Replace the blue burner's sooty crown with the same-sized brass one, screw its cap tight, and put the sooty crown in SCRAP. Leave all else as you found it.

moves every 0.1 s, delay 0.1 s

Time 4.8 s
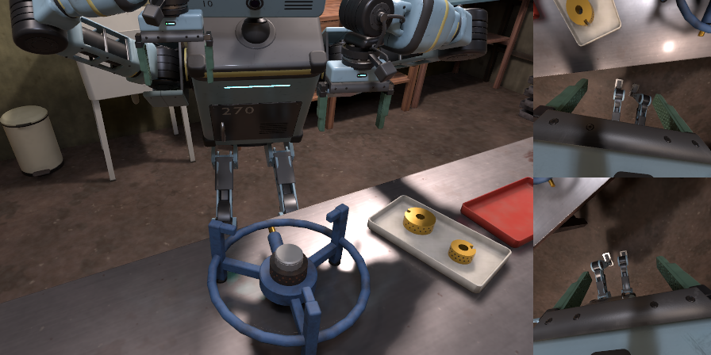C535 R459572434500600500401500489110e389548450 L545592425500600500400500491110e608557464

hold
B504500500
B516500500
B531500500
B544500500
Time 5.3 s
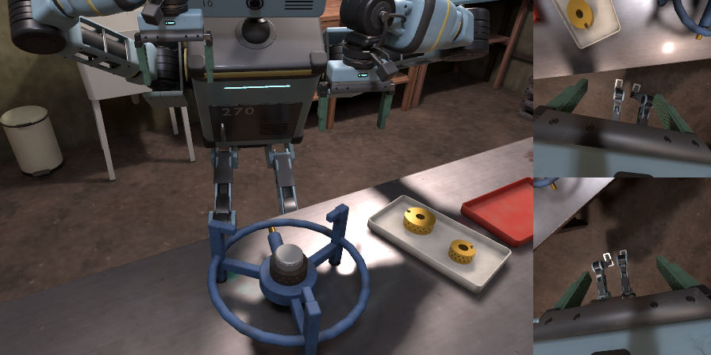C535 R460572429500600499401500489110e390548443 L545592420500600499400500491110e608557457

B553500500
B557500500
B557501501
B552501501
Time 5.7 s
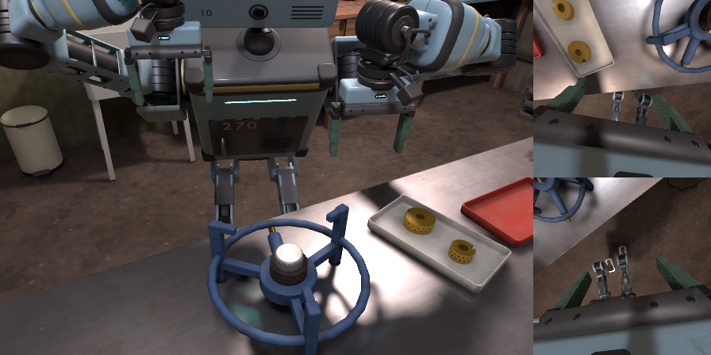C535 R463572403500600500401500489110e392548419 L548592394500600500400500490110e611557433

B542500500
B530500500
B515500500
hold
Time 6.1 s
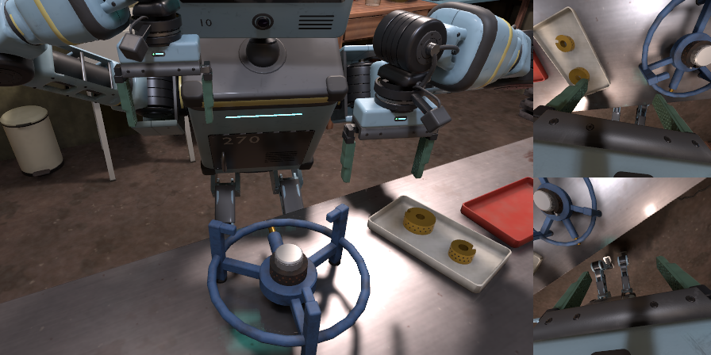C535 R464572389500600500401500489110e394548406 L549593380500600500400500490110e612557420

hold
hold
hold
hold
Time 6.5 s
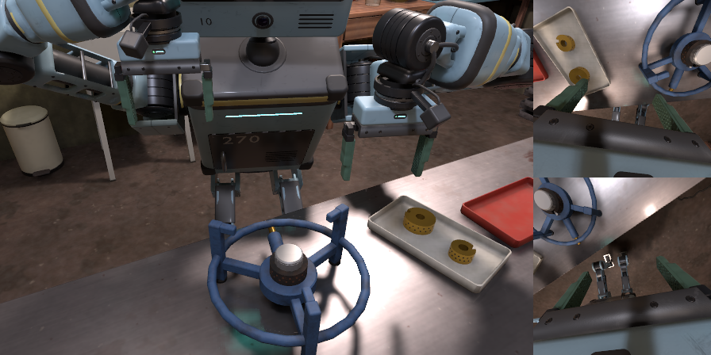C535 R464572390500600500401500489110e394548405 L549592381500600500400500490110e612557420

hold
hold
R504502497500513500500 L509500492
R509505493500527500495 L519500483500500499495
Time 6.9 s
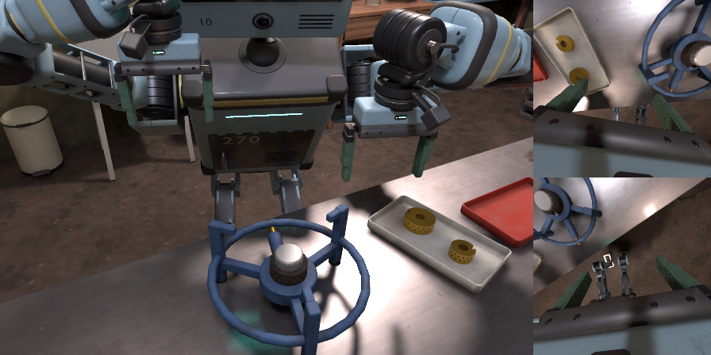C535 R464572390500600500400500491110e394548405 L550592381500600500400500491110e612557420

R513508490500537500500e509499495 L527501476
R514509489500545500497 L532501471500500500496
R515509488500548500500e512499493 L535500468
R516509488500549499497e513500492 L535500469500501500500
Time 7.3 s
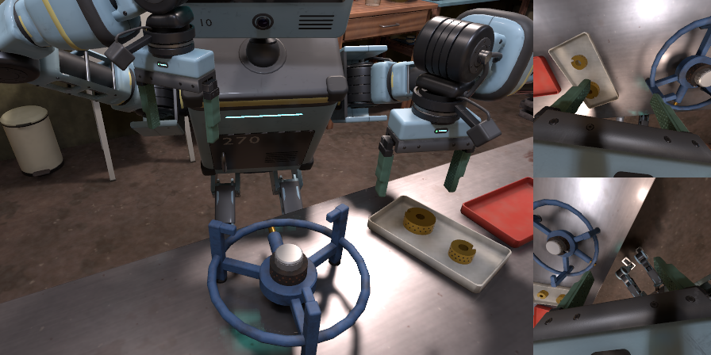C535 R470576385500600500413500549102e398546403 L562592369500600500400500490102e614560420

R516510488500549499500e513499493 L529501474
R515509487500549500497e513501493 L521501481
R515509488500549500500 L511499490
R515510488500549500497 L504500496499500499497
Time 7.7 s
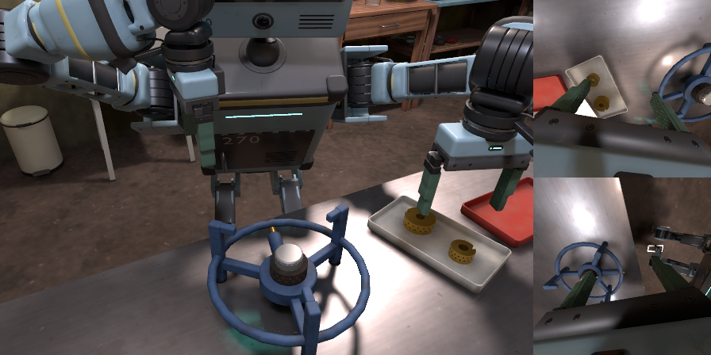C535 R477580380500600500469500595096e404546400 L573593359499600501400500491102e614562419

R515508488500549500500e514501493
R516509488500549500497e515505490
R515510488500549500500
R515509488500549500497e514502494
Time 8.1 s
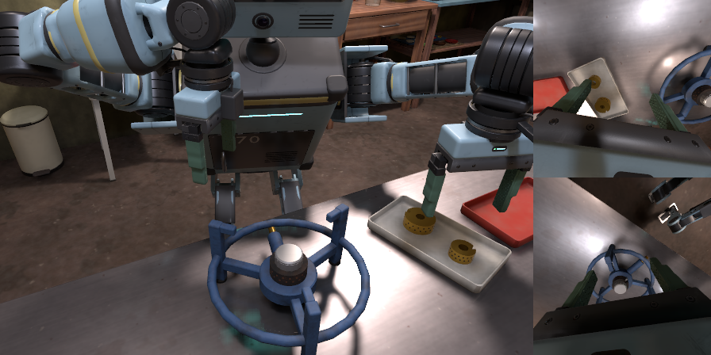C535 R484584375500600500542500591090e410547397 L574592359500600500400500491099e614562419

R516509488500549500500e515503494
R516509488500549500497
R515509488499550500500e516502494
R515509488500550500497
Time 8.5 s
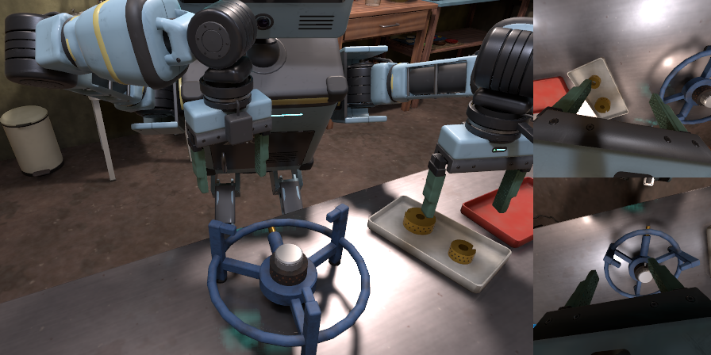C535 R492588369500600500596500529084e419547394 L574592359500600500400500491099e614562419

R515510487500549500500
R515509487500549500497e517503495 L500500500
R516509488500549500500e517506494
R515510488500549500497e518501497
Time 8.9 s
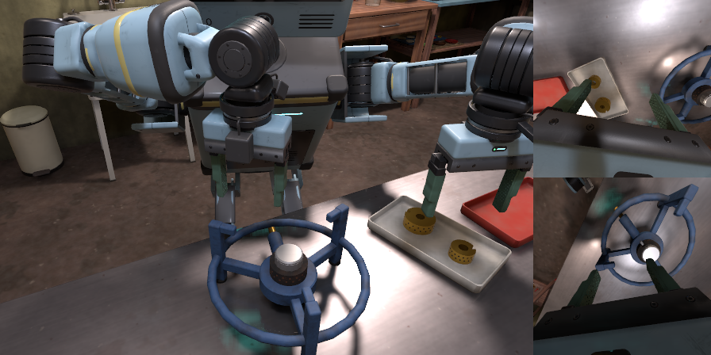C535 R498592364500600500593500464078e424548393 L574592359500600500400500491099e614562419

R515509488500549500500
R516508488500549500497e519504497
R516509488500549500500e518507496
R515510488500547500500
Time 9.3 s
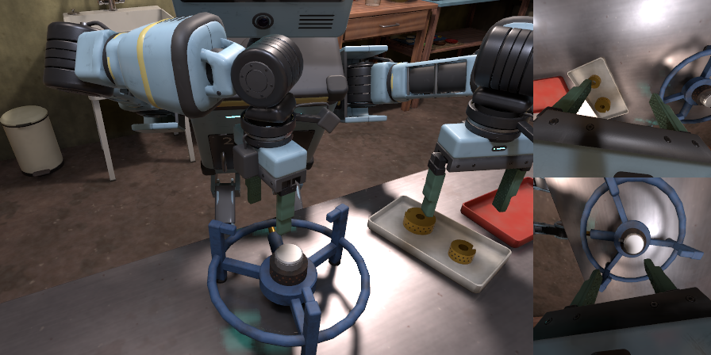C535 R505596359500600500545500411072e433549391 L574592359500600500400500491099e614562419

R512508490500541500500
R510506493500532500500
R505503496500518500500
R502501498500506500497
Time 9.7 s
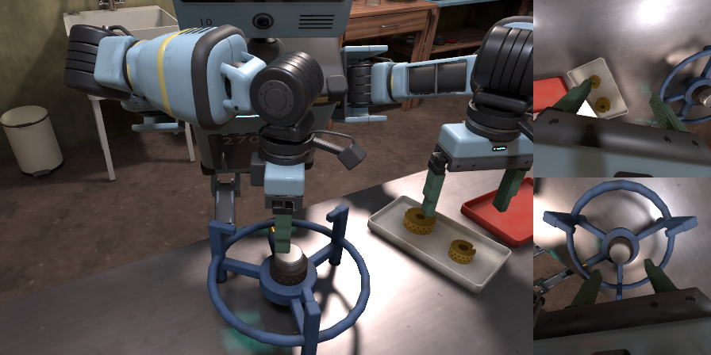C535 R510599355500600500491500400072e440550391 L574592359500600500400500491099e614562419

R500500499500500500497
hold
hold
hold
R502508501499500500495
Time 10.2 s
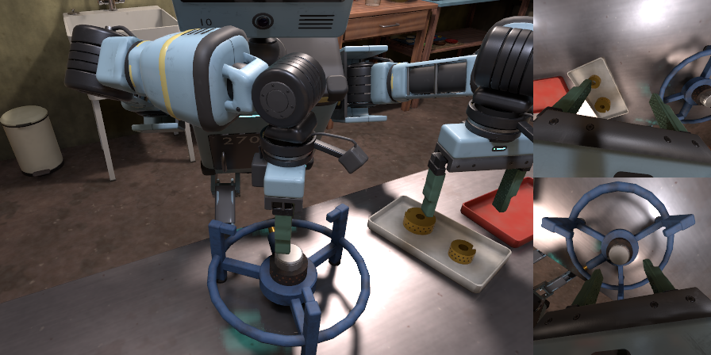C535 R510600354500600500489500401069e441550391 L574592359500600500400500491099e614562419

R503516502499500500489
R504520502
R504520501
R503519502
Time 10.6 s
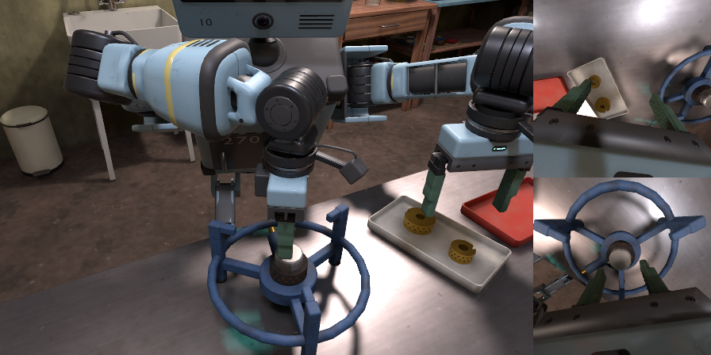C535 R511606355500600499489499401058e441552390 L574592359500600500400500491099e614562419

R501516501
R500514500
R500512500
R500507500
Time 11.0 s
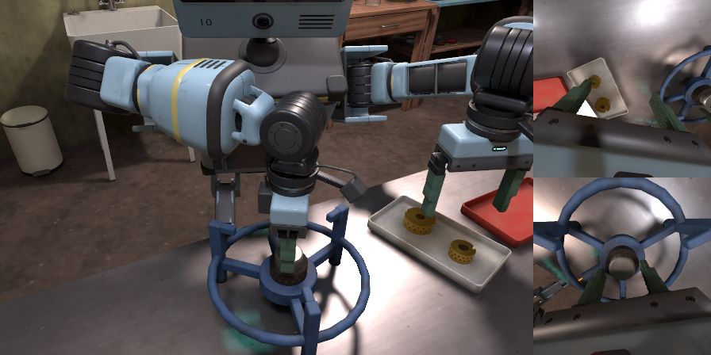C535 R512613355500600499489499401058e441554389 L574592359500600500400500491099e614562419

R500502500
hold
R500500500500500500460
R500500500500500500460
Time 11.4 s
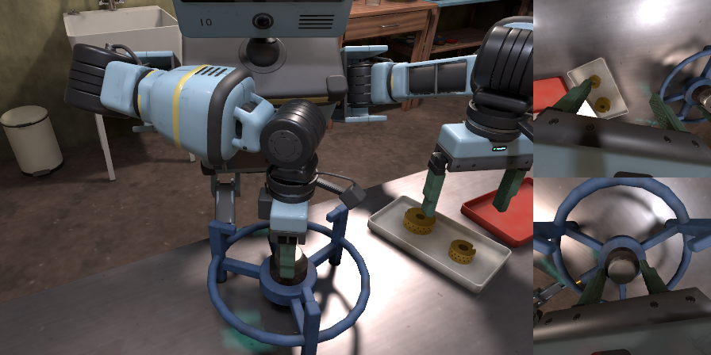C535 R512614355500600499489499401051e441555388 L574592359500600500400500491099e614562419

R500500500500500500460
R500500500500500500490
R500500500500488500490
R500500500500465500490
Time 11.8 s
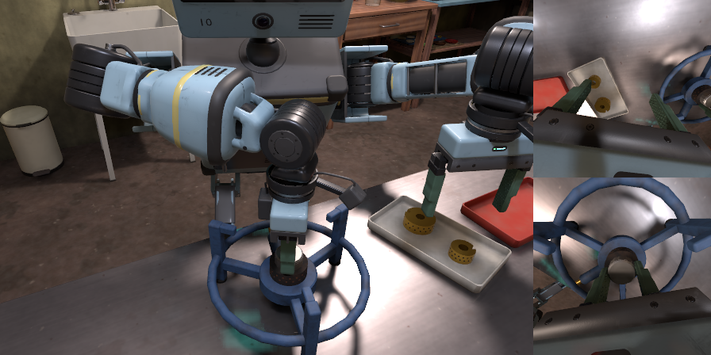C535 R512614355500600499491499400042e441555388 L574592359500600500400500491099e614562419

R500500500500450500500
R500500500500446500500
R500500500500445500500
R500500500500445500500e501506497
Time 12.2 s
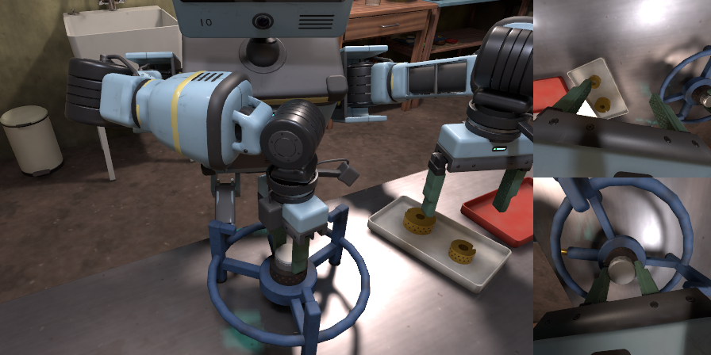C535 R512614355500600500560500420042e440559386 L574592359500600500400500491099e614562419

R500500500500445500500
R500500500500445500500
R500500500500445500500
R500500500499445500500
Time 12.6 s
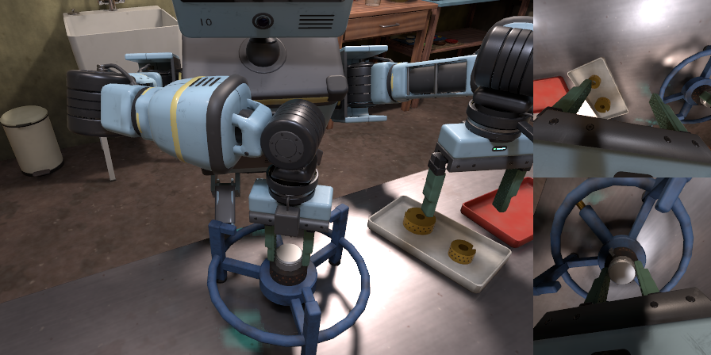C535 R512614355500600500600500491042e439562385 L574592359500600500400500491099e614562419

R500500500499445500500
R500501500499444500500
R500501500500444500500
R500501500500445501500e501505499
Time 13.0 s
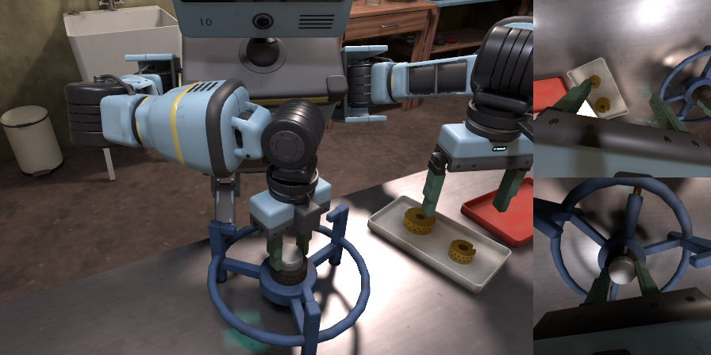C535 R512614355501600500573500568042e439566384 L574592359500600500400500491099e614562419

R500501500500445501500
R500501500499445500500
R500501500499445500500
R500501500499445501500
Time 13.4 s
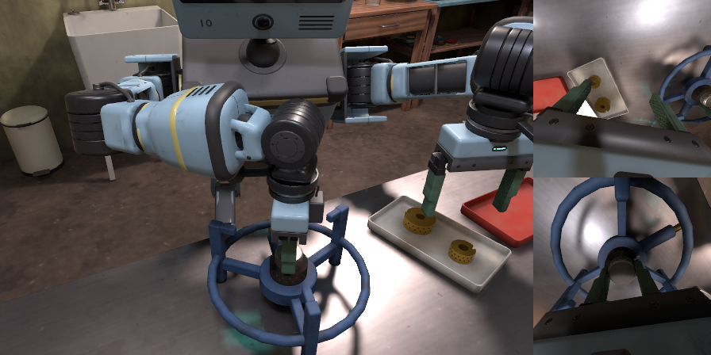C535 R512614355501600500488500599042e439570383 L574592359500600500400500491099e614562419

R500501500499445501500e500502500
R500501500499445500500
R500501500499445500500
R500501500499444500500
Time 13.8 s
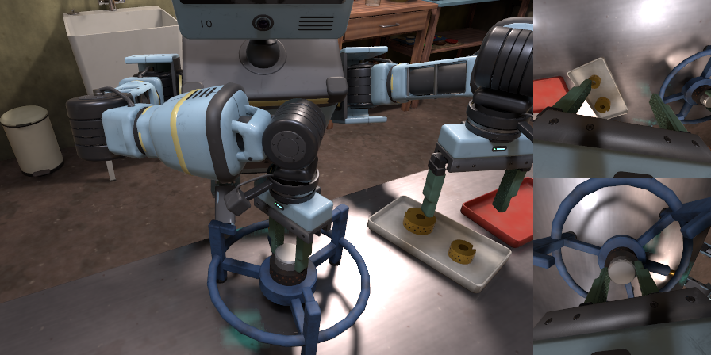C535 R512614356500600500419500558042e439571383 L574592359500600500400500491099e614562419

R500501500499444500500
R500501500499445500500
R500501500500458500500
R500501500500479500500
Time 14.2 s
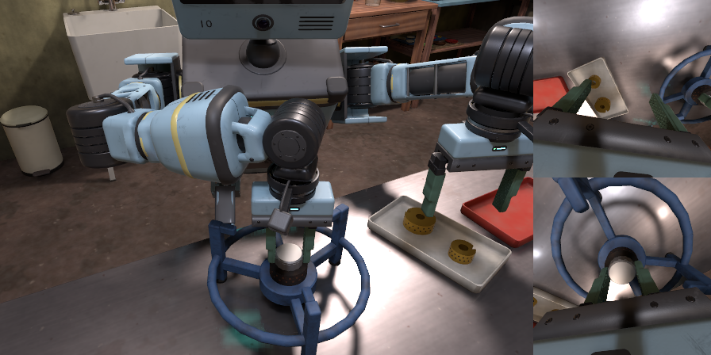C535 R512614356500600500400500491042e440573382 L574592359500600500400500491099e614562419

hold
hold
R500501500500501500510
hold
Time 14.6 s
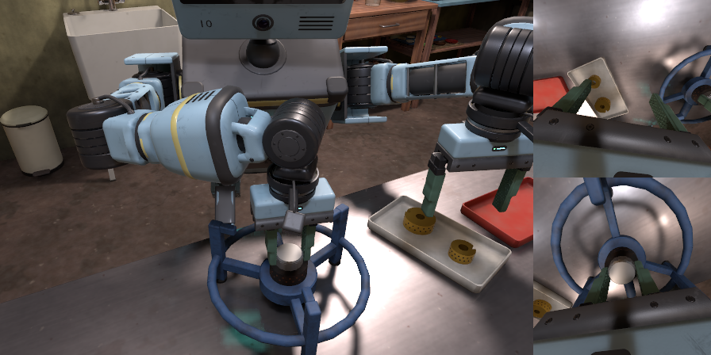C535 R512614356500600500402500481045e440574382 L574592359500600500400500491099e614562419

hold
hold
R500500500500504500500
R500500500500523499500e499496500
R500500500500544499500
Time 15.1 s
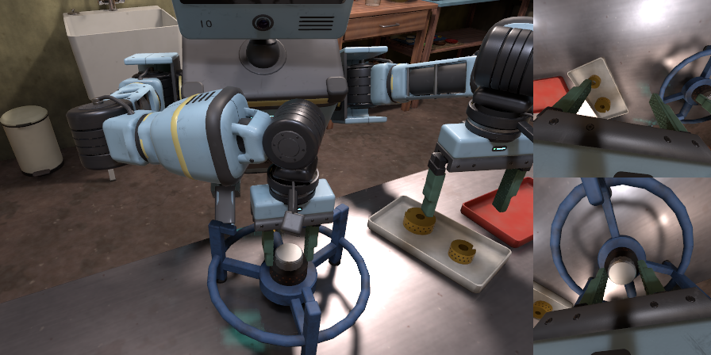C535 R512615356500600500401500488052e439573382 L574592359500600500400500491099e614562419

R500500500500553500500
R500501500500555500500
R500499499500555500500
R500500500500555500500e500492502
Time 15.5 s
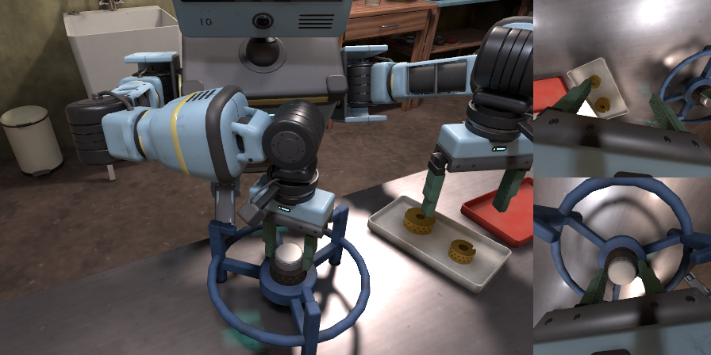C535 R512615356500600500416500554052e439572382 L574592359500600500400500491099e614562419

R500500500500555500500
R500499500500555500500
R500500500500555499500
R500500500500555499500
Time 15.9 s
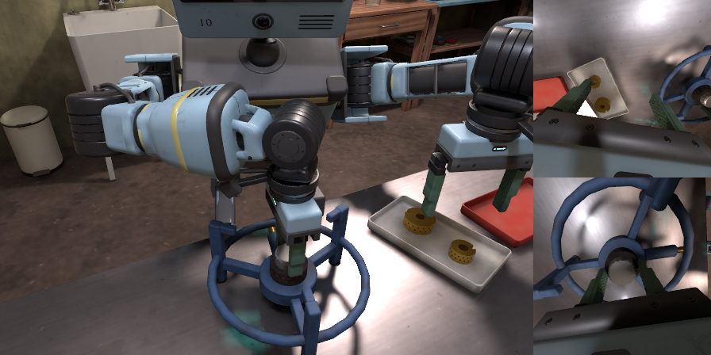C535 R512614355500600500483500599052e439569383 L574592359500600500400500491099e614562419

R500500500500555500500
R500500500500555500500
R500500500500555500500e500490503
R500500500500556500500
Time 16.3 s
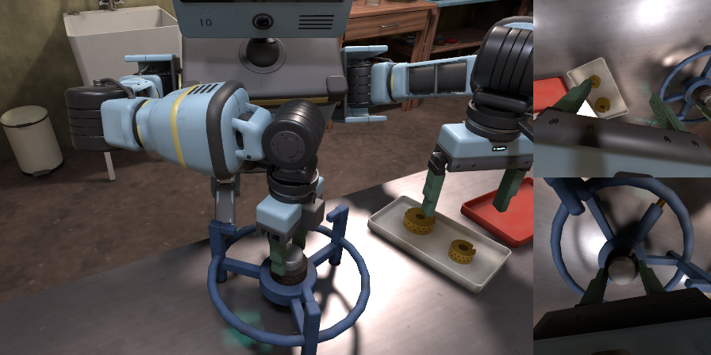C535 R512614355500600500562500579052e439567384 L574592359500600500400500491099e614562419

R500499500500555500500
R500500500500555500500
R500500500500555500500
R500500500500555500500
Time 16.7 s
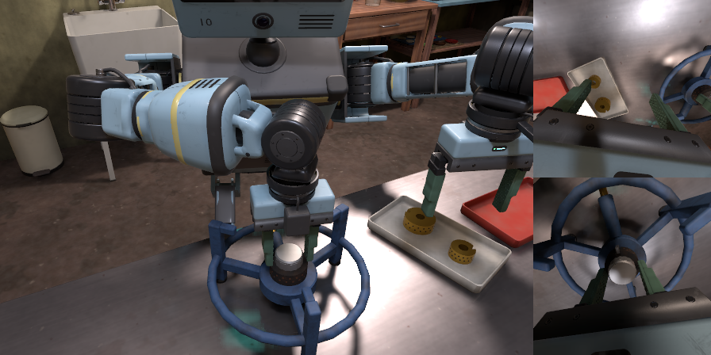C535 R512614355500600500600500496052e439563385 L574592359500600500400500491099e614562419

R500500500500555499500
R500500500500555500500e501490504
R500500500500555500500
R501500500500555500500
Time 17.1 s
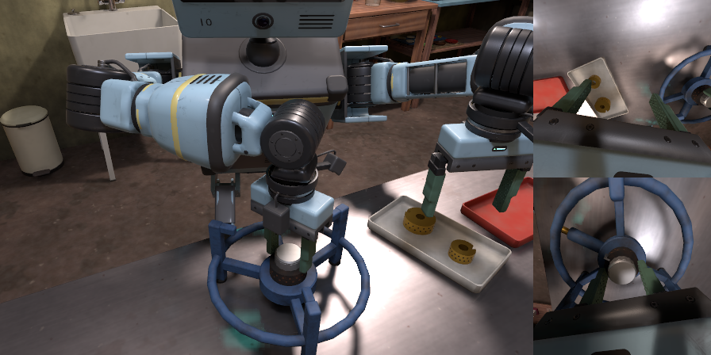C535 R512614355500600499564500424052e440559386 L574592359500600500400500491099e614562419

R500500501500555500500
R500500500501552500500
R500499500500532499500
R500500500500511500500
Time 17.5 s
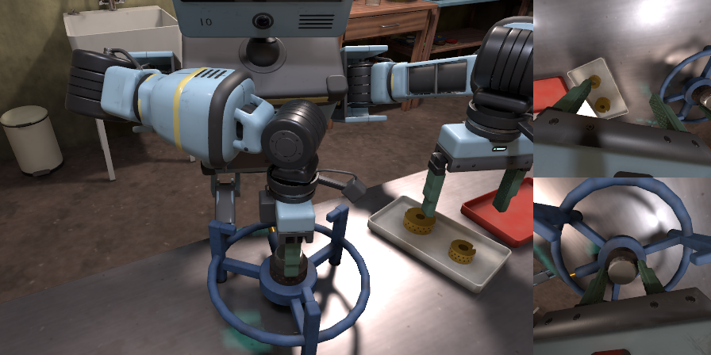C535 R512614355500600500493500400052e440556388 L574592359500600500400500491099e614562419

hold
R500500500500500500460
R500500500500500500460
R500500500500500500460
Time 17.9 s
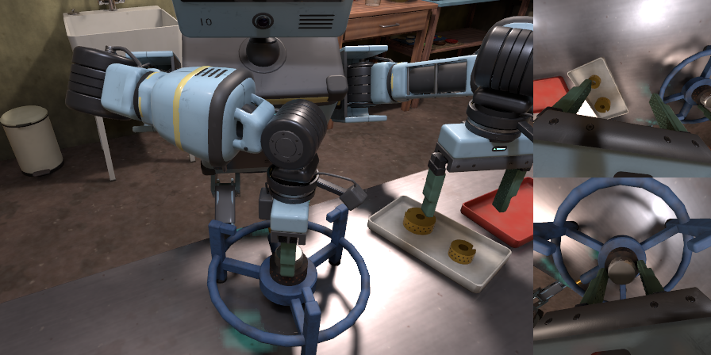C535 R512614355500600500489500401044e441556388 L574592359500600500400500491099e614562419

R500500500500500500490
R500500500500496500490
R500500500500476500490
R500500500500456500500
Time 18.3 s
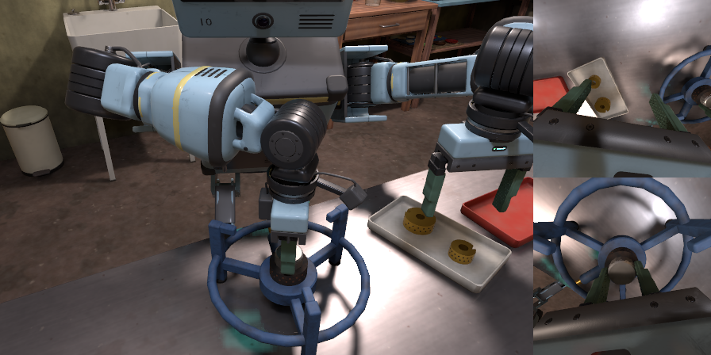C535 R512614355500600500496500400042e440557387 L574592359500600500400500491099e614562419

R500500500500447500500e498507497
R500500500500445500500
R500500500500445500500
R500500500500445500500
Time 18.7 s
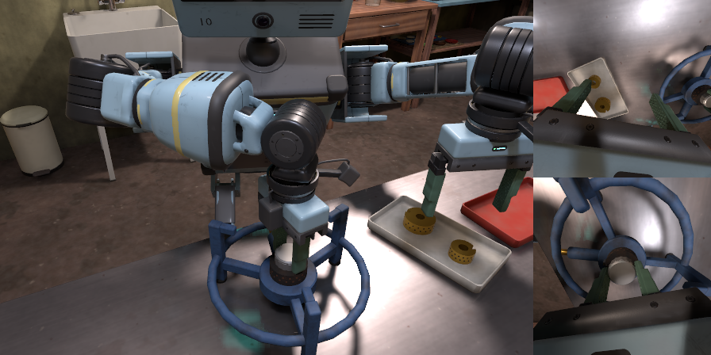C535 R512614355500600500568500427042e440560386 L574592359500600500400500491099e614562419

R500500500500445500500
R500500500500445500500
R500500500500445500500
R500501500500445500500e498505499
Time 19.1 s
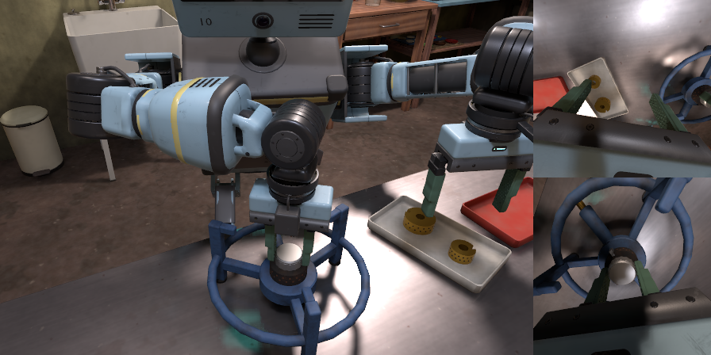C535 R512614355500600500600500501042e439565384 L574592359500600500400500491099e614562419

R500501500500444500500
R500501500500444500500
R500501500500445500500
R500501500500445500500
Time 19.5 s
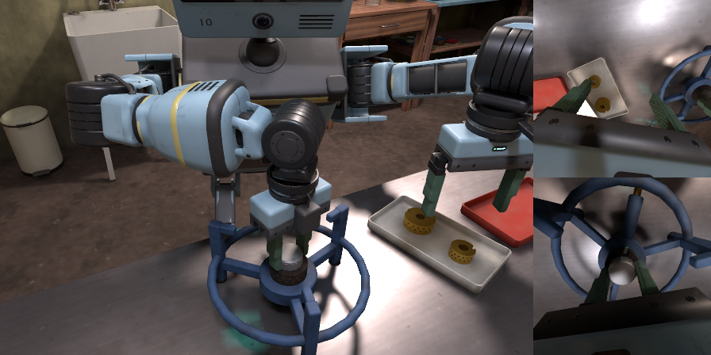C535 R512614355500600500573500568042e439566384 L574592359500600500400500491099e614562419

R500501500500445500500
R500501500500445500500
R500501500500445500500e500504499
R500501500500445500500
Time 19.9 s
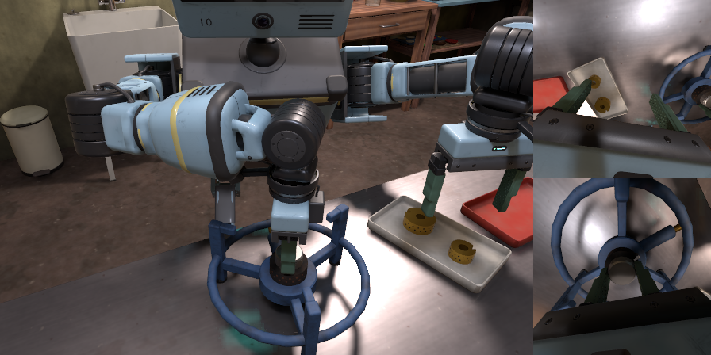C535 R512614355500600500499500600042e439570383 L574592359500600500400500491099e614562419

R500501500500445500500
R500501500500444500500
R500501500500444500500
R500501500500445500500
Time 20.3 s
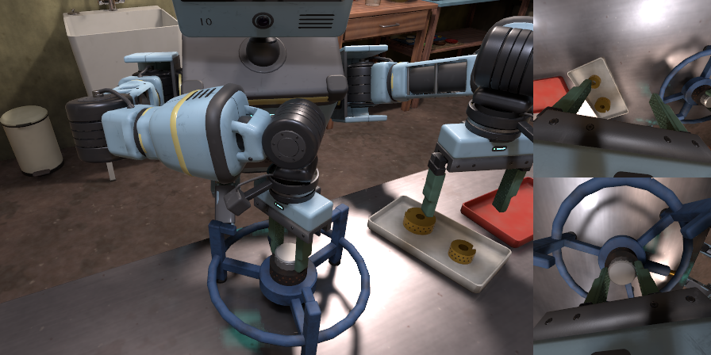C535 R512614355500600500425500566042e439572383 L574592359500600500400500491099e614562419

R500501500500445500500e499503499
R500501500500449500500
R500501500500468500500
hold
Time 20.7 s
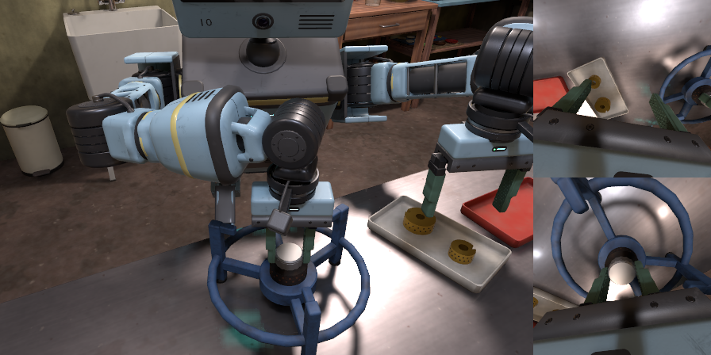C535 R512614355500600500400500491042e440573382 L574592359500600500400500491099e614562419

R500501500500498500500
hold
hold
R500501500500500500510
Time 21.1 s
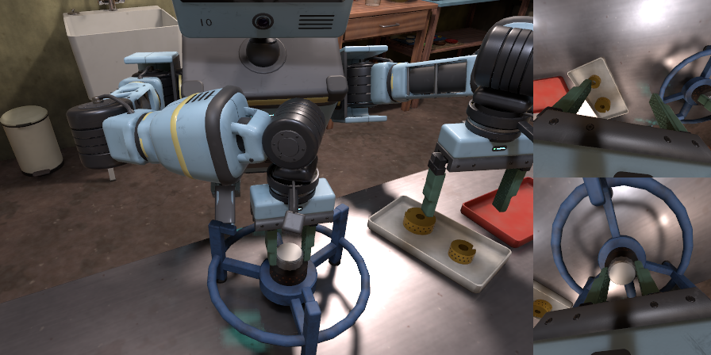C535 R512614355500600500402500481042e440573382 L574592359500600500400500491099e614562419

hold
hold
hold
R500500500500504500500
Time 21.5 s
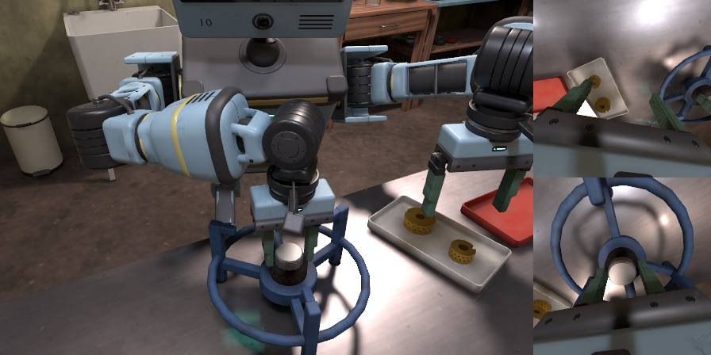C535 R512614355500600500402500480052e440573382 L574592359500600500400500491099e614562419

R500500500500524500500
R500500500500544500500
R500500500500553500500
R500500500500555500500e499492502
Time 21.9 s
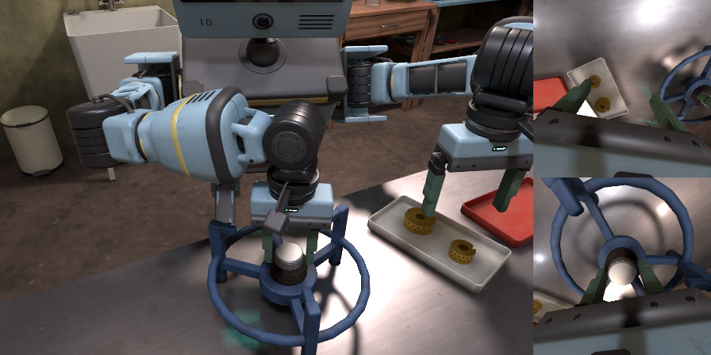C535 R512614355500600500401500515052e440573382 L574592359500600500400500491099e614562419

R500500500500555500500
R500499500500555499500
R500500500500556500500
R500500500500555500500
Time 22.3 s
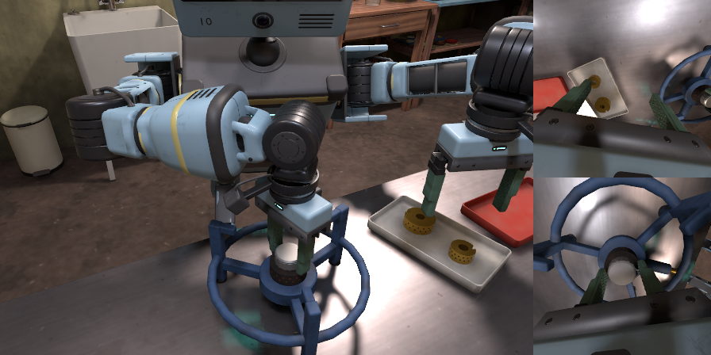C535 R512614355500600500454500589052e439570383 L574592359500600500400500491099e614562419

R500500500500555500500
R500500500500555500500
R500500500500555500500
R500500500500555500500e500490503
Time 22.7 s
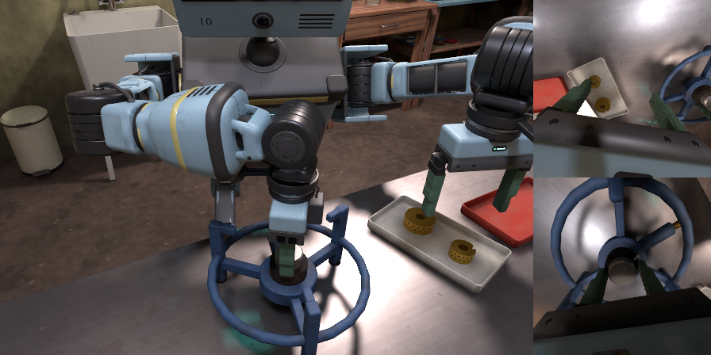C535 R512614355500600500534500594052e439568383 L574592359500600500400500491099e614562419

R500500500500555500500
R500500500500555500500
R500500500500555500500
R500500500500555500500
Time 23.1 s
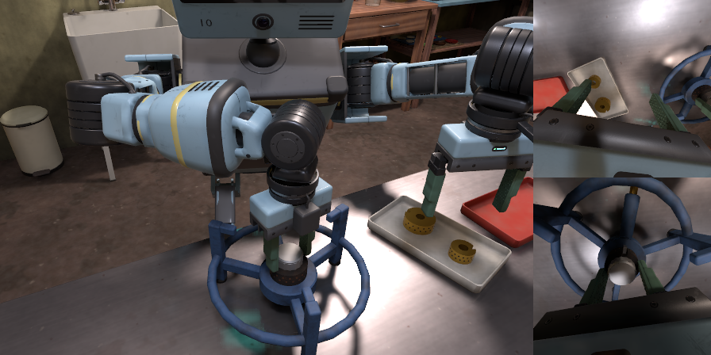C535 R512615355500600500593500537052e439565384 L574592359500600500400500491099e614562419

R500500500500555500500
R500500500500556500500
R500500500500556500500
R500500500500555500500
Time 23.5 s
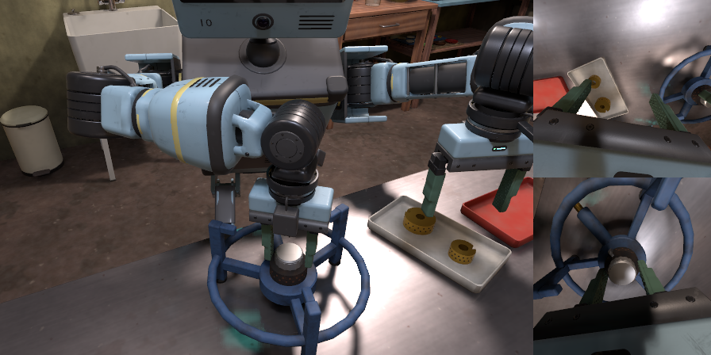C535 R512615355500600500594500466052e439563385 L574592359500600500400500491099e614562419

R500499500500555500500e502487505
R500500500500555500500
R500499500500555500500
R500500501501551500500
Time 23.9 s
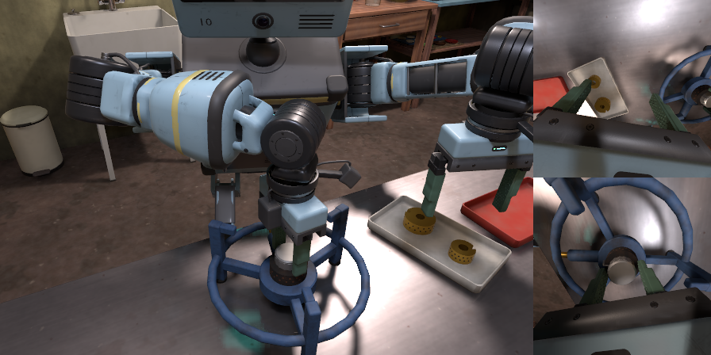C535 R512614355500600499537499407052e440558387 L574592359500600500400500491099e614562419

R500500500500532500500
hold
R500500500
R500500500500500500460
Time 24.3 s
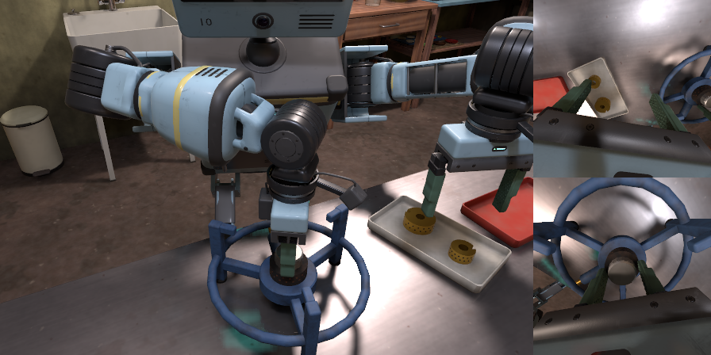C535 R512614355500600500489500401052e441556388 L574592359500600500400500491099e614562419

R500500500500500500460
R500500500500500500460
R500500500500500500490
R500500500500496500490
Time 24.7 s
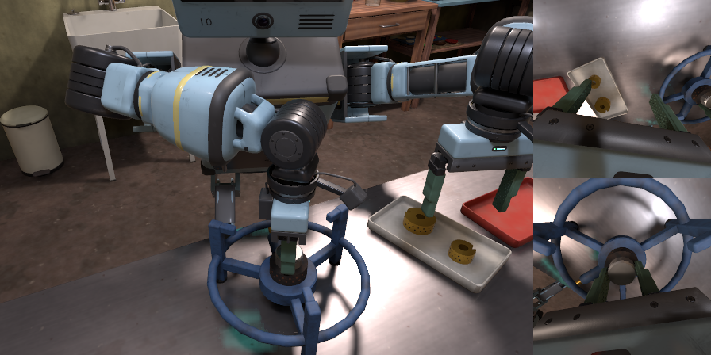C535 R512614355500600499489499401043e441556388 L574592359500600500400500491099e614562419

R500500500500477500490
R500500500500456500500
R500500500500447500500
R500500500500445500500
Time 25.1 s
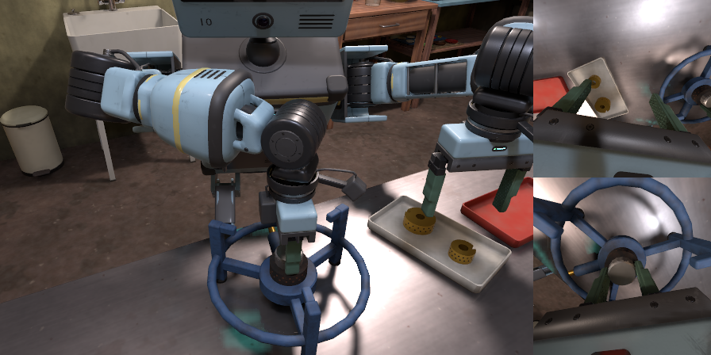C535 R512614355500600499523500403043e440558387 L574592359500600500400500491099e614562419

R500500500500445500500
R500500500500445500500
R500500500500445500500
R500500500500445500500
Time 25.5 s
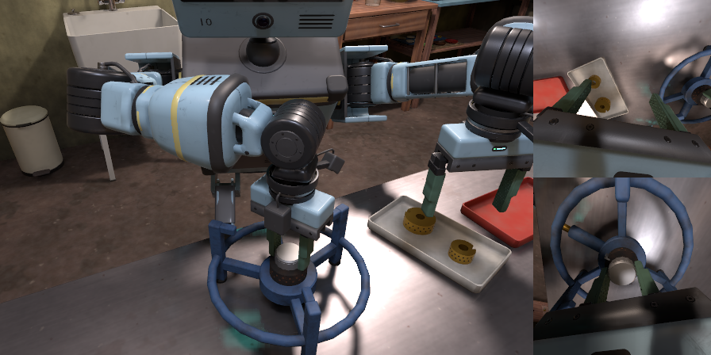C535 R512614355500600500587500451043e439562385 L574592359500600500400500491099e614562419

R500500500500444500500e500503499
R500500500500444500500
R500500500499445500500
R500500500499445500500
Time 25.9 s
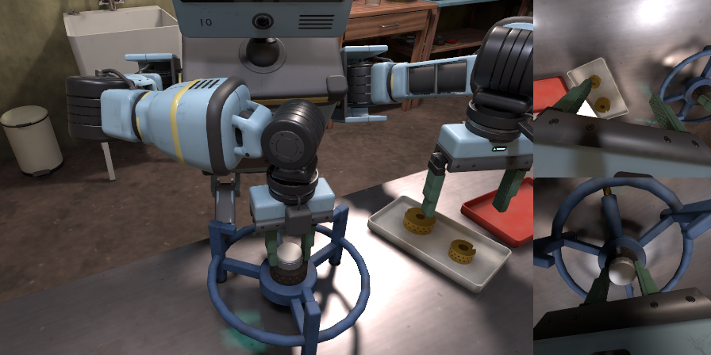C535 R512614355500600500594500533043e439565384 L574592359500600500400500491099e614562419

R500501500500445500500
R500501500499445500500
R500501500499445500500
R500501500499445500500
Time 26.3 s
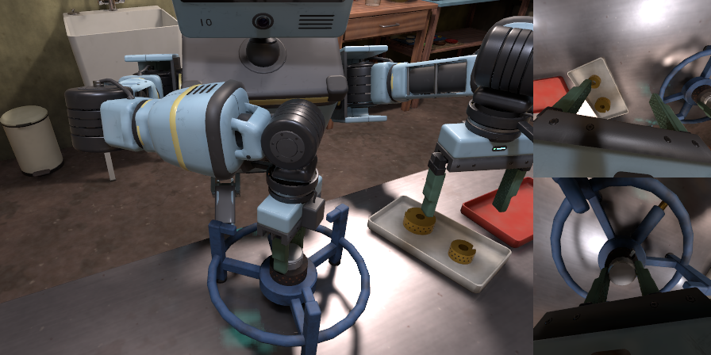C535 R512614355500600500530500595043e439569383 L574592359500600500400500491099e614562419

R500501500499445500500
R500501500499444500500
R500501500499444500500e501502499
R500501500499445500500
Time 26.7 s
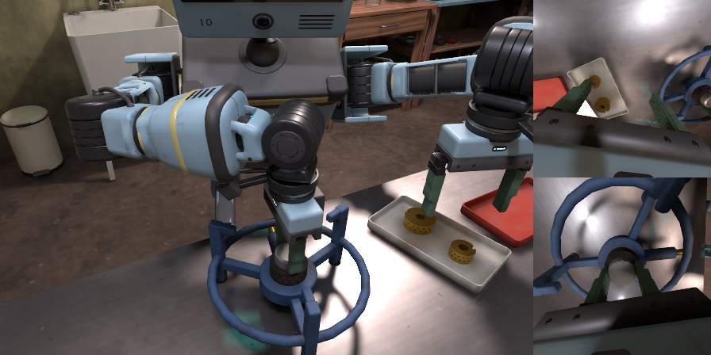C535 R512614355500600500458500591043e439571383 L574592359500600500400500491099e614562419

R500501500499445500500
R500501500499445500500
R500501500500445500500
R500501500500448500500
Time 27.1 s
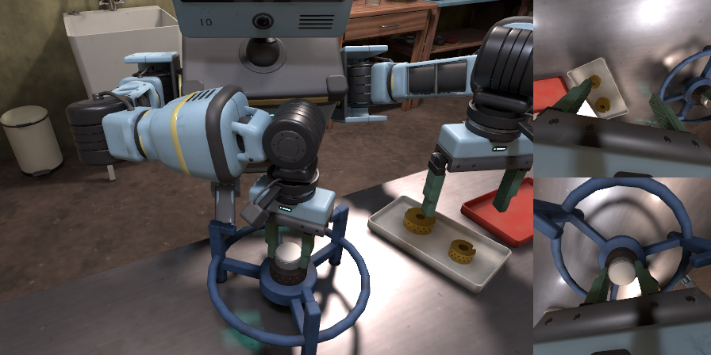C535 R512614355500600500405500530043e440572382 L574592359500600500400500491099e614562419

R500501500500468500500
R500501500500489500500
hold
hold
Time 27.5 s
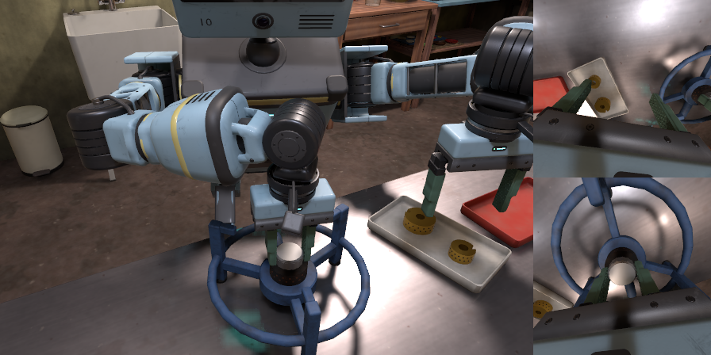C535 R512614355500600500402500481043e440574382 L574592359500600500400500491099e614562419

R500501500500500500510
hold
hold
hold
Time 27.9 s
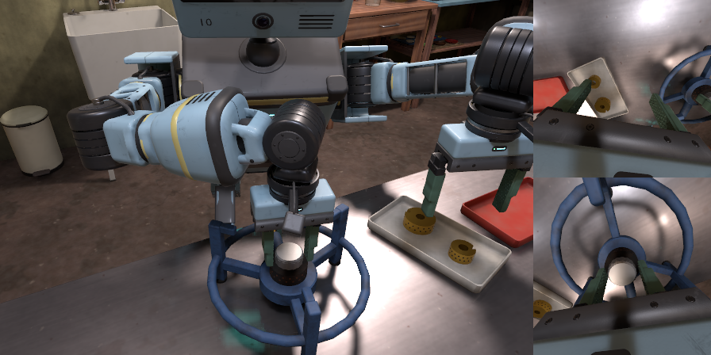C535 R512614355500600500402500481053e440574382 L574592359500600500400500491099e614562419

R500500500500504500500
R500500500500523500500
R500500500500544499500e498494501 Le500500500
R500500500500553499500
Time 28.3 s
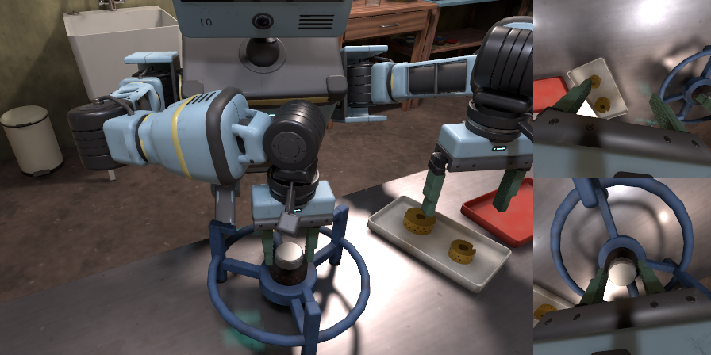C535 R512615355500600500400500505053e439573382 L574592359500600500400500491099e614562419

R500499500500555500500
R500500500500555500500
R500500500500555500500
R500500500500555500500
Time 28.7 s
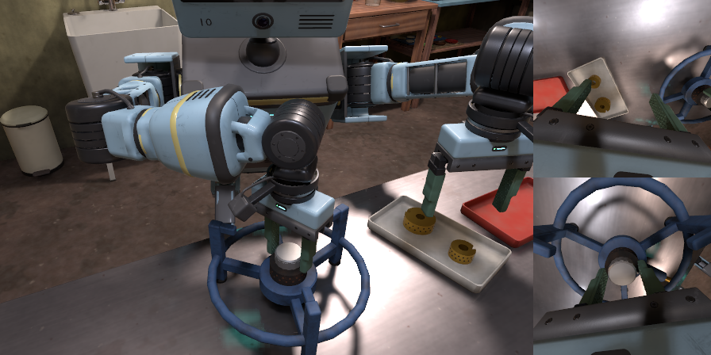C535 R512615355500600500436500577053e439571383 L574592359500600500400500491099e614562419

R500500500500555500500
R500500500500556500500e499493502
R500500500500556500500
R500500500500555500500
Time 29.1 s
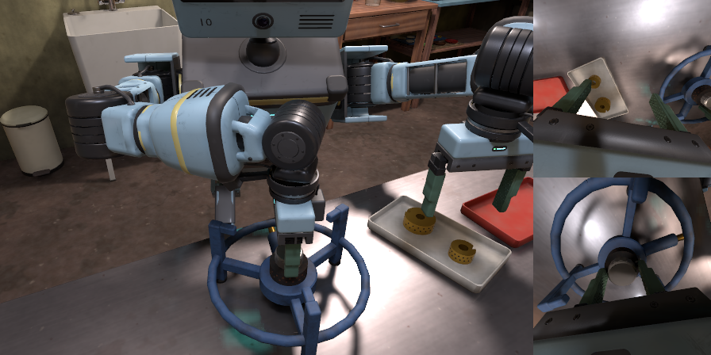C535 R512615355500600500504500600053e439569383 L574592359500600500400500491099e614562419

R500500500500555500500
R500499500500555499500
R500500500500555500500e499491503
R500500500500555500500
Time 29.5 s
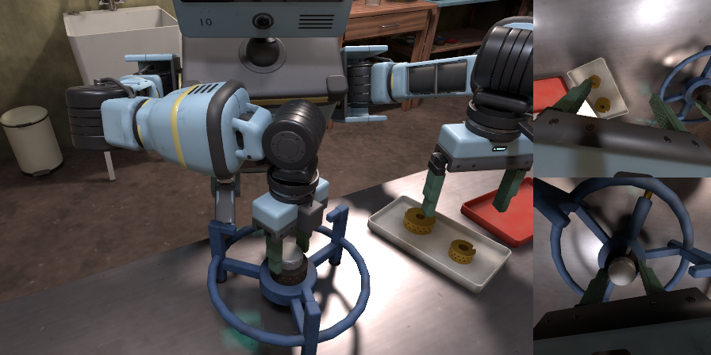C535 R512614355500600500577500564053e439567384 L574592359500600500400500491099e614562419

R500499500500555500500
R500500500500555500500
R500500500500555500500
R500500500500555500500
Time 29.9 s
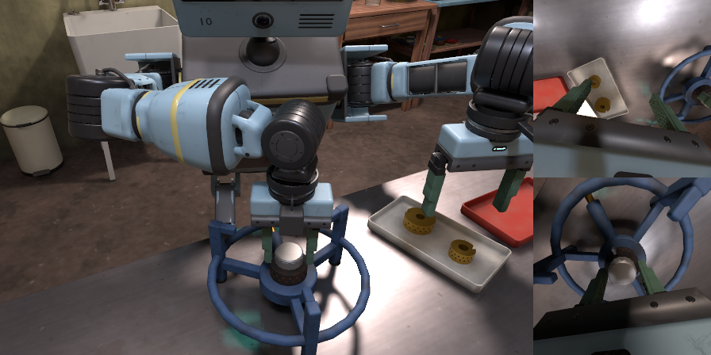C535 R512614355500600500599500486053e439563385 L574592359500600500400500491099e614562419

R500500501500555500500e501490504
R500500500500555500500
R500500500500555500500
R500500500500555500500
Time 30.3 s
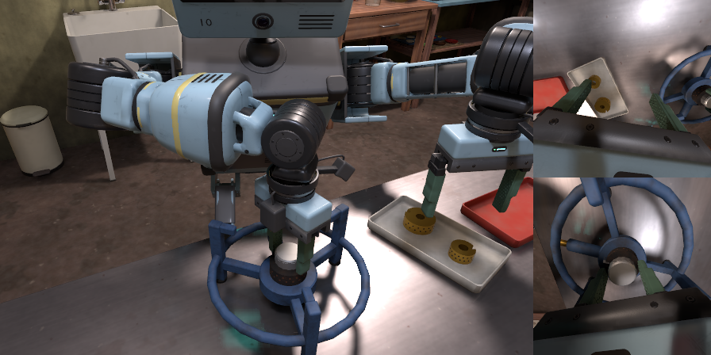C535 R512614355500600499556500417053e440560386 L574592359500600500400500491099e614562419

R500500500500551499500
R500500500500532499500
R500500500500512500500
hold
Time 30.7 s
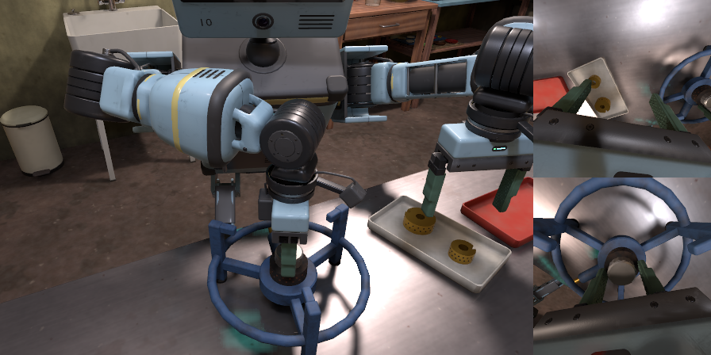C535 R512614355500600499491499400053e440557387 L574592359500600500400500491099e614562419

R500500500501500500460
R500500500500499500460
R500500500500499500460
R500500500500500500490
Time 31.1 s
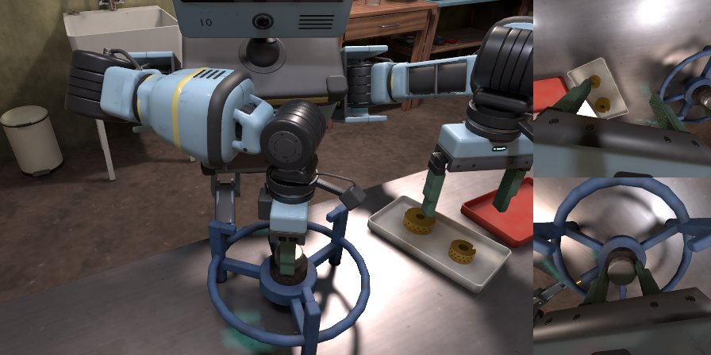C535 R512614355500600500489500401043e440557387 L574592359500600500400500491099e614562419

R500499500500499500490
R500497500500492500490
R500495500500482500500
R500495500500466500500
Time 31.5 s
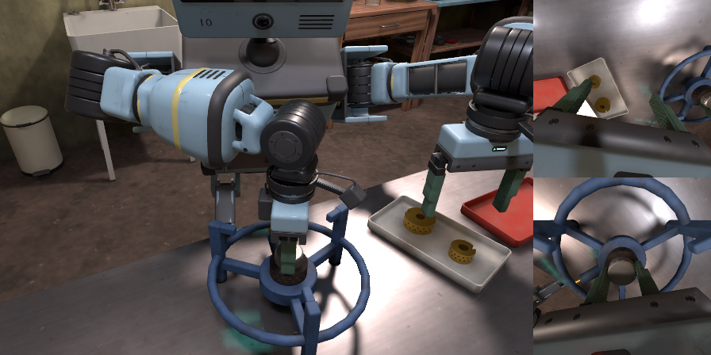C535 R512614355500600500494500400042e440557387 L574592359500600500400500491099e614562419

R500495500500452500500e499503499
R500495500500447500500
R500495500499445500500
R500495500499445500500
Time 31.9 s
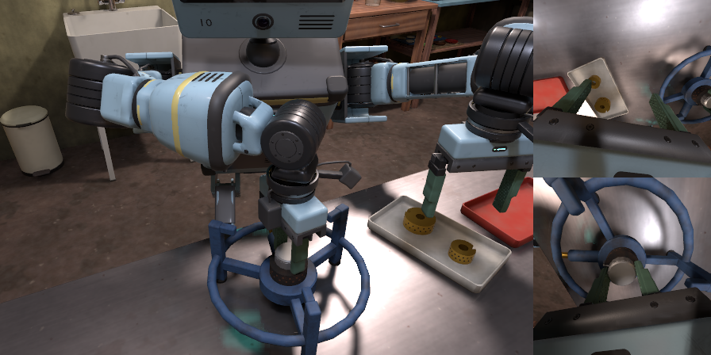C535 R512614355500600500555500416042e440560386 L574592359500600500400500491099e614562419

R500495500500445500500
R500495500500445500500
R500495500499445500500
R500495500499445500500
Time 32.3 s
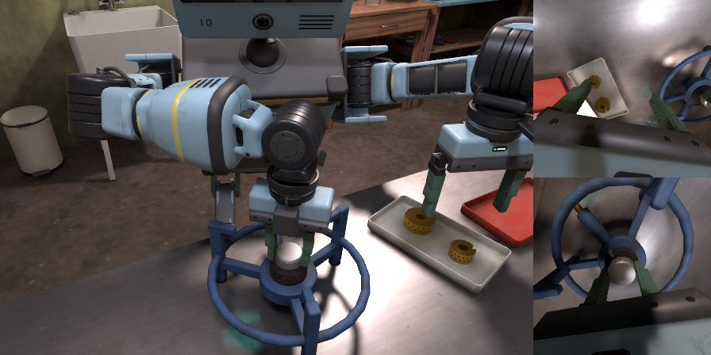C535 R512614355500600500599500485042e439564385 L574592359500600500400500491099e614562419

R500495500500445500500
R500495500500445500500e501503499
R500496500500445500500e500501500
R500496500500444500500
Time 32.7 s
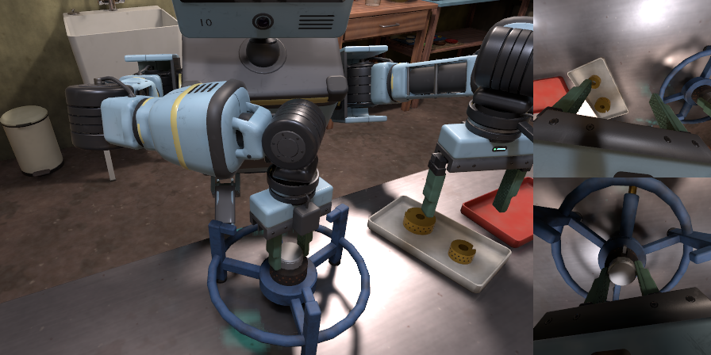C535 R512614355500600500578500563042e439567384 L574592359500600500400500491099e614562419

R500496500500444500500
R500496500500445500500
R500496500500445500500
R500496500500445500500
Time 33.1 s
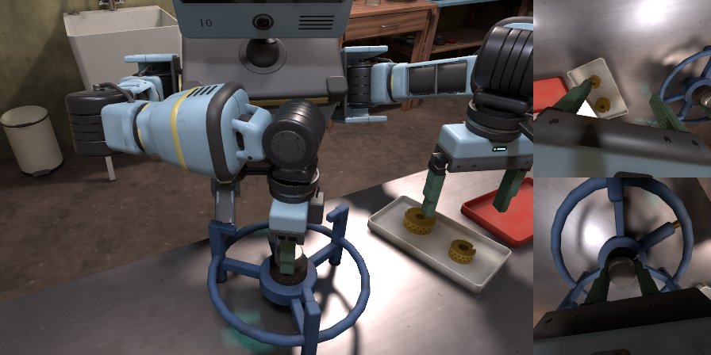C535 R512614355500600500495500600042e439570383 L574592359500600500400500491099e614562419

R500496500500445500500
R500496500500445500500
R500498500500445500500e500501500
R500502500500445501500
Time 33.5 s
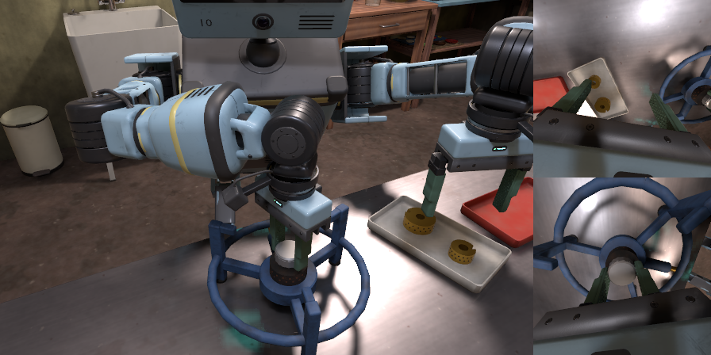C535 R512613355500600500430501571042e439572383 L574592359500600500400500491099e614562419

R500501500500445501500
R500500500500445500500
R500500500500445500500
R500500500500445500500
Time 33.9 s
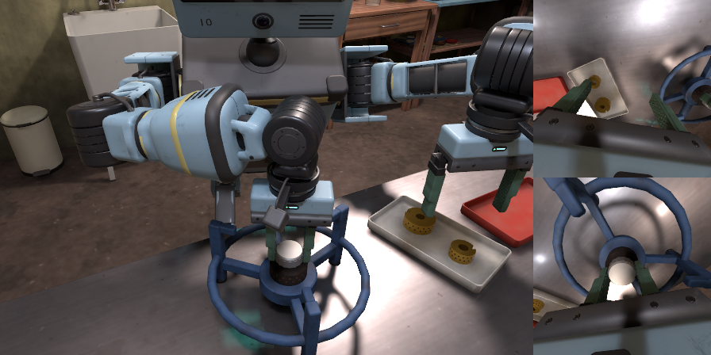C535 R512613355500600500401500485042e440574382 L574592359500600500400500491099e614562419

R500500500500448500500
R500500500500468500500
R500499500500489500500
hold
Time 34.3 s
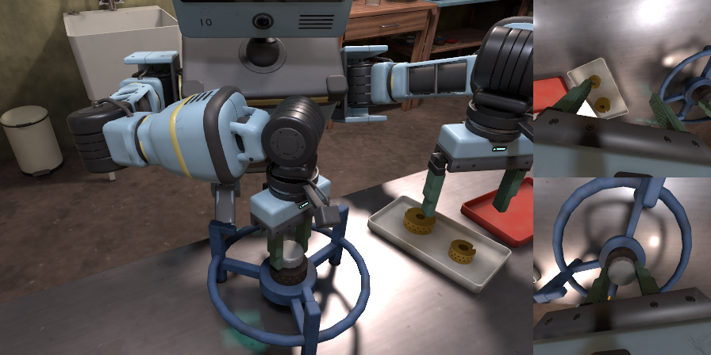C535 R512613355501600500426500433042e440575382 L574592359500600500400500491099e614562419

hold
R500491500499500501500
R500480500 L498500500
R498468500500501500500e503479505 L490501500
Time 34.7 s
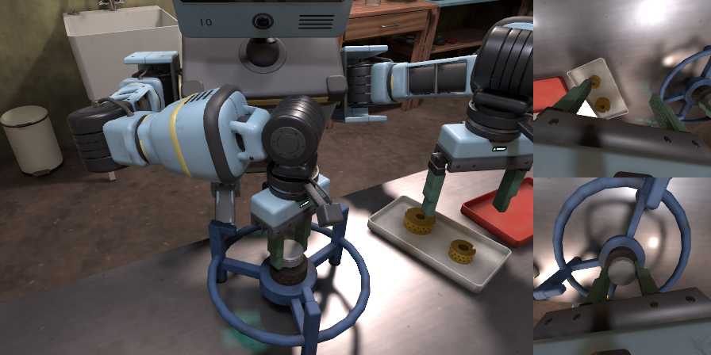C535 R512612355500600500427500432042e440574382 L574592359500600500400500491099e614562419

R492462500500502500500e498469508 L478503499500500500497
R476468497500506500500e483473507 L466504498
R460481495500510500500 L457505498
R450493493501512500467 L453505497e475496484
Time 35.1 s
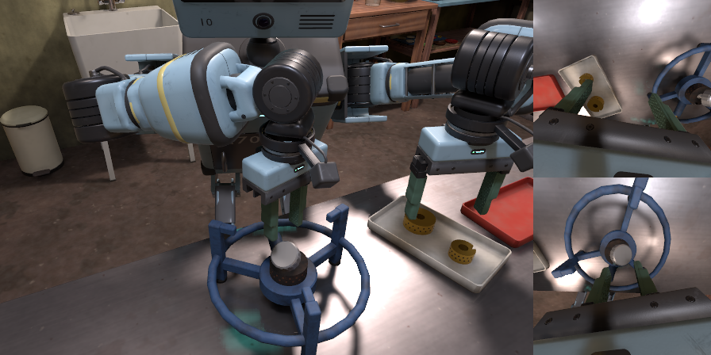C535 R507598355500600499424499435033e438563385 L565593358500600500400500491096e610561416

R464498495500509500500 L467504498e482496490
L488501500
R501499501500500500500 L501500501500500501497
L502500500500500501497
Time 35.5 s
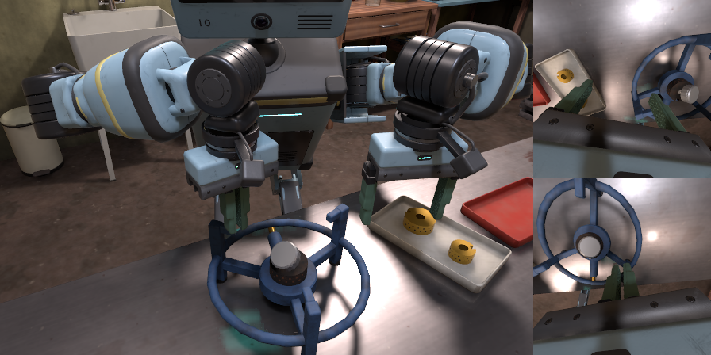C535 R492596353500600499416499445000e425563385 L551595358501600500400501491096e602560411

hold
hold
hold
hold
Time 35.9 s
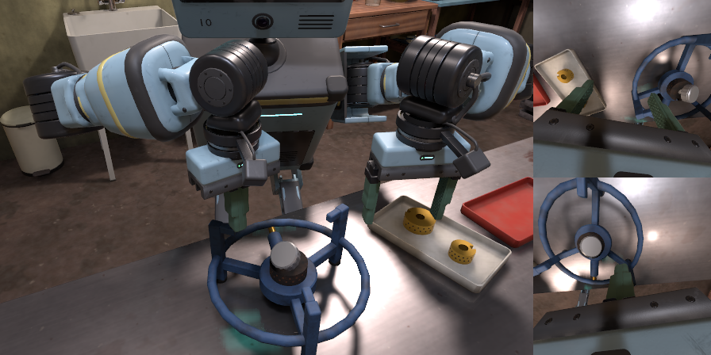C535 R493595353500600499417500445000e425563385 L552595358500600500400500491093e603560411

R503502499503509498510 L500500500
R506503498507519495518
R508504497509524494500
R509504497509525495510
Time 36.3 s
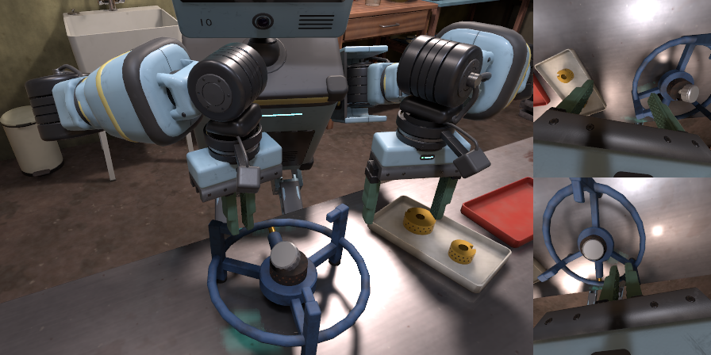C535 R494596353504600504410505457018e426564385 L552595358500600500400500491093e603560411

R510504498510525496500
R510504498511525496510
R509504498512525497500
R509504497512525497509
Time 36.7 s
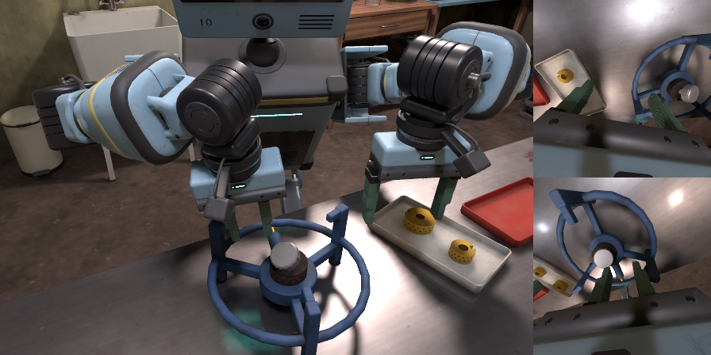C535 R499598351516597518401516500038e429568384 L552595358500600500400500491093e603560411

R509504497512525498500
R509504497514525499510
R509503497515524500500
R509503497515523501508e507503500
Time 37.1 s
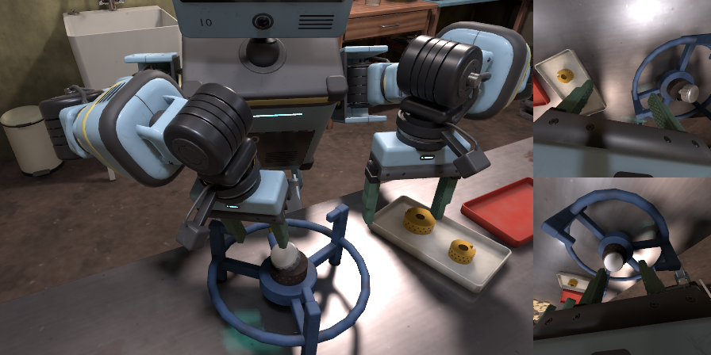C535 R503600350527592529410513540057e432571383 L552595358500600500400500491093e603560411

R508503498514521502500
R507503498512518501500
R504503499508511501500
R501500499
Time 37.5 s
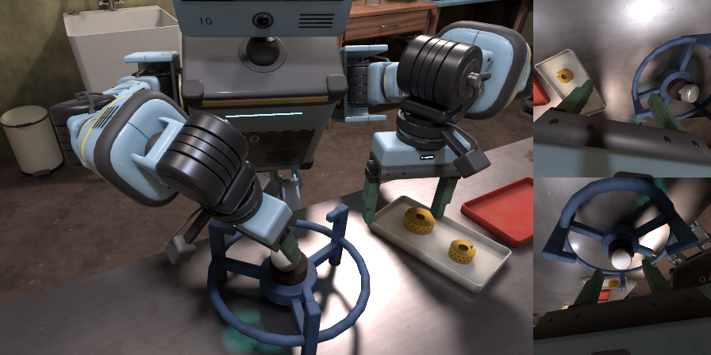C535 R506601349535586538425501567065e434573382 L552595358500600500400500491093e603560411

hold
hold
R502507503499500500494
R505513506500500500491
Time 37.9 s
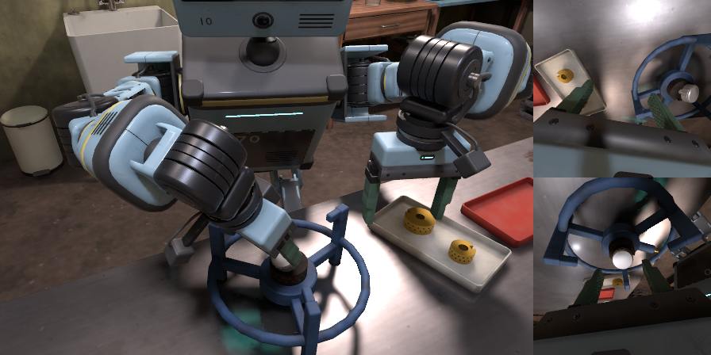C535 R506601349535586538426500567065e434573382 L552595358500600500400500491093e603560411

R505516507
R505514507500500501500
R505512506
R505511505
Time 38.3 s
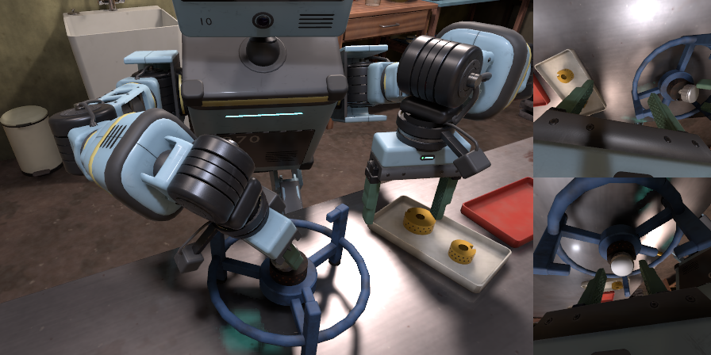C535 R509608352534586538426499567056e432576382 L552595358500600500400500491093e603560411

R504511505
R503509504
R502505502
hold
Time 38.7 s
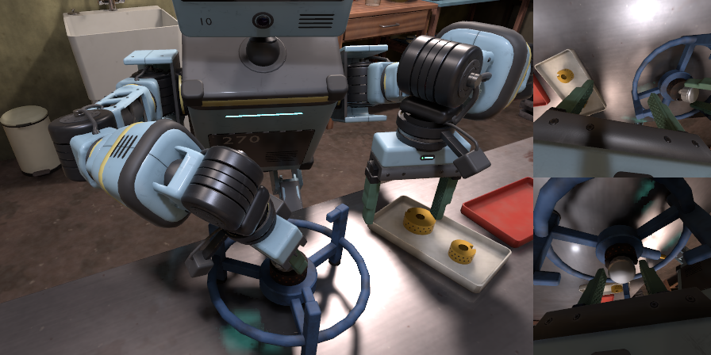C535 R510612354534586538426499567056e432578381 L552595358500600500400500491093e603560411

hold
R500500500500500500460
R500500500500500500460
R500500500500500500460
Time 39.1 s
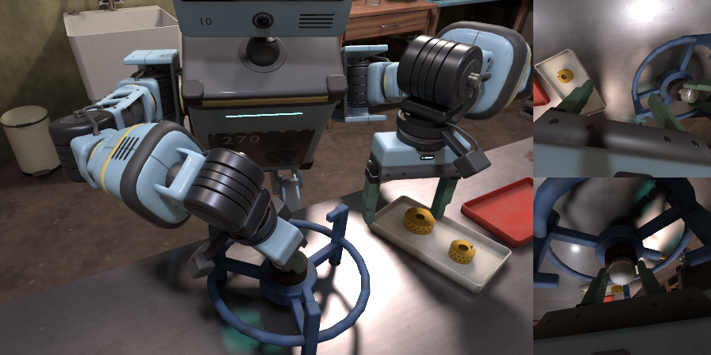C535 R510612354534586538426499567043e432578381 L552595358500600500400500491093e603560411

R500500500500500500490
R500500500500500500490
R500500500500500500490
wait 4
R499492499499499500500 L500500500500500500493
R497483497497498501500
R494471495494496502500
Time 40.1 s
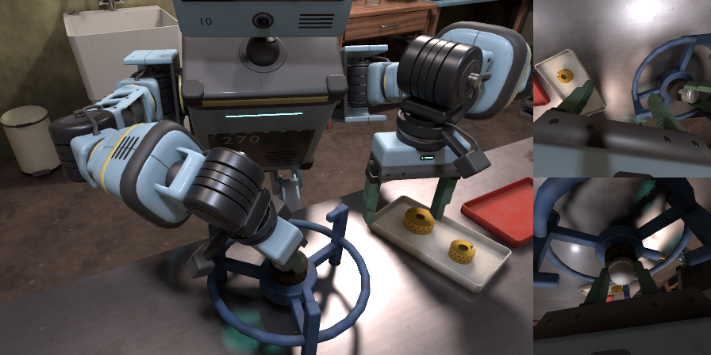C535 R510611354534586538426499567042e432578381 L552595358500600500400500491086e603560411

R490464493492494502500
R478467493490489502500
R464476494488484502500 L498500500
R454488494487482502500e469487506 L489501499
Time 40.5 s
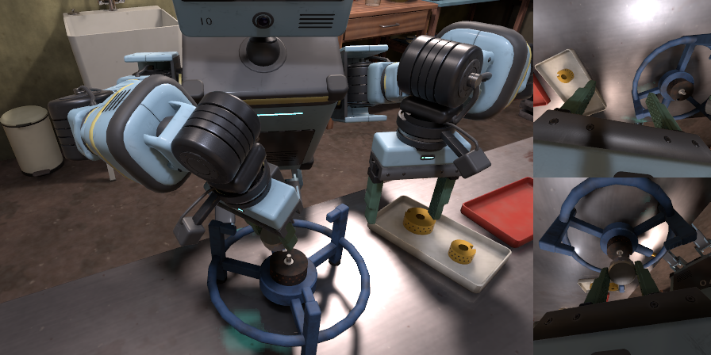C535 R505598351528591531419505559042e433569383 L552595358500600500400500491086e603560411

R450498496488481502500 L478503499
R449502497488480503500 L467504499
R449501497489480503500 L458505498
R449501497490480504500 L454506498e467497486
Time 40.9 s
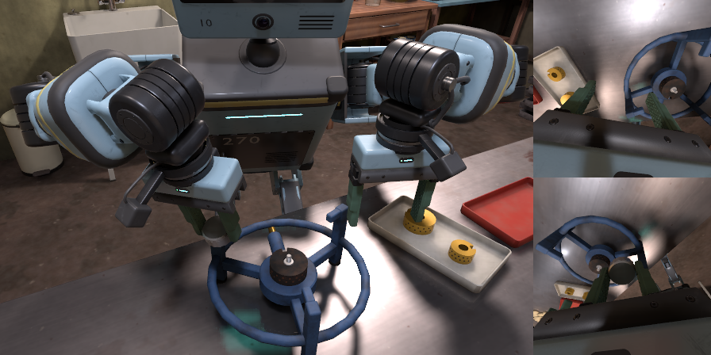C535 R481595349516597517404511527042e413567387 L541596357500600500400500491086e594560406

R450501497490480505500e466498513 L453506498e465496488
R450501497490480506500e466492517 L453505499e464498489
R452501497491480505500e468493517 L455505499e463500490
R461500497493483505500 L463504499
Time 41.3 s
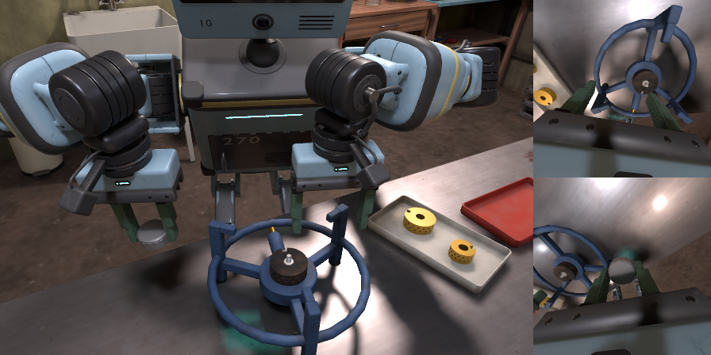C535 R461596347506600507400506500042e401565392 L523598356500600500400500491086e582559402

R471500498496488504500 L474503499
R485500499498494502500 L487502499
hold
L500500500
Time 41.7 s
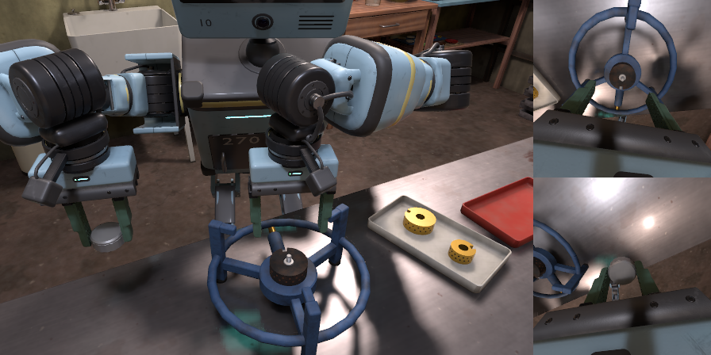C535 R448596346501600500402501481042e393565396 L510600356500600500400500491086e571559400

hold
L500501500500500500495
L501510500
L501521499500500500490
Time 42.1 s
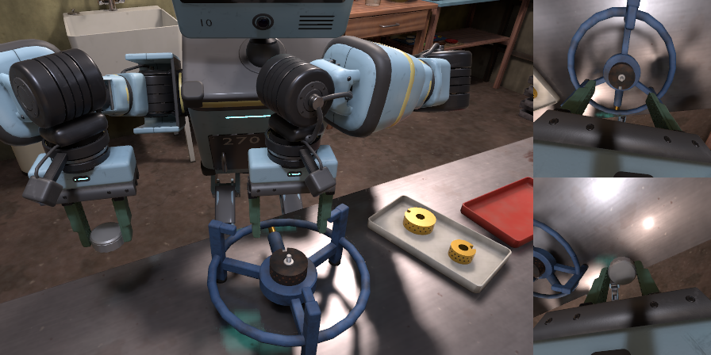C535 R448596346501600500402501481042e393565396 L510600356500600500400500491081e572560399

L501528498
L501530499
L501526500e504510497
L501520500e504506499
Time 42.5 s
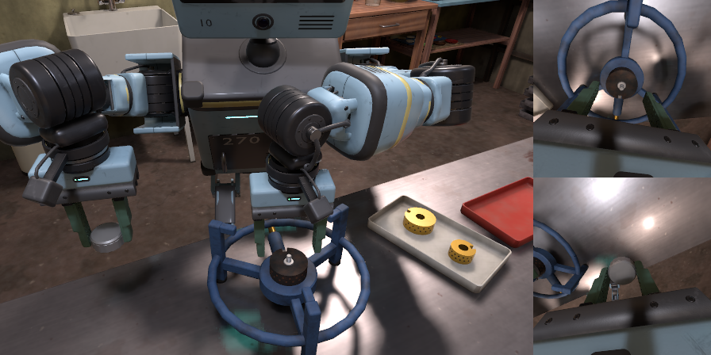C535 R448596346501600500402501481042e393565396 L511612355500600500400500491075e574566398

L500516500
L500515500
L500509500
hold
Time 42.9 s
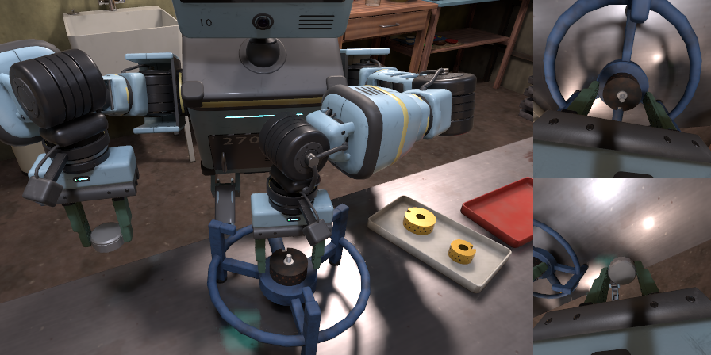C535 R448596346501600500402501481042e393565396 L511619355500600500400500491075e575569397

L500499500
L500499500500501500460
L500500500500501500460
L500500500500500500460
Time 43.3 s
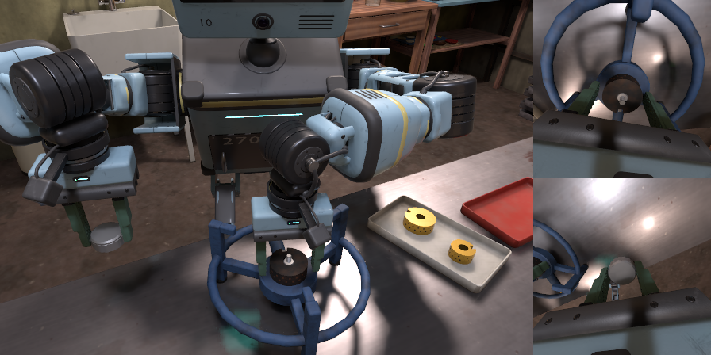C535 R448596346501600500402501481042e393565396 L511619355500600500400500492060e575569397

L500500500500500500490
L500500500500500500490
L500500500500500500490
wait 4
L500490500
L500479500499500500500
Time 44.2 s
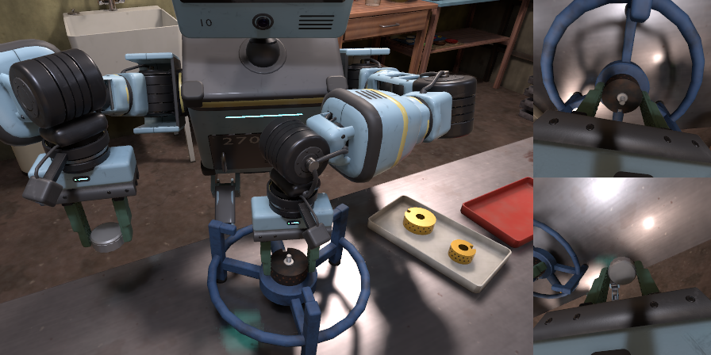C535 R448596346501600500402501481042e393565396 L511619355500600500400500492059e575568397

L500464500
L502455501e495477507
L512454506e505477509
L525461511e519481511
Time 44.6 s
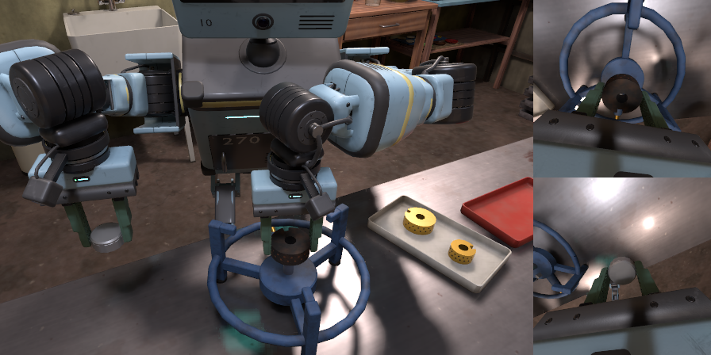C535 R448596346501600500402501481042e393565396 L512603356500600499400500492059e575560400

L539477515500501500500e534489512
L547491519e547497516
L551499521501501500500e549501518
L551501522501501500500
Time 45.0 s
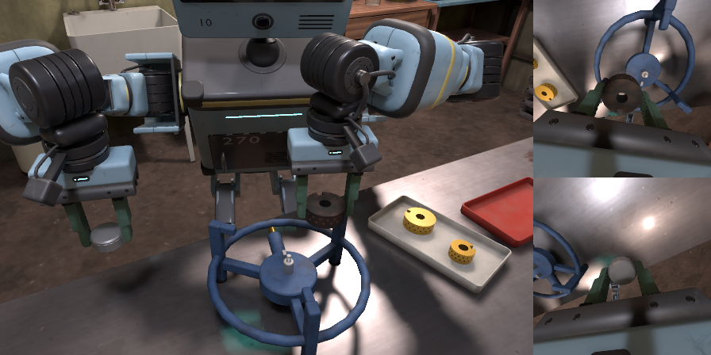C535 R448596346501600500402501481042e393565396 L529595363500600499400500493059e593557407

L551502522501501500500
L551503521
L551505521500501499500e542509529
L551507522500501499500e540510532
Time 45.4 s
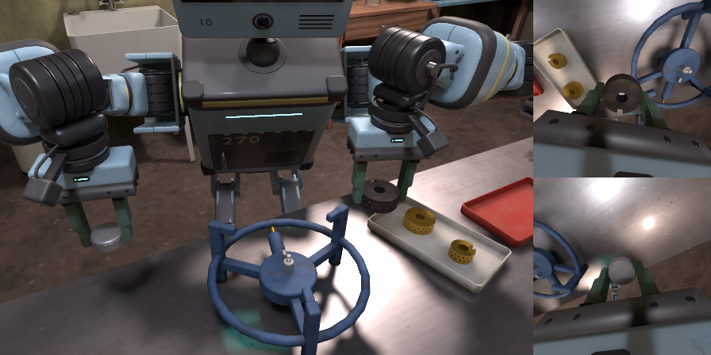C535 R448596346501600500402501481042e393565396 L552596372500600499400500494059e613561418

L550509521501501500500e538513534
L550511520
L550512521
L550512521
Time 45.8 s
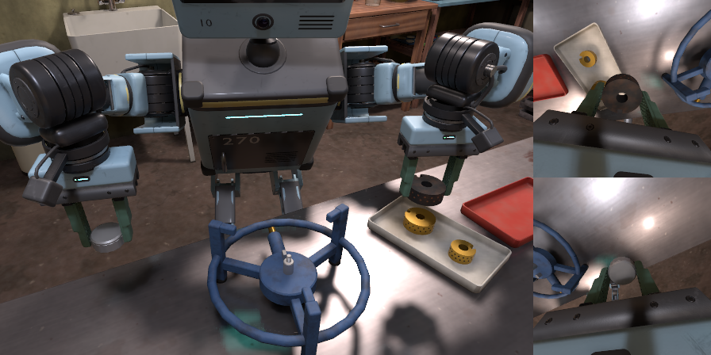C535 R448596346501600500402501481042e393566396 L571600380500600500400500496059e626566430

L549512521
L549513521e522516541
L549513521e519514543
L550512520
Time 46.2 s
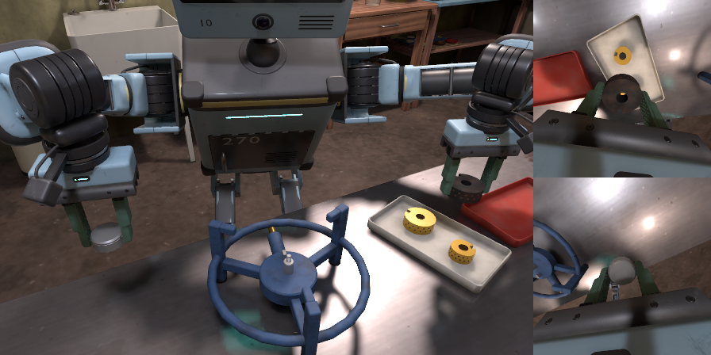C535 R448596346501600500402501481042e393566396 L595607391500600500400500496059e639576452

L550512521500501500500
L549513521
L549514521
L546518519500500499500
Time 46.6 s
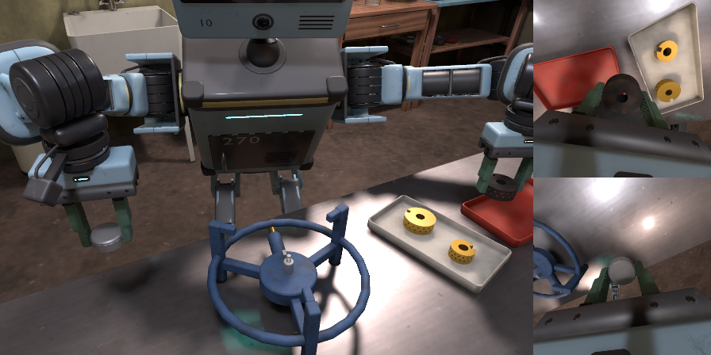C535 R448596346501600500402501481042e393566396 L617613400500600500400500497059e644584470

L538528516
L527537512
L515534506
L505526502
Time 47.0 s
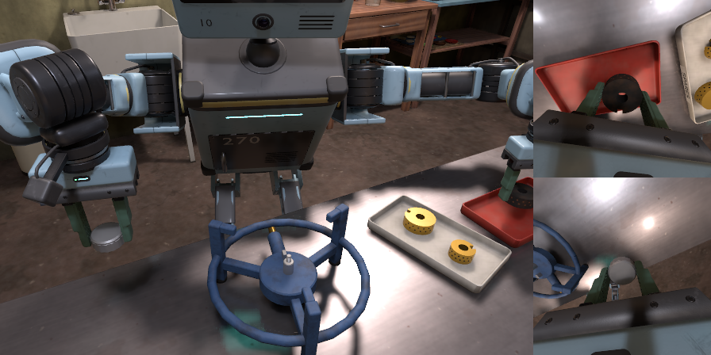C535 R448596346501600500402501481042e393566396 L632626406500600500400500496059e644589480

L500519500
L499514500
L500507500
hold
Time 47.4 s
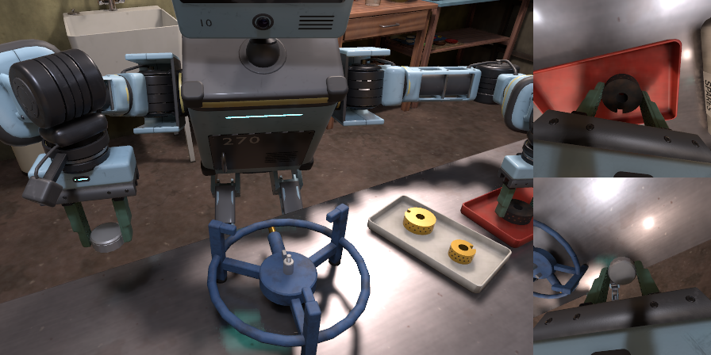C535 R448596346501600500402501481042e393566396 L632634406500600499400500497059e644590481

hold
L500500500500500500515
hold
hold
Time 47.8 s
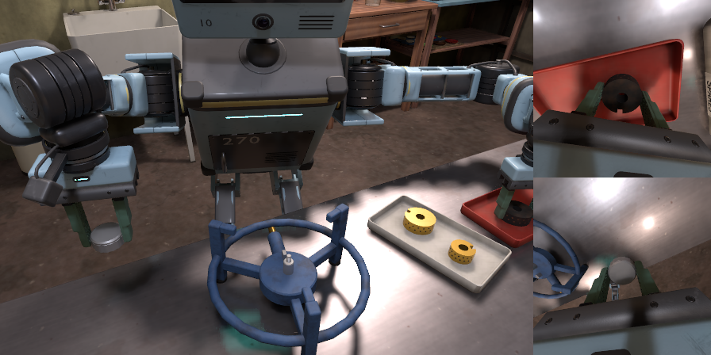C535 R448596346501600500402501481042e393565396 L633634406500600499400500496074e644590481

hold
L500494500
L500484500501500500500
L496472500
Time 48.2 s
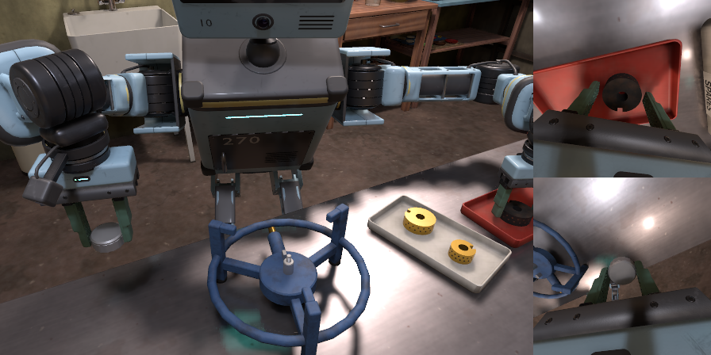C535 R448596346501600500402501481042e393566396 L633631406500600500400500496074e644590481

L490462499
L479465497500501500503
L464480495
L454493494500501500500
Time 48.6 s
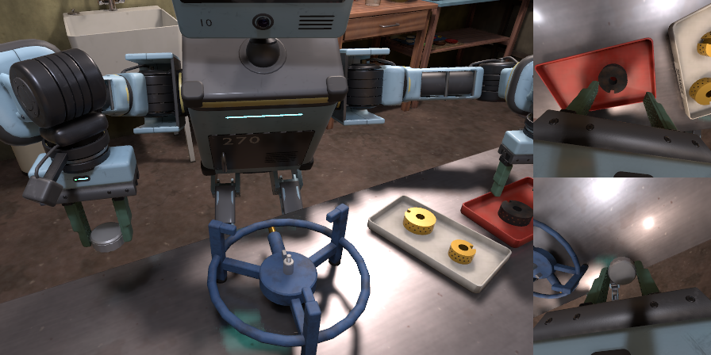C535 R448596346501600500402501481042e393565396 L626618405500600500400500497077e644588477

Re501500500 L451499494e498489478
L450500493500501500503
L450500493500501501500
L450502494
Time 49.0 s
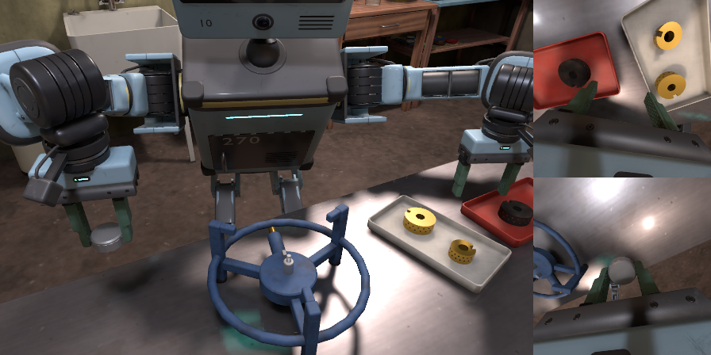C535 R448596346501600500402501481042e393566396 L604618403501600500400501499080e643583467

L450501494500501501500
L456501495
L466501496500501500500
L478500497500501500503
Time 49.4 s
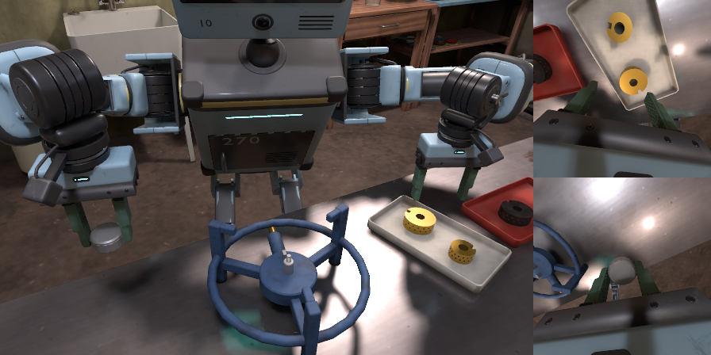C535 R448596346501600500402501481042e393566396 L584618400501600500400501500080e640579452

L491500499
hold
hold
L500500500
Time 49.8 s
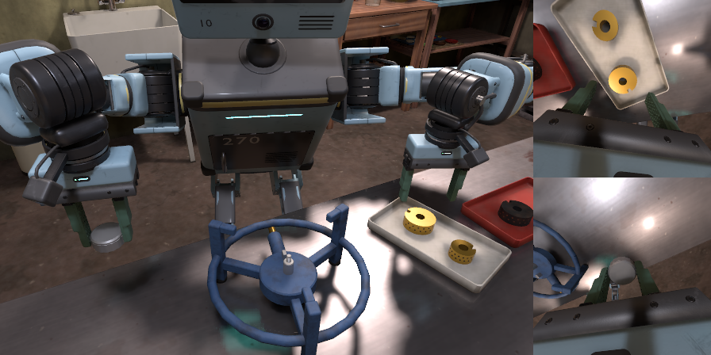C535 R448596346501600500402501481042e393566396 L580618400501600500400501500083e638577448

hold
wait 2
L500508500500500501494
L499517500499499501490
L499523500e502506503
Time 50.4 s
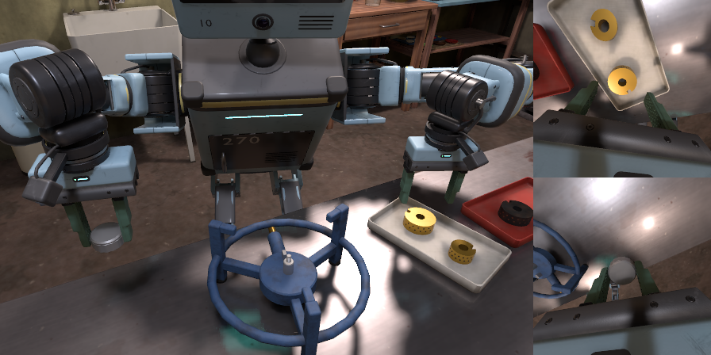C535 R448596346501600500402501481042e393566396 L580622400500600500400500500073e638579448

L499524501e501504502
L500520501
L500516500
L500514500
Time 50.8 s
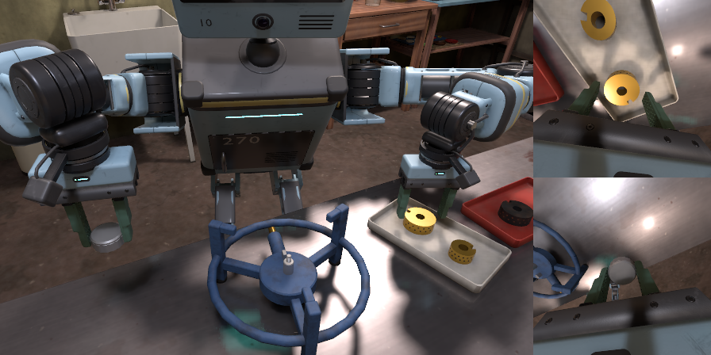C535 R448596346501600500402501481042e393565396 L580630400500600500400500499073e639581449

L500513500
L500508500
hold
hold
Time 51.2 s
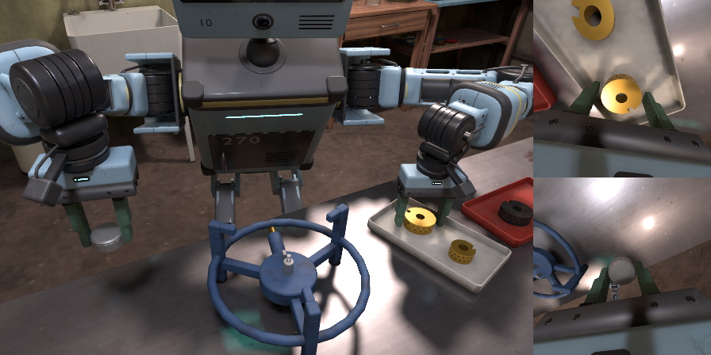C535 R448596346501600500402501481042e393565396 L580634400500600500400500499073e639582449

L500499500500500500460
L500499500500500500460
L500500500500500500460
L500500500500500500490
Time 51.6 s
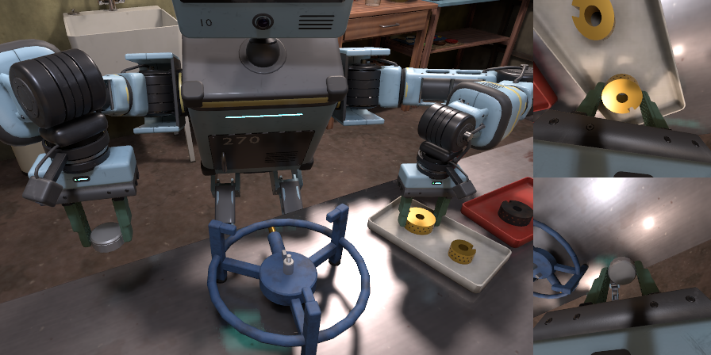C535 R448596346501600500402501481042e393565396 L580634400500600500400500499059e639582449

L500500500500500500490
L500500500500500500490
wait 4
L500490500
L499478500501500499500
L496465497501502499500
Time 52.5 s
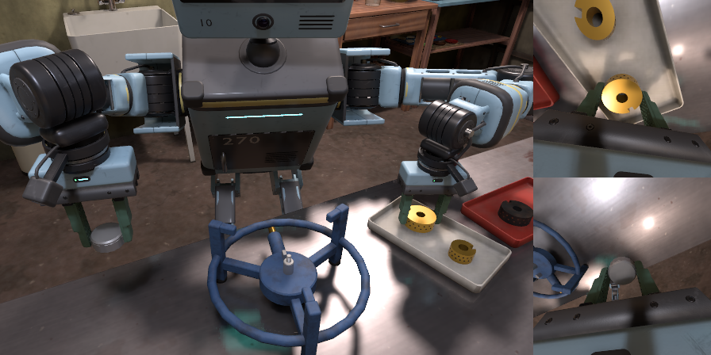C535 R448596346501600500402501481042e393565396 L580631400500600500400500499059e639582449

L491456494500505500500
L482456489500508500500e487476479
L474461484500510500500
L468466479500512500500
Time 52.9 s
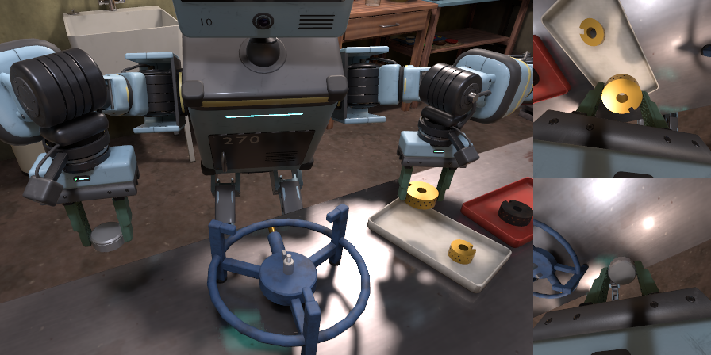C535 R448596346501600500402501481042e393565396 L574614396501600500400500509059e635575443

L465471477500513500500
L462475476500513500500
L461478475500512500500e466482467
L460482474499512500500e464484469
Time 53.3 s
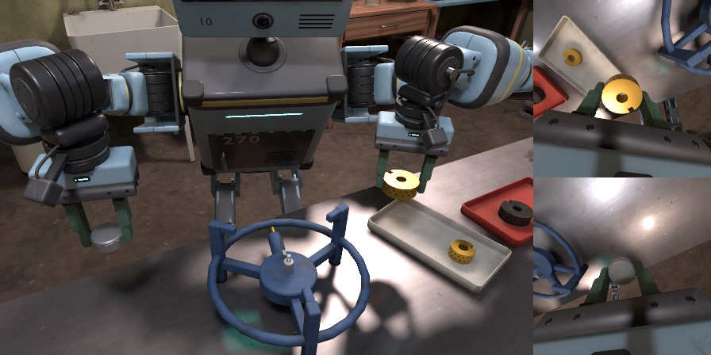C535 R448596346501600500402501481042e393565396 L557600385501600501405500530059e619564423

L459486474499511501500e463488471
L458490473500510501500e461491472
L458494473500509500500e458492474
L458497472499508500500
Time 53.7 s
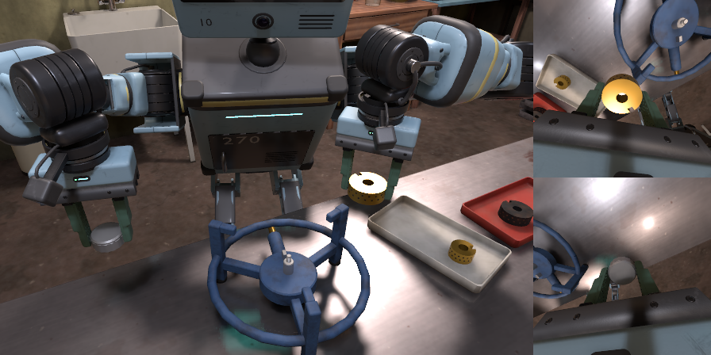C535 R448596346501600500402501481042e393565396 L538596373500600501410500545059e601559411

L458499472499507500500
L458500472499507500500
L458502473499507500500
L462512476499506500500e458504487
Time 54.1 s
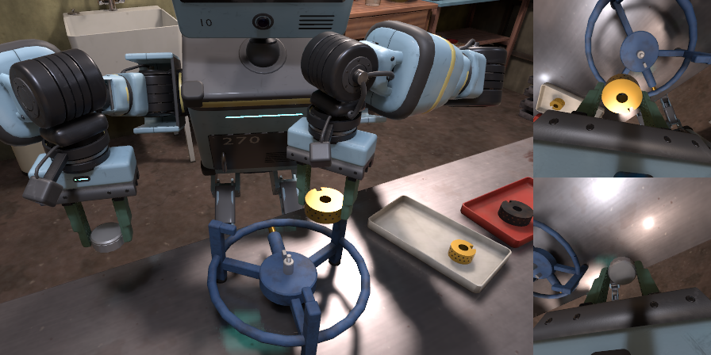C535 R448596346501600500402501481042e393565396 L519595361500600501416500554059e581559402

L470522480500505500500
L483526488500503500500
L495524495
L501515499
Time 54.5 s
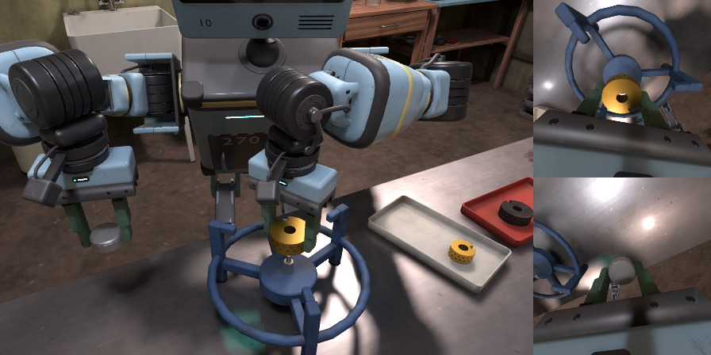C535 R448596346501600500402501481042e393565396 L511605355501600501419500558059e572563398

hold
hold
hold
L500506501499501500500
L499514502
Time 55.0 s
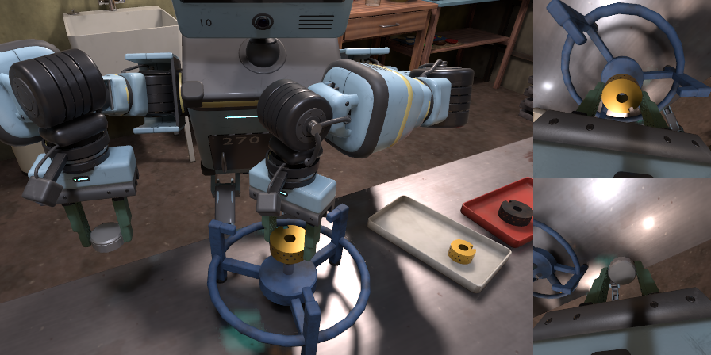C535 R448596346501600500402501481042e393565396 L511607355500600501419500558059e572565398

L500517501500501501500
L500516500
L500514500500500500500e502505499
L500512500e501501500
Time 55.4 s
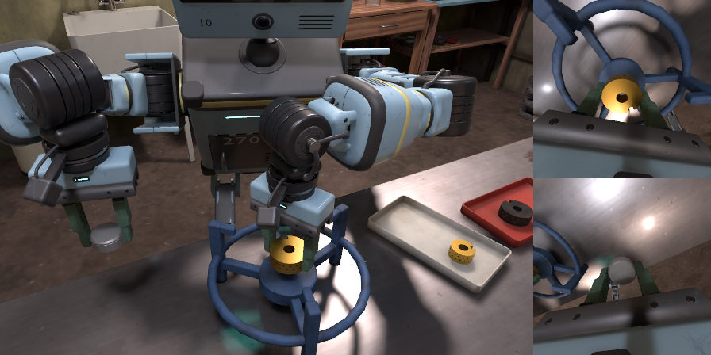C535 R448596346501600500402501481042e393565396 L511615355500600500420500559059e574569397

L500511501e503504500
L500511500e502506499
L500507500
hold
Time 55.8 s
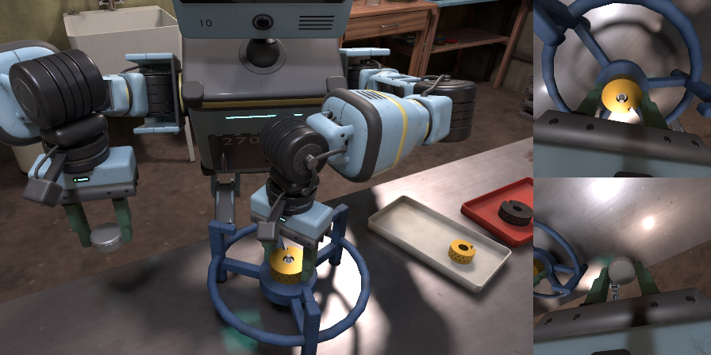C535 R448596346501600500402501481042e393565396 L511619355500600500419500559059e575571397

hold
hold
L500502501500500500518
hold
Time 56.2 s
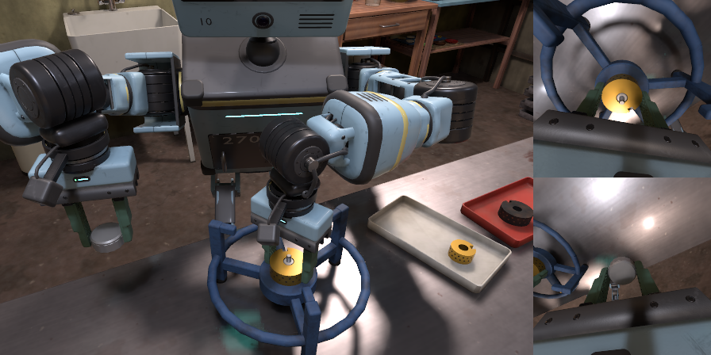C535 R448596346501600500402501481042e393565396 L511619355500600500419500559059e575571397

hold
hold
L500498500
L500487500500500499500
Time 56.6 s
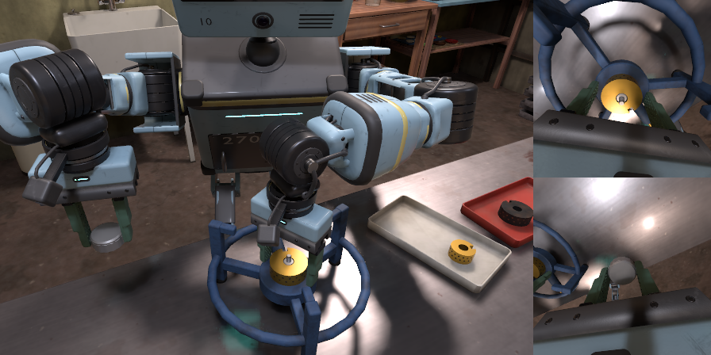C535 R448596346501600500402501481042e393565396 L511620355499600500419500559077e575571397

R502499501 L500474500
R512499502500500501500 L500460500
R525500503 L504453500
R539500505 L520459501e510480509
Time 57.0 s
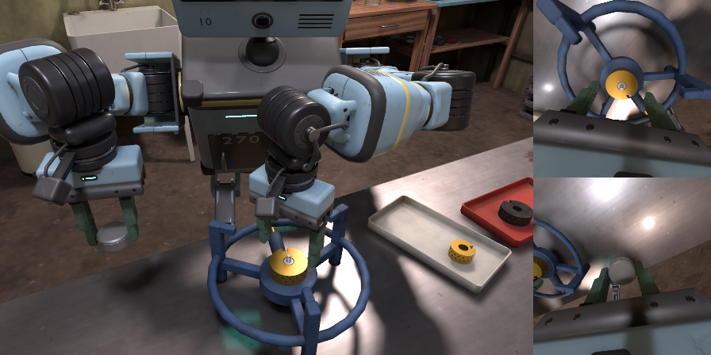C535 R454596347500600500402500481042e396565395 L511604355500600500420500559077e573564398

R548499507 L537472502e526484511
R552499507 L549485503
R552499507 L554495503
R551500507e538492491 L555500503
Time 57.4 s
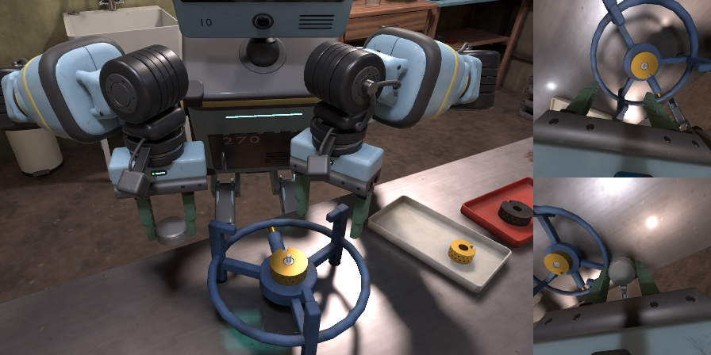C535 R473596350500600500402500481042e407563390 L528596357500600499420500559077e583560402

R551500507 L555499503
R551499507 L555498504e538503519
R551500507 L555499504e535503520
R550504507 L554499503e532505520
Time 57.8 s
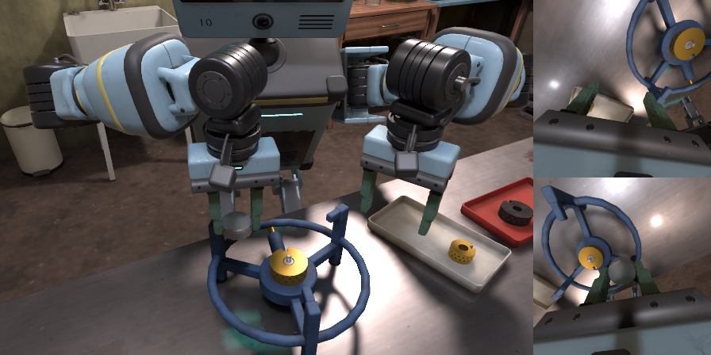C535 R498596354500600500402500481042e430560386 L555596358500600499420500559077e605563412

R546510506 L553500503e529507519
R529518504 L544500503e522504516
R512522502 L532500502
R502515500 L516499501
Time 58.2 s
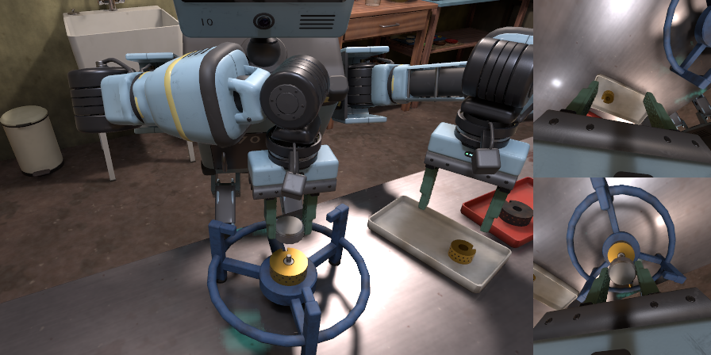C535 R512602356500600500402500481042e441561386 L573596359500600500419500559077e614565418

L505500500
hold
hold
R499506500
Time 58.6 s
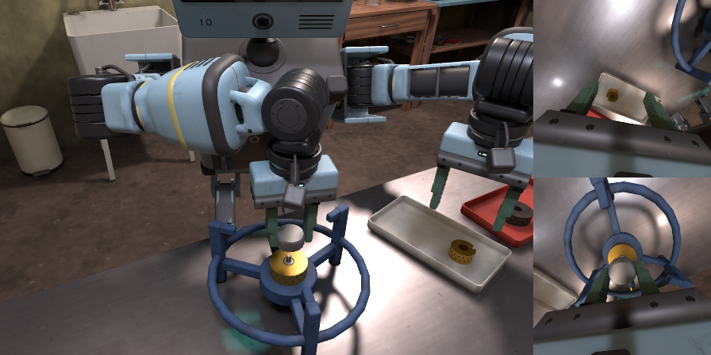C535 R512604356500600500402500481042e441563385 L576596359500600500420500559077e616565419

R499514500
R499517500
R500515500
R500512500
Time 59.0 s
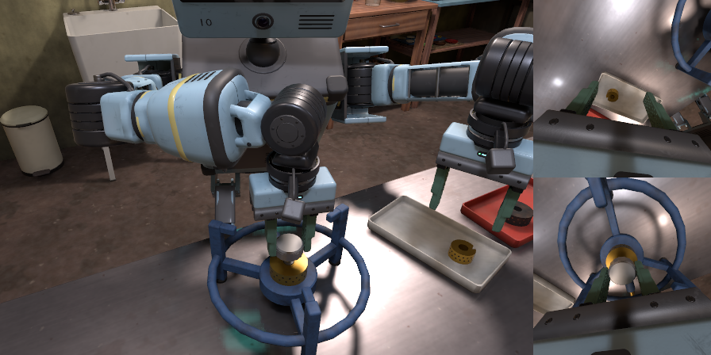C535 R512610355500600500402500481042e440566384 L575596359500600500419500559077e616565419

R500510500
hold
hold
hold
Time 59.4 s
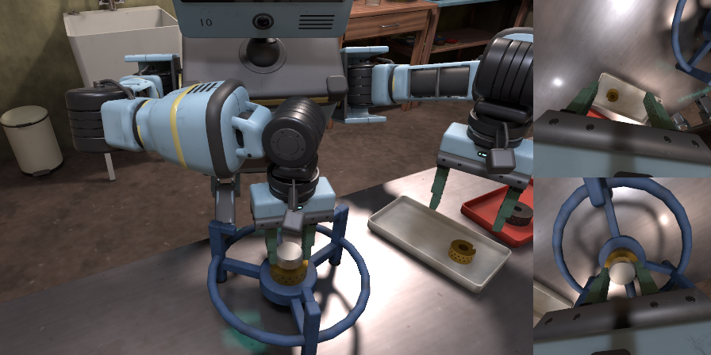C535 R512613355500600500402500481042e439568383 L576596359500600500419500559077e616565419

R499500500500523500500
R499500501500546500500
R499500501500554500500e500492502
R500500501500555500500
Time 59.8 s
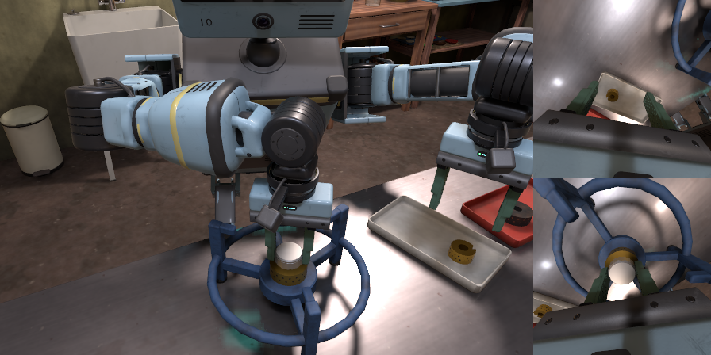C535 R512614355500600500406500534042e439566384 L575596359500600500419500559077e616565419

R500500501500556500500
R500500500500555500500e500492503
R500500500500555500500
R500500500500555500500
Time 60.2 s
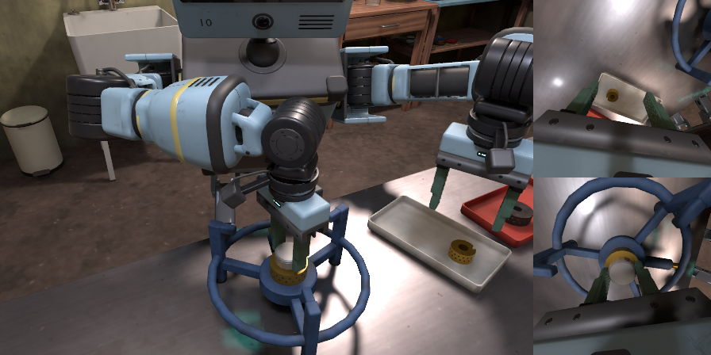C535 R512614355500600500463500593042e439563385 L575596360500600500419500559077e616565419

R500500500500555500500
R500500500500555500500e502489504
R500500500500556500500
R500500500500556500500 L500500500
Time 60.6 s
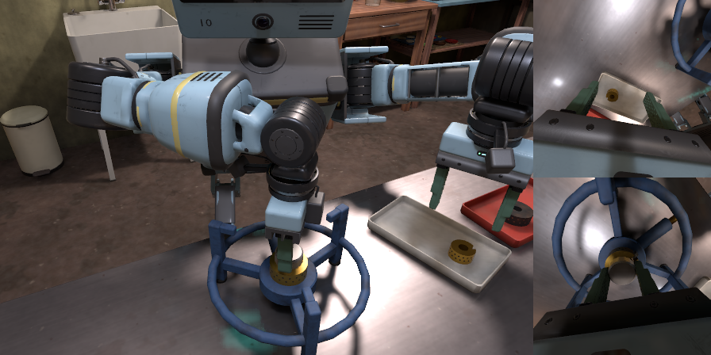C535 R511614355500600500534500594042e440560386 L575596359500600500419500559077e616565419

R500500500500555500500
R500500500500555500500
R500500500500555500500e503489505
R500500499500555500500
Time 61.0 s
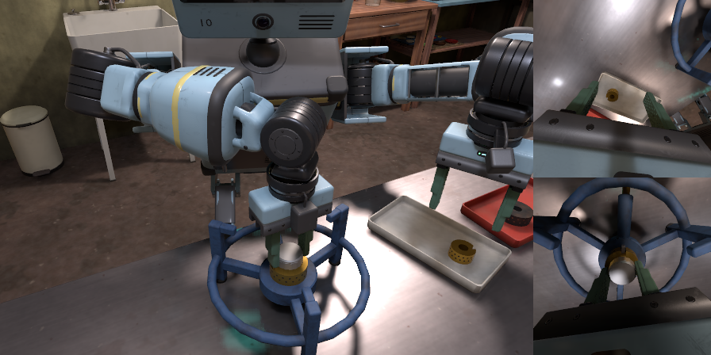C535 R512614356500600500593500537042e440556388 L575596359500600500419500559077e616565419

R500499499500555500500
R499499499500555500500
R499499499500555500500e505487507
R499499500500556500500
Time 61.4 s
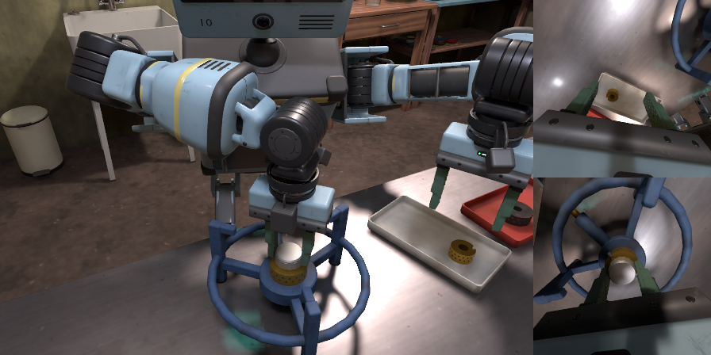C535 R512614356500600500590500457042e442552390 L575596359500600500419500559077e616565419

R499499500500556500500
R499499500500555500500
R499499500500555500500
R499499500500551500500e508487509
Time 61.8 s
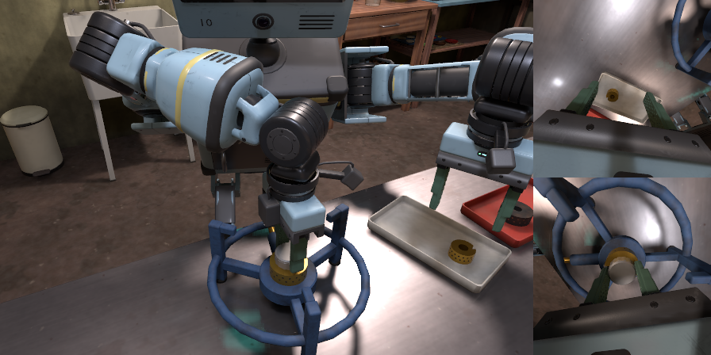C535 R512614355500600500528500404042e444547393 L575596359500600500419500559077e616565419

R499499500500532500500
R499499500500511500510
hold
hold
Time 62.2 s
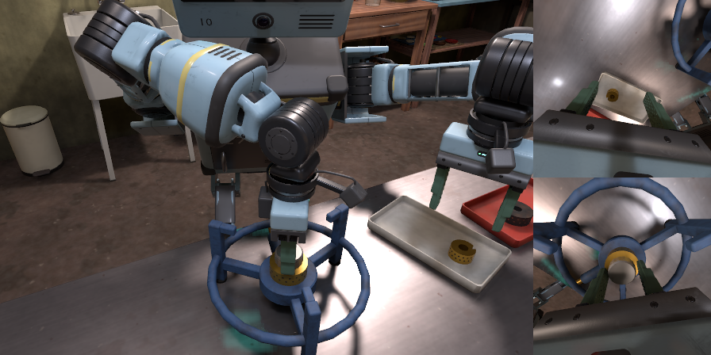C535 R511614355500600500489500401052e446543396 L575596359500600500420500559077e616565419

hold
R500500500500496500500
R500501501500477501500e491517488
R500501500500456501500e486526483
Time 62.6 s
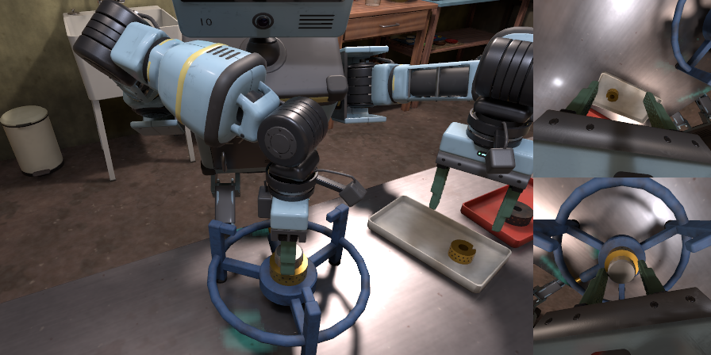C535 R512614356500600500504500400052e445546394 L575596360500600499419500559077e616565419

R499501498500447500500
R500500500500445500500
R500500501500445500500
R500500500500445500500
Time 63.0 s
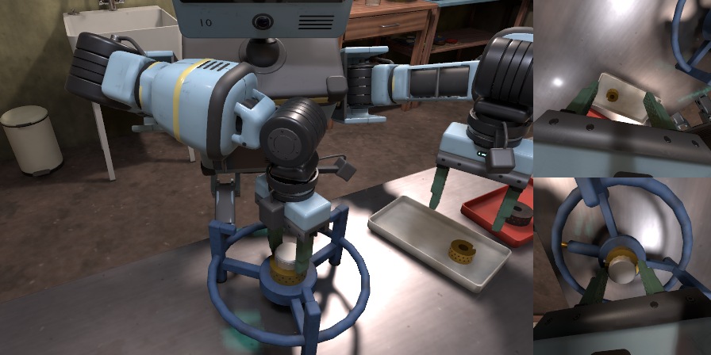C535 R512614355500600500569500427052e442552390 L575596359500600500419500559077e616565419

R500500500500445500500
R500500500500445500500
R500500500500445500500e499506497
R500501500500445500500
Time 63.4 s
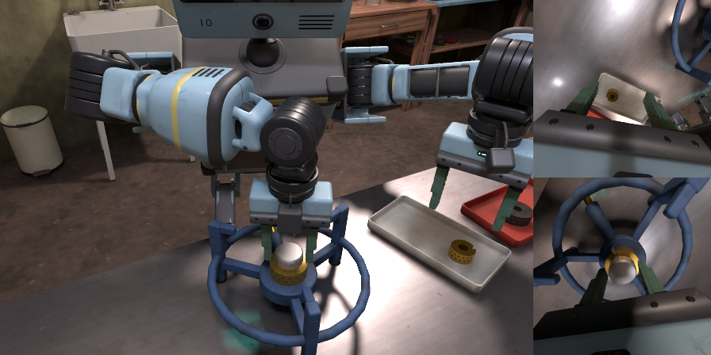C535 R511614355500600500600500502052e440557387 L575596359500600500419500559077e616565419

R501500500500445500500
R500500500500445500500
R500500500500445500500
R500500500500445500500
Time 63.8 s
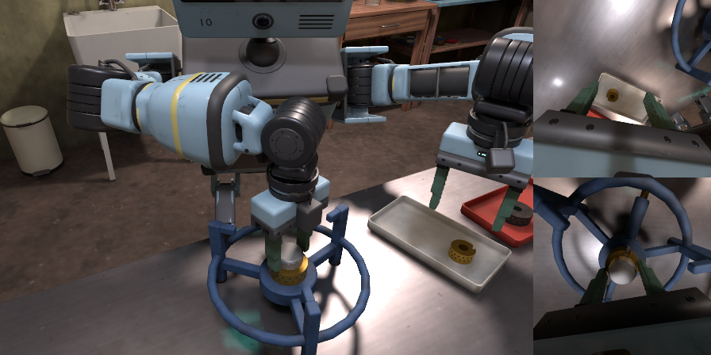C535 R512614355500600500557500582052e439562385 L575596359500600500420500559077e616565419

R500500500500445500500
R500500500500445500500e499504499
R500501500500446500500
R500500500500447500500e500500500
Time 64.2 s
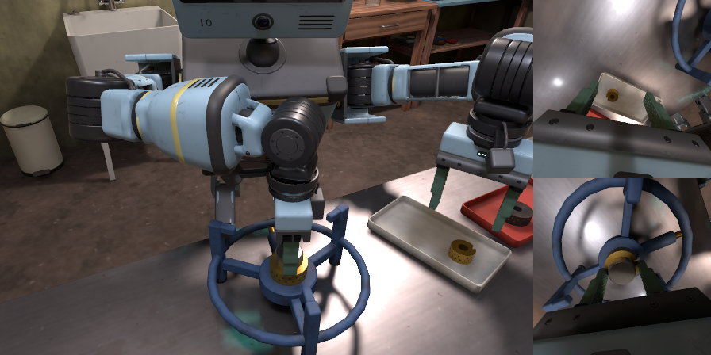C535 R512614355500600500488500599052e439564385 L575596359500600500419500559077e616565419

R500500500500446500500
R500499500500445500500
R500501500500445500500
R500501499500445500500
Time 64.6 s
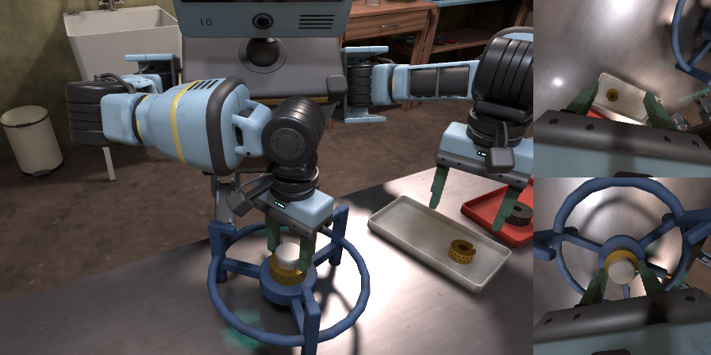C535 R512614355500600500414500550052e439567384 L575596359500600500419500559077e616565419

R500500500500445500500
R500500500500448501500
R500500500500466501500e502500500
R500500500500487500500
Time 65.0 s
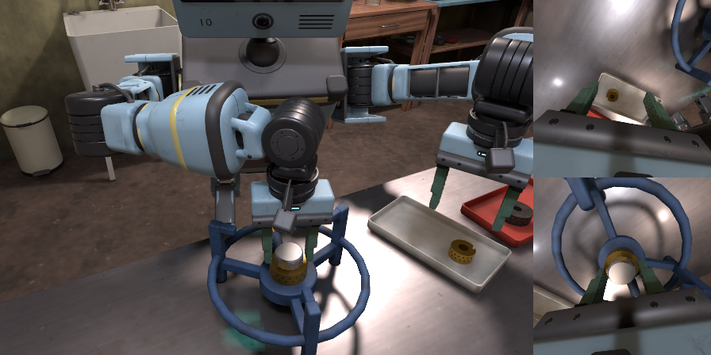C535 R512614355500600500401500486052e439569383 L575596359500600500419500559077e616565419

hold
R500500500500500500460
R500500500500500500460
R500500500500500500460
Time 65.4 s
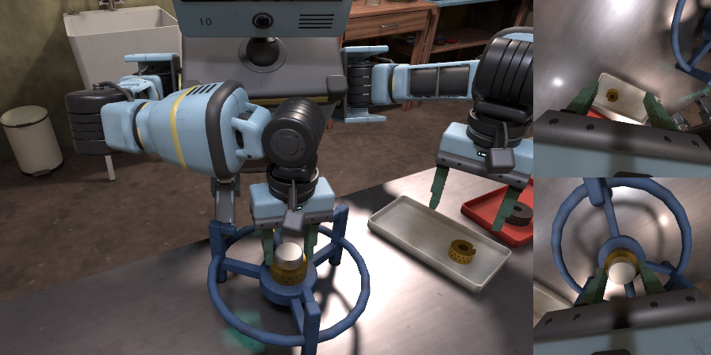C535 R512614355500600500402500480043e439569383 L575596359500600500419500559077e616565419

R499500500500501500490
R499500500500501500490
R499500500500500500490
hold
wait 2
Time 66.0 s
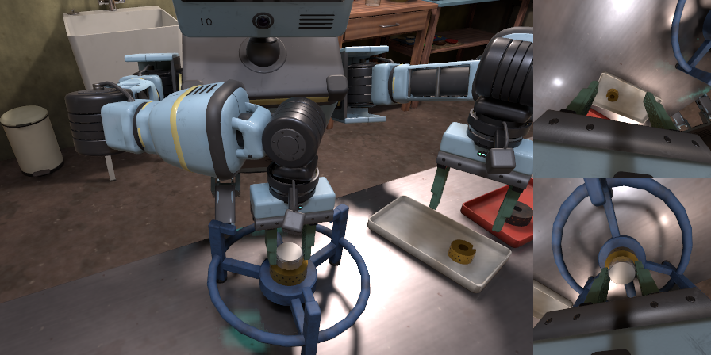C535 R512614355500600500402500481043e439569383 L576596359500600500419500559077e616565419

hold
R499500500500523500500
R499500500500547500500
R499500500500555500500
R499500500500556500500
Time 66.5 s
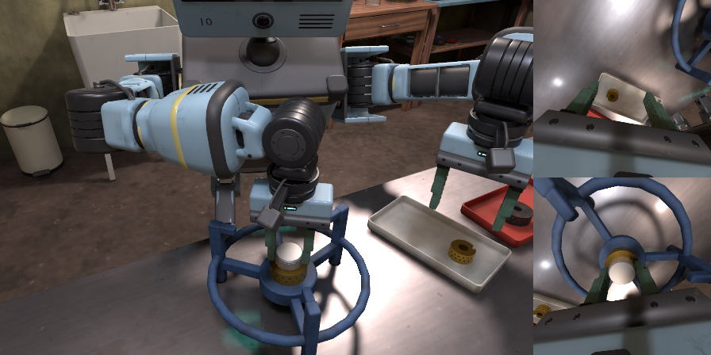C535 R512614355500600500406500534043e439568383 L575596359500600500419500559077e616565419

R499500500500556500500e500490503
R499500500500556500500
R499500500500556500500
R499499500500556500500
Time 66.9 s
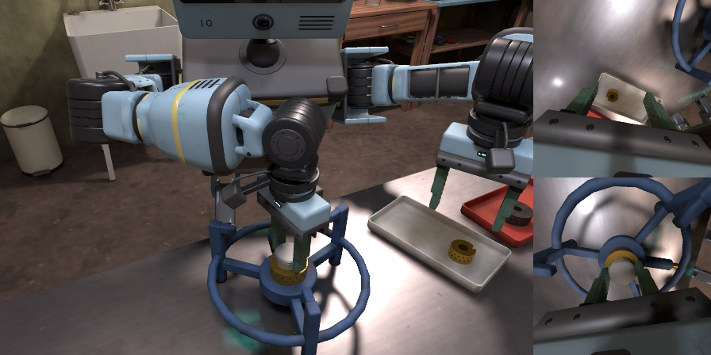C535 R512614355500600500462500593043e439564385 L575596359500600500419500559077e616565419

R499499500500556500500
R499499500500556500500
R499499500500556500500e500489504
R499499500500556500500
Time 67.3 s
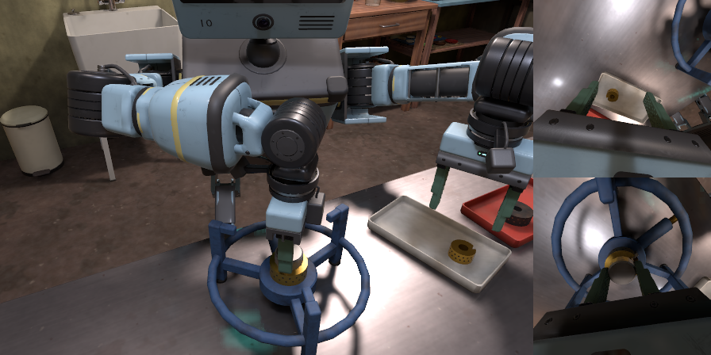C535 R512614355500600500543500590043e440561386 L575596359500600500419500559077e616565419

R499499500500556500500
R499499500500556500500
R499499500500556500500
R499499500500556500500e503486506
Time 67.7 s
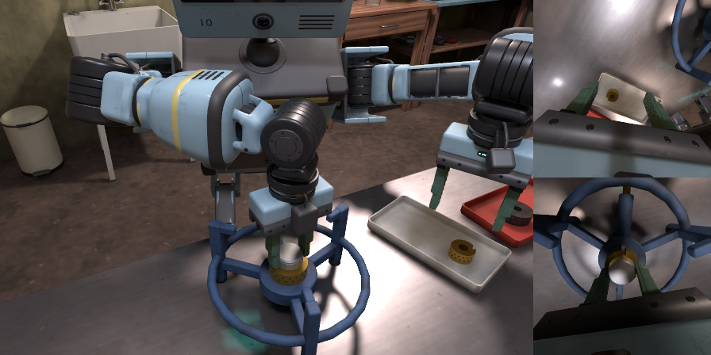C535 R512614355500600500592500538043e440559387 L575596359500600500419500559077e616565419

R499499500500556500500
R499499500500556500500
R499499500500556500500
R499499500500556500500
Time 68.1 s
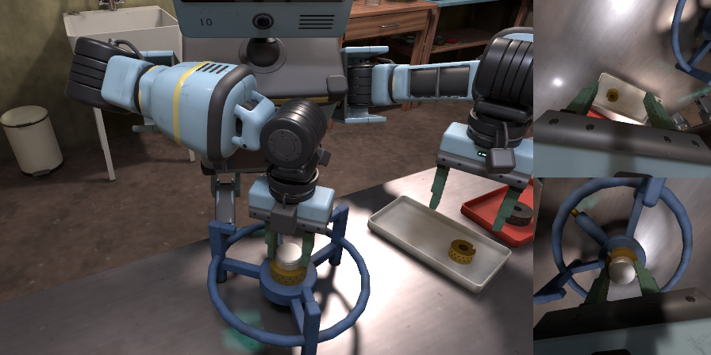C535 R512614355500600500590500457043e441554389 L575596359500600500419500559077e616565419

R499499500500556500500
R499499500500556500500
R499498500500555500500
R499498500500552500500e508487508
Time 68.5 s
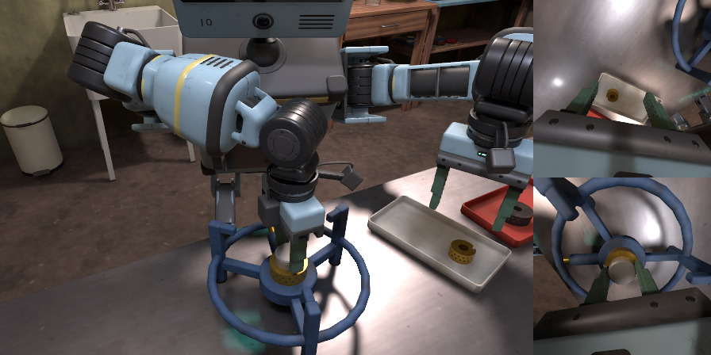C535 R512614355500600500518500402043e443548392 L575596359500600500419500559077e616565419

R499498500500533500500
R499498500500512500510
hold
hold
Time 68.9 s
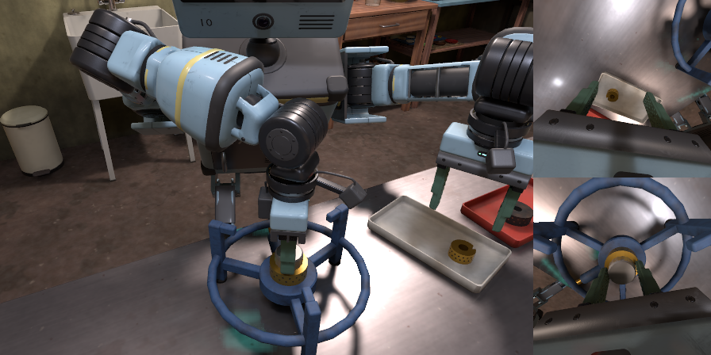C535 R511614355500600499489499401052e445546394 L575596359500600500419500559077e616565419

hold
R501500500500496500500
R501501500500476500500
R500501500500456500500e494516489
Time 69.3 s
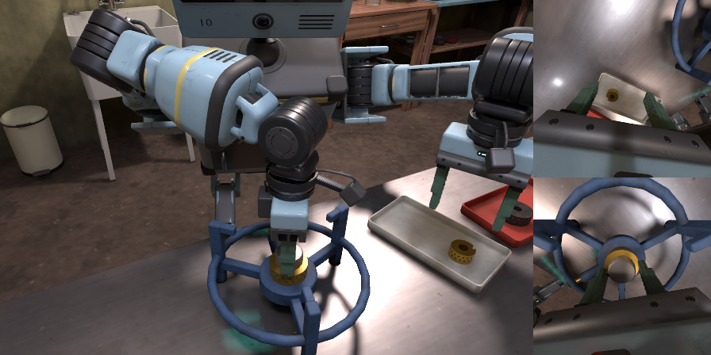C535 R512614355500600499496499400053e444546394 L575596359500600500419500559077e616565419

R499501500500447501500
R499500500500445500500
R500500500500445500500
R500500500500445500500
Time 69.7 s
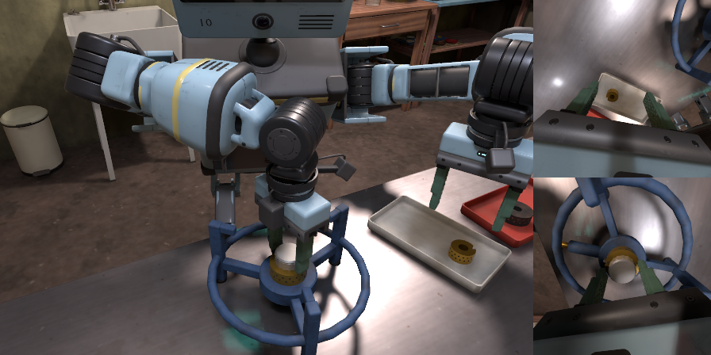C535 R511614355500600500569500427053e442552390 L575596359500600500420500559077e616565419

R500500500500445500500
R500500500500445500500
R500500500500445500500
R500501500500445500500
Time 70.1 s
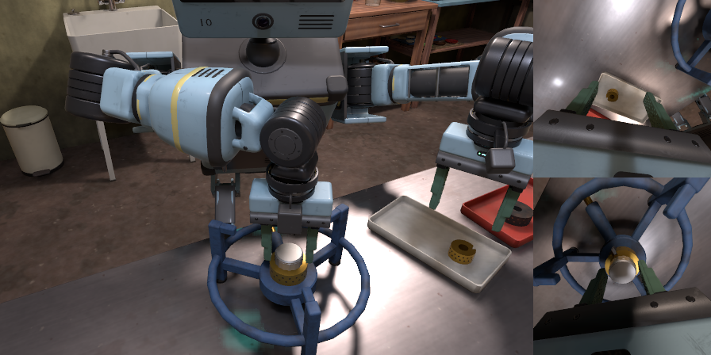C535 R511614355500600500600500502053e440557387 L575596359500600500419500559077e616565419

R500500500500445500500
R500500500500445500500e499506498
R500500500500445500500
R500500500500445500500
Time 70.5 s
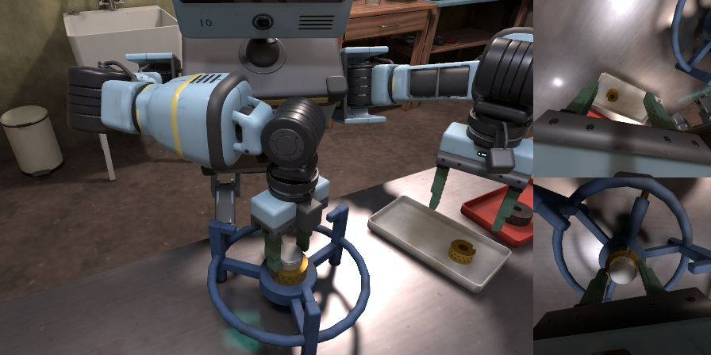C535 R511614355500600500566500576053e440561386 L575596359500600500419500559077e616565419

R500500500500445500500
R500500500500445500500
R500501500500446500500e499500500
R500500500500447500500
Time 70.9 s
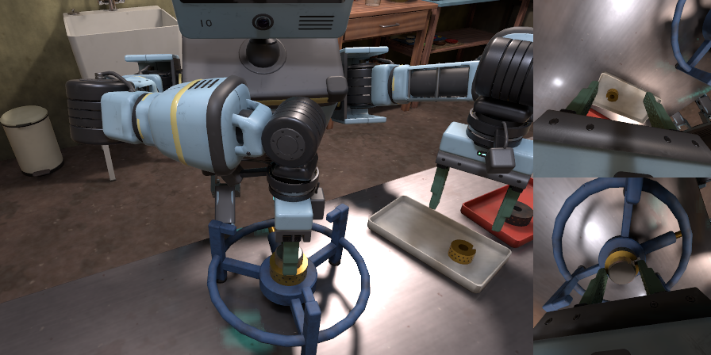C535 R512614356500600500488500599053e439565384 L575596359500600500419500559077e616565419

R500500500500446500500
R500501500500445500500
R500500499500445500500
R500499500500445500500e500503499
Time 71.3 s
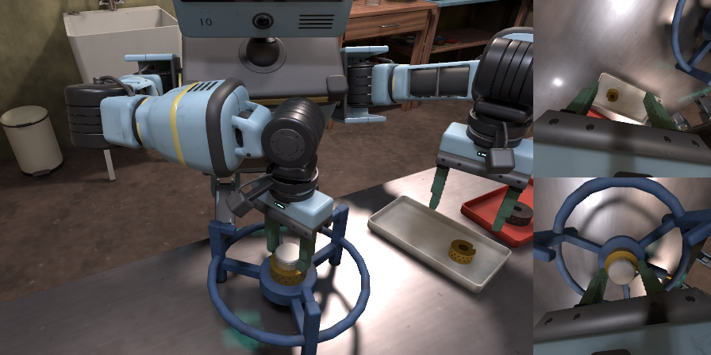C535 R511614355500600499414500550053e439567384 L575596359500600500419500559077e616565419

R500500501500445500500
R500500500500448500500
R500501500500466501500
R501500500500487501500
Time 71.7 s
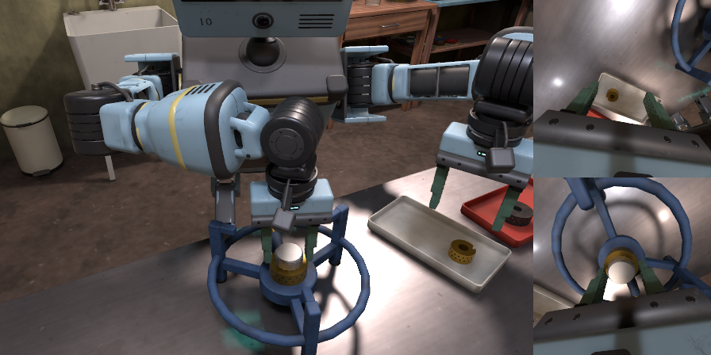C535 R511614355500600499402500483053e439569383 L575596359500600500419500559077e616565419

hold
R500500500500500500460
R499500500500500500460
R499500500500500500460
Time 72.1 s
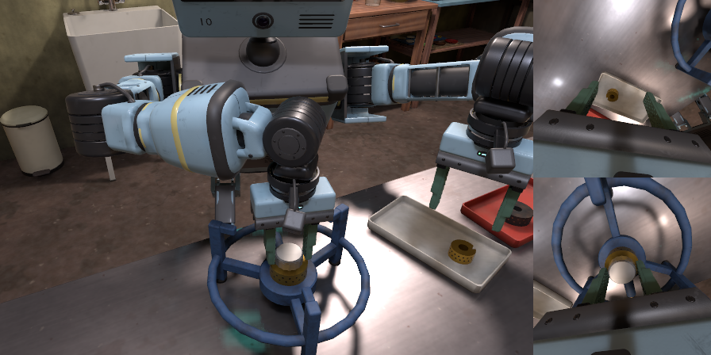C535 R512614355500600499402500480043e439569383 L575596359500600500419500559077e616565419

R499500500500501500490
R500500500500501500490
R500500500500500500490
hold
hold
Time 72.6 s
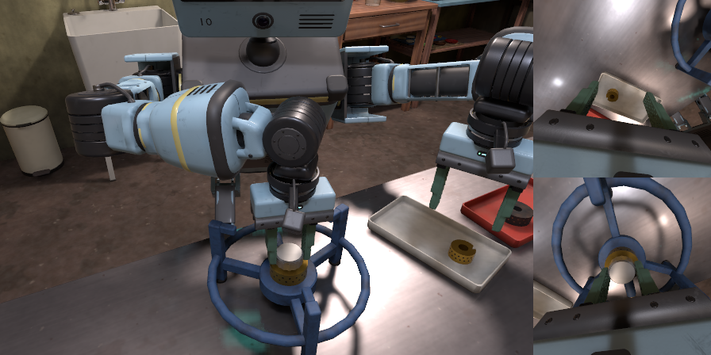C535 R512614355500600499402500481042e439569383 L575596359500600500419500559077e616565419

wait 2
R499500500500523500500
R499500500500546500500
R499500500500555499500e498492502
R499500500500556499500
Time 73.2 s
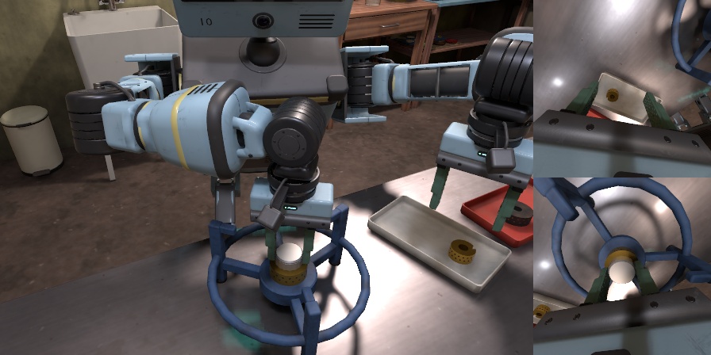C535 R512614355499600500403500524042e439569383 L576596359500600500419500559077e616565419

R499500500500556499500
R499500500500556499500
R499500500500556499500
R499500500499556500500e499491503
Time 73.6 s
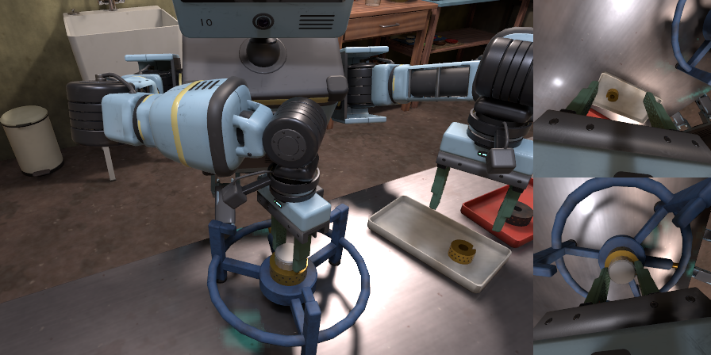C535 R512614355500600500453500588042e439566384 L576596359500600500419500559077e616565419

R499500500499556500500
R499500500499555500500
R499500500499555500500
R499500500499556500500e501489504
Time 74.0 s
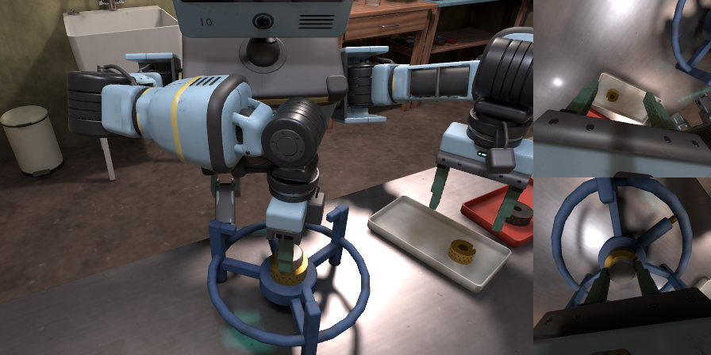C535 R512614355500600500543500590042e440562385 L575596359500600500420500559077e616565419

R499500500500556500500
R499499500500556500500
R499499500500556500500
R499499500500556500500e502488505
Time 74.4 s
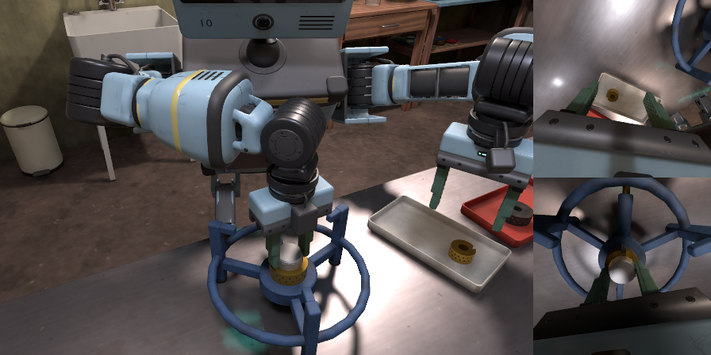C535 R512614355500600500596500528042e440558387 L575596359500600500419500559077e616565419

R499499500500556500500
R499499500500555500500
R499499500500555500500
R499499500500556500500
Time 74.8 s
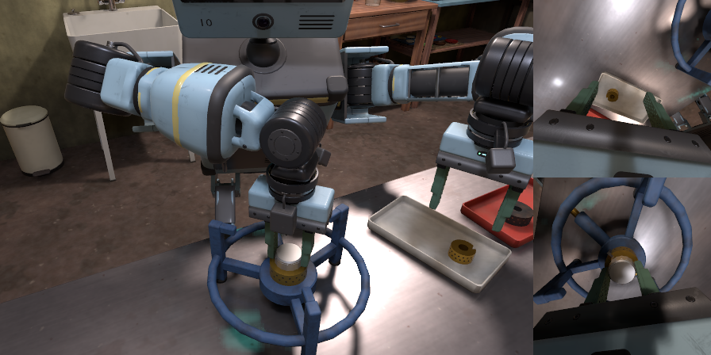C535 R512614355500600500590500457042e441554389 L575596359500600500420500559077e616565419

R500499500500556500500e506486508
R500499500500556500500
R500499500500556500500
R499499500501551500500
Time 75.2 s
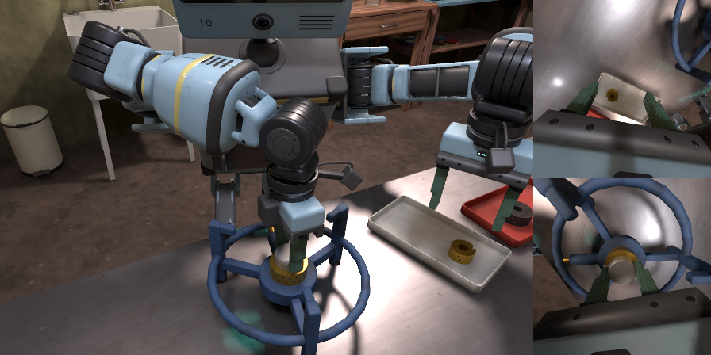C535 R512614355500600499518499402042e443548392 L575596359500600500420500559077e616565419

R499499500501532500500
hold
R500499500501502500500
hold
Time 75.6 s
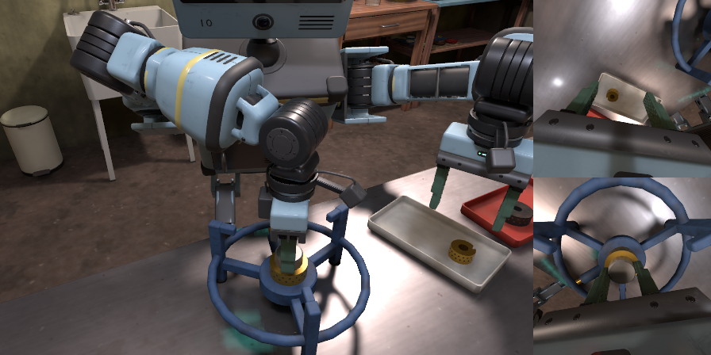C535 R512614355500600499489499401042e444546393 L575596359500600500419500559077e616565419

hold
R500499500501500500510
hold
hold
hold
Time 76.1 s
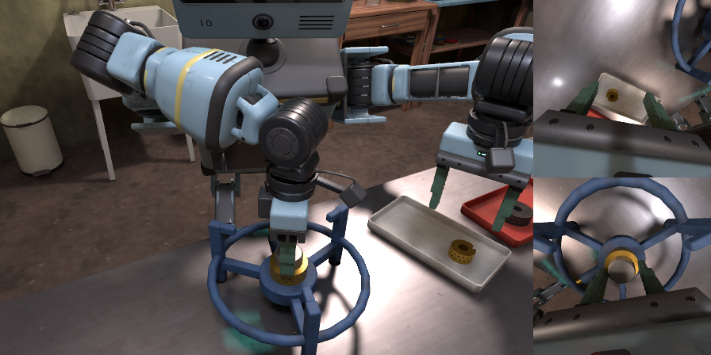C535 R512614355500600500489500401052e444547393 L575596359500600500420500559077e616565419

R500500501500496500500
R500500500500477500500
R499500500500456500500
R500501500500447500500e491518489
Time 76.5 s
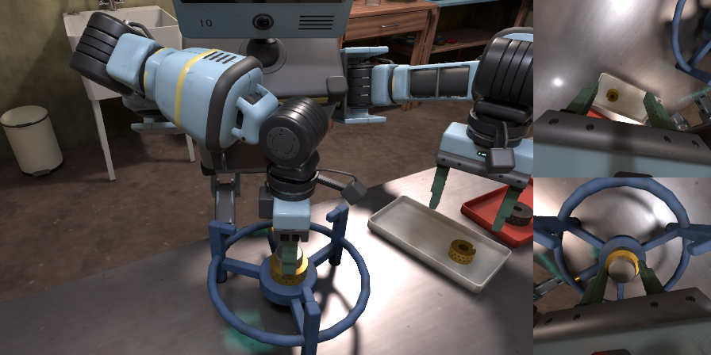C535 R512614355500600500513500401052e443549392 L575596360500600500419500559077e616565419

R500500500500446500500
R500500500500446500500
R500500500500445500500
R500500500500445500500
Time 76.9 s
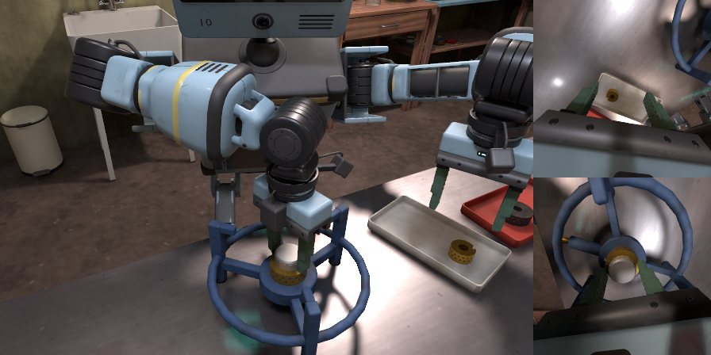C535 R512614355500600500575500434052e441554389 L575596359500600500419500559077e616565419

R500500500500446500500
R500500500500446500500
R500500500499445500500
R500501500500445500500e498506498
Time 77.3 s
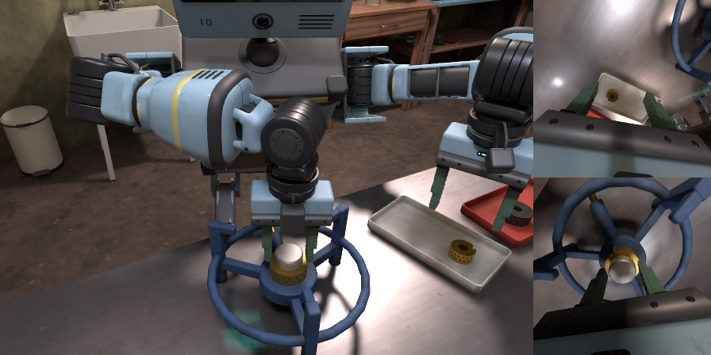C535 R511614355500600500598500521052e440560386 L575596359500600500419500559077e616565419

R500500500500446500500
R500500500500446500500
R500501500500445500500
R500500499500445500500
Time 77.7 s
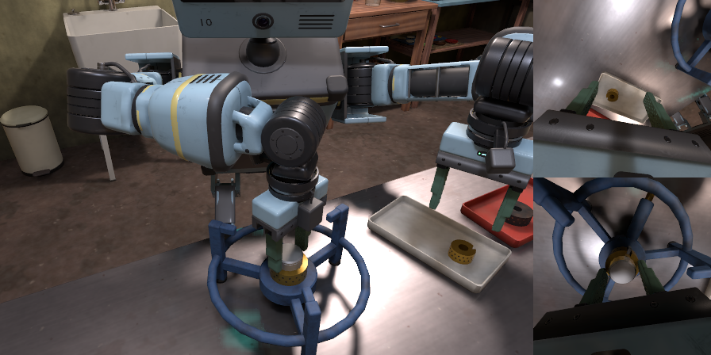C535 R511614356500600500560500580052e439562385 L575596359500600500419500559077e616565419

R500500500500446500500e499503499
R500500500500447500500
R500500500500447500500e501502499
R500500500500447500500
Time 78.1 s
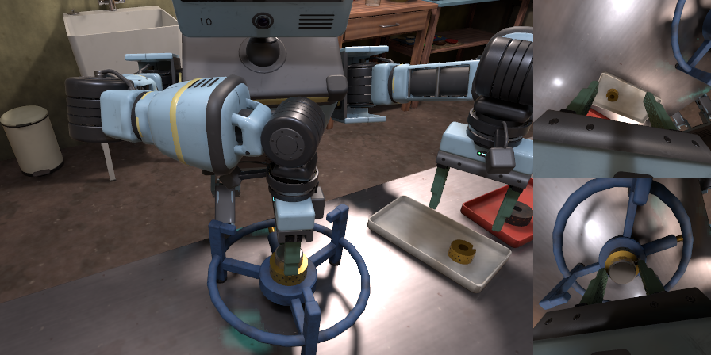C535 R512614355500600500472500596052e439565384 L575596360500600500419501559077e616565419

R500500500500446500500
R500500500500446501500
R500500500500448500500
R500500500500466500500
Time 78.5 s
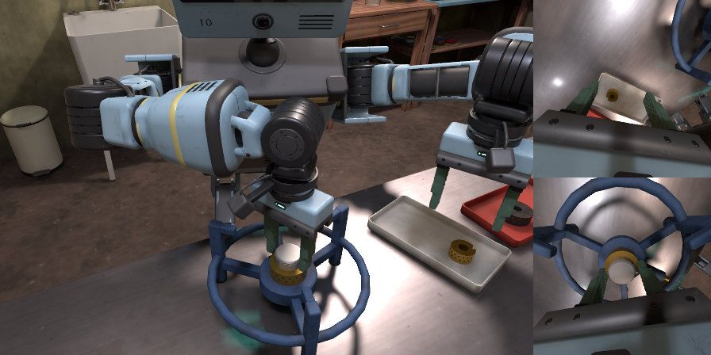C535 R511614355500600499416500555052e439567384 L575596359500600500419500559077e616565419

R500500500500487500500
hold
R500500500500500500497
hold
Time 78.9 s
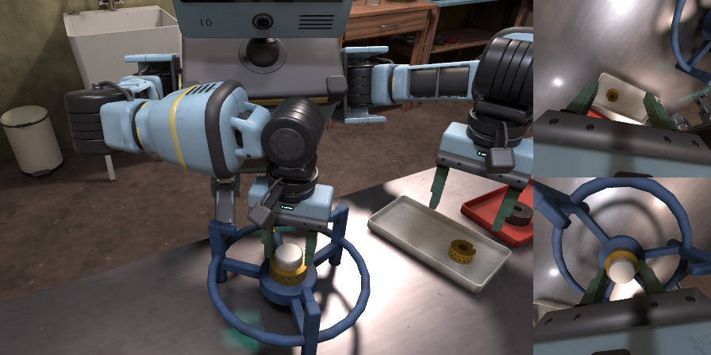C535 R512614355500600500403500526052e439569383 L575596359500600500419500559077e616565419

R500500500500501500497
hold
R500500500500500500497
hold
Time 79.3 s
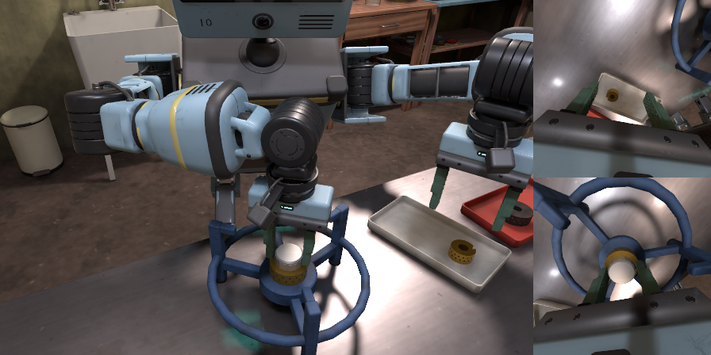C535 R512614355500600500404500527046e439569383 L575596359500600500419500559077e616565419

R500500500500500500497
hold
R499500500500502500500
R499500500500519500500e500495501
R499500500500539500500
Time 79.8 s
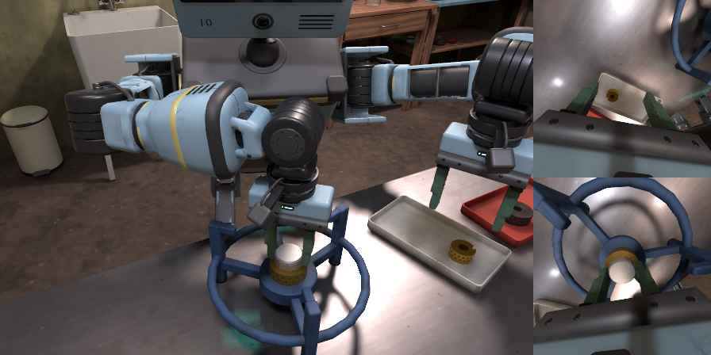C535 R512614355500600500404500528043e439569383 L575596359500600500419500559077e616565419

R500500500500549500500
R500500500500551500500
R500500500500550500500
R499500500500550500500e499491503
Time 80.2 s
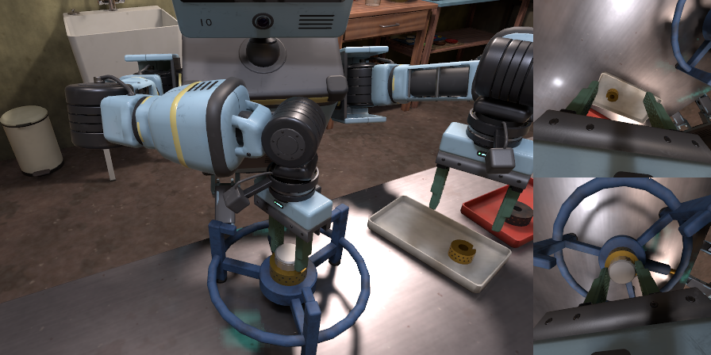C535 R512614355500600500450500586043e439566384 L575596359500600500420500559077e616565419

R500500500500550500500
R500500500500550500500
R500500500500551500500
R500500500500551500500
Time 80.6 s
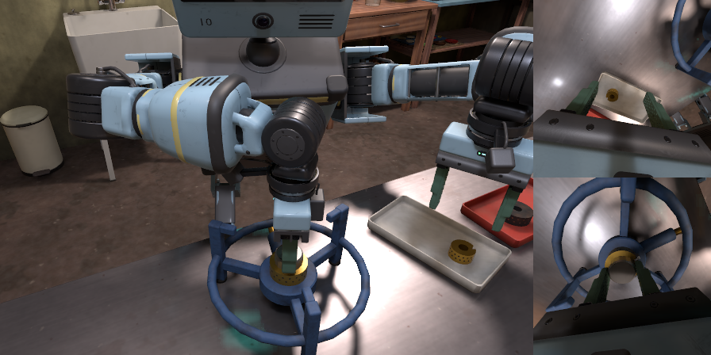C535 R512614355500600500523500597043e439562385 L575596359500600500419500559077e616565419

R500500500500550500500e501490504
R500500500500550500500
R500500500500551500500
R500500500500551500500
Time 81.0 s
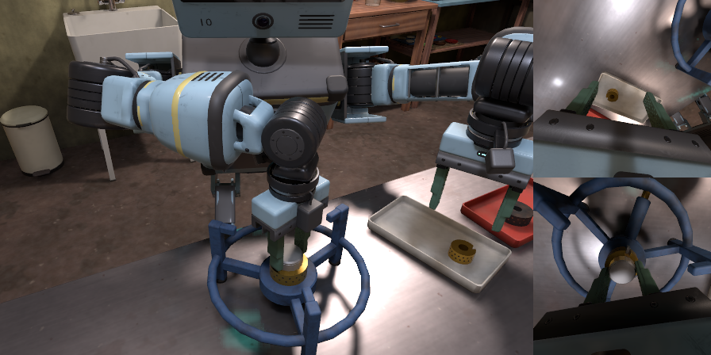C535 R512614355500600500578500562043e440559386 L575596360500600500419500559077e616565419

R500499500500550500500
R499499500500550500500
R499499500500550500500e502489505
R499499500500550500500
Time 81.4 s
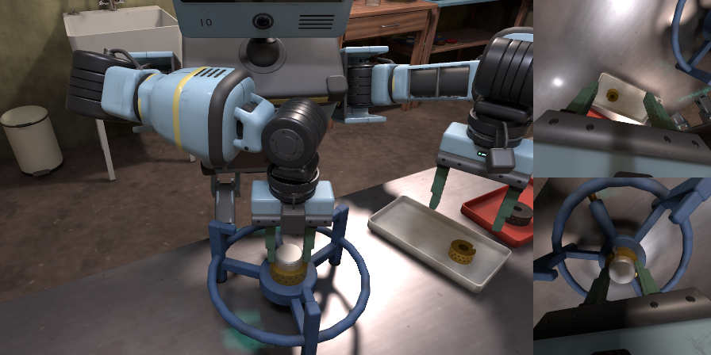C535 R512614355500600500598500481043e441555388 L576596359500600500419500559077e616565419

R499499500500551500500
R499499500500551500500
R499499500500550500500e501495503
R499499500500548500500
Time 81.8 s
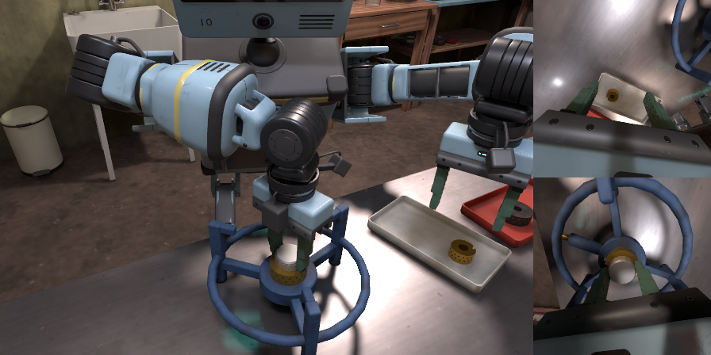C535 R512614355500600500565500424043e442552390 L575596359500600500419500559077e616565419

R499499500500531500500
R500499500500512500500
hold
hold
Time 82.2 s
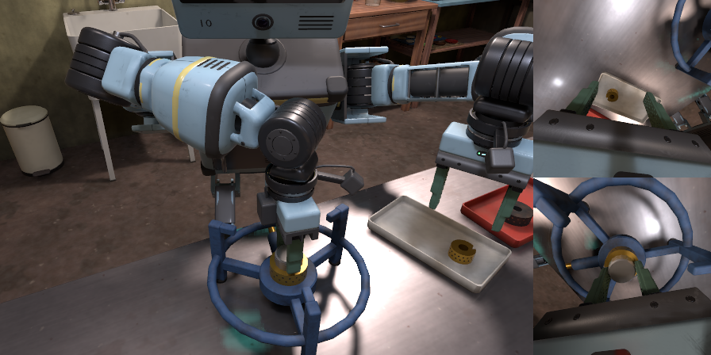C535 R511614355500600500525500403043e442551391 L575596359500600500420500559077e616565419

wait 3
R501498500
hold
hold
R501500500500500500490
R501501500500504500490
R501501500500520500490
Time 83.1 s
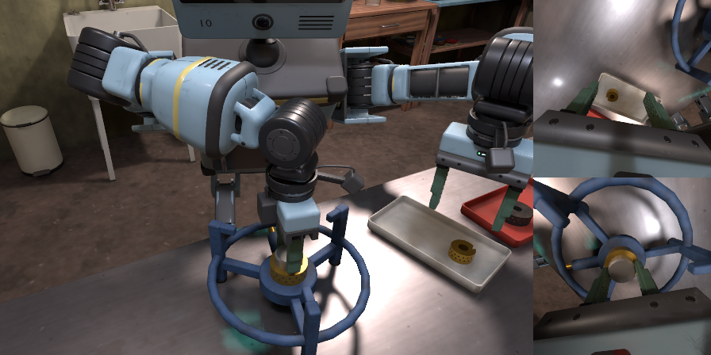C535 R511614355500600500524500403043e442551391 L575596359500600500420501559077e616565419

R501501500500534500500
R501500500500527500500
R500499500500513500500
R500498500
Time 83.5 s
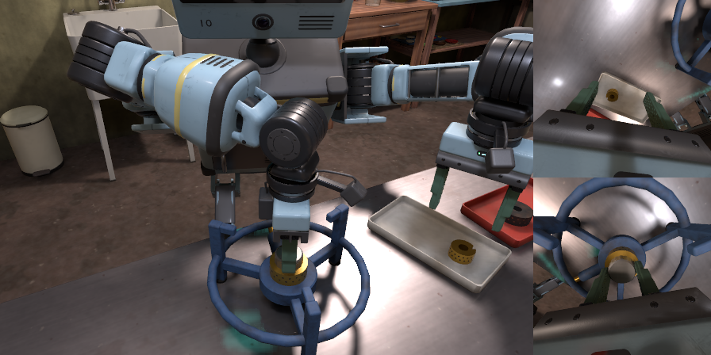C535 R512614355500600500495500400042e443549392 L575596359500600500419500559077e616565419

hold
hold
R500498500500505500520
hold
hold
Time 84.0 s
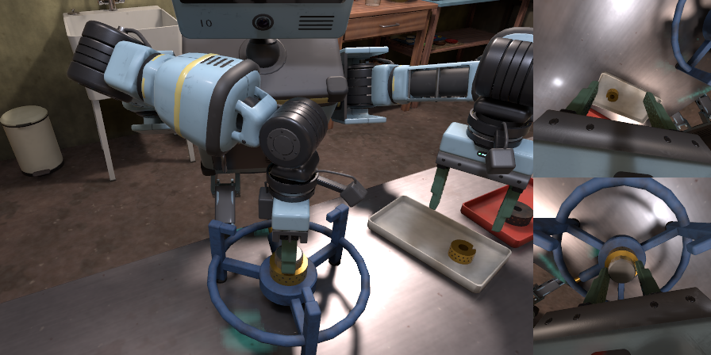C535 R512613355500600500492500400059e443549392 L575596359500600500419500559077e616565419

R500501500
R500495500500501500503
R500484500
R498471501500500500505
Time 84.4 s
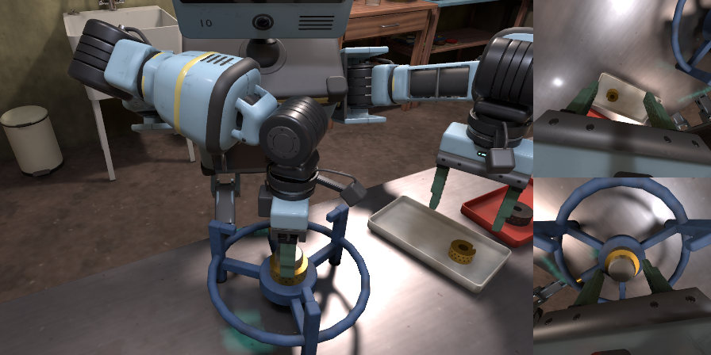C535 R512612355500600500490500401065e443548392 L575596359500600500419500559077e616565419

R492461502
R480463503500499500503
R465475505501498500500
R455487506501498500503e454497503
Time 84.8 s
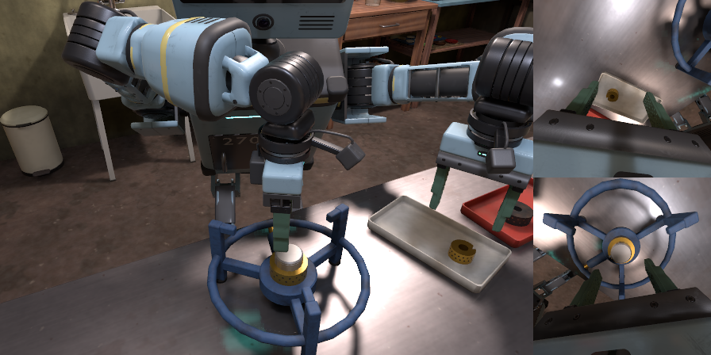C535 R507598356500600499490499400073e440543395 L576596360500600500419500559077e616565419

R452492507500498500500e448508499
R451494507500498500503e449510502
R452495507500498500500e452512504
R458495506500498500500e460510506
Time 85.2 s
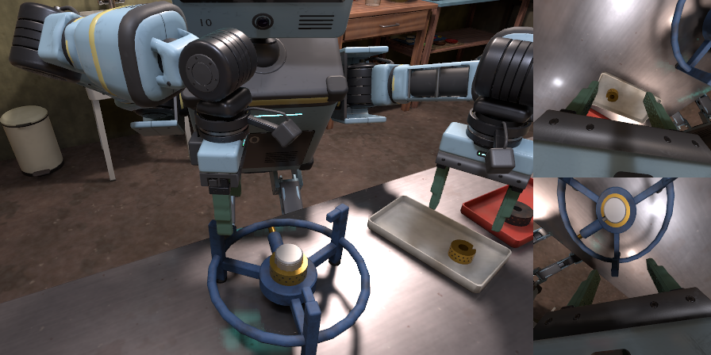C535 R487593359500600500493500400079e418544396 L575596359500600500420500559077e616565419

R466497505
R479498503501499501500
R491499501
hold
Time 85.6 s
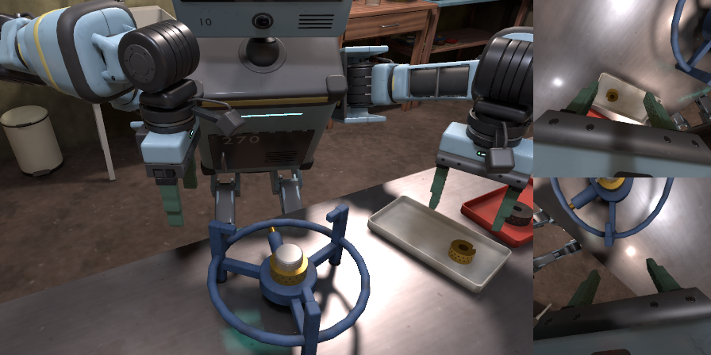C535 R472592361500600500496500400079e404547399 L575596359500600500419501559077e616565419

R500500500500500500500
hold
hold
hold
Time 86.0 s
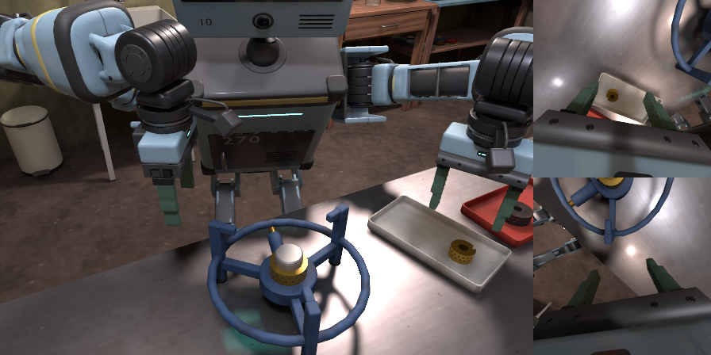C535 R471592361500600500496500400079e404547399 L575596359500600500419500559077e616565419

hold
hold
hold
hold
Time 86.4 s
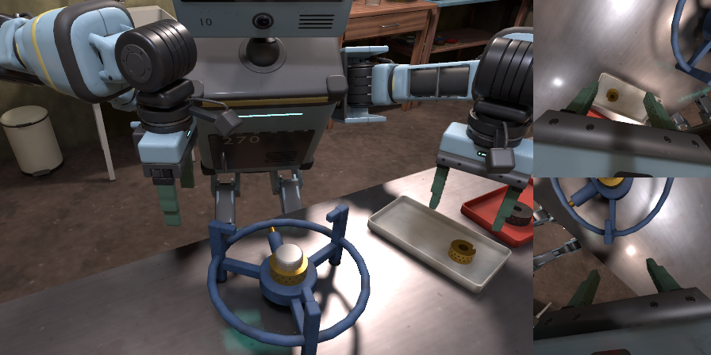C535 R471592361500600500496500400079e404547399 L575596359500600500419500559077e616565419

done
